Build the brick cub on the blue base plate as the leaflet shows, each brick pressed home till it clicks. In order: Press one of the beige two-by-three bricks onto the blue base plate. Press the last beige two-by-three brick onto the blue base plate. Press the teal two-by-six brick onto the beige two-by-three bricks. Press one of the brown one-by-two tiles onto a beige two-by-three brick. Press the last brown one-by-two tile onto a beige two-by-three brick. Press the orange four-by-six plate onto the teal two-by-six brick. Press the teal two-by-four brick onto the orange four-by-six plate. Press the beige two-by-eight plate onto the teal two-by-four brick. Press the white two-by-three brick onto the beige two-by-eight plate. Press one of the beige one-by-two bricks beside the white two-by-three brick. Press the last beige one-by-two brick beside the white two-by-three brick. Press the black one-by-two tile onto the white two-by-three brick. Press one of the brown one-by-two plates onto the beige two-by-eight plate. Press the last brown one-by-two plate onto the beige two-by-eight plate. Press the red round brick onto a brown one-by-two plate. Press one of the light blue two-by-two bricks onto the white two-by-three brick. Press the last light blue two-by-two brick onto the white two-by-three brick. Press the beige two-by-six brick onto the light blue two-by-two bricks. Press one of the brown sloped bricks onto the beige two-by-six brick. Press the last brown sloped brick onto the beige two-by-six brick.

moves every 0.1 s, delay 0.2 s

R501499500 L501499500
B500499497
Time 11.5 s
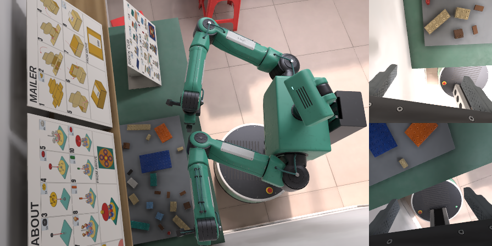C571 R506822368501600500505500600110e526778457 L518817247500600500506500600110e517802330

B500497489
B499495479
B498493469
B498490459
B498488449
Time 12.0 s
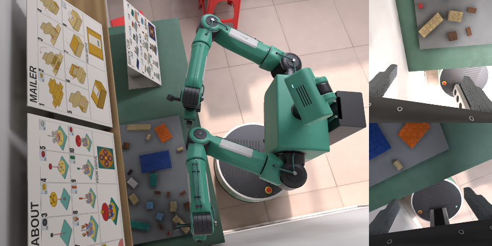C571 R508822377501600500511500599110e533778465 L512817256500600500512500599110e517802339

B497487442
B497485435
B497484430
B496483426
B496482423
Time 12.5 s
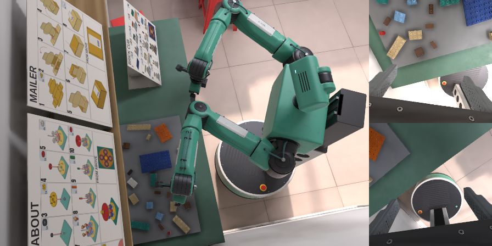C571 R518822413501600500534500594110e563778493 L494817294500600500535500594110e518802373

B496482422
B496482424
B496482426
B496483429
B497485434
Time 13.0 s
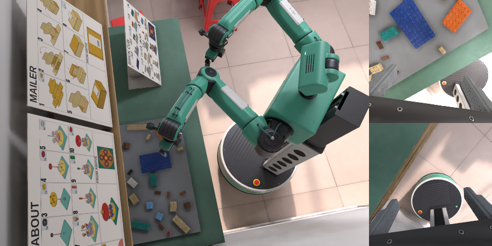C571 R543822453501600499560500580110e610778516 L486817346500600500561500580110e531802415

B497486440
B497488448
B498490456
B499492466
B499494477
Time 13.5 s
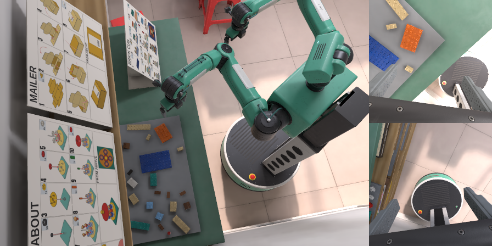C571 R569822477500600499576500565110e647778524 L490817385500600500576500564110e549802443

B499497487
hold
hold
hold
hold
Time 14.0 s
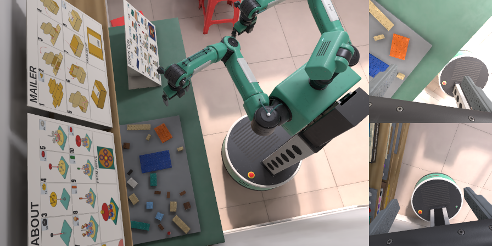C571 R575822481500600499579500562110e656778525 L491817393500600500579500561110e554802448

hold
hold
hold
L501506492500498500460e500497500
L500513482500495500460e499488500
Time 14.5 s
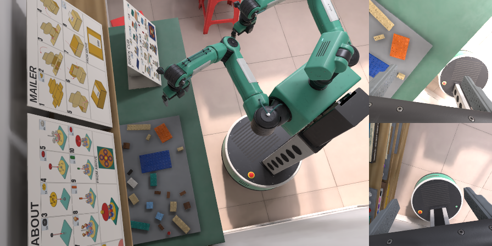C571 R575822481500600499579500562110e656778525 L491817393500600500579500561110e554802448

L500517469500491500460e493482499
L500519458500489500500e483487494
L500519452500489500500e475486489
L499517450500490500500e468490484
L500516450500491500500e464502481
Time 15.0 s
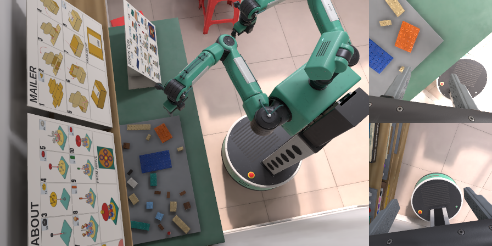C571 R575822481500600499579500562110e656779525 L491827375500600500568500573064e546794445

L500515450499491501500e464503478
L500515450499491501500e466490476
L500515451500491500500e465489473
L500515451500491500500e464499470
L500515450499491500500e465506468
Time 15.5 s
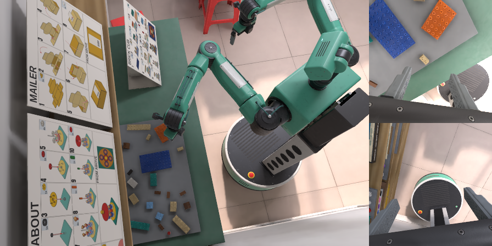C571 R575822481500600499579500562110e656779525 L490836348500600501554499584064e525790431

L500516451499491500500
L500516451499491500500
L500515451499491501500
L500515451500491501500
L500514451500491501500
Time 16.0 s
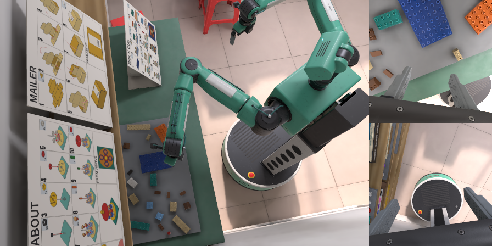C571 R575822481500600499579500562110e656778525 L488846320500600500539500592064e505794410

L501514451499491500500
L501515451499491500500
L500515451500491501500
L500516451500491501500
L500517453499490500500
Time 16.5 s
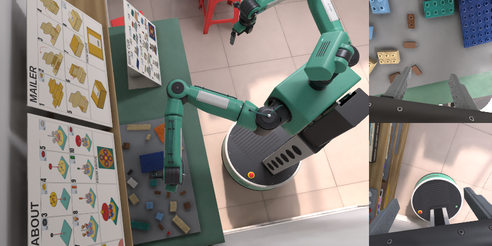C571 R575822481500600499579500562110e656778525 L487855293500600501522499598064e493797384

L500518459499490500500
L501518467499491501500
L501517478499493501500
L501514489500496500500
L501507496
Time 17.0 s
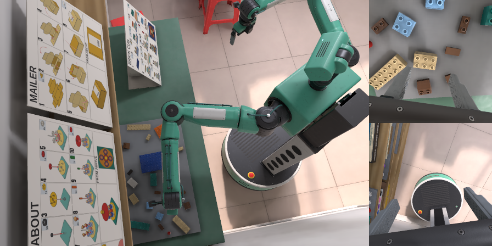C571 R575822481500600499579500562110e656778525 L487866272500600500505500600064e489801364

L501501499
hold
hold
L501499500
hold
L502498500
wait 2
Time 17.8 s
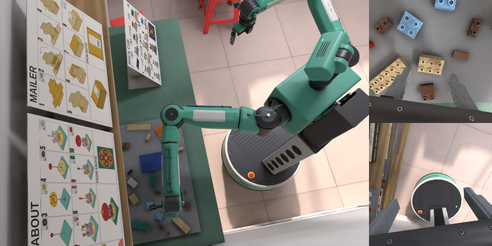C571 R575822481501600499579500562110e656778525 L487868271500600500504500600064e489802362

hold
L499510500
L498520500
L499520500
L500515500
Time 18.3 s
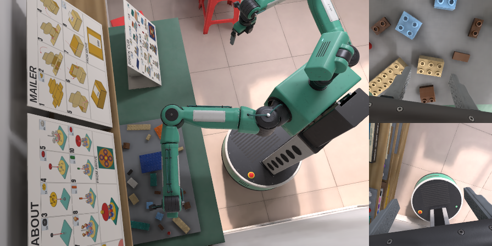C571 R575822481500600499579500562110e656778525 L486873272500600500504500600064e489803362

L501509500
L501504500
hold
hold
L502499500500501500460
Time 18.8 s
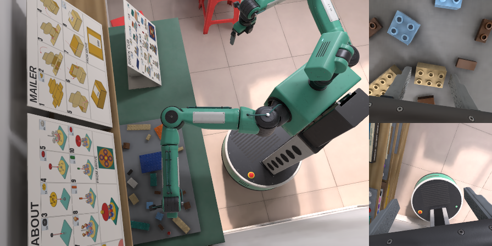C571 R575822481500600499579500562110e656778525 L486878272500600500504500600064e489805361

L502499500500501500460
L501499500500500501460
L501499500500500501490
L501499500500500500490
L501499499500500500490
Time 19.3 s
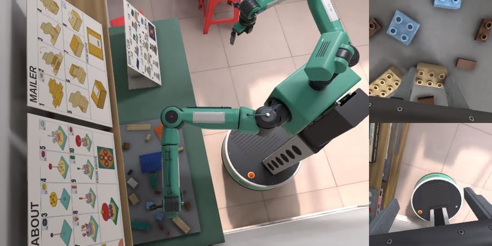C571 R575822481500600499579500562110e656778525 L486878272500600500505500600046e489805361

hold
hold
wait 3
L501490500
L501481502500499500500
L497478508500496500500
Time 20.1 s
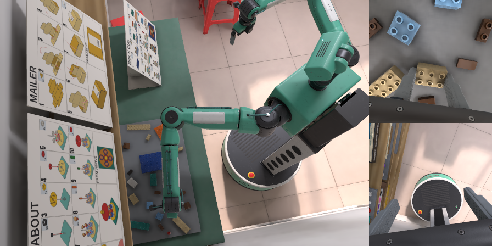C571 R575822481501600499579500562110e656778525 L486877271500600500505500600046e489805361

L492479515500493500500
L486487526500493500500
L480495535500495500500
L477499540500496500500
L477499541500497500500
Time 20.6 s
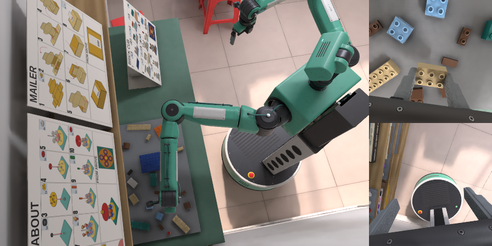C571 R575822481501600499579500562110e656778525 L481868281500600500495500600046e490802373

L477499540500497500500
L477499540500496500500
L477499540501496500500
L477499540501497501500e511495528
L477499540500497501500e512495528
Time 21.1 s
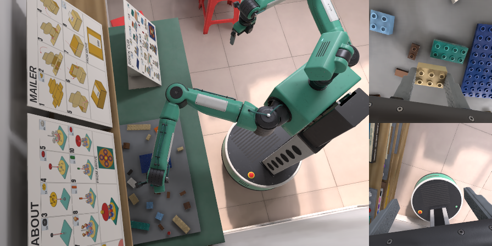C571 R575822481501600499579500562110e656778525 L467868304500600499488501599046e496801392

L478500538500496500500
L482502532500496500500
L487504523
L494507512501499501500
L499510503
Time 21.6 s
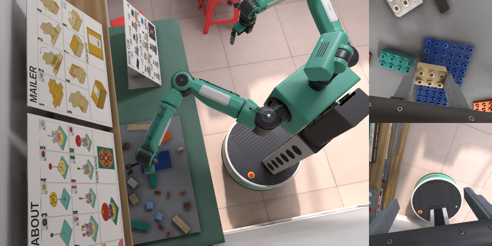C571 R575822481500600499579500562110e656779525 L456869324500600499482501598046e501800403

L501508499
L501505499500500500500
hold
hold
hold
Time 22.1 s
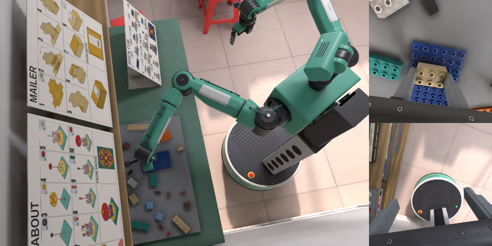C571 R575822481500600499579500562110e656779525 L454874326500600500481500598046e501802403

L502500500
L503501500500501500500
L502502500
L501502500
L501506500
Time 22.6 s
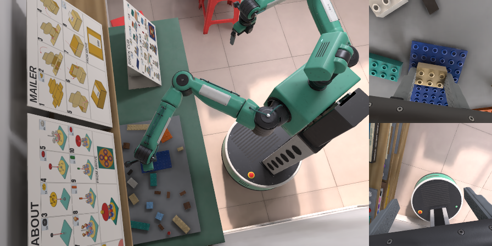C571 R575822481500600499579500562110e656779525 L455875326500600500482500598046e501803403

L502510500
L502511500
L501508500
L501504500
L502501500
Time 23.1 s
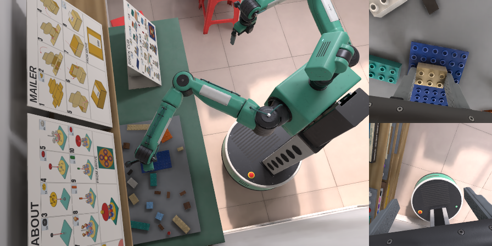C571 R575822481500600499579500562110e655779525 L455876326499600500482500598046e501804403

L502500500
hold
hold
L502500500500500500510
L502500500500500500508
hold
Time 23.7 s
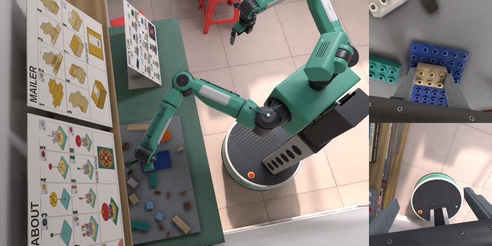C571 R575822481500600499579500562110e656779525 L455876326499600500482500598046e501804403

hold
L501494500
L501486500
L498481493500497500500
L493482480500493500500e490490482
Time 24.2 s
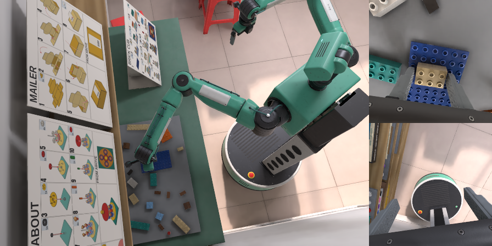C571 R575822481501600499579500562110e656779525 L455875326500600500482500598054e501803404

L489488468500490500500
L486495461500489500500
L485499458500489500500
L485500457500489500500
L484499458500489501509
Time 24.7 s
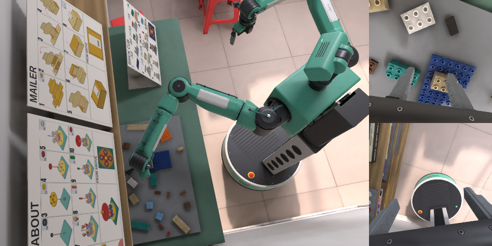C571 R575822481500600499579500562110e656779525 L449869311500600500466500594054e494801387

L484499458500489501500
L486500460500490501500
L487500464499491501500e495501460
L490500472499493501500
L493501481500495501500
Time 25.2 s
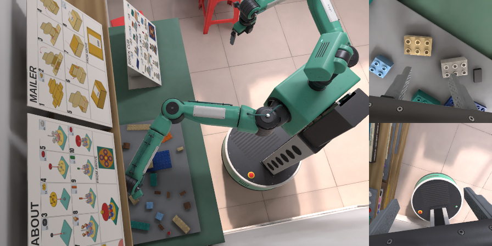C571 R575822481500600499579500562110e656779525 L439870288501600500448500585063e489803363

L496501490500497501500
L499499496
hold
hold
hold
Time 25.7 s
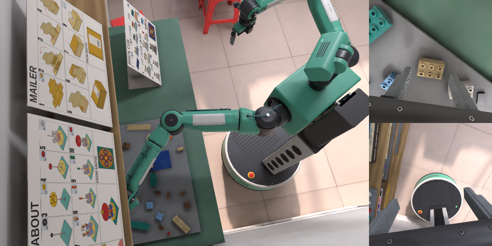C571 R575822481501600499579500562110e656779525 L436871281500600500442500582063e489803356

L502505500
L502510501
L501512501
L501513501
L502509500
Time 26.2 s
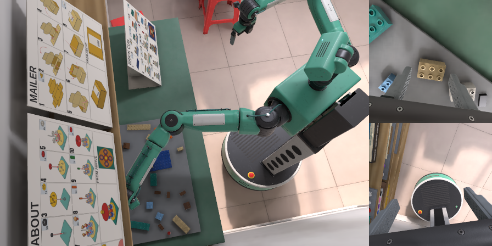C571 R575822481500600499579500562110e656779525 L436874281500600500442500582063e489805356

L501504499
hold
hold
L502499500500501500460
L502499500500501500460
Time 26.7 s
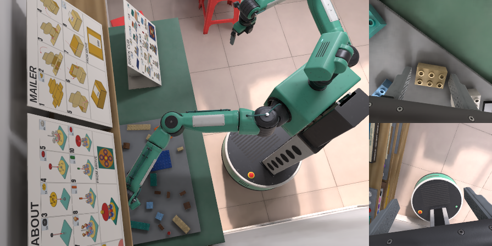C571 R575822481500600499579500562110e656779525 L436878281500600500442500582063e489807355

L501499500500500500460
L501498500500500500490
L502498500500500500490
L502499500500500500490
L501499500
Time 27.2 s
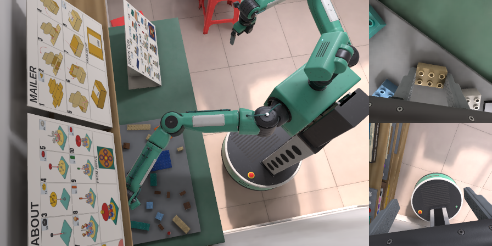C571 R575822481501600499579500562110e656779525 L436878281500600500443500582046e489807356

hold
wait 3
L501489500
L503479502
L510476513500504500500
L518478525500508500500e501487535
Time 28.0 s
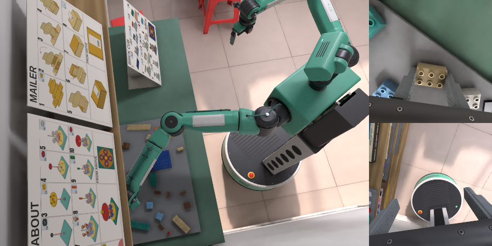C571 R575822481501600499579500562110e656779525 L436875281500600500443500582046e489805357

L525485534500509500500e504488545
L529492539500509500500
L530496541500510499500
L530497541500510499500
L530497541501510499500
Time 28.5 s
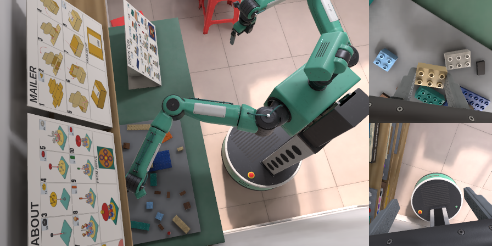C571 R575822481501600499579500562110e656779525 L448867297499600499456500590046e492800381

L531497542501509499500
L531497542500509499500e520493544
L530496540500510499500e522495542
L525496533500509500500e520496535
L518499524500508500500e516498525
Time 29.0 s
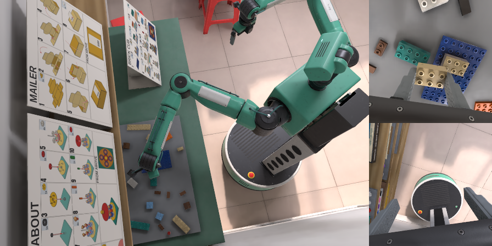C571 R575822481501600499579500562110e656778525 L464866320500600499473500596046e502798405

L510505514501505499500e509502513
L504509504e503505505
L502509499e501506502
L501505499
hold
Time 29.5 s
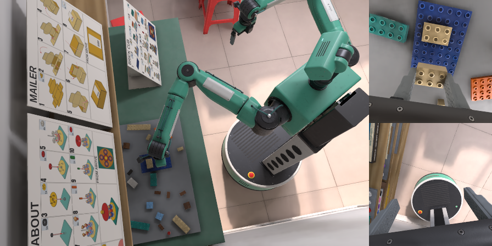C571 R575822481501600499579500562110e655779525 L471868329500600500482500598046e506799412

hold
hold
hold
L501506500
L502513500
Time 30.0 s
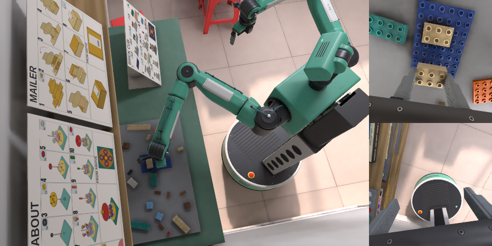C571 R575822481500600499579500562110e656779525 L470869329500600500482500598046e506799412

L502513500
L501509500
L501505500
L501503500
L501506500
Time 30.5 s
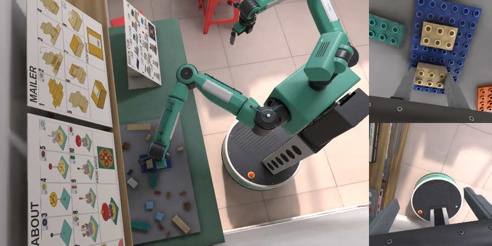C571 R575822481501600499579500562110e656779525 L471875329500600500482500598046e506802411

L501511500
L501511500
hold
L501505500
L501502500
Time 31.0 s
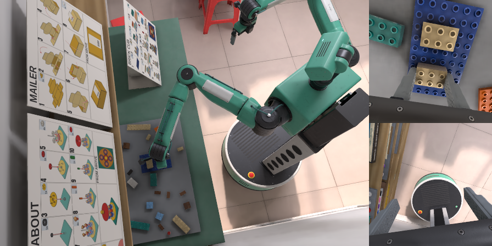C571 R575822481500600499579500562110e655779525 L471876329499600500482500598046e506803411

L501501500
hold
hold
L501501500500500500510
L501501500500500500508
hold
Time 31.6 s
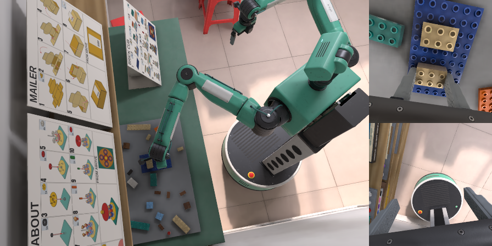C571 R575822481500600499579500562110e655779525 L471876329500600500482500598048e506803411

hold
L502493500
L502484500500501500500
L499480494500503500500
L496481483500507500500
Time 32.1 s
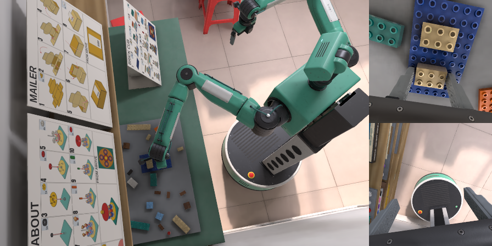C571 R575822481501600499579500562110e656779525 L471875329500600500482500598054e507802412

L492486470500509500500
L489494459500507500500
L487499454500505500500
L487500453500504500500
L487499454500504501493e483502455
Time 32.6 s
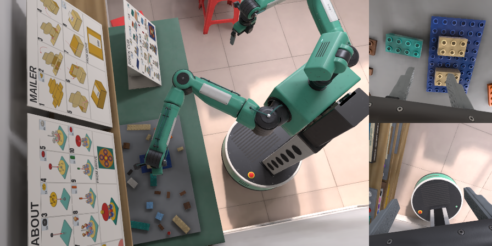C571 R575822481500600499579500562110e656779525 L466869314500600500494500600054e498801396

L487499454500505501500e486501456
L487499453500505501500e488501454
L487500453500504501500
L487499454499504501500
L487499454499504501500
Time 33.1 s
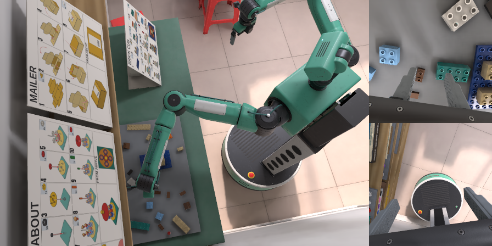C571 R575822481500600499579500562110e656779525 L457869288500600501503499600047e490802370

L487499454500504501500
L487500454500504501500
L487500457500504501500
L488499461499504501500
L491500469499504501500
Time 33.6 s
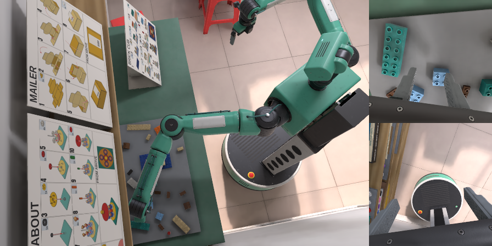C571 R575822481500600499579500562110e656779525 L449870262500600500511500599047e489804342

L494501478500503501500
L497501487500502501500
L499500495
L500499500
hold
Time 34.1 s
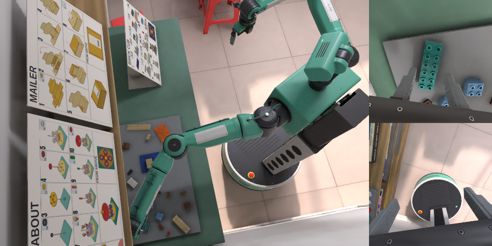C571 R575822481500600499579500562110e656779525 L445871249500600500517500599047e492805328

hold
L501505500
L501510500500501500500
L501513500
L501513500
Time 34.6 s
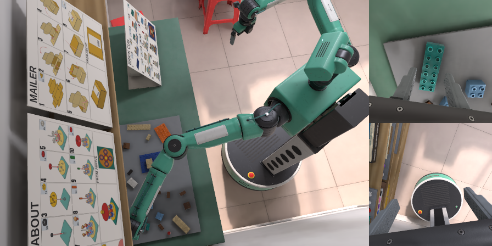C571 R575822481500600499579500562110e656779525 L445872250500600500517500599047e492806328

L502509500
L502504500
hold
L501499500
L501499500500500500460
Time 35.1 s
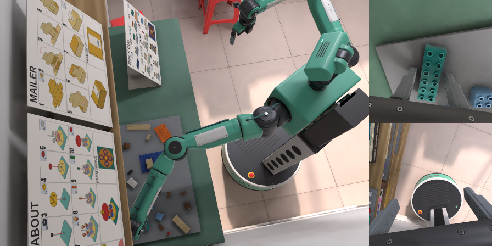C571 R575822481500600499579500562110e656779525 L445878250500600500517500598047e493808327

L501499500500500500460
L501499500500500500461
hold
hold
hold
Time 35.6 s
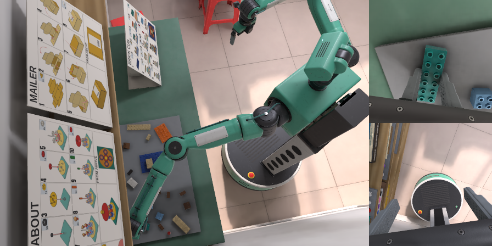C571 R575822481500600499579500562110e656779525 L445878250500600500517500598030e493808327

L502489500
L502479503e497490505
L505476515500497500500
L508479530500494500500
L509486542500494500500
L510493547500494500500
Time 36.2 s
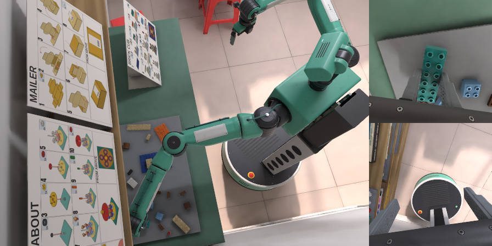C571 R575822481501600499579500562110e656779525 L446869256500600500513500599030e490804337

L511497549500494500500
L512497549501494499500e501496553
L512497550501494499500e503494550
L512498550500494499500
L512498550500494499500
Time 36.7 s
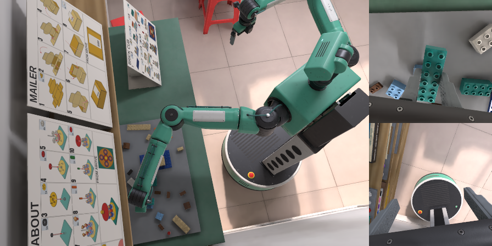C571 R575822481501600499579500562110e656779525 L452867283499600500501500600030e489802367

L512498550501494499500
L512498550501494500500
L511498549500494500500
L511497550500494499500
L511497548501494499500
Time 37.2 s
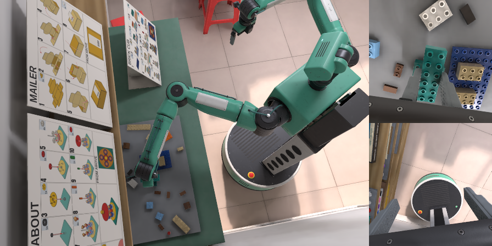C571 R575822481501600499579500562110e656779525 L458866311499600499490501599030e497801394

L510497539501495500500
L508498528500497500500e515495525
L504504515500498499500
L502509505
L501509499
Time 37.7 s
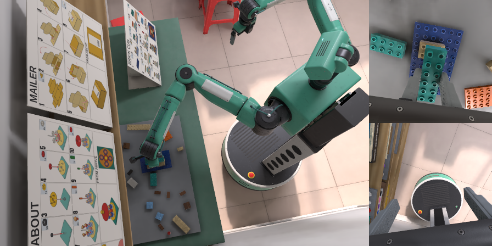C571 R575822481500600499579500562110e655778525 L462866329500600499482501598030e505799410

L501505499
L501501500
hold
hold
hold
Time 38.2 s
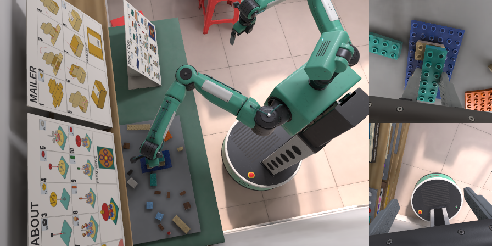C571 R575822481500600499579500562110e656778525 L462869329500600500482500598030e505801410

L501501500
L501503499
L502502499
L502502500
L502507500
L501512500
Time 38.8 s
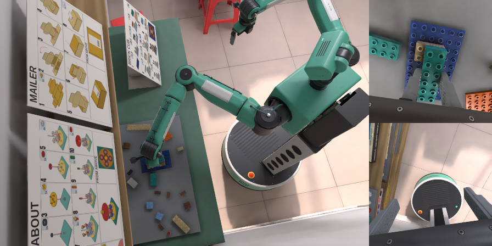C571 R575822481501600499579500562110e656778525 L462870329500600500482500598030e505802409

L501513500
L501511500
L501506500
L501502500
L501501500
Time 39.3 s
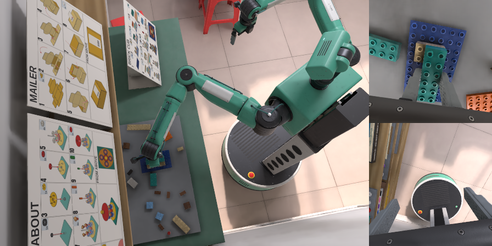C571 R575822481500600499579500562110e655778525 L462871329499600499482501598030e505802409

hold
hold
hold
L502501500501501500510
L502501500501501500508
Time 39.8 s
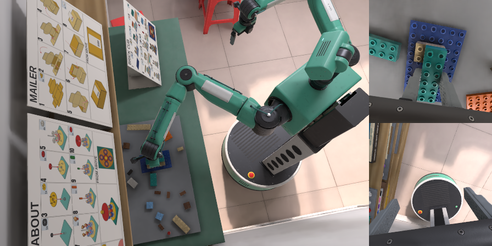C571 R575822481500600499579500562110e655778525 L462871329500600499481501598030e505802409

hold
hold
L501496500
L501489500
L502482498
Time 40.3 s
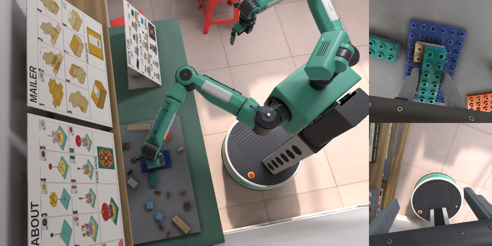C571 R575822481500600499579500562110e656778525 L462872329500600500482500598038e505802409

L505481490500504500500
L509483479500507500500
L514491468500507500500
L517499461500506500500e486500475
L517503458500505500500
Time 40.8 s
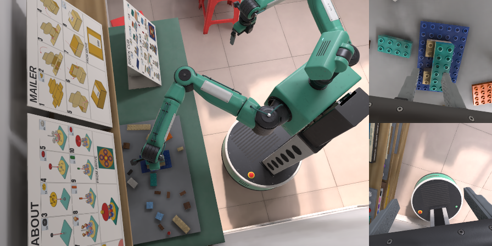C571 R575822481500600499579500562110e656778525 L466864321500600500490500600038e502799404

L517505458500505500509
L518506459499505500500
L517506460499505500500
L516506463500505500500
L514505468500504500500
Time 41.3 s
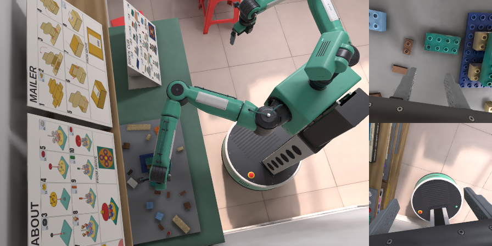C571 R575822481500600499579500562110e656778525 L474867297500600500500500600047e494802386

L510505477500503500500
L507505485500502500500
L504503493
L502500498
hold
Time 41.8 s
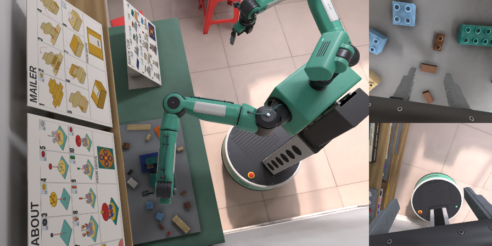C571 R575822481500600499579500562110e656778525 L478871286500600500506500600047e491804376

hold
L501504500500501501500
L501510500500502501500
L502517500
L502520500
L501514500
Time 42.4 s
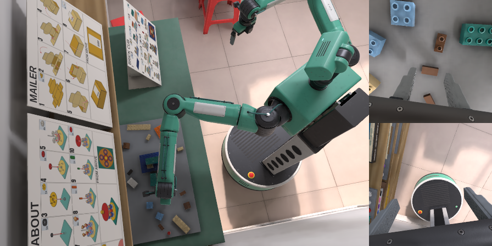C571 R575822481500600499579500562110e656778525 L479875286500600500507500600047e491806376

L501506499
hold
L501499500
L501499500500500500460
L501499500500500500460
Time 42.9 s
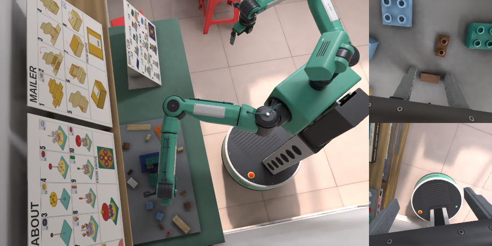C571 R575822481500600499579500562110e656778525 L479880286500600500507500600047e491808375

L501499500500500500461
hold
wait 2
L502489500
L501479500500499500500
L500476502500494500500e500489506
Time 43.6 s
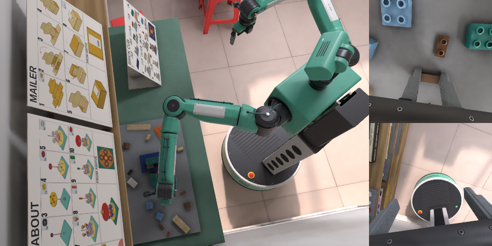C571 R575822481501600499579500562110e656778525 L478879286500600500507500600031e491807375

L498478505500488500500e500487506
L497485507500485500500
L496492508500483500500
L495496509500482500500
L494496510500482500500
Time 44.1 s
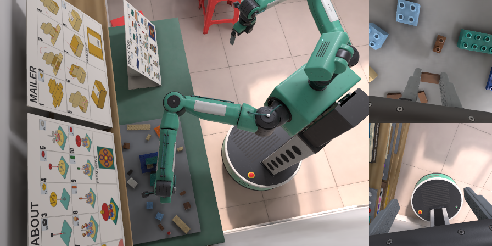C571 R575822481500600499579500562110e656779525 L477869288500600500488500599031e491802379

L493496511500483500500
L492496512500483500500
L492496512500483501500
L493497513500483501500
L493497512500482500500
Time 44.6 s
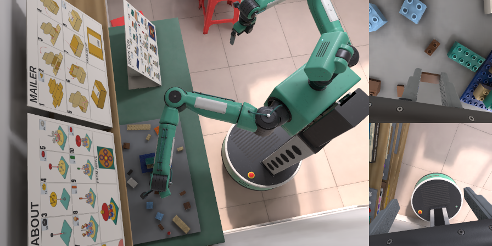C571 R575822481501600499579500562110e656779525 L473868295500600500455500589031e493801384

L493496512500482500500
L493496513500483500500
L493496513500483500500
L493496512500483500500
L493497512500483501500
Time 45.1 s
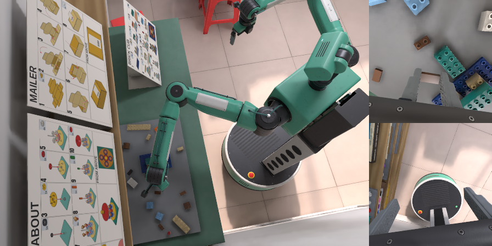C571 R575822481501600499579500562110e656779525 L468866302500600499428501569031e495799390

L492497512500482501500
L492496512500482500500
L493496512501483500500
L493496512500483500500
L493496513500482500500
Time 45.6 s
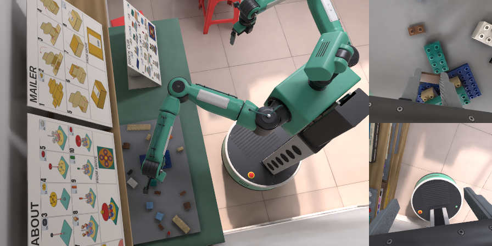C571 R575822481501600499579500562110e656779525 L463865309500600500409500541031e497798394

L493496513500482501500
L493496512500483501500e504495509
L493496512500483500500
L494496511500483500500
L495497509500483500500
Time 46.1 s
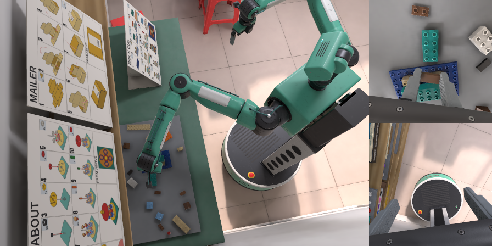C571 R575822481500600499579500562110e656778525 L459863316500600500400500508031e499797399

L495497508500486500500
L496498507500490500500
L499503504
L501508501
L501508500500499501500
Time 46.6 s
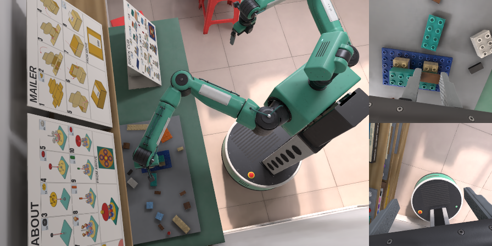C571 R575822481501600499579500562110e656778525 L456863321501600500402500482031e500797401

L501505500
L502501500500500500500
hold
hold
hold
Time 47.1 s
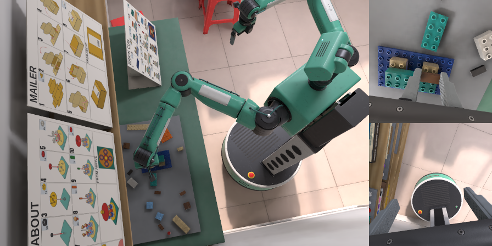C571 R575822481500600499579500562110e656778525 L456866321500600500402500482031e500799401

hold
L501503499
L501506499
L501508500
L501509500
L501508501
L501506501
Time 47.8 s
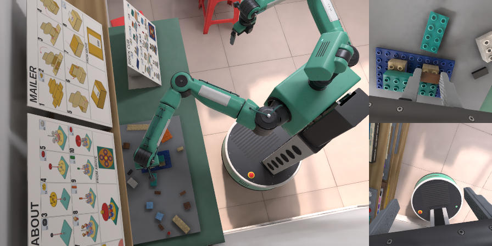C571 R575822481500600499579500562110e656778525 L456870321500600500402500482031e500801400

L501503501
L501502500
L501505500
L501508500
L501507500
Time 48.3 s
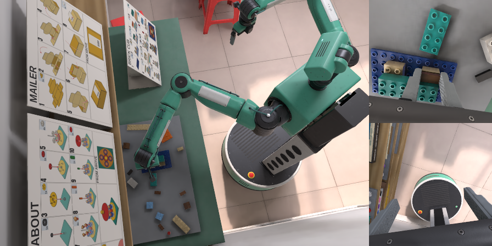C571 R575822481500600499579500562110e656778525 L456873321500600500402500482031e500802400

hold
L501503500
L501500500
L501499500
hold
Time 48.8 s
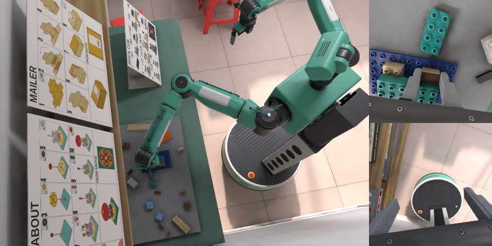C571 R575822481500600499579500562110e655779525 L456873321500600500402500482031e500803400

hold
L502499500500501500510
L502499500500501500508
hold
hold
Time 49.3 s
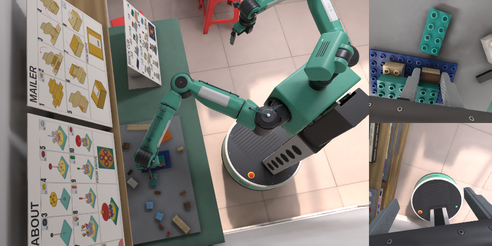C571 R575822481501600499579500562110e656778525 L456873321500600500402500483041e500803400

L501497499
L501488499
L503480498500499500500e500487501
L514479492500496500500
L525483483500493500500
L534492475500492500500
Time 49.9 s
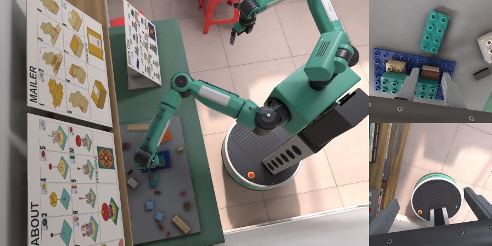C571 R575822481501600499579500562110e656778525 L456868320500600500402500481039e499798400

L540500471500491500500
L542504469500491500500
L542505469500491500509
L543505469500491500500
L542504470500492500500
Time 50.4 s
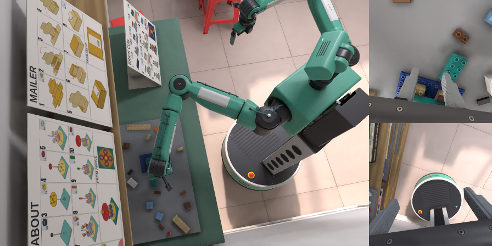C571 R575822481501600499579500562110e656778525 L476867305500600500406500465039e496799392

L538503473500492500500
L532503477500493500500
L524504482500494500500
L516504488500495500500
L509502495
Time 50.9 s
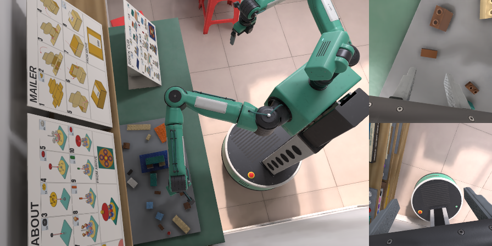C571 R575822481500600499579500562110e656778525 L496869290500600500412500452048e492801380

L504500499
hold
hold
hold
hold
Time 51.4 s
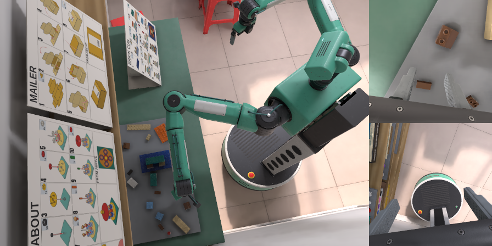C571 R575822481501600499579500562110e656778525 L499871288500600500414500449048e491801378

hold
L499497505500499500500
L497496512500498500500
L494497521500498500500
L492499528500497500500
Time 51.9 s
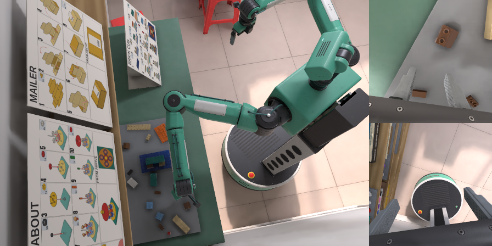C571 R575822481501600499579500562110e656778525 L498870289500600500415500448048e492801381

L492499528500497500500
L493499524500497500500
L496501517
L498502510500498500500
hold
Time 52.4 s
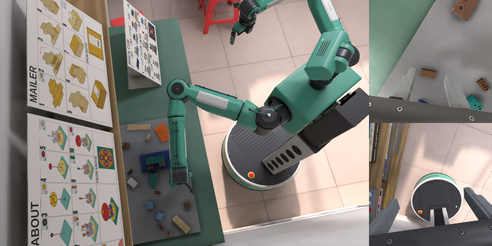C571 R575822481501600499579500562110e656778525 L494870303500600500417500444048e497799394

hold
L501499500
hold
L501500500
L501504498500503500500
L501510497500505500500
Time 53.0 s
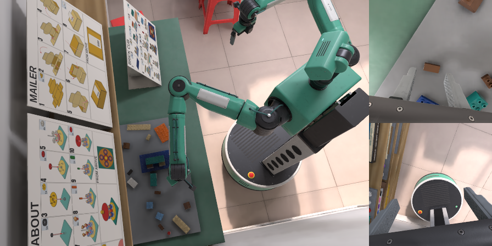C571 R575822481500600499579500562110e656778525 L493871305500600500418500442048e497799395

L501516498
L501519499
L501514499
L501506500
L501501500
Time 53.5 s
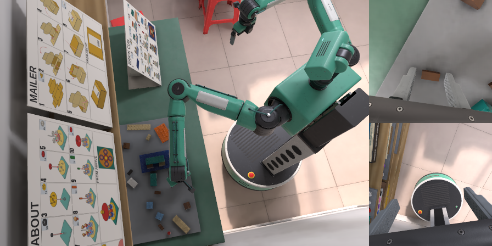C571 R575822481501600499579500562110e656778525 L493879304501600500416500446048e497803393

hold
L501499500500500500460
L501499500500500500460
L501499500500500500460
L502499500500500500490
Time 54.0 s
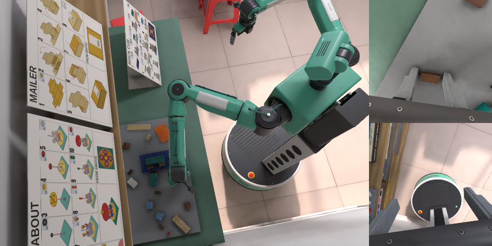C571 R575822481501600499579500562110e656778525 L493880304501600500416500446031e497804393

L502499499500500501490
L501499499500500501490
L501499500
hold
hold
hold
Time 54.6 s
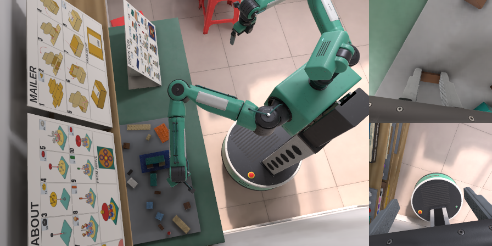C571 R575822481501600499579500562110e656778525 L493880304500600500416500446031e497804393

hold
L501490500
L500481501500501500500
L495475506501505500500
L487473513501509500500
L477478521500513500500
L470485526500515500500
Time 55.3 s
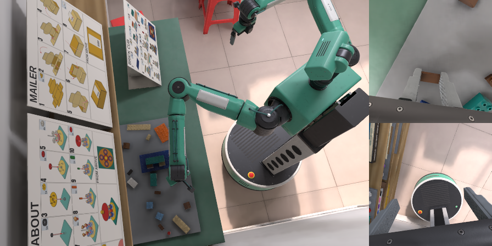C571 R575822481501600499579500562110e656778525 L491871306500600500413500451031e498799397

L468487528500515500500
L469488528500515500500
L476490523500513500500
L484493515500509500500
L492501507500504501500
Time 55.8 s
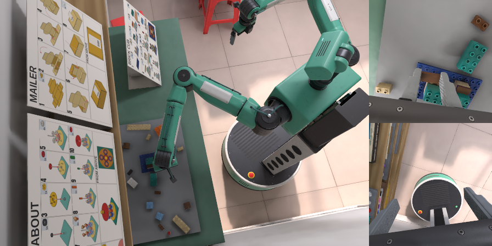C571 R575822481501600499579500562110e656778525 L474864321501600499403501477031e504796408

L499508502
L501508500
L501505500
hold
hold
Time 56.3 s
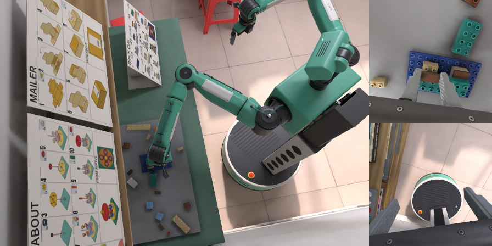C571 R575822481501600499579500562110e656778525 L471866324500600499402500482031e504797409

hold
hold
L502502499500501500500
L502506499
L501509500
L501509500
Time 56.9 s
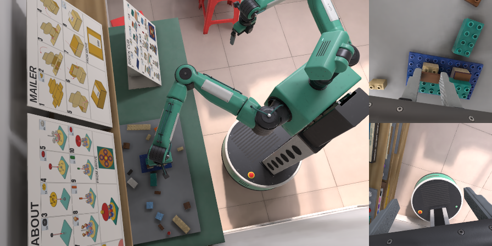C571 R575822481500600499579500562110e656778525 L471868324500600499402500483031e504798408

L501508500
L501506501e500500500
L501504501e500499500
L502502500
L502505500
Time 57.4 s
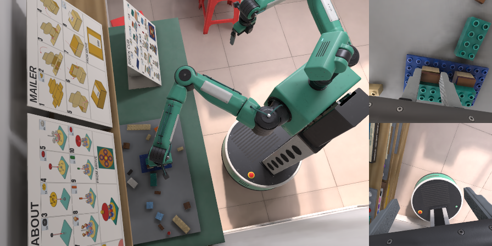C571 R575822481501600499579500562110e656779525 L471872324500600500402500483031e504800408

L502509500
L501507500
hold
L501503500
L501500500
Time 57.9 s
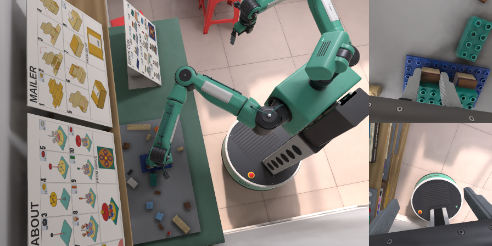C571 R575822481500600499579500562110e655778525 L471873324500600499402500483031e504800408

L501499500
hold
hold
L502499500501500500510
L502499500501500500508
L501499499
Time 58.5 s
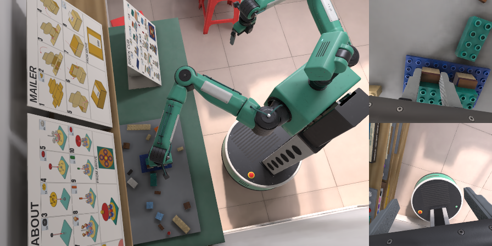C571 R575822481501600499579500562110e656778525 L471873324500600499402500483031e504800408

hold
L501497500
L502488500
L502480501500501500500
L501477505500506500500
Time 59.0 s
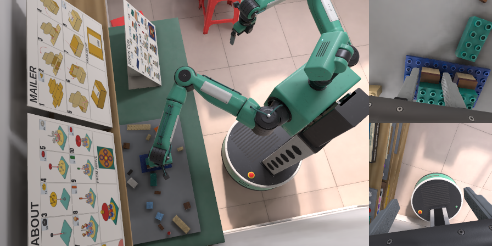C571 R575822481501600499579500562110e656778525 L471873324500600500402500483039e504799408

L501479509500511500500
L501488514500515500500
L501496519500517500500
L501499523500517500500
L501500525500517500540
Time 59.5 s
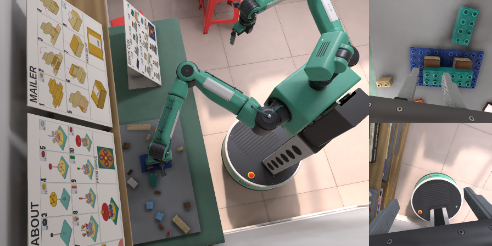C571 R575822481501600499579500562110e656778525 L471864329500600500400500501039e508795414

L501501525500518500540
L501501525500518500540
L501502525500517500540
L501503525501517500527
L501503525501518500500
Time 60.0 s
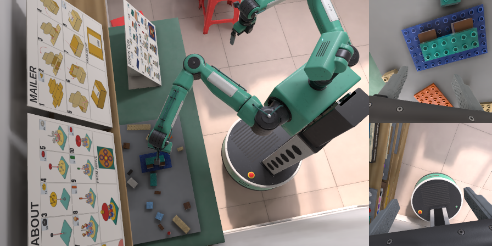C571 R575822481501600499579500562110e655778525 L471864343500600499406500535093e516796424

L501504525500518500500e516500515
L501504525500517500500
L501503525500517500500
L501504525500518500500
L501504523500517500500
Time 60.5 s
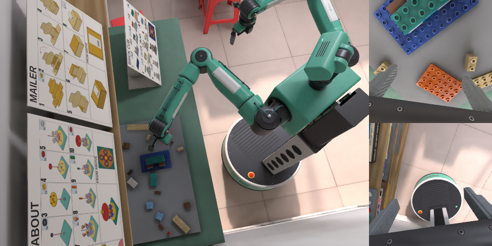C571 R575822481501600499579500562110e655778525 L471867357500600500423500564110e525796432

L501504518500515500500
L500503513501514500500
L500503508501510500500
L501503505500507500500
L501502503
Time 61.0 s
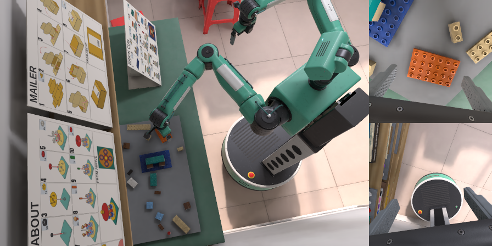C571 R575822481500600499579500562110e655778525 L471870367500600500446500584110e531798436

hold
hold
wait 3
L501498499
hold
hold
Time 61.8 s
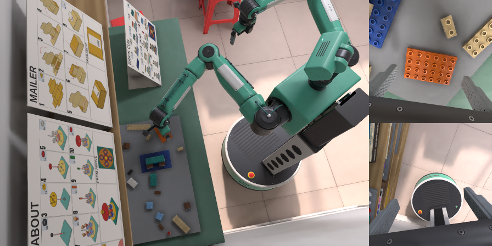C571 R575822481500600499579500562110e656778525 L471871369500600500449500586110e531799436

L501499499
hold
L502500499
L502504499500501500500
L502509499500502500500
L502516499
L502520500
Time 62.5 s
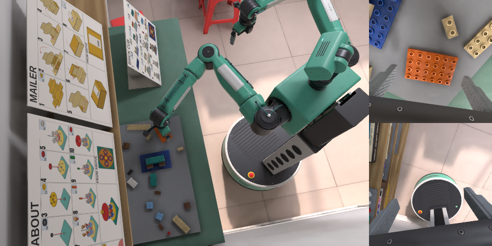C571 R575822481500600499579500562110e656778525 L472872368500600500450500587110e531800436

L501515500
L501506500
L501501500
hold
L501499500500500501460
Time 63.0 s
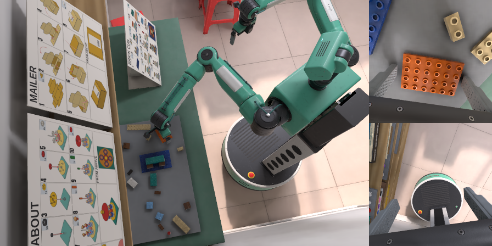C571 R575822481500600499579500562110e656778525 L472879368500600500451501587110e531804436

L501499500500500501460
L501499499500500500460
L501499499500500500490
L501499499500500500490
L501499500500500500490
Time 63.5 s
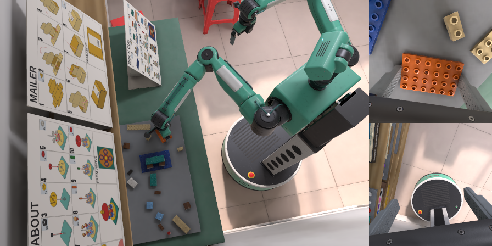C571 R575822481500600499579500562110e656778525 L472880368500600500451500587095e531804436

Le499498499
hold
hold
hold
hold
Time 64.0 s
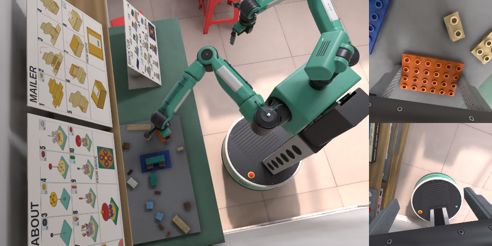C571 R575822481500600499579500562110e656778525 L472880368500600500451500587095e531804436

L501490499
L501480499500499500500
L501476497500495500500
L500476493500490500500
L498482488500486500500
L497489485500483500500
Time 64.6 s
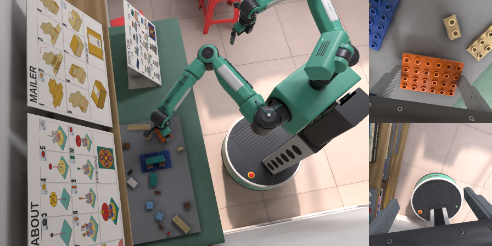C571 R575822481500600499579500562110e656778525 L472871367500600499446500584095e530799436

L497492483500483500500
L497492480500483500500
Re500501500 L496492479500483500500e485494487
L496493479500483500500
L496493479500483501500
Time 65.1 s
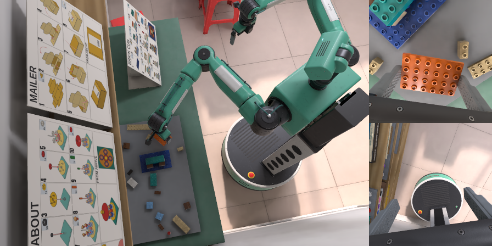C571 R575822481500600499579500562110e656778525 L469866358500600500422501563095e523796430

L496493480500483501500
L497495480500483500500
L497496479500483500500
L497497479500483500500
L496497480500483500500
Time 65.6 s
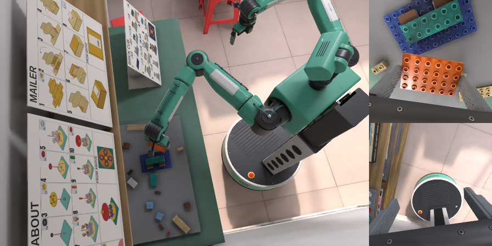C571 R575822481500600499579500562110e656778525 L467863347500600500406500534095e515795422

L496497480500483501500
L497497480499483501500
L497498480499483500500
L497498482500484500500
L498497484500487501500
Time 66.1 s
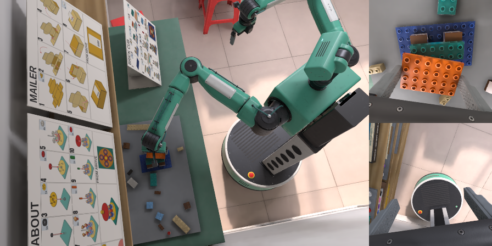C571 R575822481500600499579500562110e656778525 L464862336500600499400500501095e508795414

L499498488500491501500
L500503493500495500500
L501509498
L501508500e500503501
L501505500
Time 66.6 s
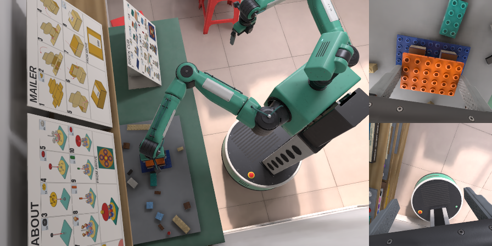C571 R575822481500600499579500562110e656778525 L462864329500600500402500483095e505797409

hold
hold
hold
L501501500
L501502500
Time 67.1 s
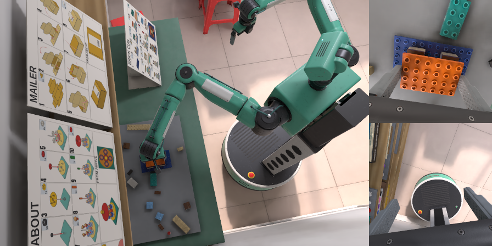C571 R575822481500600499579500562110e656778525 L462866329500600500401500483095e505797409

L501502500
L501503500
L501509500
L501515500
L501516500500499500500
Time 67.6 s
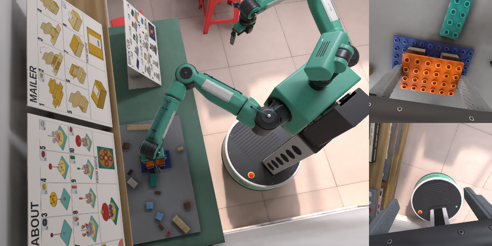C571 R575822481500600499579500562110e656778525 L462868329500600500401500483095e505798409

L501514500
L501506500
L501501500
L501500500
hold
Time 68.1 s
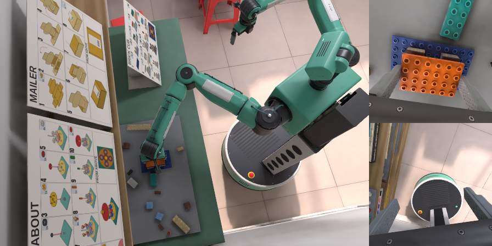C571 R575823481500600499579500562110e656778525 L462869329499600499402499482095e505799410

hold
hold
L502499500501500499510
L502499500501500499508
hold
hold
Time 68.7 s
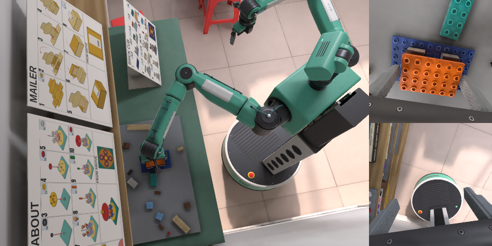C571 R575822481501600499579500562110e656778525 L462869329500600500402500482103e505799409

L502497500
L501491500
L501485500
L501488500
hold
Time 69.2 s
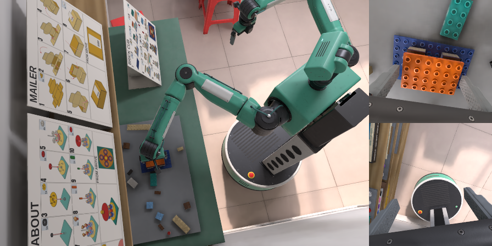C571 R575822481501600499579500562110e656778525 L462865329500600500402500482103e505797409

hold
L501500499500500500460
L501499499500500500460
L502499500500500500460
L502499500500500500460
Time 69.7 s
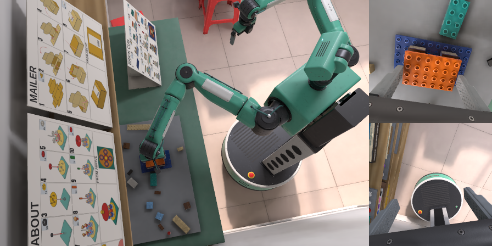C571 R575822481501600499579500562110e656778525 L462865329500600500402500482069e505797409

L501499500500500500460
L501498500500500500476
hold
hold
hold
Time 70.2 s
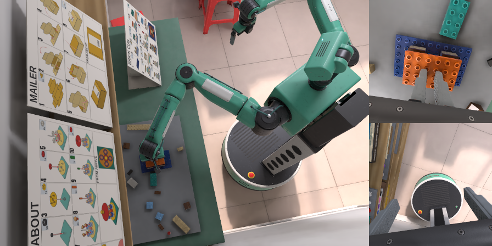C571 R575822481501600499579500562110e656778525 L462865329501600500402501482013e505796409

L501501500
L501505500
L502513499
L502519499
L501521499500500500500
L501517499
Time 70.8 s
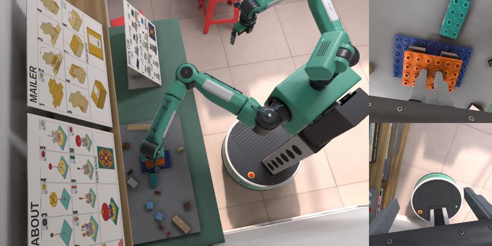C571 R576822481500600499579500562110e656778525 L462866329499600500402499482013e505798409

L501504499e501498502
L501491499
L501489499
L503491500
hold
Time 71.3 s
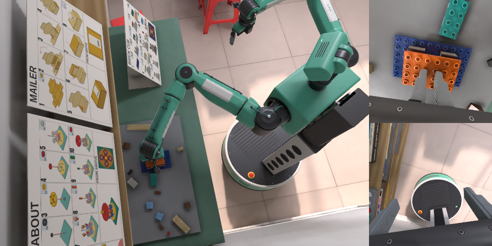C571 R574822481501600499579500562110e655778525 L462864329500600500402500482013e505796409

hold
hold
hold
L500497491500502500534
L500496481500503500500
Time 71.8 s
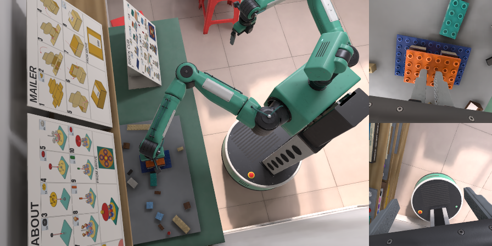C571 R575822481501600499579500562110e656778525 L462863329500600500402500482013e505795409

L499498467500504500500
L499502457500505500500
L499509459500505500500
L500514467500505501500
L500515479
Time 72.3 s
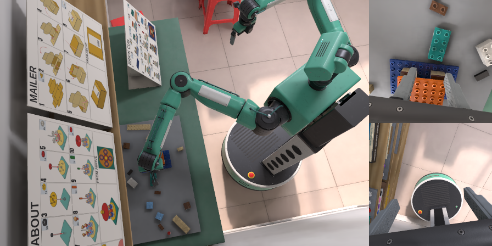C571 R575822481500600499579500562110e656778525 L461865311501600500400501490047e497797395

L501513489500502500500
L501506496
L501501499
hold
hold
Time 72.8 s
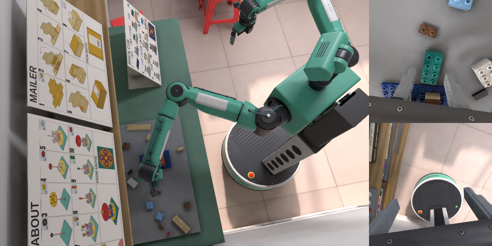C571 R575822481500600499579500562110e656778525 L460871305501600500400501494047e495801389

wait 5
L501504500
L501510499500501501500
L501513499
L501513499
L501509500
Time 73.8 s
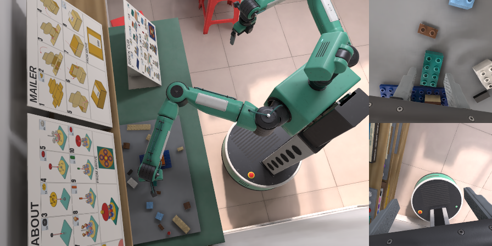C571 R575822481500600499579500562110e656778525 L460874305500600500400500495047e495803389

L501504500
L502501500
hold
hold
L501499500500500500460
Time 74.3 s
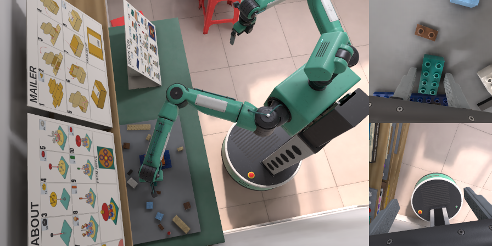C571 R575822481500600499579500562110e656778525 L460878305500600500400500495047e495804388

L501499500500500500460
L501499500500500500465
hold
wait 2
L501489500e500494501
L501478500500501500500e500488502
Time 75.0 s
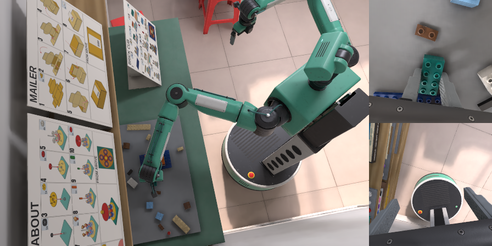C571 R575822481500600499579500562110e656778525 L460878305500600500400500495030e495804388

L502472500500507500500e500487502
L502472500500513500500e501488504
L501478500500516500500
L501485501500518500500
L501489503500518500500
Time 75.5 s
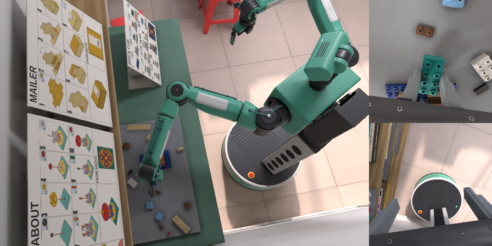C571 R575822481500600499579500562110e656778525 L460866305500600500400500509030e495798389

L501490505500518500500
L502491508500518500500
L503492511500517500500
L502493513500517500500
L502495514500518500500
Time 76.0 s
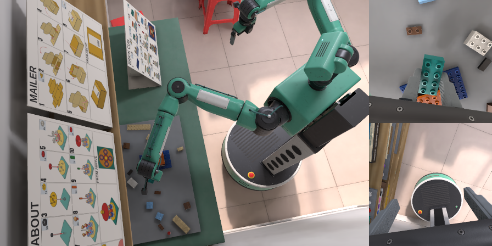C571 R575822481501600499579500562110e656778525 L460861308500600500409500542030e496796393

L502497514500518500500
L502498513500517500500
L502498513501518500500e505496510
L502498513501518500500e506497512
L502498513500517500500e506498511
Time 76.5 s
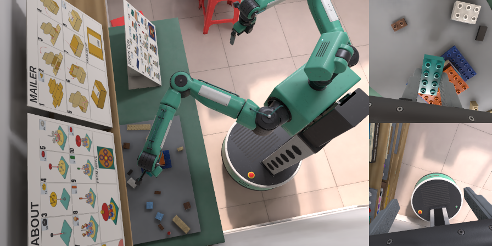C571 R575822481501600499579500562110e656778525 L461859316500600499429500570030e499795400

L502498514500517500500
L502497514500518500500
L502498513500518500500
L503499512500517500500
L502498513500517500500
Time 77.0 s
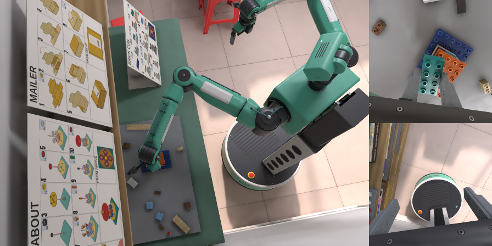C571 R575822481500600499579500562110e656779525 L461859323500600500457500590030e503794406

L501498511500514500500
L502499509500510500500
L502504505500506500500
L502509501
L501508499
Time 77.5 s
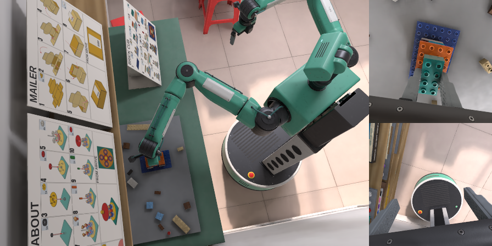C571 R575822481501600499579500562110e656779525 L462859329500600500482500598030e505794410

L501505499
hold
hold
hold
L501500500
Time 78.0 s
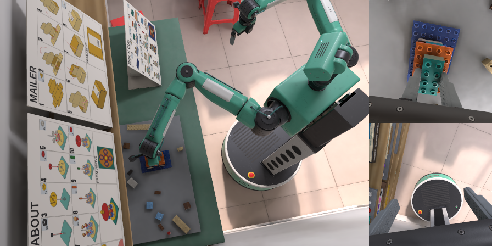C571 R575822481500600499579500562110e656779525 L462863329500600500483500598030e505796410

L502502499
L502503499
L501503500
L501507500
L501512500
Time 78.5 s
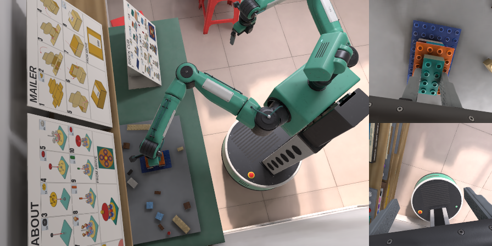C571 R575822481500600499579500562110e656779525 L462864329500600500483500598030e505797410

L501513500
L501510500
L501505500
L501501500
L501500500
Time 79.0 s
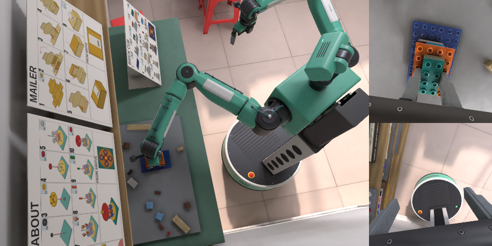C571 R575822481500600499579500562110e656779525 L462865329499600499483501598030e505797410

hold
hold
L502500500501500499510
L502500500501500499508
hold
hold
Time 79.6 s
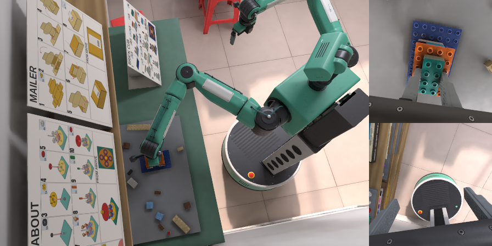C571 R575822481500600499579500562110e656779525 L462865329499600500482500598040e505797410

L502497500
L501489500
L500481502
L493480515500502500500
L485485530500504500500
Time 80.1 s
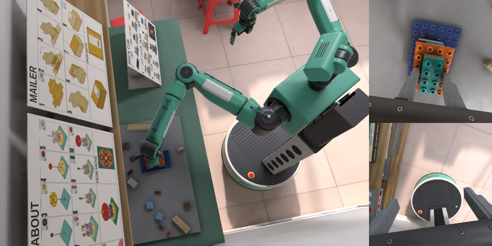C571 R575822481501600499579500562110e656779525 L462862329500600500482500598038e505795410

L480494540500504500500
L478502543500504500500e513501517
L478508543500504500500e512503515
L478511542500504501509
L478513542500504501500
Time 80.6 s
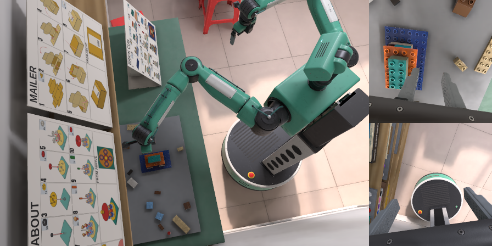C571 R575822481501600499579500562110e656779524 L452859348500600500489500599038e512794419

L479514541500504500500
L481513538500504500500
L484511532501504501500e504506504
L489511522501503501500e501505501
L494510513500502501500
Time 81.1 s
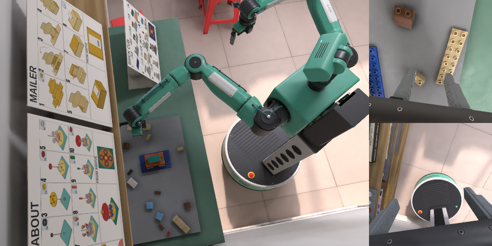C571 R575822481500600499579500562110e656779524 L440867371501600499497501600047e516800423

L498505505
L500500502
hold
hold
hold
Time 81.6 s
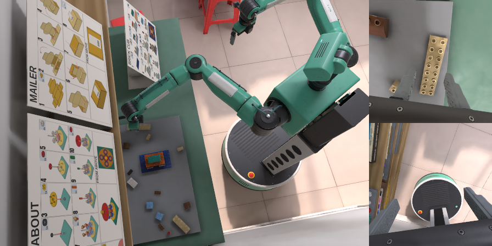C571 R575822481500600499579500562110e656779525 L438871376500600500499500600047e516801423

hold
L502503501500501500500
L503508503
L503515503
L502519501e498509497
L502514499
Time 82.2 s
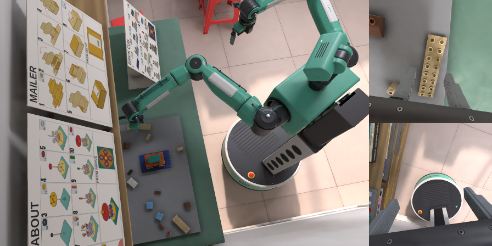C571 R575822481500600499579500562110e656779525 L438875377500600500500500600047e517804424

L501506499
hold
hold
L502498500500501500460
L502499500500501500460
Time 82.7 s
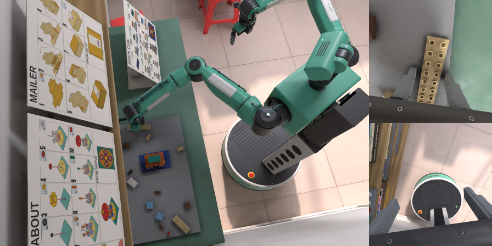C571 R575822481501600499579500562110e656778525 L438879377500600500500500600047e516805423

L501499500500500500461
hold
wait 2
L501490499
L502480498
L507472489500498500500
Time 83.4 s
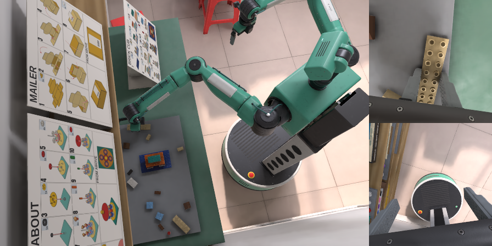C571 R575822481500600499579500562110e656778525 L438879377500600500501500600031e516805423

L514470477500496500500
L518475467500496500500
L520481461500496500500e494489494
L522484459500496500500e492490492
Re499502500 L522484460500496500500e491491490
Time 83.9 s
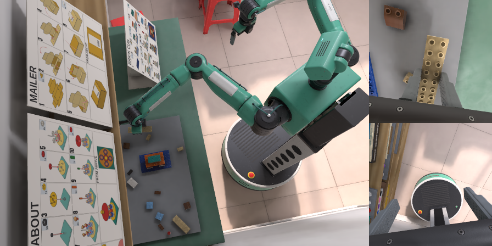C571 R575822481500600499579500562110e656778525 L444866366500600500496500600031e515797422

L522485459500496500500e490492488
L522486459500496499500e488494485
L522487459500495499500e489495486
L522490460500495500500e488498484
L518492467499497500500e490498486
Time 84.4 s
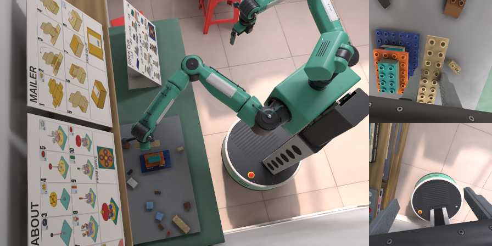C571 R575822481500600499579500562110e656779525 L455858343500600500488500599031e509793415

L514495476499498500500
L508502487
L503508496
L501508500
L501505500
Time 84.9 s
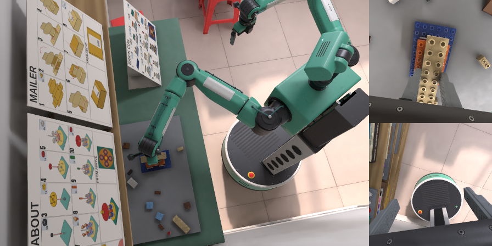C571 R575822481500600499579500562110e656778525 L462857329500600500483500599031e505793410

hold
hold
hold
L502500500500499500500
L502502500
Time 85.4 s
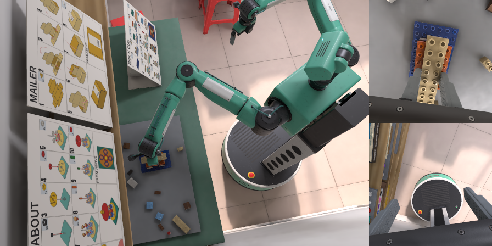C571 R575822481500600499579500562110e656778525 L462859329500600500483500599031e505794410

L501503500
L501503500
L501507500
L502512500
L501513500
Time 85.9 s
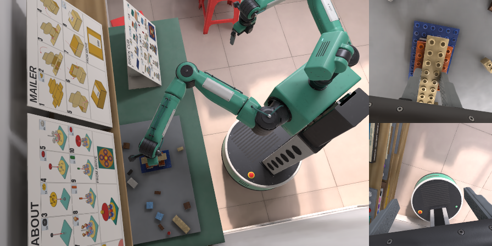C571 R575822481500600499579500562110e656778525 L462861329500600499482501598031e505795410

L501510500
L501505500
L501501500
L501500500
hold
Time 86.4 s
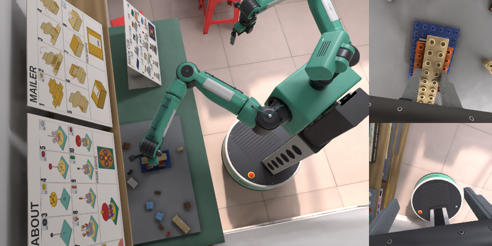C571 R575822481500600499579500562110e656778525 L462862329499600499482501598031e505796410

hold
hold
L502500500501500500510
L502500500501500500508
hold
hold
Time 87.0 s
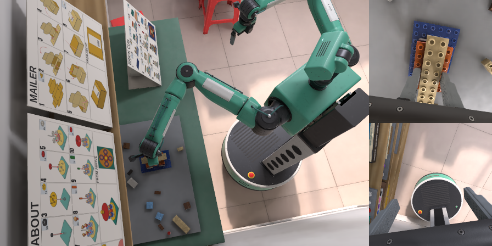C571 R575822481501600499579500562110e656778525 L462862329499600500482500598040e505795410

L501493500
L501484500
L498482497500504500500
L493486492500510500500
L488491487500515500500
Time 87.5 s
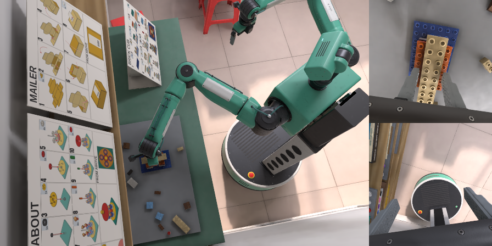C571 R575822481501600499579500562110e656778525 L462858329500600500483500599039e505793409

L483496483500516500500
L481498481500516500509e488498478
L480498480500517500500
L480498480500517501500
L480499480500516501500
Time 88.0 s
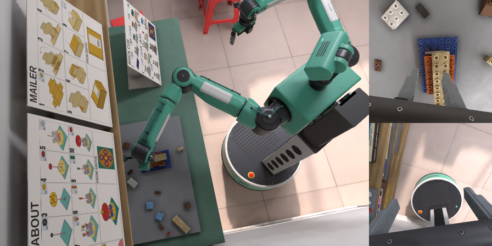C571 R575822481501600499579500562110e656778525 L452855321500600500512500599048e498792398

L480503480500516500500
L480508480500516500500
L480513480500516501500
L480517480500516501500
L483518482500516501500
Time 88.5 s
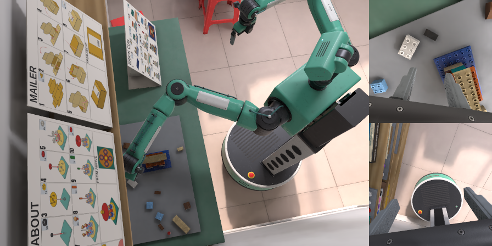C571 R575822481500600499579500562110e656778525 L440858310501600500542500591048e493795383

L487518486500514501500
L492516492500510501500e497508486
L496514496500506501500e498506491
L499509498500504501500
hold
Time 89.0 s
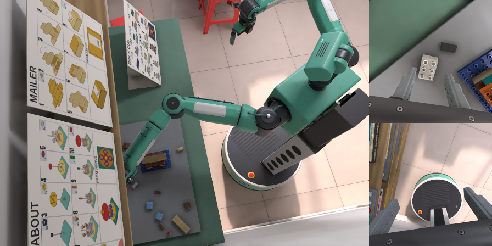C571 R575822481500600499579500562110e656779525 L432869303500600501564499577048e490800373

L501500499
hold
hold
L502503500
L502508501500501500500
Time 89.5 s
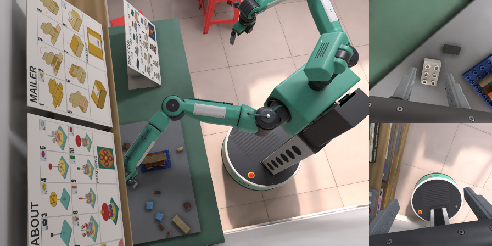C571 R575822481500600499579500562110e656779525 L432871302500600500565500576048e490801372

L501512501
L501513500
L502509499
L502504500
hold
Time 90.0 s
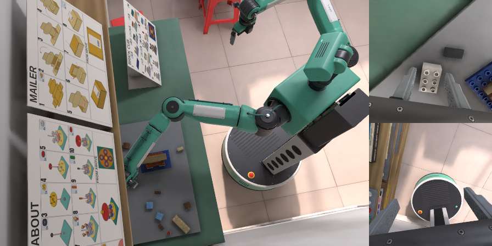C571 R575822481501600499579500562110e656779525 L432877302500600501566500575048e490804372

hold
L501498499499500500460
L501499499499500500460
L501499500500500500460
hold
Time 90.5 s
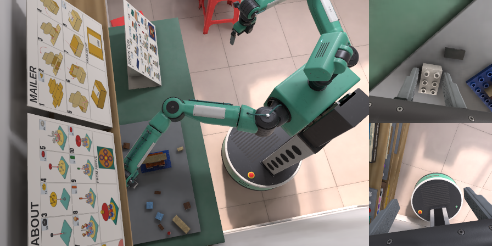C571 R575822481500600499579500562110e656779525 L432878302500600500566500575031e490805372

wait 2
L502490500
L502479501500501500500
L506469505500505500500e501482509
L512463510500510500500
L519463517500513500500
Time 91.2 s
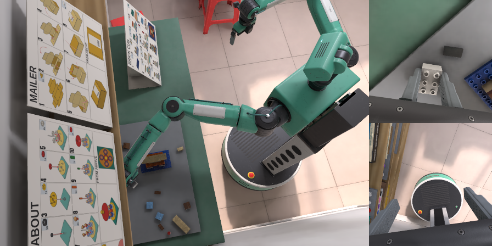C571 R575822481501600499579500562110e656778525 L432872303500600500567500574030e490800374

L525468522500515500500
L528473525500516500500
L529479525501517499500
L529487525501517499500e514488532
L529493525500517499500
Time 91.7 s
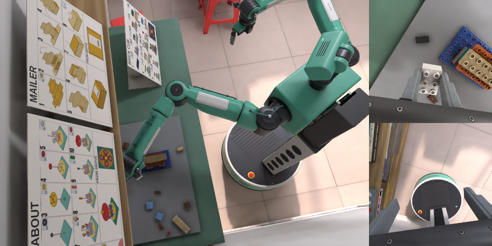C571 R575822481501600499579500562110e656778525 L444855314499600500585501553030e496791392

L529496526500517499500
L527497524500516500500
L522499519500513500500
L516500513500509499500
L508505506500505499500
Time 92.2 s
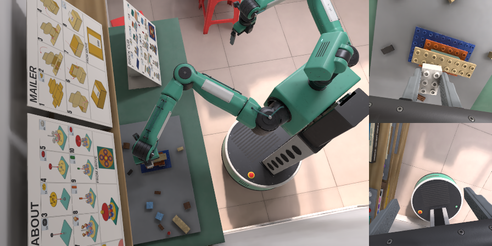C571 R575822481501600499579500562110e656778525 L459852327499600500597501524030e504788408

L503509501
L501508500
L501505500
hold
hold
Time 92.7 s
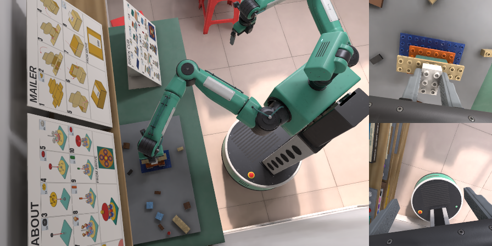C571 R575822481501600499579500562110e656778525 L462855329500600500598500518030e505790409

hold
L501501500
L501503499
L501503499
L501502500
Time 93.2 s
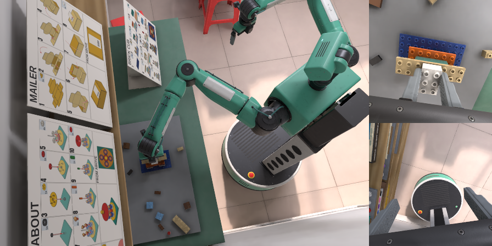C571 R575822481500600499579500562110e656779525 L462857329500600500598500518030e505790409

L502506500
L502511500
L501510500
L501508500
L501505500
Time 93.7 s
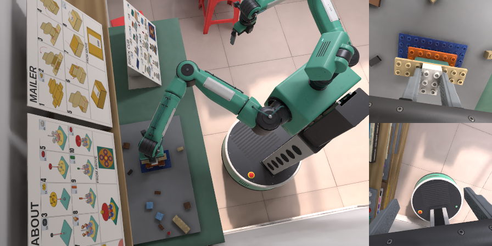C571 R575822481500600499579500562110e656778525 L462858329500600500598501518030e505791409

L501502500
L501501500
hold
hold
L501501500501500500510
L501501500501500500508
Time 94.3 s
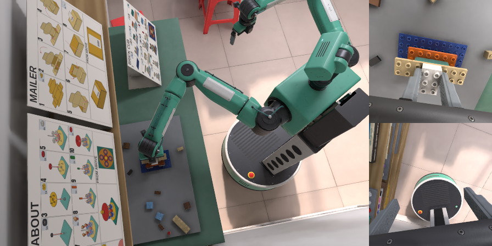C571 R575822481500600499579500562110e655779525 L462858329500600500598500518030e505791409

hold
hold
L502493500
L502485500
L506481502500498500500
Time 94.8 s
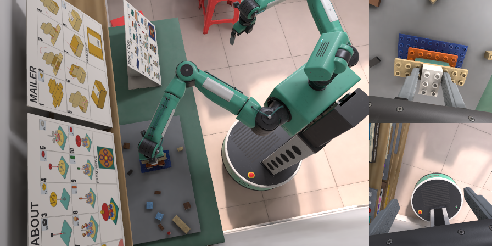C571 R575822481501600499579500562110e656778525 L462859329500600501598500518038e505791409

L513480505500494500500
L522485511500493500500e513489517
L533494517500495500500
L539504520500496500500
L539512519500497500500
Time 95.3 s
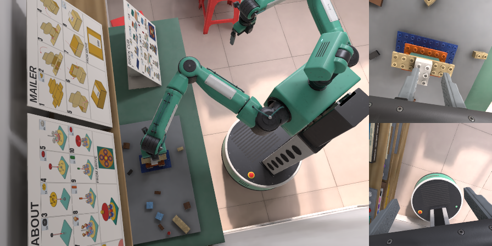C571 R575822481501600499579500562110e656779525 L469850333500600500597500525038e510786416

L537519518500498499509
L535524517
L531526515
L525525512500500500500
L517522507
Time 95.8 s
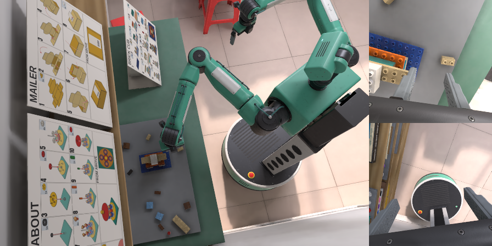C571 R575822481501600499579500562110e655779525 L489860343500600500596500529047e521791428

L509518504
L504512501
hold
hold
L501499500
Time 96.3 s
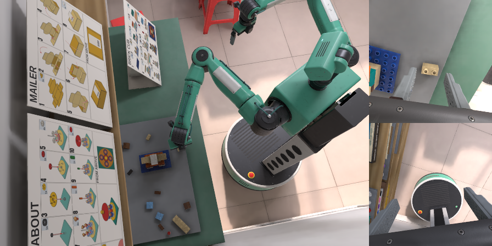C571 R575822481500600499579500562110e655778525 L495870346500600500596500529047e524797431

hold
L501502500
L501507500
L501512500
L501514500
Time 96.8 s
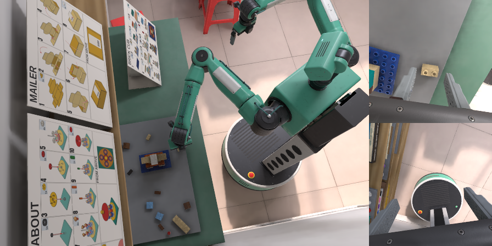C571 R575822481500600499579500562110e656779525 L495872346500600500596500529047e524798431

L501511500
L501507499
L501503499
hold
hold
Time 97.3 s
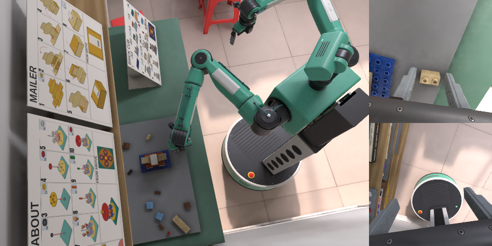C571 R575822481500600499579500562110e656779525 L495878346500600500596500529047e523801430

L501499500500500500460
L501499500500500500460
L501499499500500500461
hold
hold
L501499500
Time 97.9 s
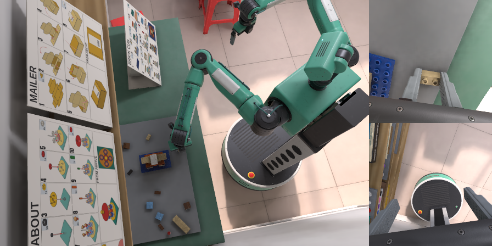C571 R575822481500600499579500562110e656779525 L495878346500600500596500529030e523801430

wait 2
L501489500
L501479500500498501500
Re499501500 L501472500500493500500e502479502
L501471500500487500500
L500476499500483500500
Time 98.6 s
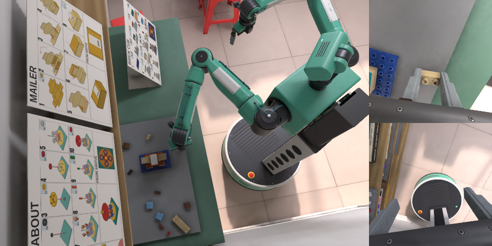C571 R575822481501600499579500562110e655778525 L495870346500600500594500534030e524796431

L499482498500482500500
L495485497500482500500
L491485495500483500500
L487486493500483500500
L483486491500482500500
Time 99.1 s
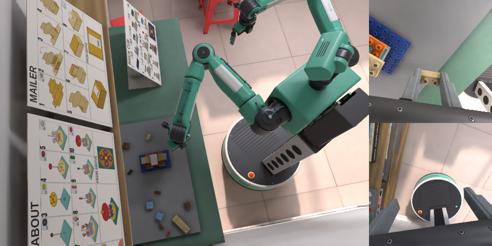C571 R575822481500600499579500562110e655779525 L492860345500600500578500563030e523789430

L480487490500482500500
L479487489500482501500
L478488489500482501500
L478489489500483500500
L479491490500483500500
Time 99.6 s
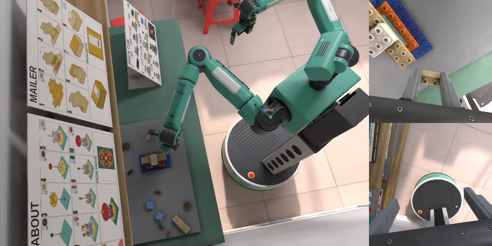C571 R575822481500600499579500562110e656779525 L481853340500600500551500586030e517786423

L479491490500482501500
L479492489500482501500
L479494489500482500500
L478495489500483500500
L478495490500483501500
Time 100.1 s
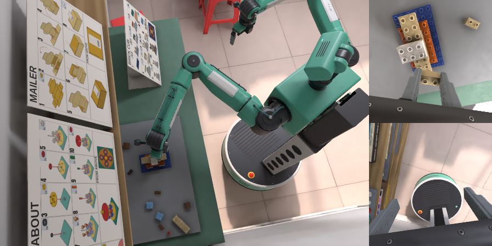C571 R575822481500600499579500562110e656779525 L468849334500600500519500598030e510786415

L480496490500482501500
L481497490500483501500e490500485
L483497491500486501500
L487498493500490501500
L494503497500495500500
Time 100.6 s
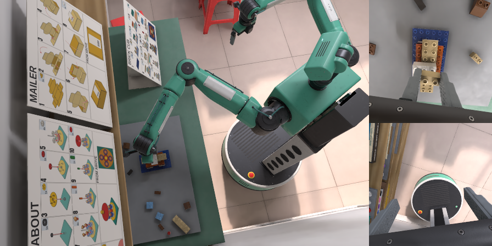C571 R575822481500600499579500562110e656778525 L456848329500600500487500599030e504786407

L500508499
L501508500
L501505500
hold
hold
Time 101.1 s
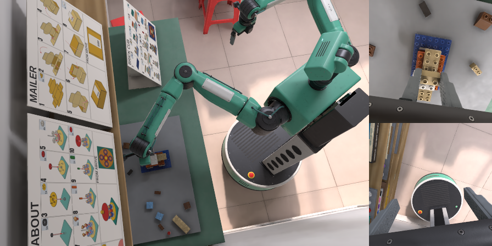C571 R575822481501600499579500562110e656778525 L454851328500600500482500598030e503789405

hold
L502502500
L502506500
L502508500
L502508499500499501500
L502507500
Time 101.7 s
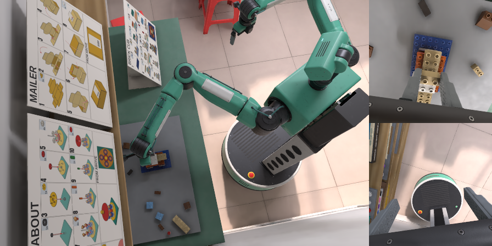C571 R575822481501600499579500562110e656778525 L454854328500600500483500598030e503790406

L503506500
L503504500
L501502500
L501505500
L501508500
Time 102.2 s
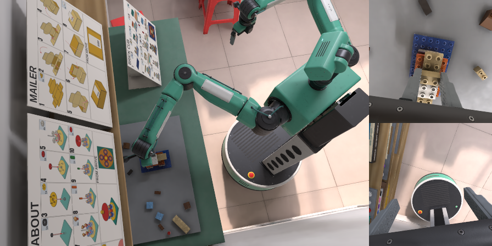C571 R575822481500600499579500562110e656778525 L455858328500600500482500598030e503792406

L501507500
L501505500
L501502500
L501499500
hold
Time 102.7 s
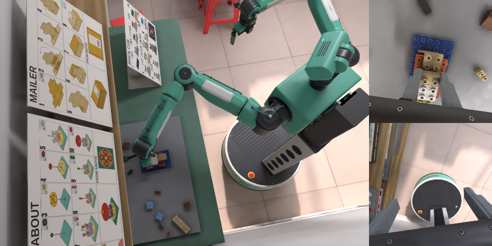C571 R575822481500600499579500562110e655778525 L455858328499600500482500598030e503793406

hold
hold
L501498500500500500510
L501498500500500500508
hold
hold
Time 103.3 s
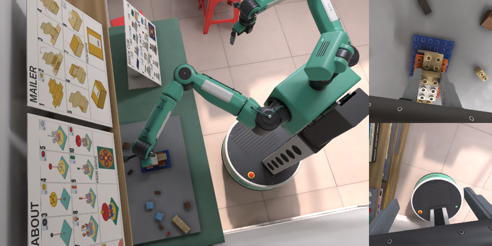C571 R575822481501600499579500562110e656778525 L455858328500600500482500598040e503793406

L502497500
L502489500
L501481501500501500500
L501479509500507500500e505489507
L500483518500513500500e510488514
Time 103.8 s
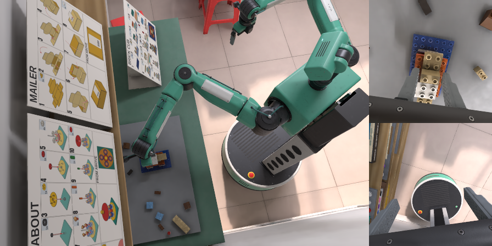C571 R575822481501600499579500562110e656778525 L455855328500600500482500598038e503791406

L500491527500516500500
L500499532500517500500
L499508534500517500500
L499516534500517500509
L499523534500517500500
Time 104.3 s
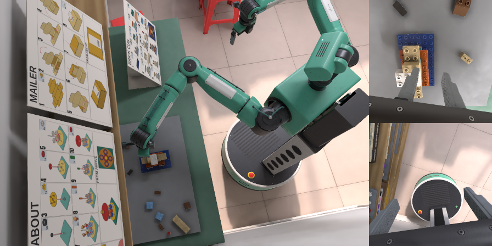C571 R575822481500600499579500562110e656779525 L454851341500600500509500600038e510788416

L500527533500517500500
L500526528500516500500
L500523521500513500500
L501520513500509500500
L501515506501505501500
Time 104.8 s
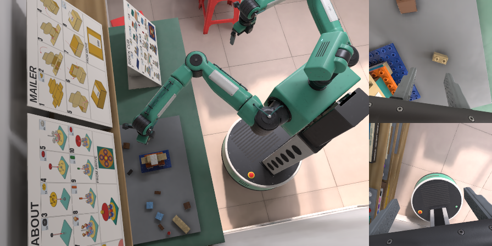C571 R575822481501600499579500562110e655779525 L453865359500600500539500592047e517796425

L501508502
L501501500500501500500e500499500
L501498500
hold
L501500500
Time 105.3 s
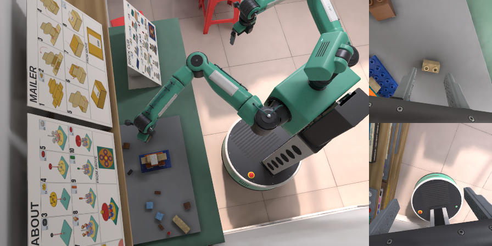C571 R575822481501600499579500562110e656778525 L453870361500600500546500589047e518798425

L501504500
L501508499
L500512499
L501513500
L502509500
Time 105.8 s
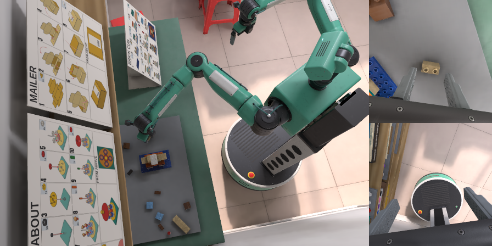C571 R575822481501600499579500562110e656778525 L453873361500600500546500589047e517800425

L501504500
L501501500
hold
L501499499500501500460
L501499499500501500460
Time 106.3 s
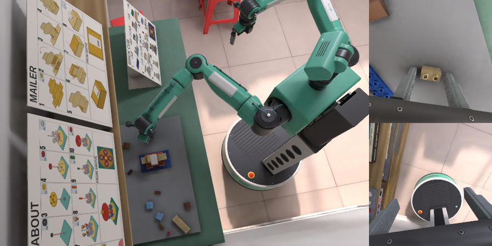C571 R575822481500600499579500562110e656778525 L453878362500600500546500589047e517802424

L501498500500500500460
L501498500500500501490
L501499500500500501490
L502499500500500500490
hold
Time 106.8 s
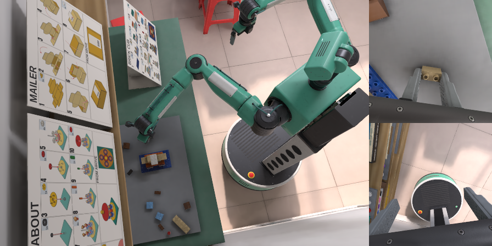C571 R575822481501600499579500562110e656778525 L453878361500600500547500588030e517802425

hold
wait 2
L501489500
L501479499500499500500
L504471494500495500500
Re500501500 L508467489500490500500e499480499
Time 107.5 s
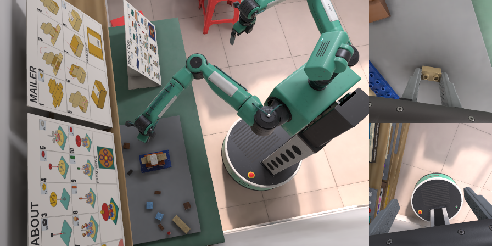C571 R575822481501600499579500562110e656778525 L453873361500600500546500589030e517800425

L511467481500486500500
L515471475500484500500
L516473472500484500500
L516474472500484500500
L516476472500484500500
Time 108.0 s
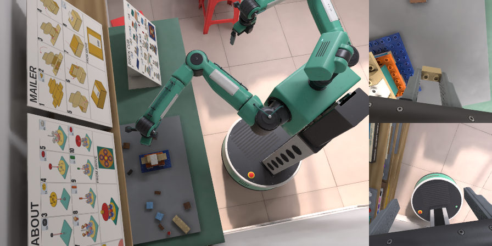C571 R575822481500600499579500562110e656778525 L459857350499600500522500598030e515790422

L516479472500484500500
L516485472500484499500
L516491473500484499500
L512495478500487500500e493497491
L509498485500491500500e495497493
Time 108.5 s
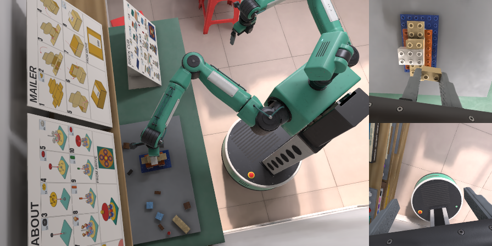C571 R575822481500600499579500562110e656778525 L467848335500600500491500600030e510786415

L506504493
L503509498499499500500
L501508500
L501505500
hold
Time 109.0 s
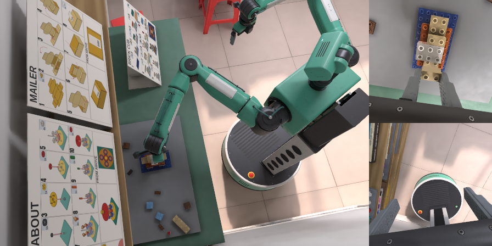C571 R575822481501600499579500562110e656778525 L469851331500600499482501598030e508787413

hold
hold
L501502500
L501506500
L501508500
L501509500
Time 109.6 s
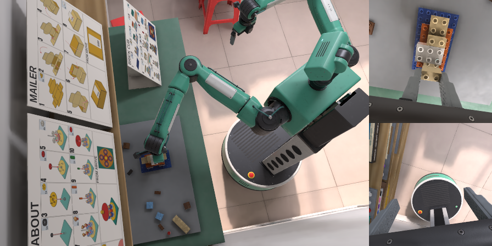C571 R575822481500600499579500562110e656778525 L469852331500600499482501598030e508788413

L500508500
L500506500
L500503500
L501502499
L502505499
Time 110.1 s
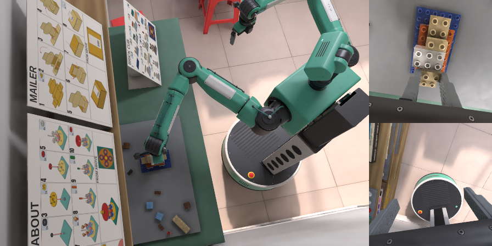C571 R575822481500600499579500562110e656778525 L468857331500600500482500598030e508791413

L502508500
L502507500
hold
L501502500
L501499500
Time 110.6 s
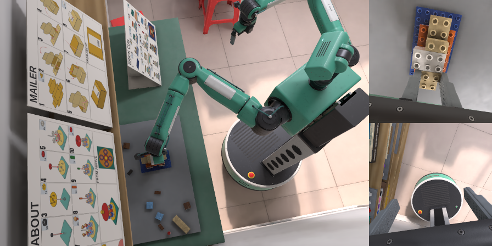C571 R575822481500600499579500562110e656778525 L468859331499600499482500598030e507792413

hold
hold
L502499500
hold
L501499500500500501510
L501499500500500501508
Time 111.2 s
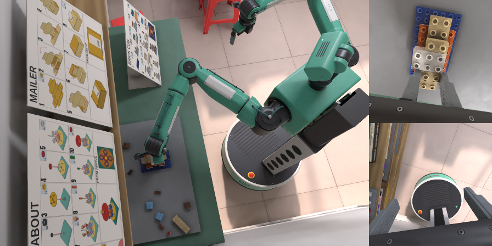C571 R575822481501600499579500562110e656778525 L469859331500600500482501598030e507791413

hold
hold
L502497500
L502488500
L500479499500501500500
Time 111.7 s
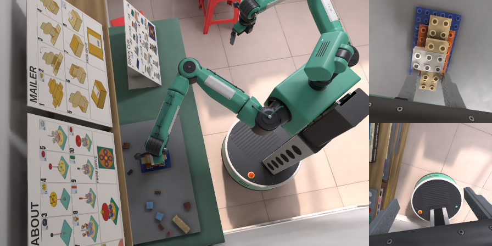C571 R575822481501600499579500562110e656778525 L469858331500600500482500598038e508791413

L492478496500507500500
L483483493500514500500
L475491489501517500500
L470498487500518500509
L467501486500518500500e486499476
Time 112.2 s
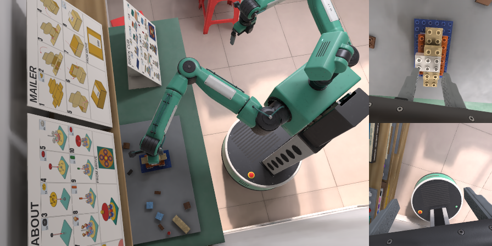C571 R575822481500600499579500562110e656778525 L461850328500600500500500600038e505787408

L467502486500518500500
L468508486500518501500
L468515487500518501500
L467522486500518501500
L468526487500518501500
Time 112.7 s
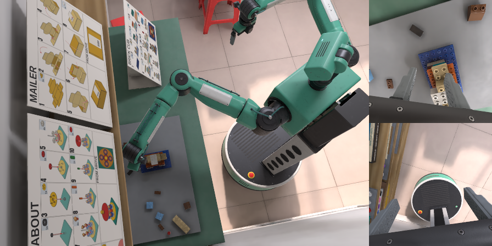C571 R575822481500600499579500562110e656778525 L442854321501600500535500594047e497790394

L474526489500516501500
L482523492500513501500
L490520495500509501500
L495516498500505501500
L499508499500502501500
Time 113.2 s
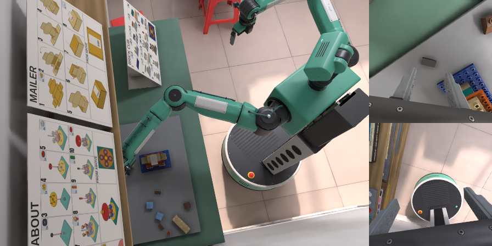C571 R575822481500600499579500562110e656778525 L429868316501600500559500581047e492799381

hold
hold
hold
L501504501500502500500e499500498
L501510501500504500500
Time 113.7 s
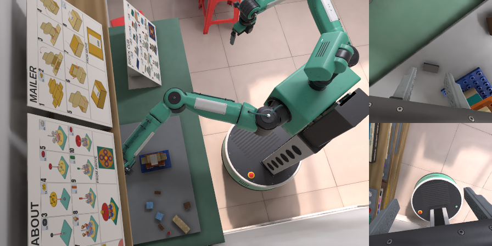C571 R575822481500600499579500562110e656778525 L428870315500600500560500580047e492800381

L502515501500503500500
L501519500
L501514500
L502506500
hold
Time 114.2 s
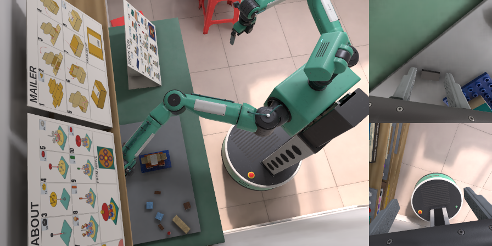C571 R575822481501600499579500562110e656779525 L428879316500600500563500577047e492804380

L501499500
L501499500500500501460
L501499500500500500460
L501498500500500500460
L501498500500500500469
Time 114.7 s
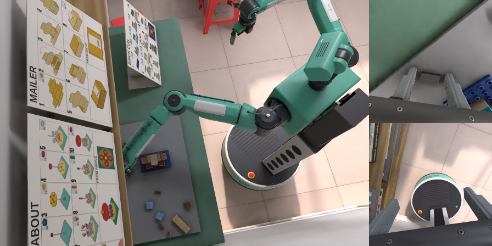C571 R575822481500600499579500562110e656779525 L428880316500600500563500577031e492804380

hold
hold
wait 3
L502488500
L502478500500499501500
L501475500500492500500
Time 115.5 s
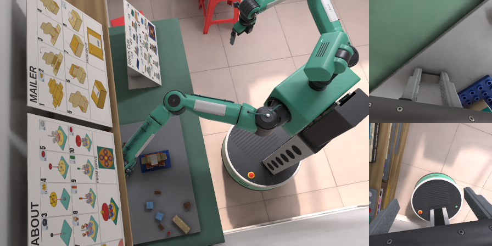C571 R575822481501600499579500562110e656779525 L428878316500600500563500577031e492803380

L501476500500486500500
L501481499500483500500
L502486499500482500500e499492499
L502488500500482500500
L503489500500482500500
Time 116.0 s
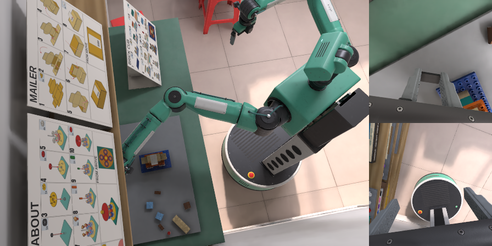C571 R575822481501600499579500562110e656778525 L428867316500600500542500591031e492798381

L505489501500482500500
L507489502500483500500
L509490502500483500500
L512490502500482500500
L514489502500482500500
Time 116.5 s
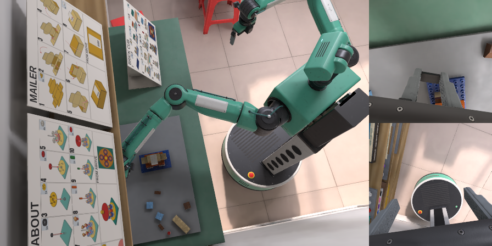C571 R575822481501600499579500562110e656778525 L431862316500600500509500600031e493795384

L515489503500482500500e504492511
L516490503500482500500
L517490503500483500500
L516490503500483500500
L516490503500482499500
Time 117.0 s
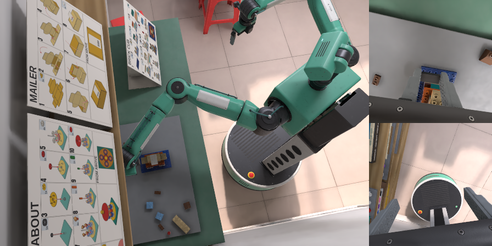C571 R575822481501600499579500562110e656778525 L439857318499600500474500597031e495792390

L516490503500482499500
L516491503500482500500
L517492503500482500500
L517492503500483500500
L516493503500483500500
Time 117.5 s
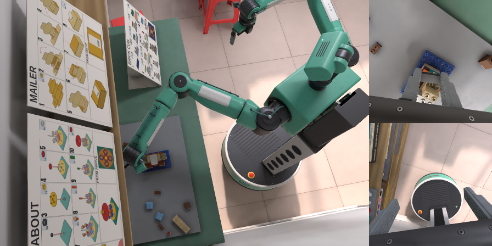C571 R575822481501600499579500562110e656778525 L447852319500600500442500582031e498790396

L516495503500482500500e505495509
L516496503500482500500e505496509
L516496503500482500500
L516497503500482500500
L516498502500482500500
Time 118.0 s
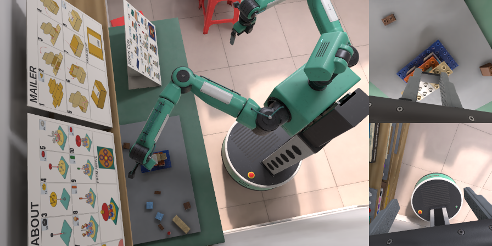C571 R575822481500600499579500562110e656778525 L455850321500600500418500557031e500788401

L514498502500482500500
L512498502500483499500
L510498501500483499500
L507499501500482500500
L504499501500482500500
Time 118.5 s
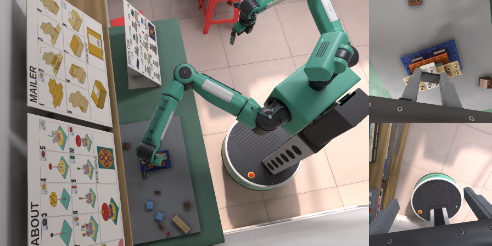C571 R575822481501600499579500562110e656778525 L462849322501600500403501526031e502789405

L503498500500482500500
L502498500500482501500
L501498500500483501500
L501498500500486500500e501499502
L501500500500490500500
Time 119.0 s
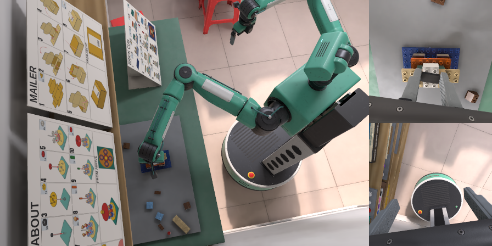C571 R575822481501600499579500562110e656778525 L463849322500600500400500491031e502790405

L501505500500495500500
L502509500
L502508500
L501504499
L501501499
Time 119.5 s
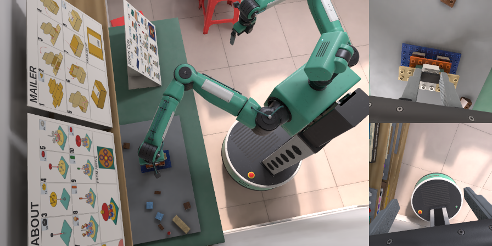C571 R575822481501600499579500562110e656778525 L463853322501600500402501482031e502792405

hold
hold
L502501500500499500500
L502503501
L501502501
L501502500
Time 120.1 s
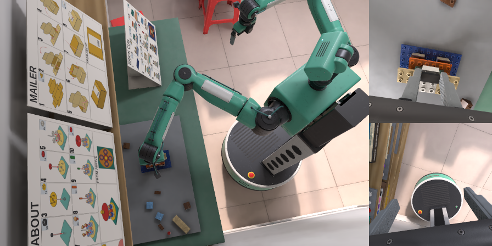C571 R575822481500600499579500562110e656778525 L463854322501600500402501481031e502792405

L501504499
L502505499
L502504500
hold
L501501500
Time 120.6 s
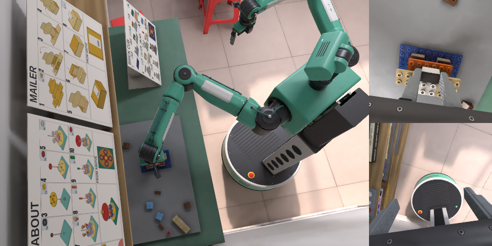C571 R575822481500600499579500562110e656778525 L463856323500600500402500481031e502793405

L501499500
hold
hold
hold
L502499500500500500510
L502499500500500500508
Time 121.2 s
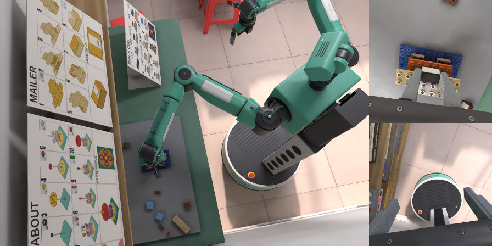C571 R575822481501600499579500562110e656778525 L463856323500600500402500481031e502793405

hold
hold
L501493499
L501485499
L502485491500504500500
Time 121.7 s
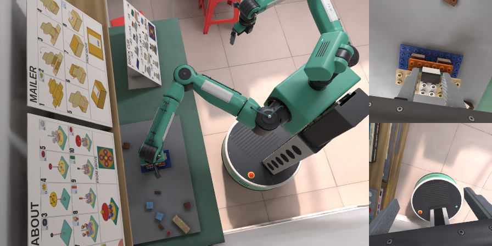C571 R575822481501600499579500562110e656778525 L463855322501600500402501481039e502793405

L504493476500511500500
L505504464500515501500
L505515460500515501500
L505522460500514500509e486509468
L506524461500514500500e487509466
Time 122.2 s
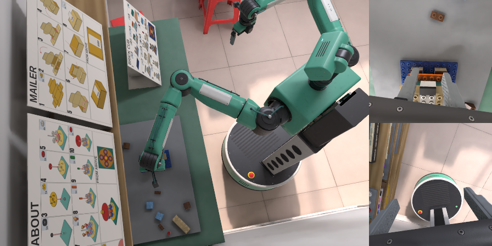C571 R575822481500600499579500562110e656778525 L464855309500600500400500501039e497793394

L506523464500513500500
L505520469500512500500
L504518477499509501500
L503515486499506501500
L502509494500504500500
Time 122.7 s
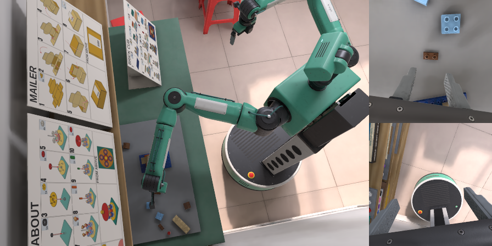C571 R575822481500600499579500562110e656779525 L466868291500600500403500524048e491798378

L501503498
L501500500
hold
hold
L501501500500495500500
L501504499500490500500
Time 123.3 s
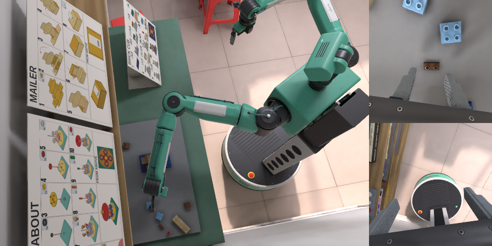C571 R575822481500600499579500562110e656779525 L466871289500600500404500528048e491800376

L500505499500488500500
L500506499500489501500
L501513499500493501500
L502519500
L501514500
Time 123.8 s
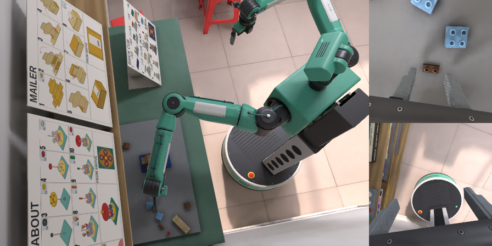C571 R575822481500600499579500562110e656779525 L466874289500600500401500510048e491802375

L501506500
hold
hold
L501499500500500500460
L501499500500500500460
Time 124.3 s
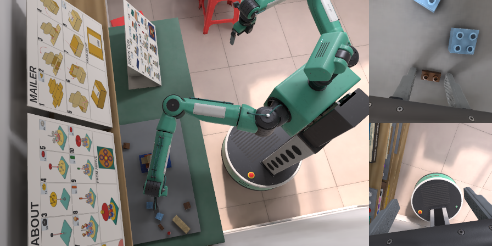C571 R575822481500600499579500562110e656779525 L466880289500600500400500509048e491804375

L501499500500500500464
hold
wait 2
L502489499
L501478500500501500500
L500472504500506500500
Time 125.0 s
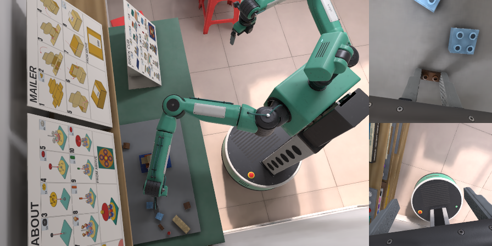C571 R575822481501600499579500562110e656779525 L466879289500600500400500509031e491803375

L498472508500512500500
L495477512500516500500
L494482515500518500500e503489514
L493485517500518500500e504491516
L492485519500518500500
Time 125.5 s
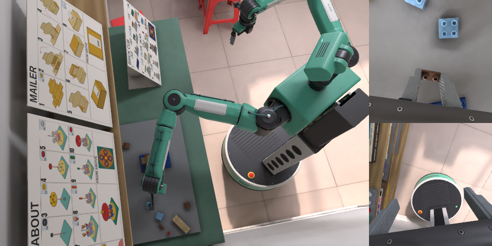C571 R575822481501600499579500562110e656778525 L464866293500600499404500529031e492797380

L492485519500517500500
L492485519501517500500
L492485520501518500500
L492485519500518500500
L492485519500518500500
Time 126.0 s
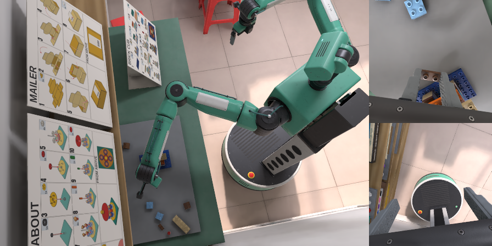C571 R575822481501600499579500562110e656778525 L459858304500600500420500560031e494794389

L492486520500518500500
L492488520500517500500
L492490519500517500500
L491492519501518500500e506494512
L492494519501518500500e506493511
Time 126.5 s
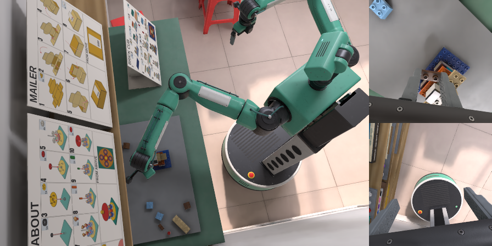C571 R575822481501600499579500562110e656778525 L454851315500600499445501583031e498791396

L493495518500518500500
L493496516500517500500
L494496514500514500500
L496498510500510501500
L499503505
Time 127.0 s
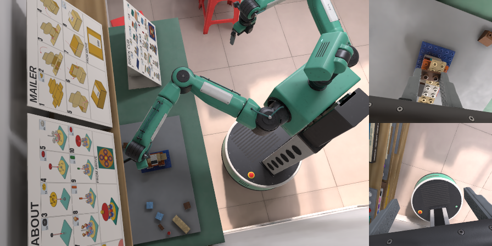C571 R575822481500600499579500562110e656778525 L449849325500600500476500597031e500789401

L501509502500501500500
L501508500
L501505500
hold
hold
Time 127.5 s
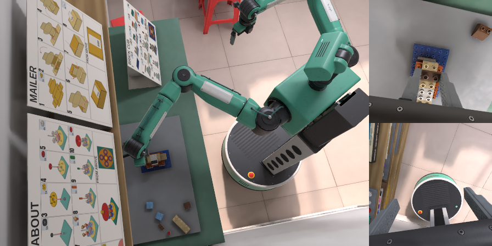C571 R575822481501600499579500562110e656778525 L448852327500600500482500598031e501791402

hold
L502506499
L502513499
L501513499
L501510499
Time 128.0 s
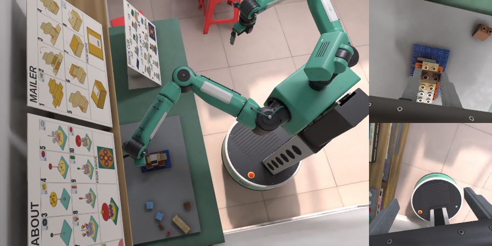C571 R575822481500600499579500562110e656778525 L448855327500600500482500598031e501793402

L501506500
L501503500
L502503500
L502505500
hold
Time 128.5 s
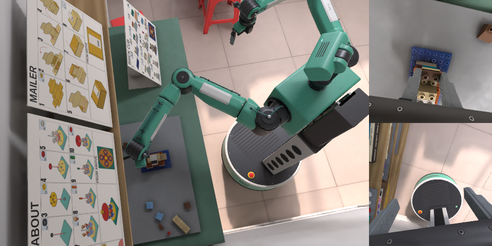C571 R575822481500600499579500562110e656778525 L448860327500600500482500598031e500795402

hold
L501500500
L501499500
L501498500
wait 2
L502498500500500500510
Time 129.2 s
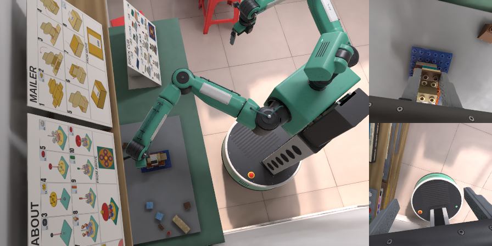C571 R575822481501600499579500562110e656779525 L448860327500600500482500598031e500795402

L502498500500500500508
hold
hold
L501497499
L501489499
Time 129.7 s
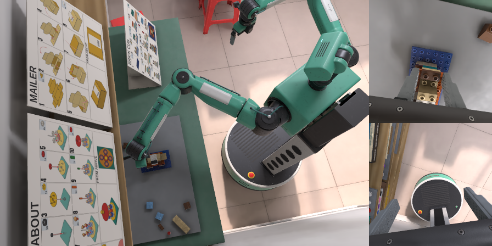C571 R575822481500600499579500562110e656778525 L448860327500600500482500598039e500795402

L502481498
L506478487500496500500e497487493
L510480473500493500500
L512489461500492501500
L514500455500491500500
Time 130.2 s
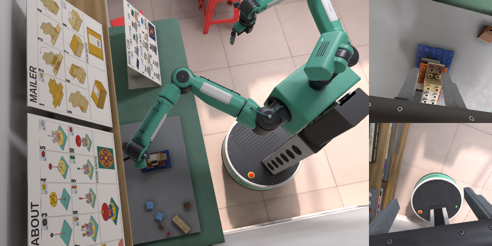C571 R575822481500600499579500562110e656778525 L450852321500600500476500597039e499790398

L515506453500491500500
L516508454500492500500
L516509454500492500500
L515510454500492501500e491505465
L515511454500492501500e492505462
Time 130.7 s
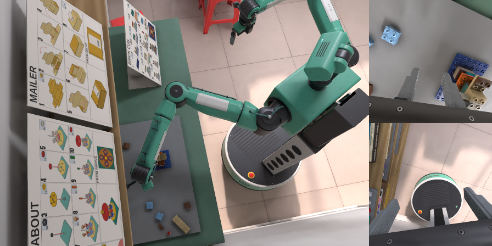C571 R575822481500600499579500562110e656778525 L457855295500600500461500592039e492793380

L515511454500492500500e494505462
L516510454499492500500
L516510454499492500500
L515510454500492500500
L515511455500492501500
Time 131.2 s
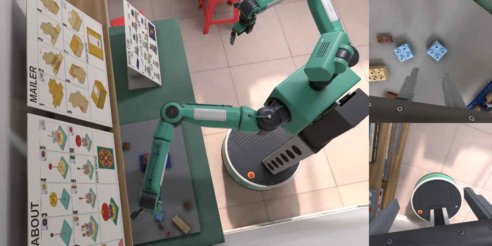C571 R575822481500600499579500562110e656778525 L465862269500600500447500585039e488796357

L514511460499492501500
L511510466499492500500
L508510477500494500500
L506510486500496501500
L503506494
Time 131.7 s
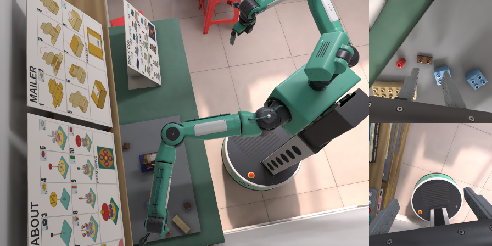C571 R575822481500600499579500562110e656778525 L470869249501600500435500576039e490799338

hold
hold
hold
L501504499
L500510499
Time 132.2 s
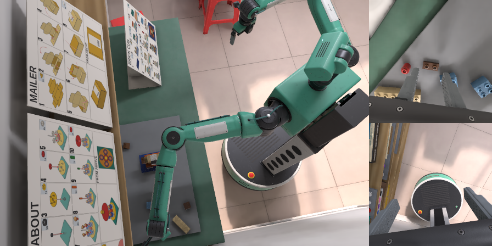C571 R575822481501600499579500562110e656778525 L471871248500600500434500575039e490799336

L501516499
L501519500
L501514500
L501506500
L502501500
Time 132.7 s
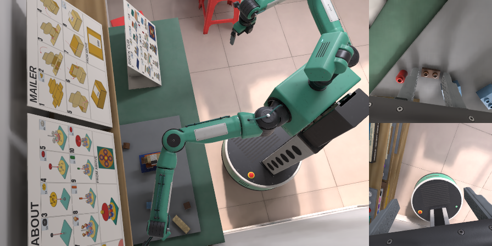C571 R575822481501600499579500562110e656778525 L471879247500600500434500575039e490802334

hold
hold
L501499500500500500461
hold
hold
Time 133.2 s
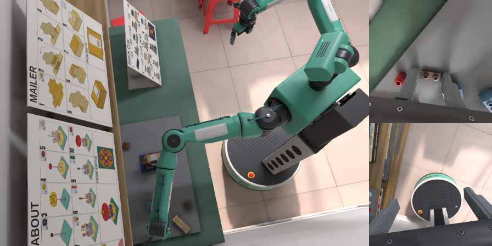C571 R575822481500600499579500562110e656778525 L471880247500600500434500575031e490802334

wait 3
L501488500
L501477502
L502470515500504500500e496489520
L503467530500508500500
L503472542500509500500
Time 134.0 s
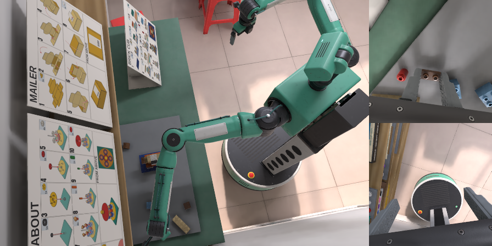C571 R575822481501600499579500562110e656779525 L471873248500600500435500576031e489799339

L503481549500509499500
L503486552501509499500
L504486553501509500500
L504485552501509500500
L504485552500509499500
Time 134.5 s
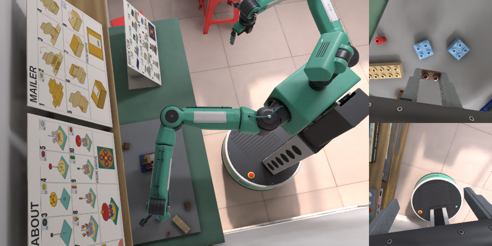C571 R575822481501600499579500562110e656778525 L472861274500600500449500586031e489794366

L504486553500509499500
L504486553501509499500
L504487553501509500500e519489549
L503488553500510500500
L504489553500510499500
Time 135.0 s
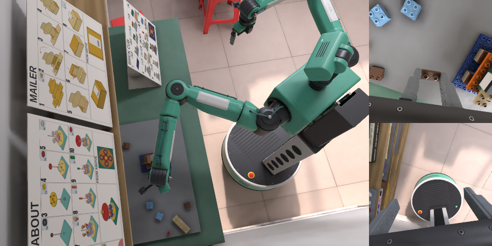C571 R575822481501600499579500562110e656778525 L474853303500600500464500593031e497789394

L504491551501509499500
L503494542501508500500
L502497530501506500500
L502503516
L502508505
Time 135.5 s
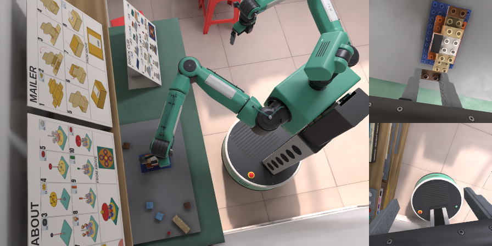C571 R575822481501600499579500562110e656778525 L475849329500600499481500598031e510787415

L501509500500500500500
L501505499
L501501499
hold
L501499500
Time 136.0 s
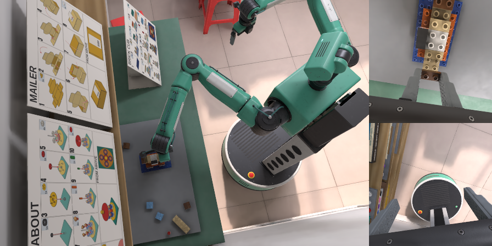C571 R575822481501600499579500562110e656778525 L475853332500600500482500598031e510789416

hold
L501500500
L502506500
L502513500500501500500
L502514500
L501511500
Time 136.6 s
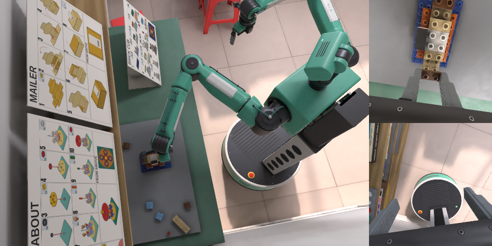C571 R575822481500600499579500562110e656778525 L476856332500600500483500599031e510791416

L501506500
L501503500
L501504500
L501507500
L501508500
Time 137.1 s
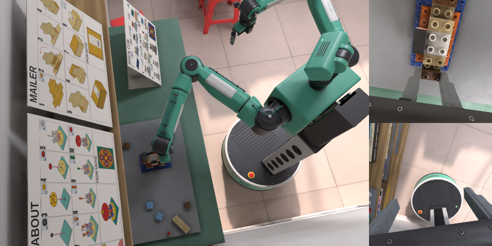C571 R575822481500600499579500562110e656778525 L476859332500600500483500599031e510793416

hold
L501501500
L501500500
L501499499
hold
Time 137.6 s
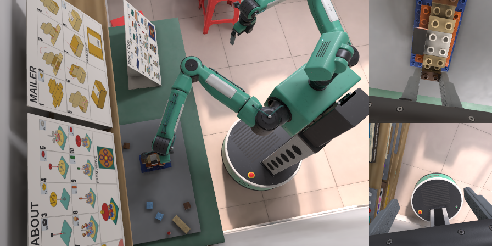C571 R575822481500600499579500562110e656778525 L476860332500600500483500599031e510794416

hold
hold
L501499500500500500510
L501499500500500500508
hold
hold
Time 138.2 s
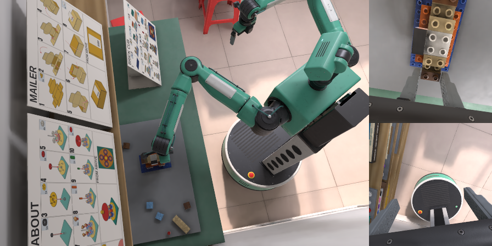C571 R575822481500600499579500562110e656778525 L476860332500600500483500599040e510794416

L502493500
L502483500
L502478492500499500500
L503480476500498500500
L503488461e480492470
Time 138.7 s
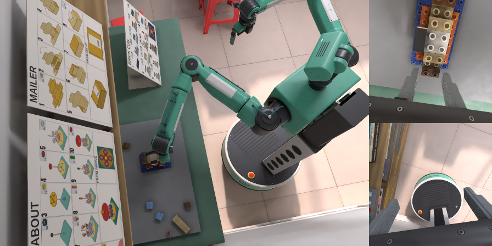C571 R575822481500600499579500562110e656778525 L476855331500600500482500598039e509791415

L504498451
L505505447500499501500
L505508446
L505508447500500500493
L506509447
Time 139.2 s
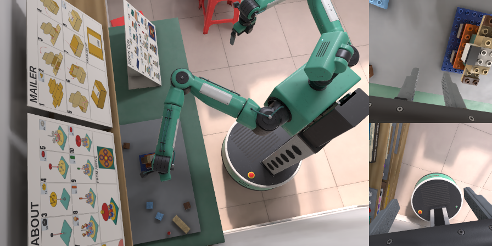C571 R575822481500600499579500562110e656778525 L477854304500600500480500598039e496790393

L506509447
L505509447499499501500
L505510447
L505510447
L505510447
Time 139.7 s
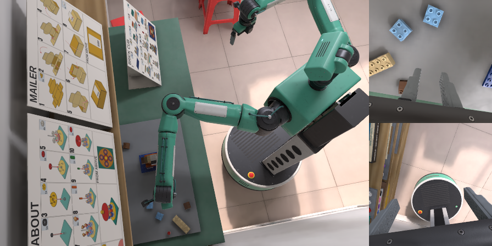C571 R575822481500600499579500562110e656778525 L479860275500600500480500598032e489794365

L505510447
L505510450
L505510456
L504510467
L502510478
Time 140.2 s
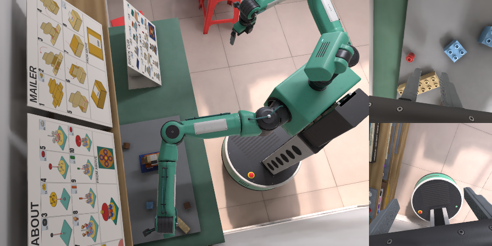C571 R575822481500600499579500562110e656778525 L481867247500600500480500598032e490798337

L501508488
hold
hold
L501499500500499500500
hold
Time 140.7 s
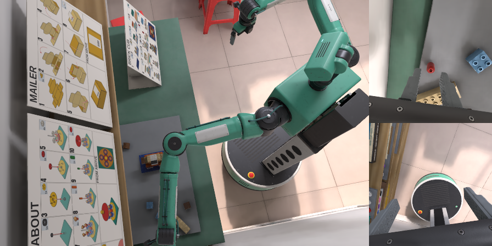C571 R575822481500600499579500562110e656778525 L481871240500600500480500598032e491799330

hold
L501504500
L501509500
L501512500
L501513500
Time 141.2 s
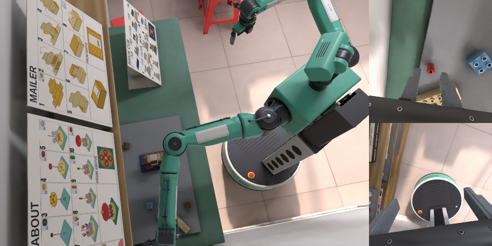C571 R575822481500600499579500562110e656778525 L481873240500600500479500598032e491799330

L501510500
L502505500
hold
hold
L501499500500500500468
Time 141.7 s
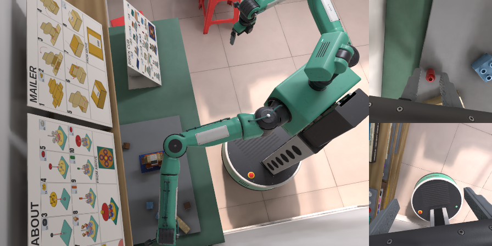C571 R575822481500600499579500562110e656778525 L481878240500600500479500598032e492800329

hold
hold
hold
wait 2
L501489500
L501479502
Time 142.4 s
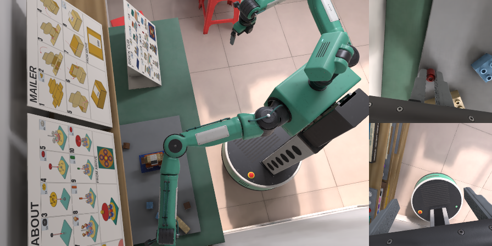C571 R575822481501600499579500562110e656778525 L481878240500600500479500598014e492800329

L500473514500501500500
L499471528e492490532
L498477540500501500500
L498484546
L498488548
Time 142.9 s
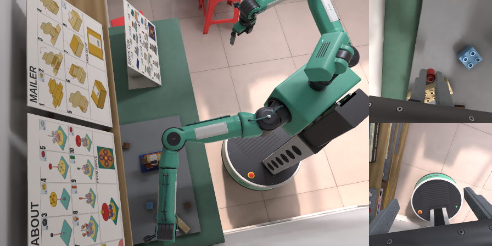C571 R575822481501600499579500562110e656779525 L480866249500600499480501598014e489796342

L499489549
L499489549501501500500
L498489549
L498489549
L498489549
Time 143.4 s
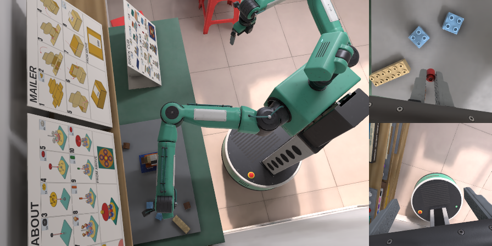C571 R575822481501600499579500562110e656778525 L479859276499600500481500598014e489793369

L498488549
L498488548500501500500
L498489548
L498489549
L498488548
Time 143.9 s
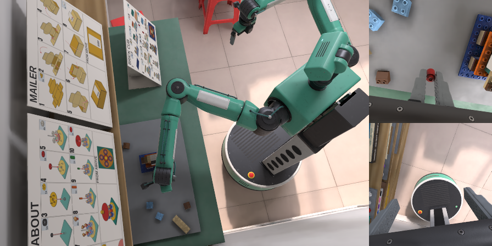C571 R575822481501600499579500562110e656778525 L477853303499600499482501598014e497790396

L498487546
L499489539e521493531
L500492528e516493521
L500500514
L501507504
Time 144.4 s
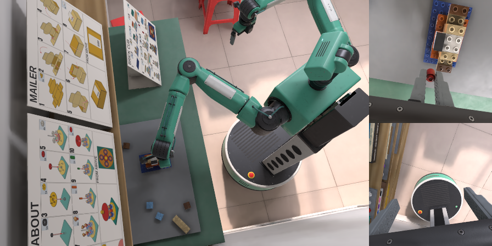C571 R575822481501600499579500562110e656778525 L476848328499600499482501598014e509787414

L501508500
L501506499
hold
hold
hold
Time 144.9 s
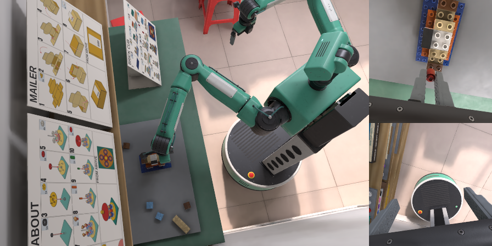C571 R575822481501600499579500562110e656778525 L476851330500600500482500598014e509789415

L501504500
L501510501
L502510500
L502507500
L501504499500500500500
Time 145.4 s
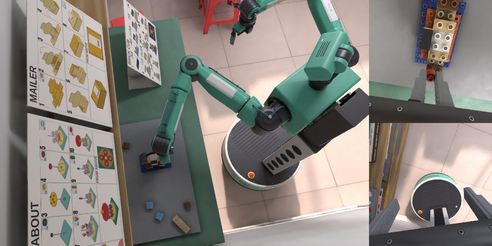C571 R575822481501600499579500562110e656778525 L476855330500600500482500598014e509791415

L501502500
L501503500
L502506500
hold
hold
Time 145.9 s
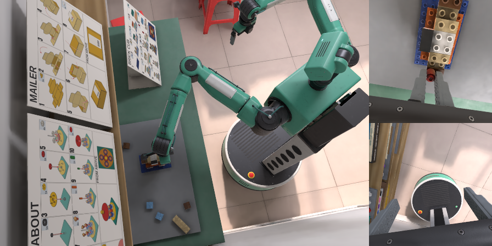C571 R575822481500600499579500562110e656778525 L476857330499600500482500598014e509792415

L501501500
L501499500
hold
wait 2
L501499500500500500510
L501499500500500500508
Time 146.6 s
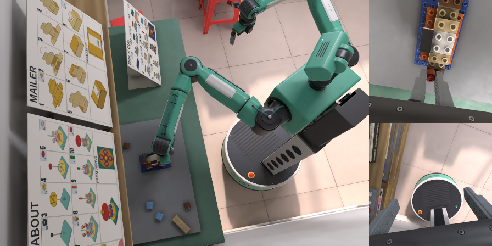C571 R575822481500600499579500562110e656778525 L476857330500600500482500598014e509792415

hold
hold
L502493500
L502484500
L501481491500503500500
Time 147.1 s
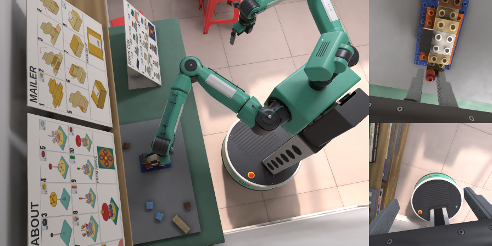C571 R575822481501600499579500562110e656778525 L476856330500600500482500598022e509792415

L499484475500508500500
L498492462501511500500
L497501455501512500500
L497507452500511500500
L497510453499510501500
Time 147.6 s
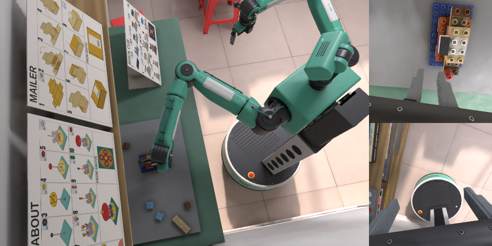C571 R575822481500600499579500562110e656778525 L474851315500600501497500600022e501788402

L497512454499510501525
L497513454500510500500
L498514453500510500500
L498514453499510501500
L497513454499510501500
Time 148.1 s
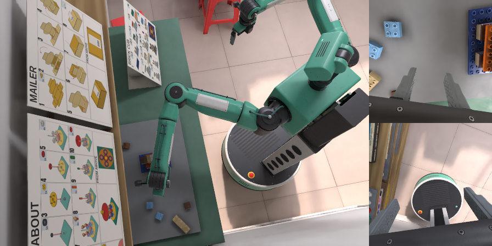C571 R575822481500600499579500562110e656778525 L472858289501600500517499599047e491793378

L497513454500510501500
L498513457500510501500e496506457
L498513462500510500500e499504462
L498512471499509500500
L499512483499506501500
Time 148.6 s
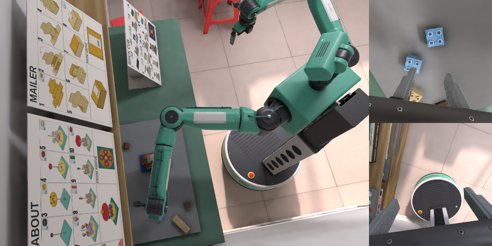C571 R575822481500600499579500562110e656778525 L469866265501600501536499593047e488796353

L500508492499503501500
L501503497
hold
hold
L501504500500501500500
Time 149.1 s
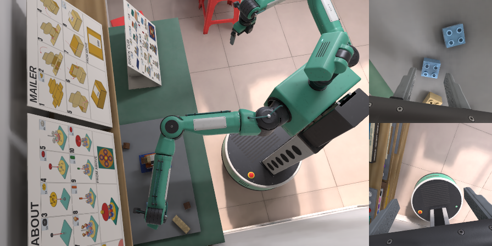C571 R575822481500600499579500562110e656778525 L469871260500600500541500591047e488798348

L501509500
L502512500
L502513500
L501510500
L501504500
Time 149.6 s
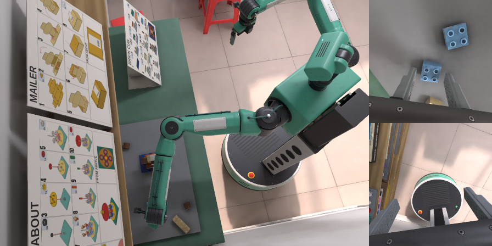C571 R575822481500600499579500562110e656778525 L469876260500600500542500591047e489800347

hold
hold
L501499500500500500460
L501500500500500500460
L501500500500500500467
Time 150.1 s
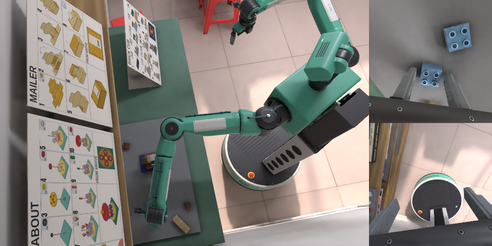C571 R575822481500600499579500562110e656778525 L469878260500600500542500591033e489800347

hold
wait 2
L501489500
L501478502500499501500
L499470515500495501500
L497467529500491500500
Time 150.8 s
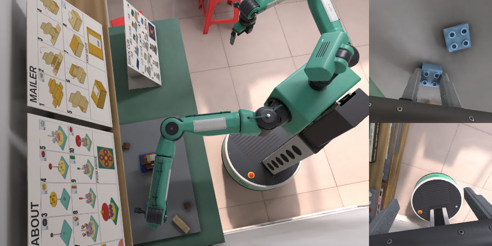C571 R575822481501600499579500562110e656778525 L469875260500600500542500591030e488799348

L494471540500489499500
L493478547501488500500
L492482549501488500500
L493482548500489500500e508489546
L493482549500489500500
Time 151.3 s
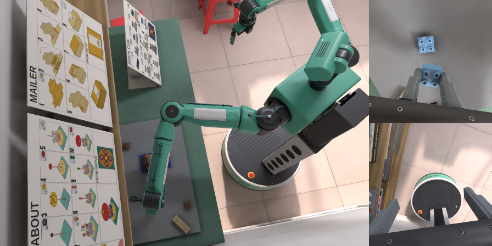C571 R575822481501600499579500562110e656778525 L466860280499600500524500597030e490794371

L493481549501489500500
L493482549501489499500
L492483549501489500500
L492485550500488500500
L493488549500488500500
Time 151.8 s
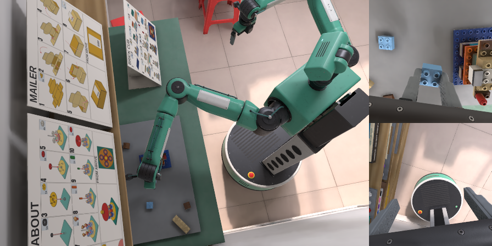C571 R575822481501600499579500562110e656778525 L461851307500600500503500600030e497789395

L494491540500489500500
L496494528501491500500
L499501514501495500500
L501508503
L501509499
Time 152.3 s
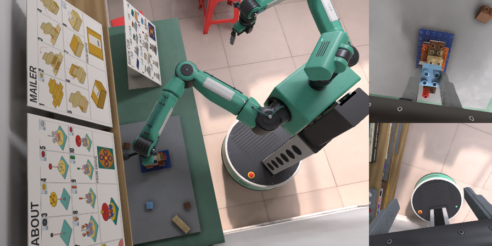C571 R575822481501600499579500562110e656778525 L458846329500600500483500599030e504789408

L501505500
hold
hold
hold
L501499499
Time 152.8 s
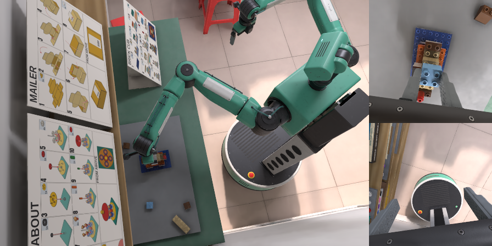C571 R575822481500600499579500562110e656778525 L458849329500600500482500598030e504790408

hold
hold
L502500500500499500500
L502501500e500499500
L501504500
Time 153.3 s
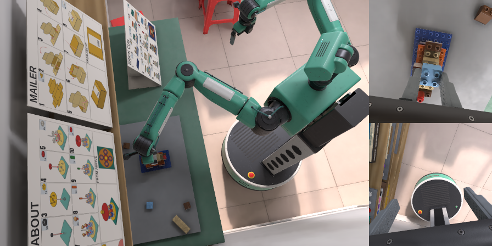C571 R575822481500600499579500562110e656778525 L458850329500600500482500598030e504791408

L501506499
L502504498
hold
L502500499
L501501499
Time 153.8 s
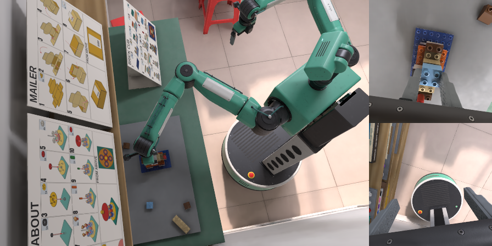C571 R575822481501600499579500562110e656778525 L458852329500600500482500598030e504791408

L501506500
L501510500
L501509500
hold
L501504500
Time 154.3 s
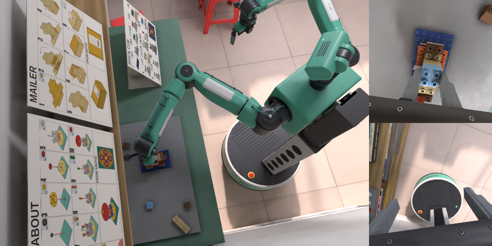C571 R575822481500600499579500562110e656778525 L458853328500600500482500598030e504792408

L501501500
hold
hold
hold
hold
L501501500500500500510
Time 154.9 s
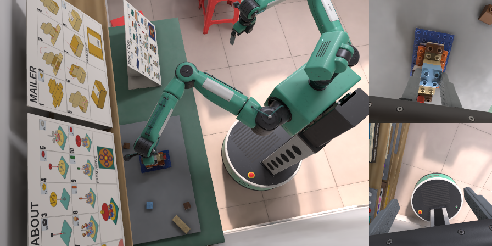C571 R575822481500600499579500562110e656778525 L458853328500600500482500598030e504792408

L501501500500500500508
hold
L502498500
L502493500
L502484500
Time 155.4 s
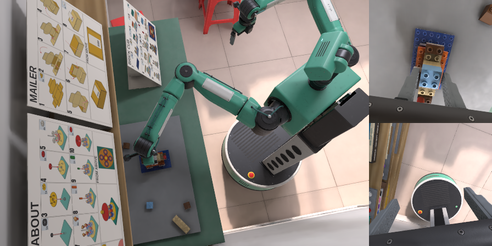C571 R575822481501600499579500562110e656778525 L458854328500600500482500598038e504792408

L501480491500501500500
L501481476500503500500
L501490463501504500500
L500500455500504500500
L501509453500503500500e483502462
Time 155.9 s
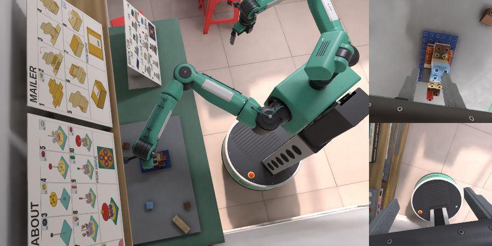C571 R575822481500600499579500562110e656778525 L458846319500600500485500599038e500789400

L501516456500503501500
L501519457500503501509
L501520457499503500500
L501520457499503500500
L501521457500503501500
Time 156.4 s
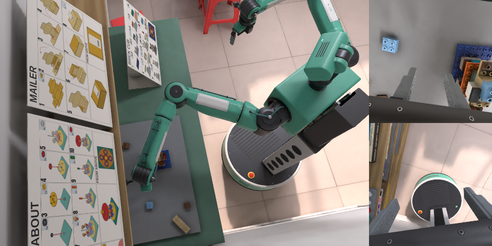C571 R575822481500600499579500562110e656778525 L457855294500600500491500600047e491792379

L501520460500503501500
L501519466500503501500
L500518476499503501500
L501516486
L501510495
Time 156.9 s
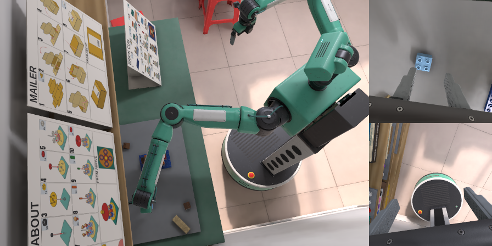C571 R575822481500600499579500562110e656778525 L456868274500600500497500600047e488799360

L502503498500500500500
hold
hold
hold
L501504500500501500500
L501510501
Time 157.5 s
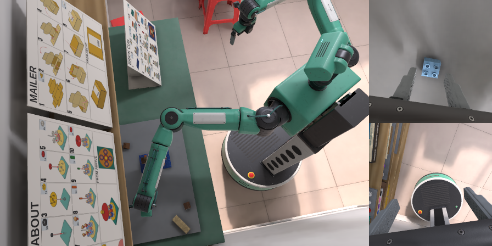C571 R575822481500600499579500562110e656778525 L456871273500600500498500600047e488800358

L501513500
L501513500
L501509500e500501498
L501504500
hold
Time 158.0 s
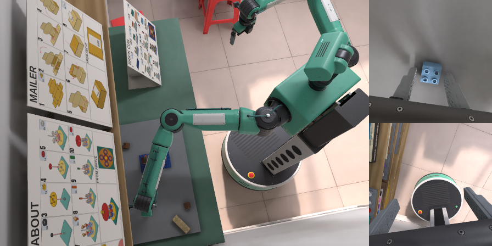C571 R575822481500600499579500562110e656778525 L456877273500600500499500600047e488802357

hold
L501499500500501500460
L501499500500501500460
L501499500500500501460
L502499500500500501490
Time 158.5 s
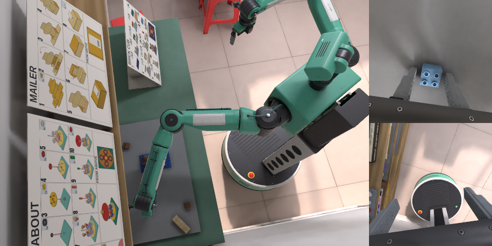C571 R575822481501600499579500562110e656778525 L456878273500600500499500600032e488802357

L502499500500500500490
L501499500500500500490
hold
hold
hold
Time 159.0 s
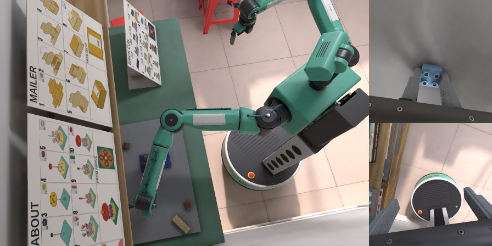C571 R575822481500600499579500562110e656778525 L456878273500600500499500600030e488802357

hold
L501490500
L501479501
L503469510500499500500
L505464520500498500500
L506468531500497500500
L507474539500497500500
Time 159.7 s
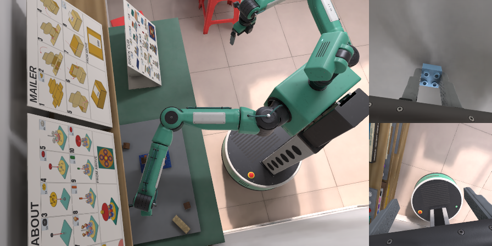C571 R575822481501600499579500562110e656778525 L457868276499600500498500600030e489797363

L508477541500497499500
L508478542501497499500
L508478542501497500500e512487540
L508478542500497500500e514485539
L508478542500497499500e516490539
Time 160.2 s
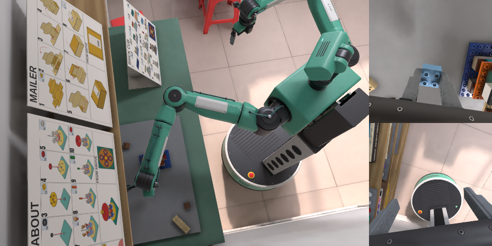C571 R575822481501600499579500562110e656778525 L460854298499600500492500600030e494791386

L507479543501497499500
L508483544501497500500
L508488543500497500500
L507492534500496500500
L505496522500496500500
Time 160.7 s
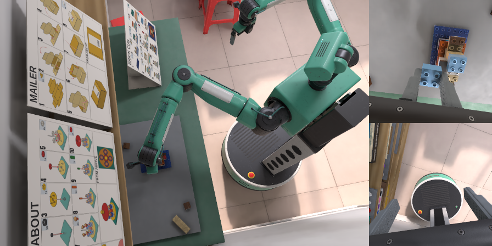C571 R575822481501600499579500562110e656778525 L464844322499600500487500599030e504786408

L503504510
L501509502501499499500
L500508499
L501505499
L502502500
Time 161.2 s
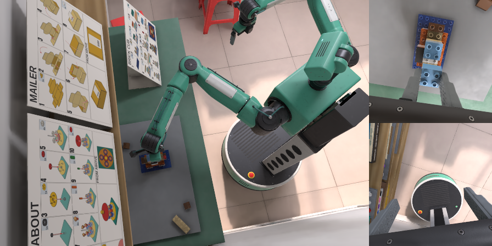C571 R575822481501600499579500562110e656778525 L466845330500600500482500598030e507788412

hold
hold
hold
L501502500
L501506500
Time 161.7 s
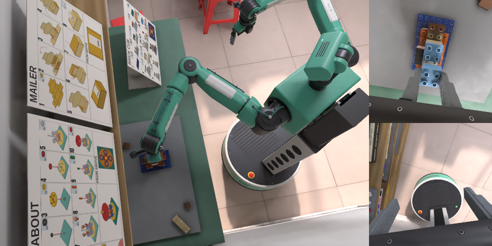C571 R575822481500600499579500562110e656778525 L466846330500600500482500598030e507788412

L501508500
L501508499
L501508499
L500506500
L500503499
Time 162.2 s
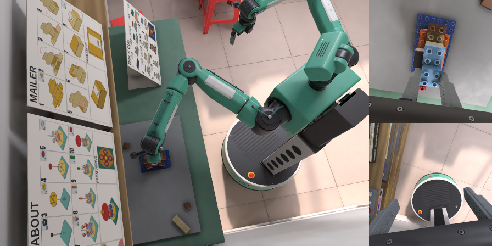C571 R575822481500600499579500562110e656778525 L466851330500600500482500598030e507791412

L502500498
L502500499
L501501499
L501506500
L502510500
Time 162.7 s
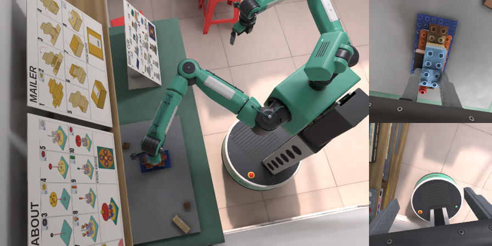C571 R575822481500600499579500562110e656778525 L465853330500600500482500598030e506792412

L502510500
L501507500500500500500
L501504500
L501501500
hold
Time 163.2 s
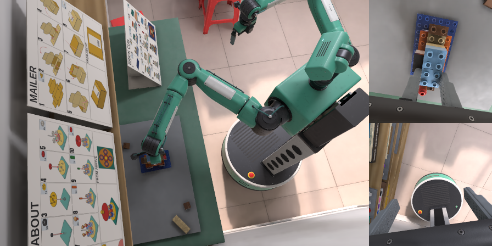C571 R575822481500600499579500562110e656778525 L465854330500600500482500598030e506793412

hold
hold
L502501500500500500510
L502501500500500500508
L501500500
hold
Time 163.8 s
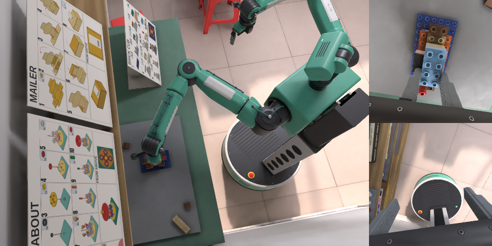C571 R575822481500600499579500562110e656778525 L466854330500600500482500598039e507793412

L501496500
L501489500
L502481499500501500500
L505480492500506500500e499486497
L508485485500512500500e495488491
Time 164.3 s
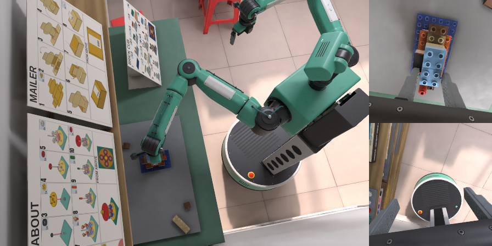C571 R575822481501600499579500562110e656778525 L465851330500600500482500598038e507791412

L511492475500515500500
L514498467500516500500
L517504460500517500500
L518507457500517500509
L519509456500517500500
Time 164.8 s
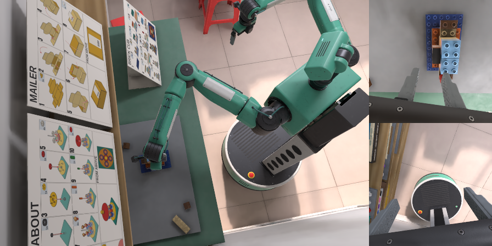C571 R575822481501600499579500562110e656778525 L470847317500600500507500600038e501787401

L519510456500517501500
L519512456500517501500
L519513456500516500500
L519513456499516500500
L519513456499517500500
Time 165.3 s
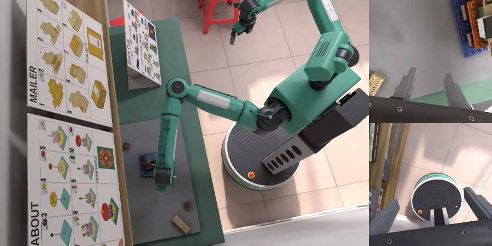C571 R575822481500600499579500562110e656778525 L480853292500600501539500592047e492789380

L519513456500517500500
L519512456500516500500
L519513456500512500500
L518513458499508501500
L516513462499504501500
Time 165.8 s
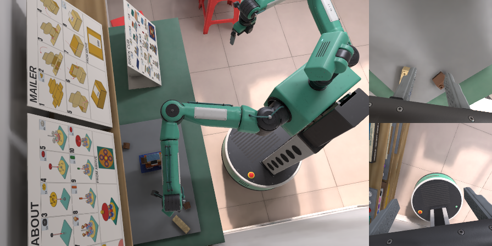C571 R575822481500600499579500562110e656778525 L489861268500600501565499576047e488793355

L514513469
L510513479
L506512488
L503506495
L502501499
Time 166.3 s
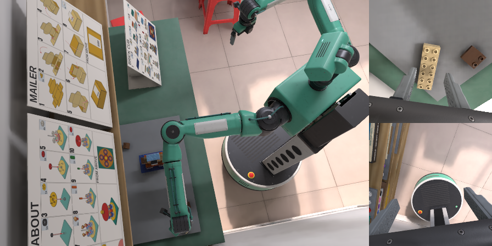C571 R575822481500600499579500562110e656778525 L496869251500600500569500572047e489796339

hold
hold
L500504500
L499510501
L499513500
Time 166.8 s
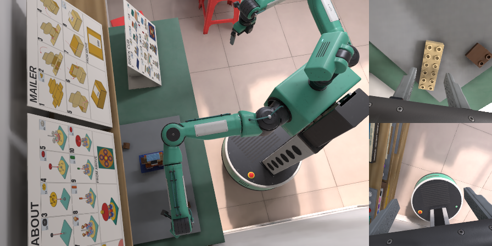C571 R575822481500600499579500562110e656778525 L496871250500600500569500572047e489796339

L500513500
L502509500
L502505500
hold
hold
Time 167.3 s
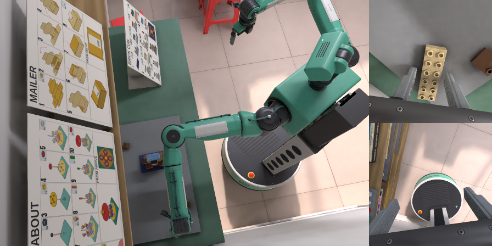C571 R575822481501600499579500562110e656778525 L496877250500600500569500572047e490797338

L501499500500500500460
L501499500500500500460
L501499500500500500461
hold
hold
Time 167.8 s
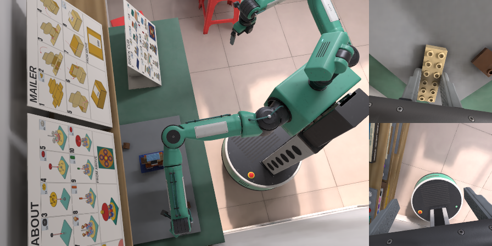C571 R575822481500600499579500562110e656778525 L495878250500600500569500572030e490797338

hold
L501489500
L500479502500499500500
L497472510500494500500
L493469520500489500500
L487473531500487500500
L484479539500486500500
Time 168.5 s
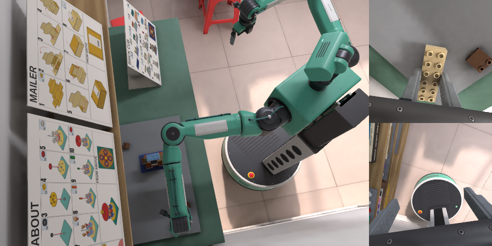C571 R575822481501600499579500562110e656778525 L494868253500600500564500577030e489795345

L482483543501485500500e500491544
L482484543501485500500e503490543
L482484543501486500500
L482483544500487500500
L482483543500486500500
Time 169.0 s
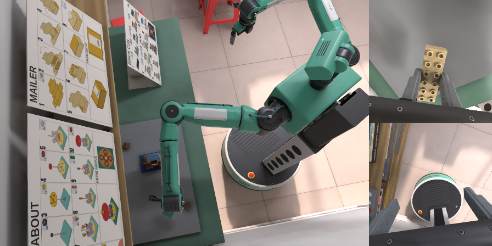C571 R575823481501600499579500562110e656779525 L484858276500600500541500591030e490791369

L482485543501486500500
L482484543501486500500
L482484543500486500500
L482485543500486500500
L481486544500486500500
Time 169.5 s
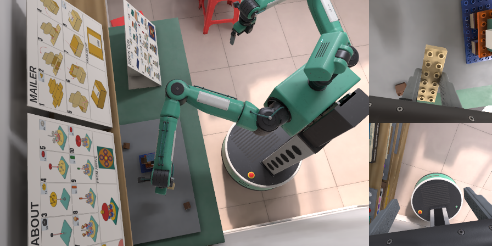C571 R575822481501600499579500562110e656779525 L474849300500600500515500599030e496788392

L481488544501486501500
L482490542501485501500e516496529
L486493534500488500500e513497522
L490497525500492500500
L496503513501495500500
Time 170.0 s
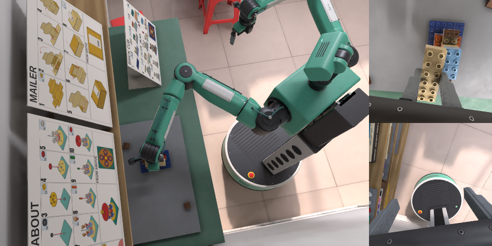C571 R575822481501600499579500562110e656778525 L464843324500600500487500599030e504786408

L500508503
L501508499
L501505499
hold
hold
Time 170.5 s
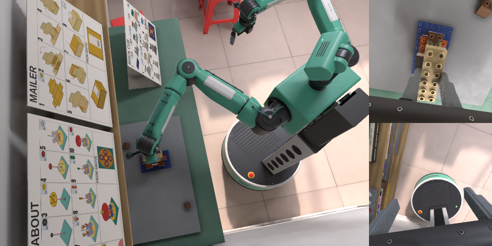C571 R575822481501600499579500562110e656778525 L461846329500600500481500598030e505788410

hold
hold
L501501500
L502502500500501500500
L502502500
L501503500
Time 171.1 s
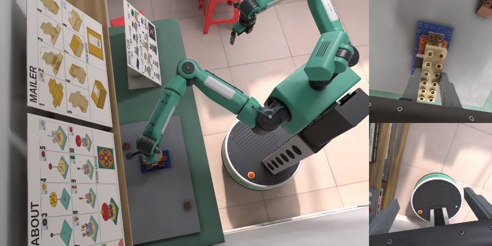C571 R575822481501600499579500562110e656778525 L462847329500600500482500598030e505789410

L501507499
L501512499
L501513499500500500500
L501510499
L501505500
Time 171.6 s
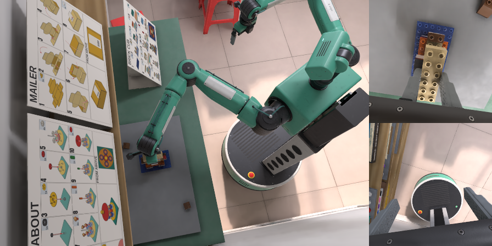C571 R575822481500600499579500562110e656778525 L462849329499600500482500598030e505790410

L501501500
L501500499
hold
L502500500
L502500500
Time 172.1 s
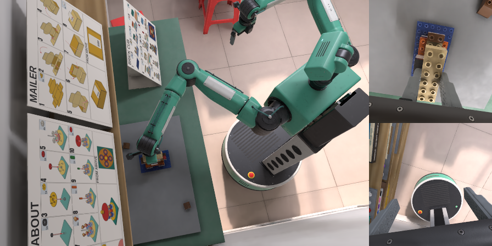C571 R575822481501600499579500562110e656778525 L461849329500600500482500598030e505790410

L502500500500500500510
L502500500500500500508
hold
hold
L502497500
L501490500
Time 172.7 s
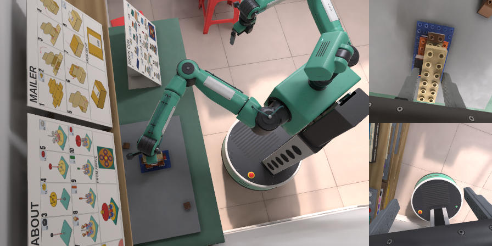C571 R575822481501600499579500562110e656778525 L462849329500600500482500598038e505790410

L500482501
L493479504500504500500
L483482509500508500500
L471491515500508500500
L463500519500506500500
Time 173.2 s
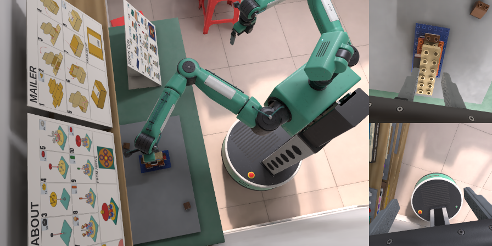C571 R575822481500600499579500562110e656778525 L458841331500600500488500599038e506787410

L462510519500505500500e497506496
L464517518500504501509e496509495
L467523518500504501500e495515494
L469528517500504501500e494519492
L471532515500503501500e493520490
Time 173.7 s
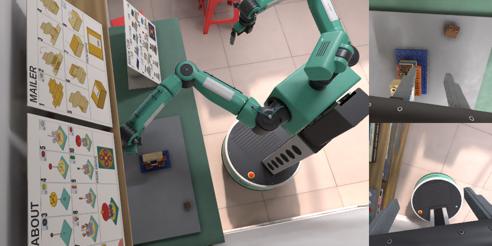C571 R575822481500600499579500562110e656778525 L437848342500600499498501600047e503791407

L472532514501503501500e493518488
L477530512501503501500
L484528509500503501500
L491522505
L497517502
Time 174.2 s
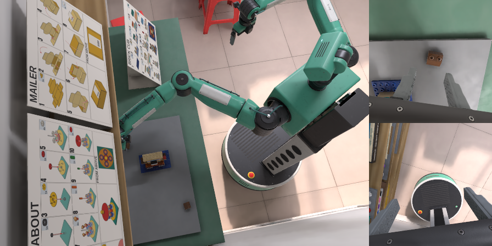C571 R575822481500600499579500562110e656778525 L423865350500600500505500600047e500801401

L500508501
hold
hold
L502503500
L503509501500499500500
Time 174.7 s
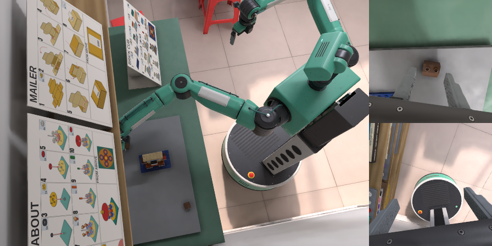C571 R575822481500600499579500562110e656778525 L422870350500600500505500600047e499804400

L502514501
L501514500
L502510499
L502504500
L501501500
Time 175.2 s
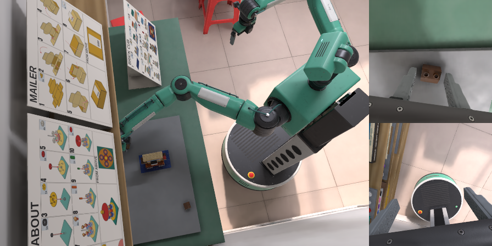C571 R575822481501600499579500562110e656778525 L422878350500600500504500600047e500808399

L501499500
hold
L501498500500500500460
L501499500500500500460
L502499500500500500461
hold
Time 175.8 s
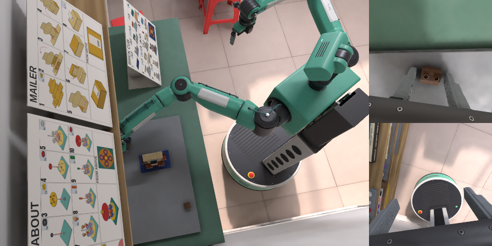C571 R575822481500600499579500562110e656778525 L422878351500600500504500600031e500808399

hold
hold
L501490500e500494500
L502479499e498487500
L505467497500499500500
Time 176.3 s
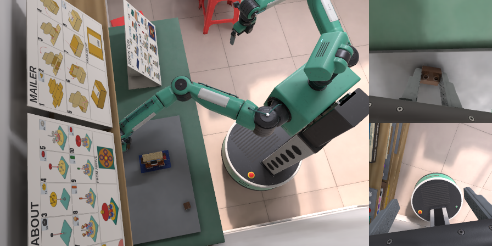C571 R575822481501600499579500562110e656778525 L422877351500600500504500600030e500807400

L510459494500498500500
L516457490500497500500
L521460485500495500500
L524463483500495500500e503478505
L525464482500496500500
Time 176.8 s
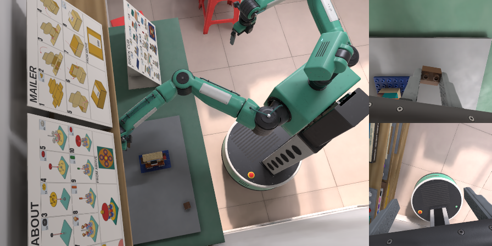C571 R575822481501600499579500562110e656778525 L428856346500600500499500600030e501796403

L526464482500496499500
L528466481500495499500
L532477478500495500500
L534487475500494500500
L530494479500494499500
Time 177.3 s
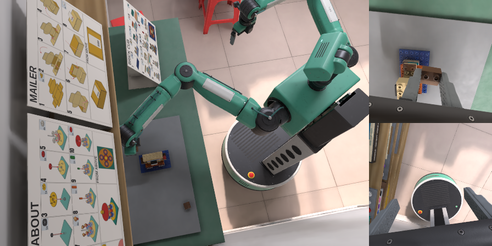C571 R575822481501600499579500562110e656779525 L443839335499600500490500599030e503786405

L523498484500495499500e499498499
L513504491e499502500
L505509497499499500500e499505500
L502509499
L501504500
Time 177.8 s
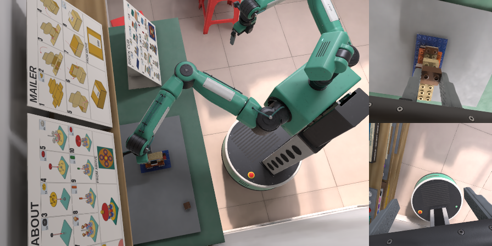C571 R575822481501600499579500562110e656778525 L453840327500600500483500598030e503786405

L501501500
hold
hold
hold
L501500500
L502502500
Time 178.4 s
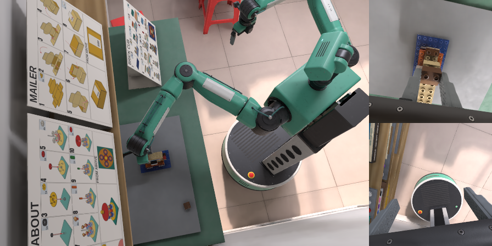C571 R575822481500600499579500562110e656778525 L453842327500600499483501598030e503787405

L502503500
L501503500
L501506500
L501510500
hold
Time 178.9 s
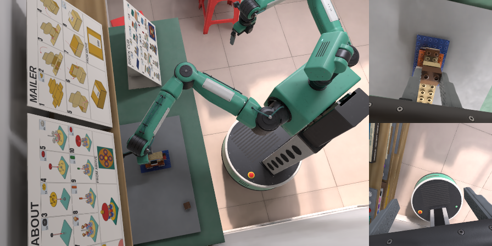C571 R575822481500600499579500562110e656778525 L453844327500600499483501598030e503788405

hold
L501504500
L502501500
L502500500
hold
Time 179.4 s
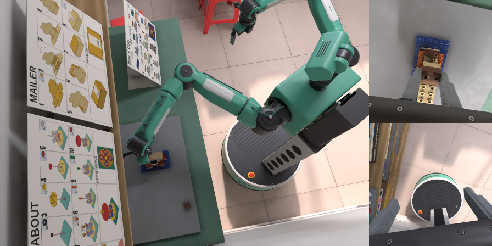C571 R575822481500600499579500562110e656778525 L453844327500600499483501598030e503788405

hold
L501500500501500500510
L501500500501500500508
hold
hold
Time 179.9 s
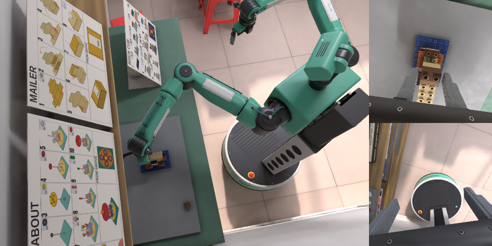C571 R575822481501600499579500562110e656778525 L452845328500600500483500598038e502788405

L502497500
L502489500
L503481498
L512479489500499500500
L523482478500498500500
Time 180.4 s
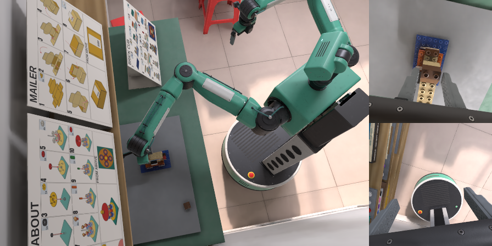C571 R575822481501600499579500562110e656778525 L453841327500600500483500598038e503786405

L530492470500497500500
L533502467
L534510467500498500500e492503485
L533516468500498500509e491504482
L532519468499498500500e491506481
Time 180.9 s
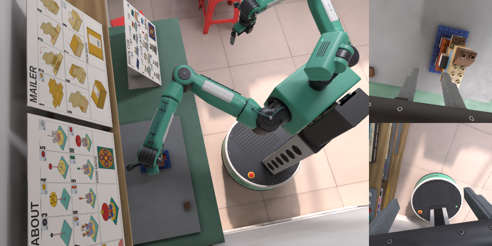C571 R575822481500600499579500562110e656778525 L468839311500600500479500598038e499784398

L532520468499498500500
L532520469500498500500
L532520469500498500500
L532521469500498499500
L531521470500498500500
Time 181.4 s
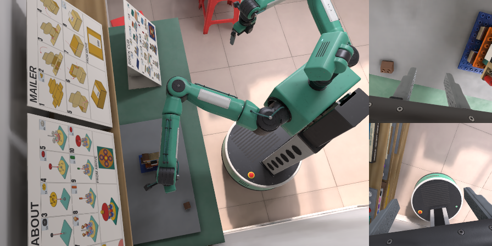C571 R575822481500600499579500562110e656778525 L485851294499600500475500597047e493788384

L531521470499498500500
L531521470499498500500
L527521474500498500500
L521521480500498500500
L513519487
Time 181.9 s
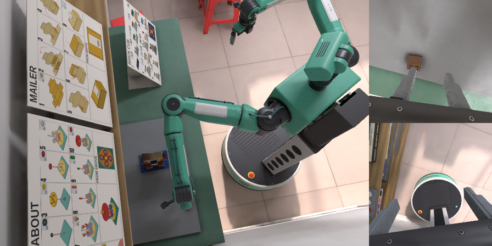C571 R575822481500600499579500562110e656778525 L501863277500600500471500596047e489792366

L507515494
L503508498
hold
hold
L501504498
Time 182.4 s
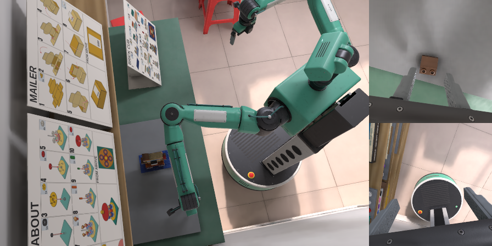C571 R575822481501600499579500562110e656778525 L504871274500600500470500595047e489795361

L501510496
L501514497
L501515498
L501510499
L501505500
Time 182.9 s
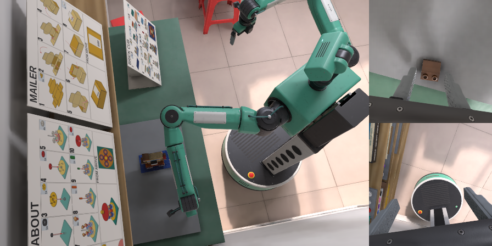C571 R575822481500600499579500562110e656778525 L504877272500600500470500595047e488796359

hold
hold
L501499500500500500460
L501499500500500500460
L501499500500500500460
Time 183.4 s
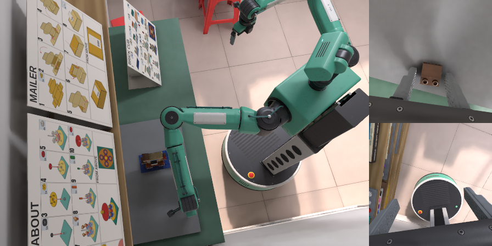C571 R575822481500600499579500562110e656778525 L504878272500600500470500595044e488797359

L501499500500500500490
L501499500500500500490
L501499500500500500490
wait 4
L502489500
L501479501
L496470509
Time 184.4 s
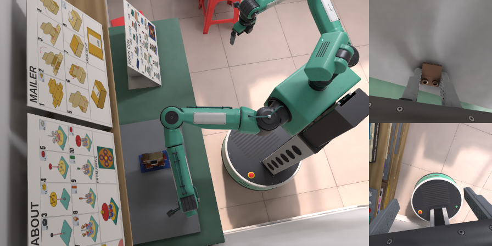C571 R575822481501600499579500562110e656778525 L504878272500600500470500595030e488796359

L490465518500501500500
L484468528500502500500
L480474535500502500500
L480478537500502500500
L479479537501502501500
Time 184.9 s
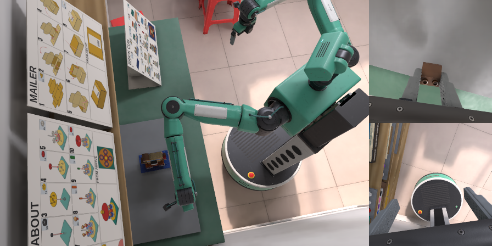C571 R575822481501600499579500562110e656778525 L498862282500600499472501596030e491791375

L479479536501502500500
L479478536501502500500
L479478537
L479478537500502500500
L479478537
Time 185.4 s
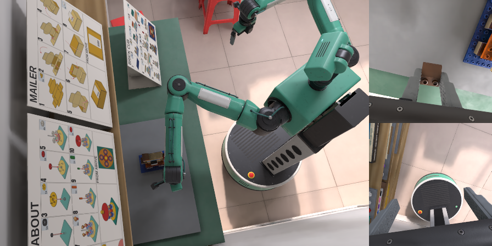C571 R575822481501600499579500562110e656778525 L486850303500600500476500597030e498786395

L479479537500502500500
L479479537501502500500
L480479536501502501500
L485481527500503501500
L491486516500503500500
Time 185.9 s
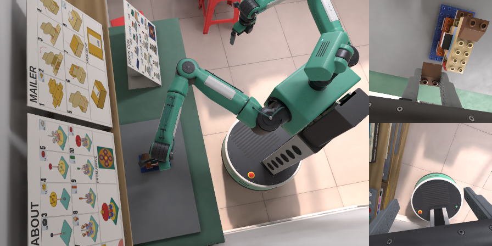C571 R575822481501600499579500562110e656778525 L474838324500600500479500598030e507782411

L496496507501502500500
L500506501
L501509499
L501505500
L502502500
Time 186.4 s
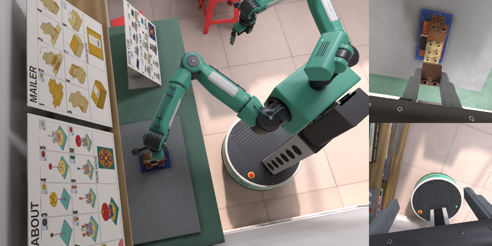C571 R575822481500600499579500562110e656778525 L470836330500600500482500598030e509782413

hold
hold
hold
L501505500
L501512500
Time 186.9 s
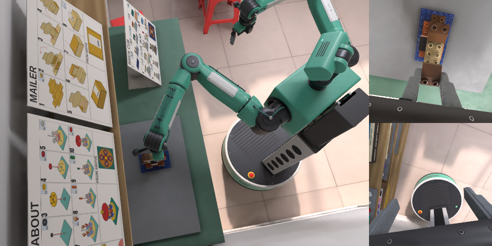C571 R575822481500600499579500562110e656778525 L470837330500600500482500598030e509783413

L502512500
L502509500
L502505500500501500500
L501503500
L501506500
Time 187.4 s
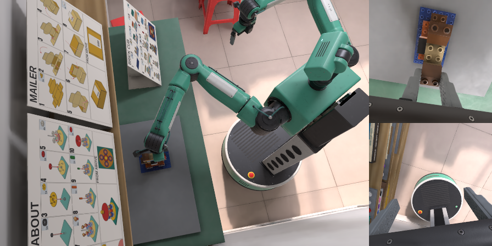C571 R575822481501600499579500562110e656778525 L470843331500600500483500599030e509786414

L501510500
L501510500
L501507500500500500500
L501504500
L501501499
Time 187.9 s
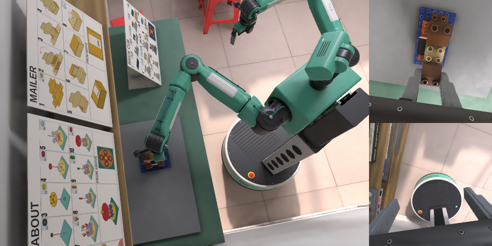C571 R575822481500600499579500562110e656778525 L470845331500600500483500599030e509787414

L501500499
hold
hold
L501500500500500500510
L501500500500500500508
hold
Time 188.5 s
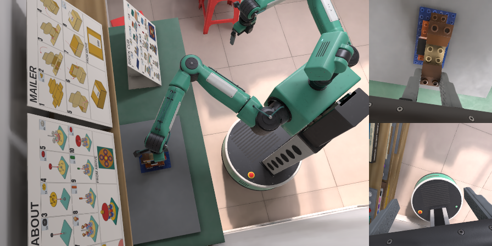C571 R575822481500600499579500562110e656778525 L470844331500600500483500599030e509787414

hold
L502494500e501494500
L501486500
L504475500
L510466502
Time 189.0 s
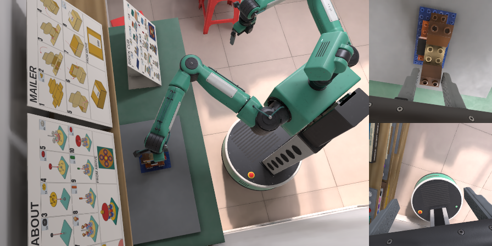C571 R575822481501600499579500562110e656778525 L470843331500600500483500599038e509785414

L521465504500500500531
L532471506
L536479508
L535485508
L530490506
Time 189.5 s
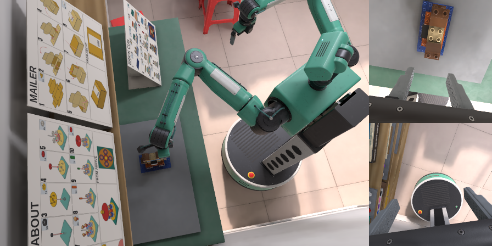C571 R575822481501600499579500562110e656778525 L480827333499600500483500599069e515776419

L522494504
L513496502
L506498500
hold
hold
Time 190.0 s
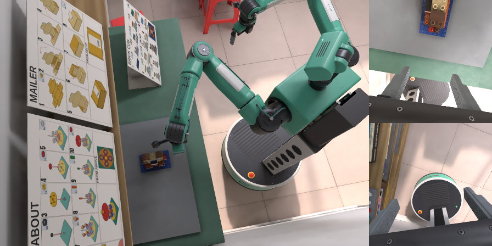C571 R575822481501600499579500562110e656778525 L492823335500600500483500599069e519775423

hold
hold
hold
hold
hold
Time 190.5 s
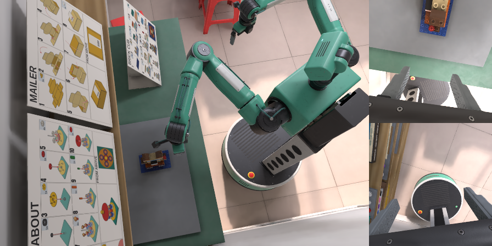C571 R575822481500600499579500562110e656778525 L492824335500600500483500599069e519775423

hold
hold
hold
hold
hold
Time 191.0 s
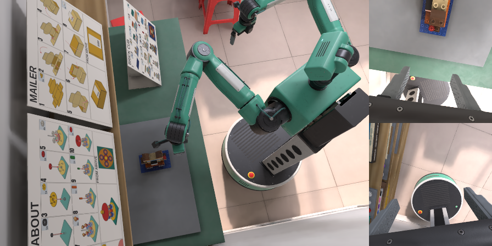C571 R575822481500600499579500562110e656778525 L492824335500600500483500599069e519775423

done
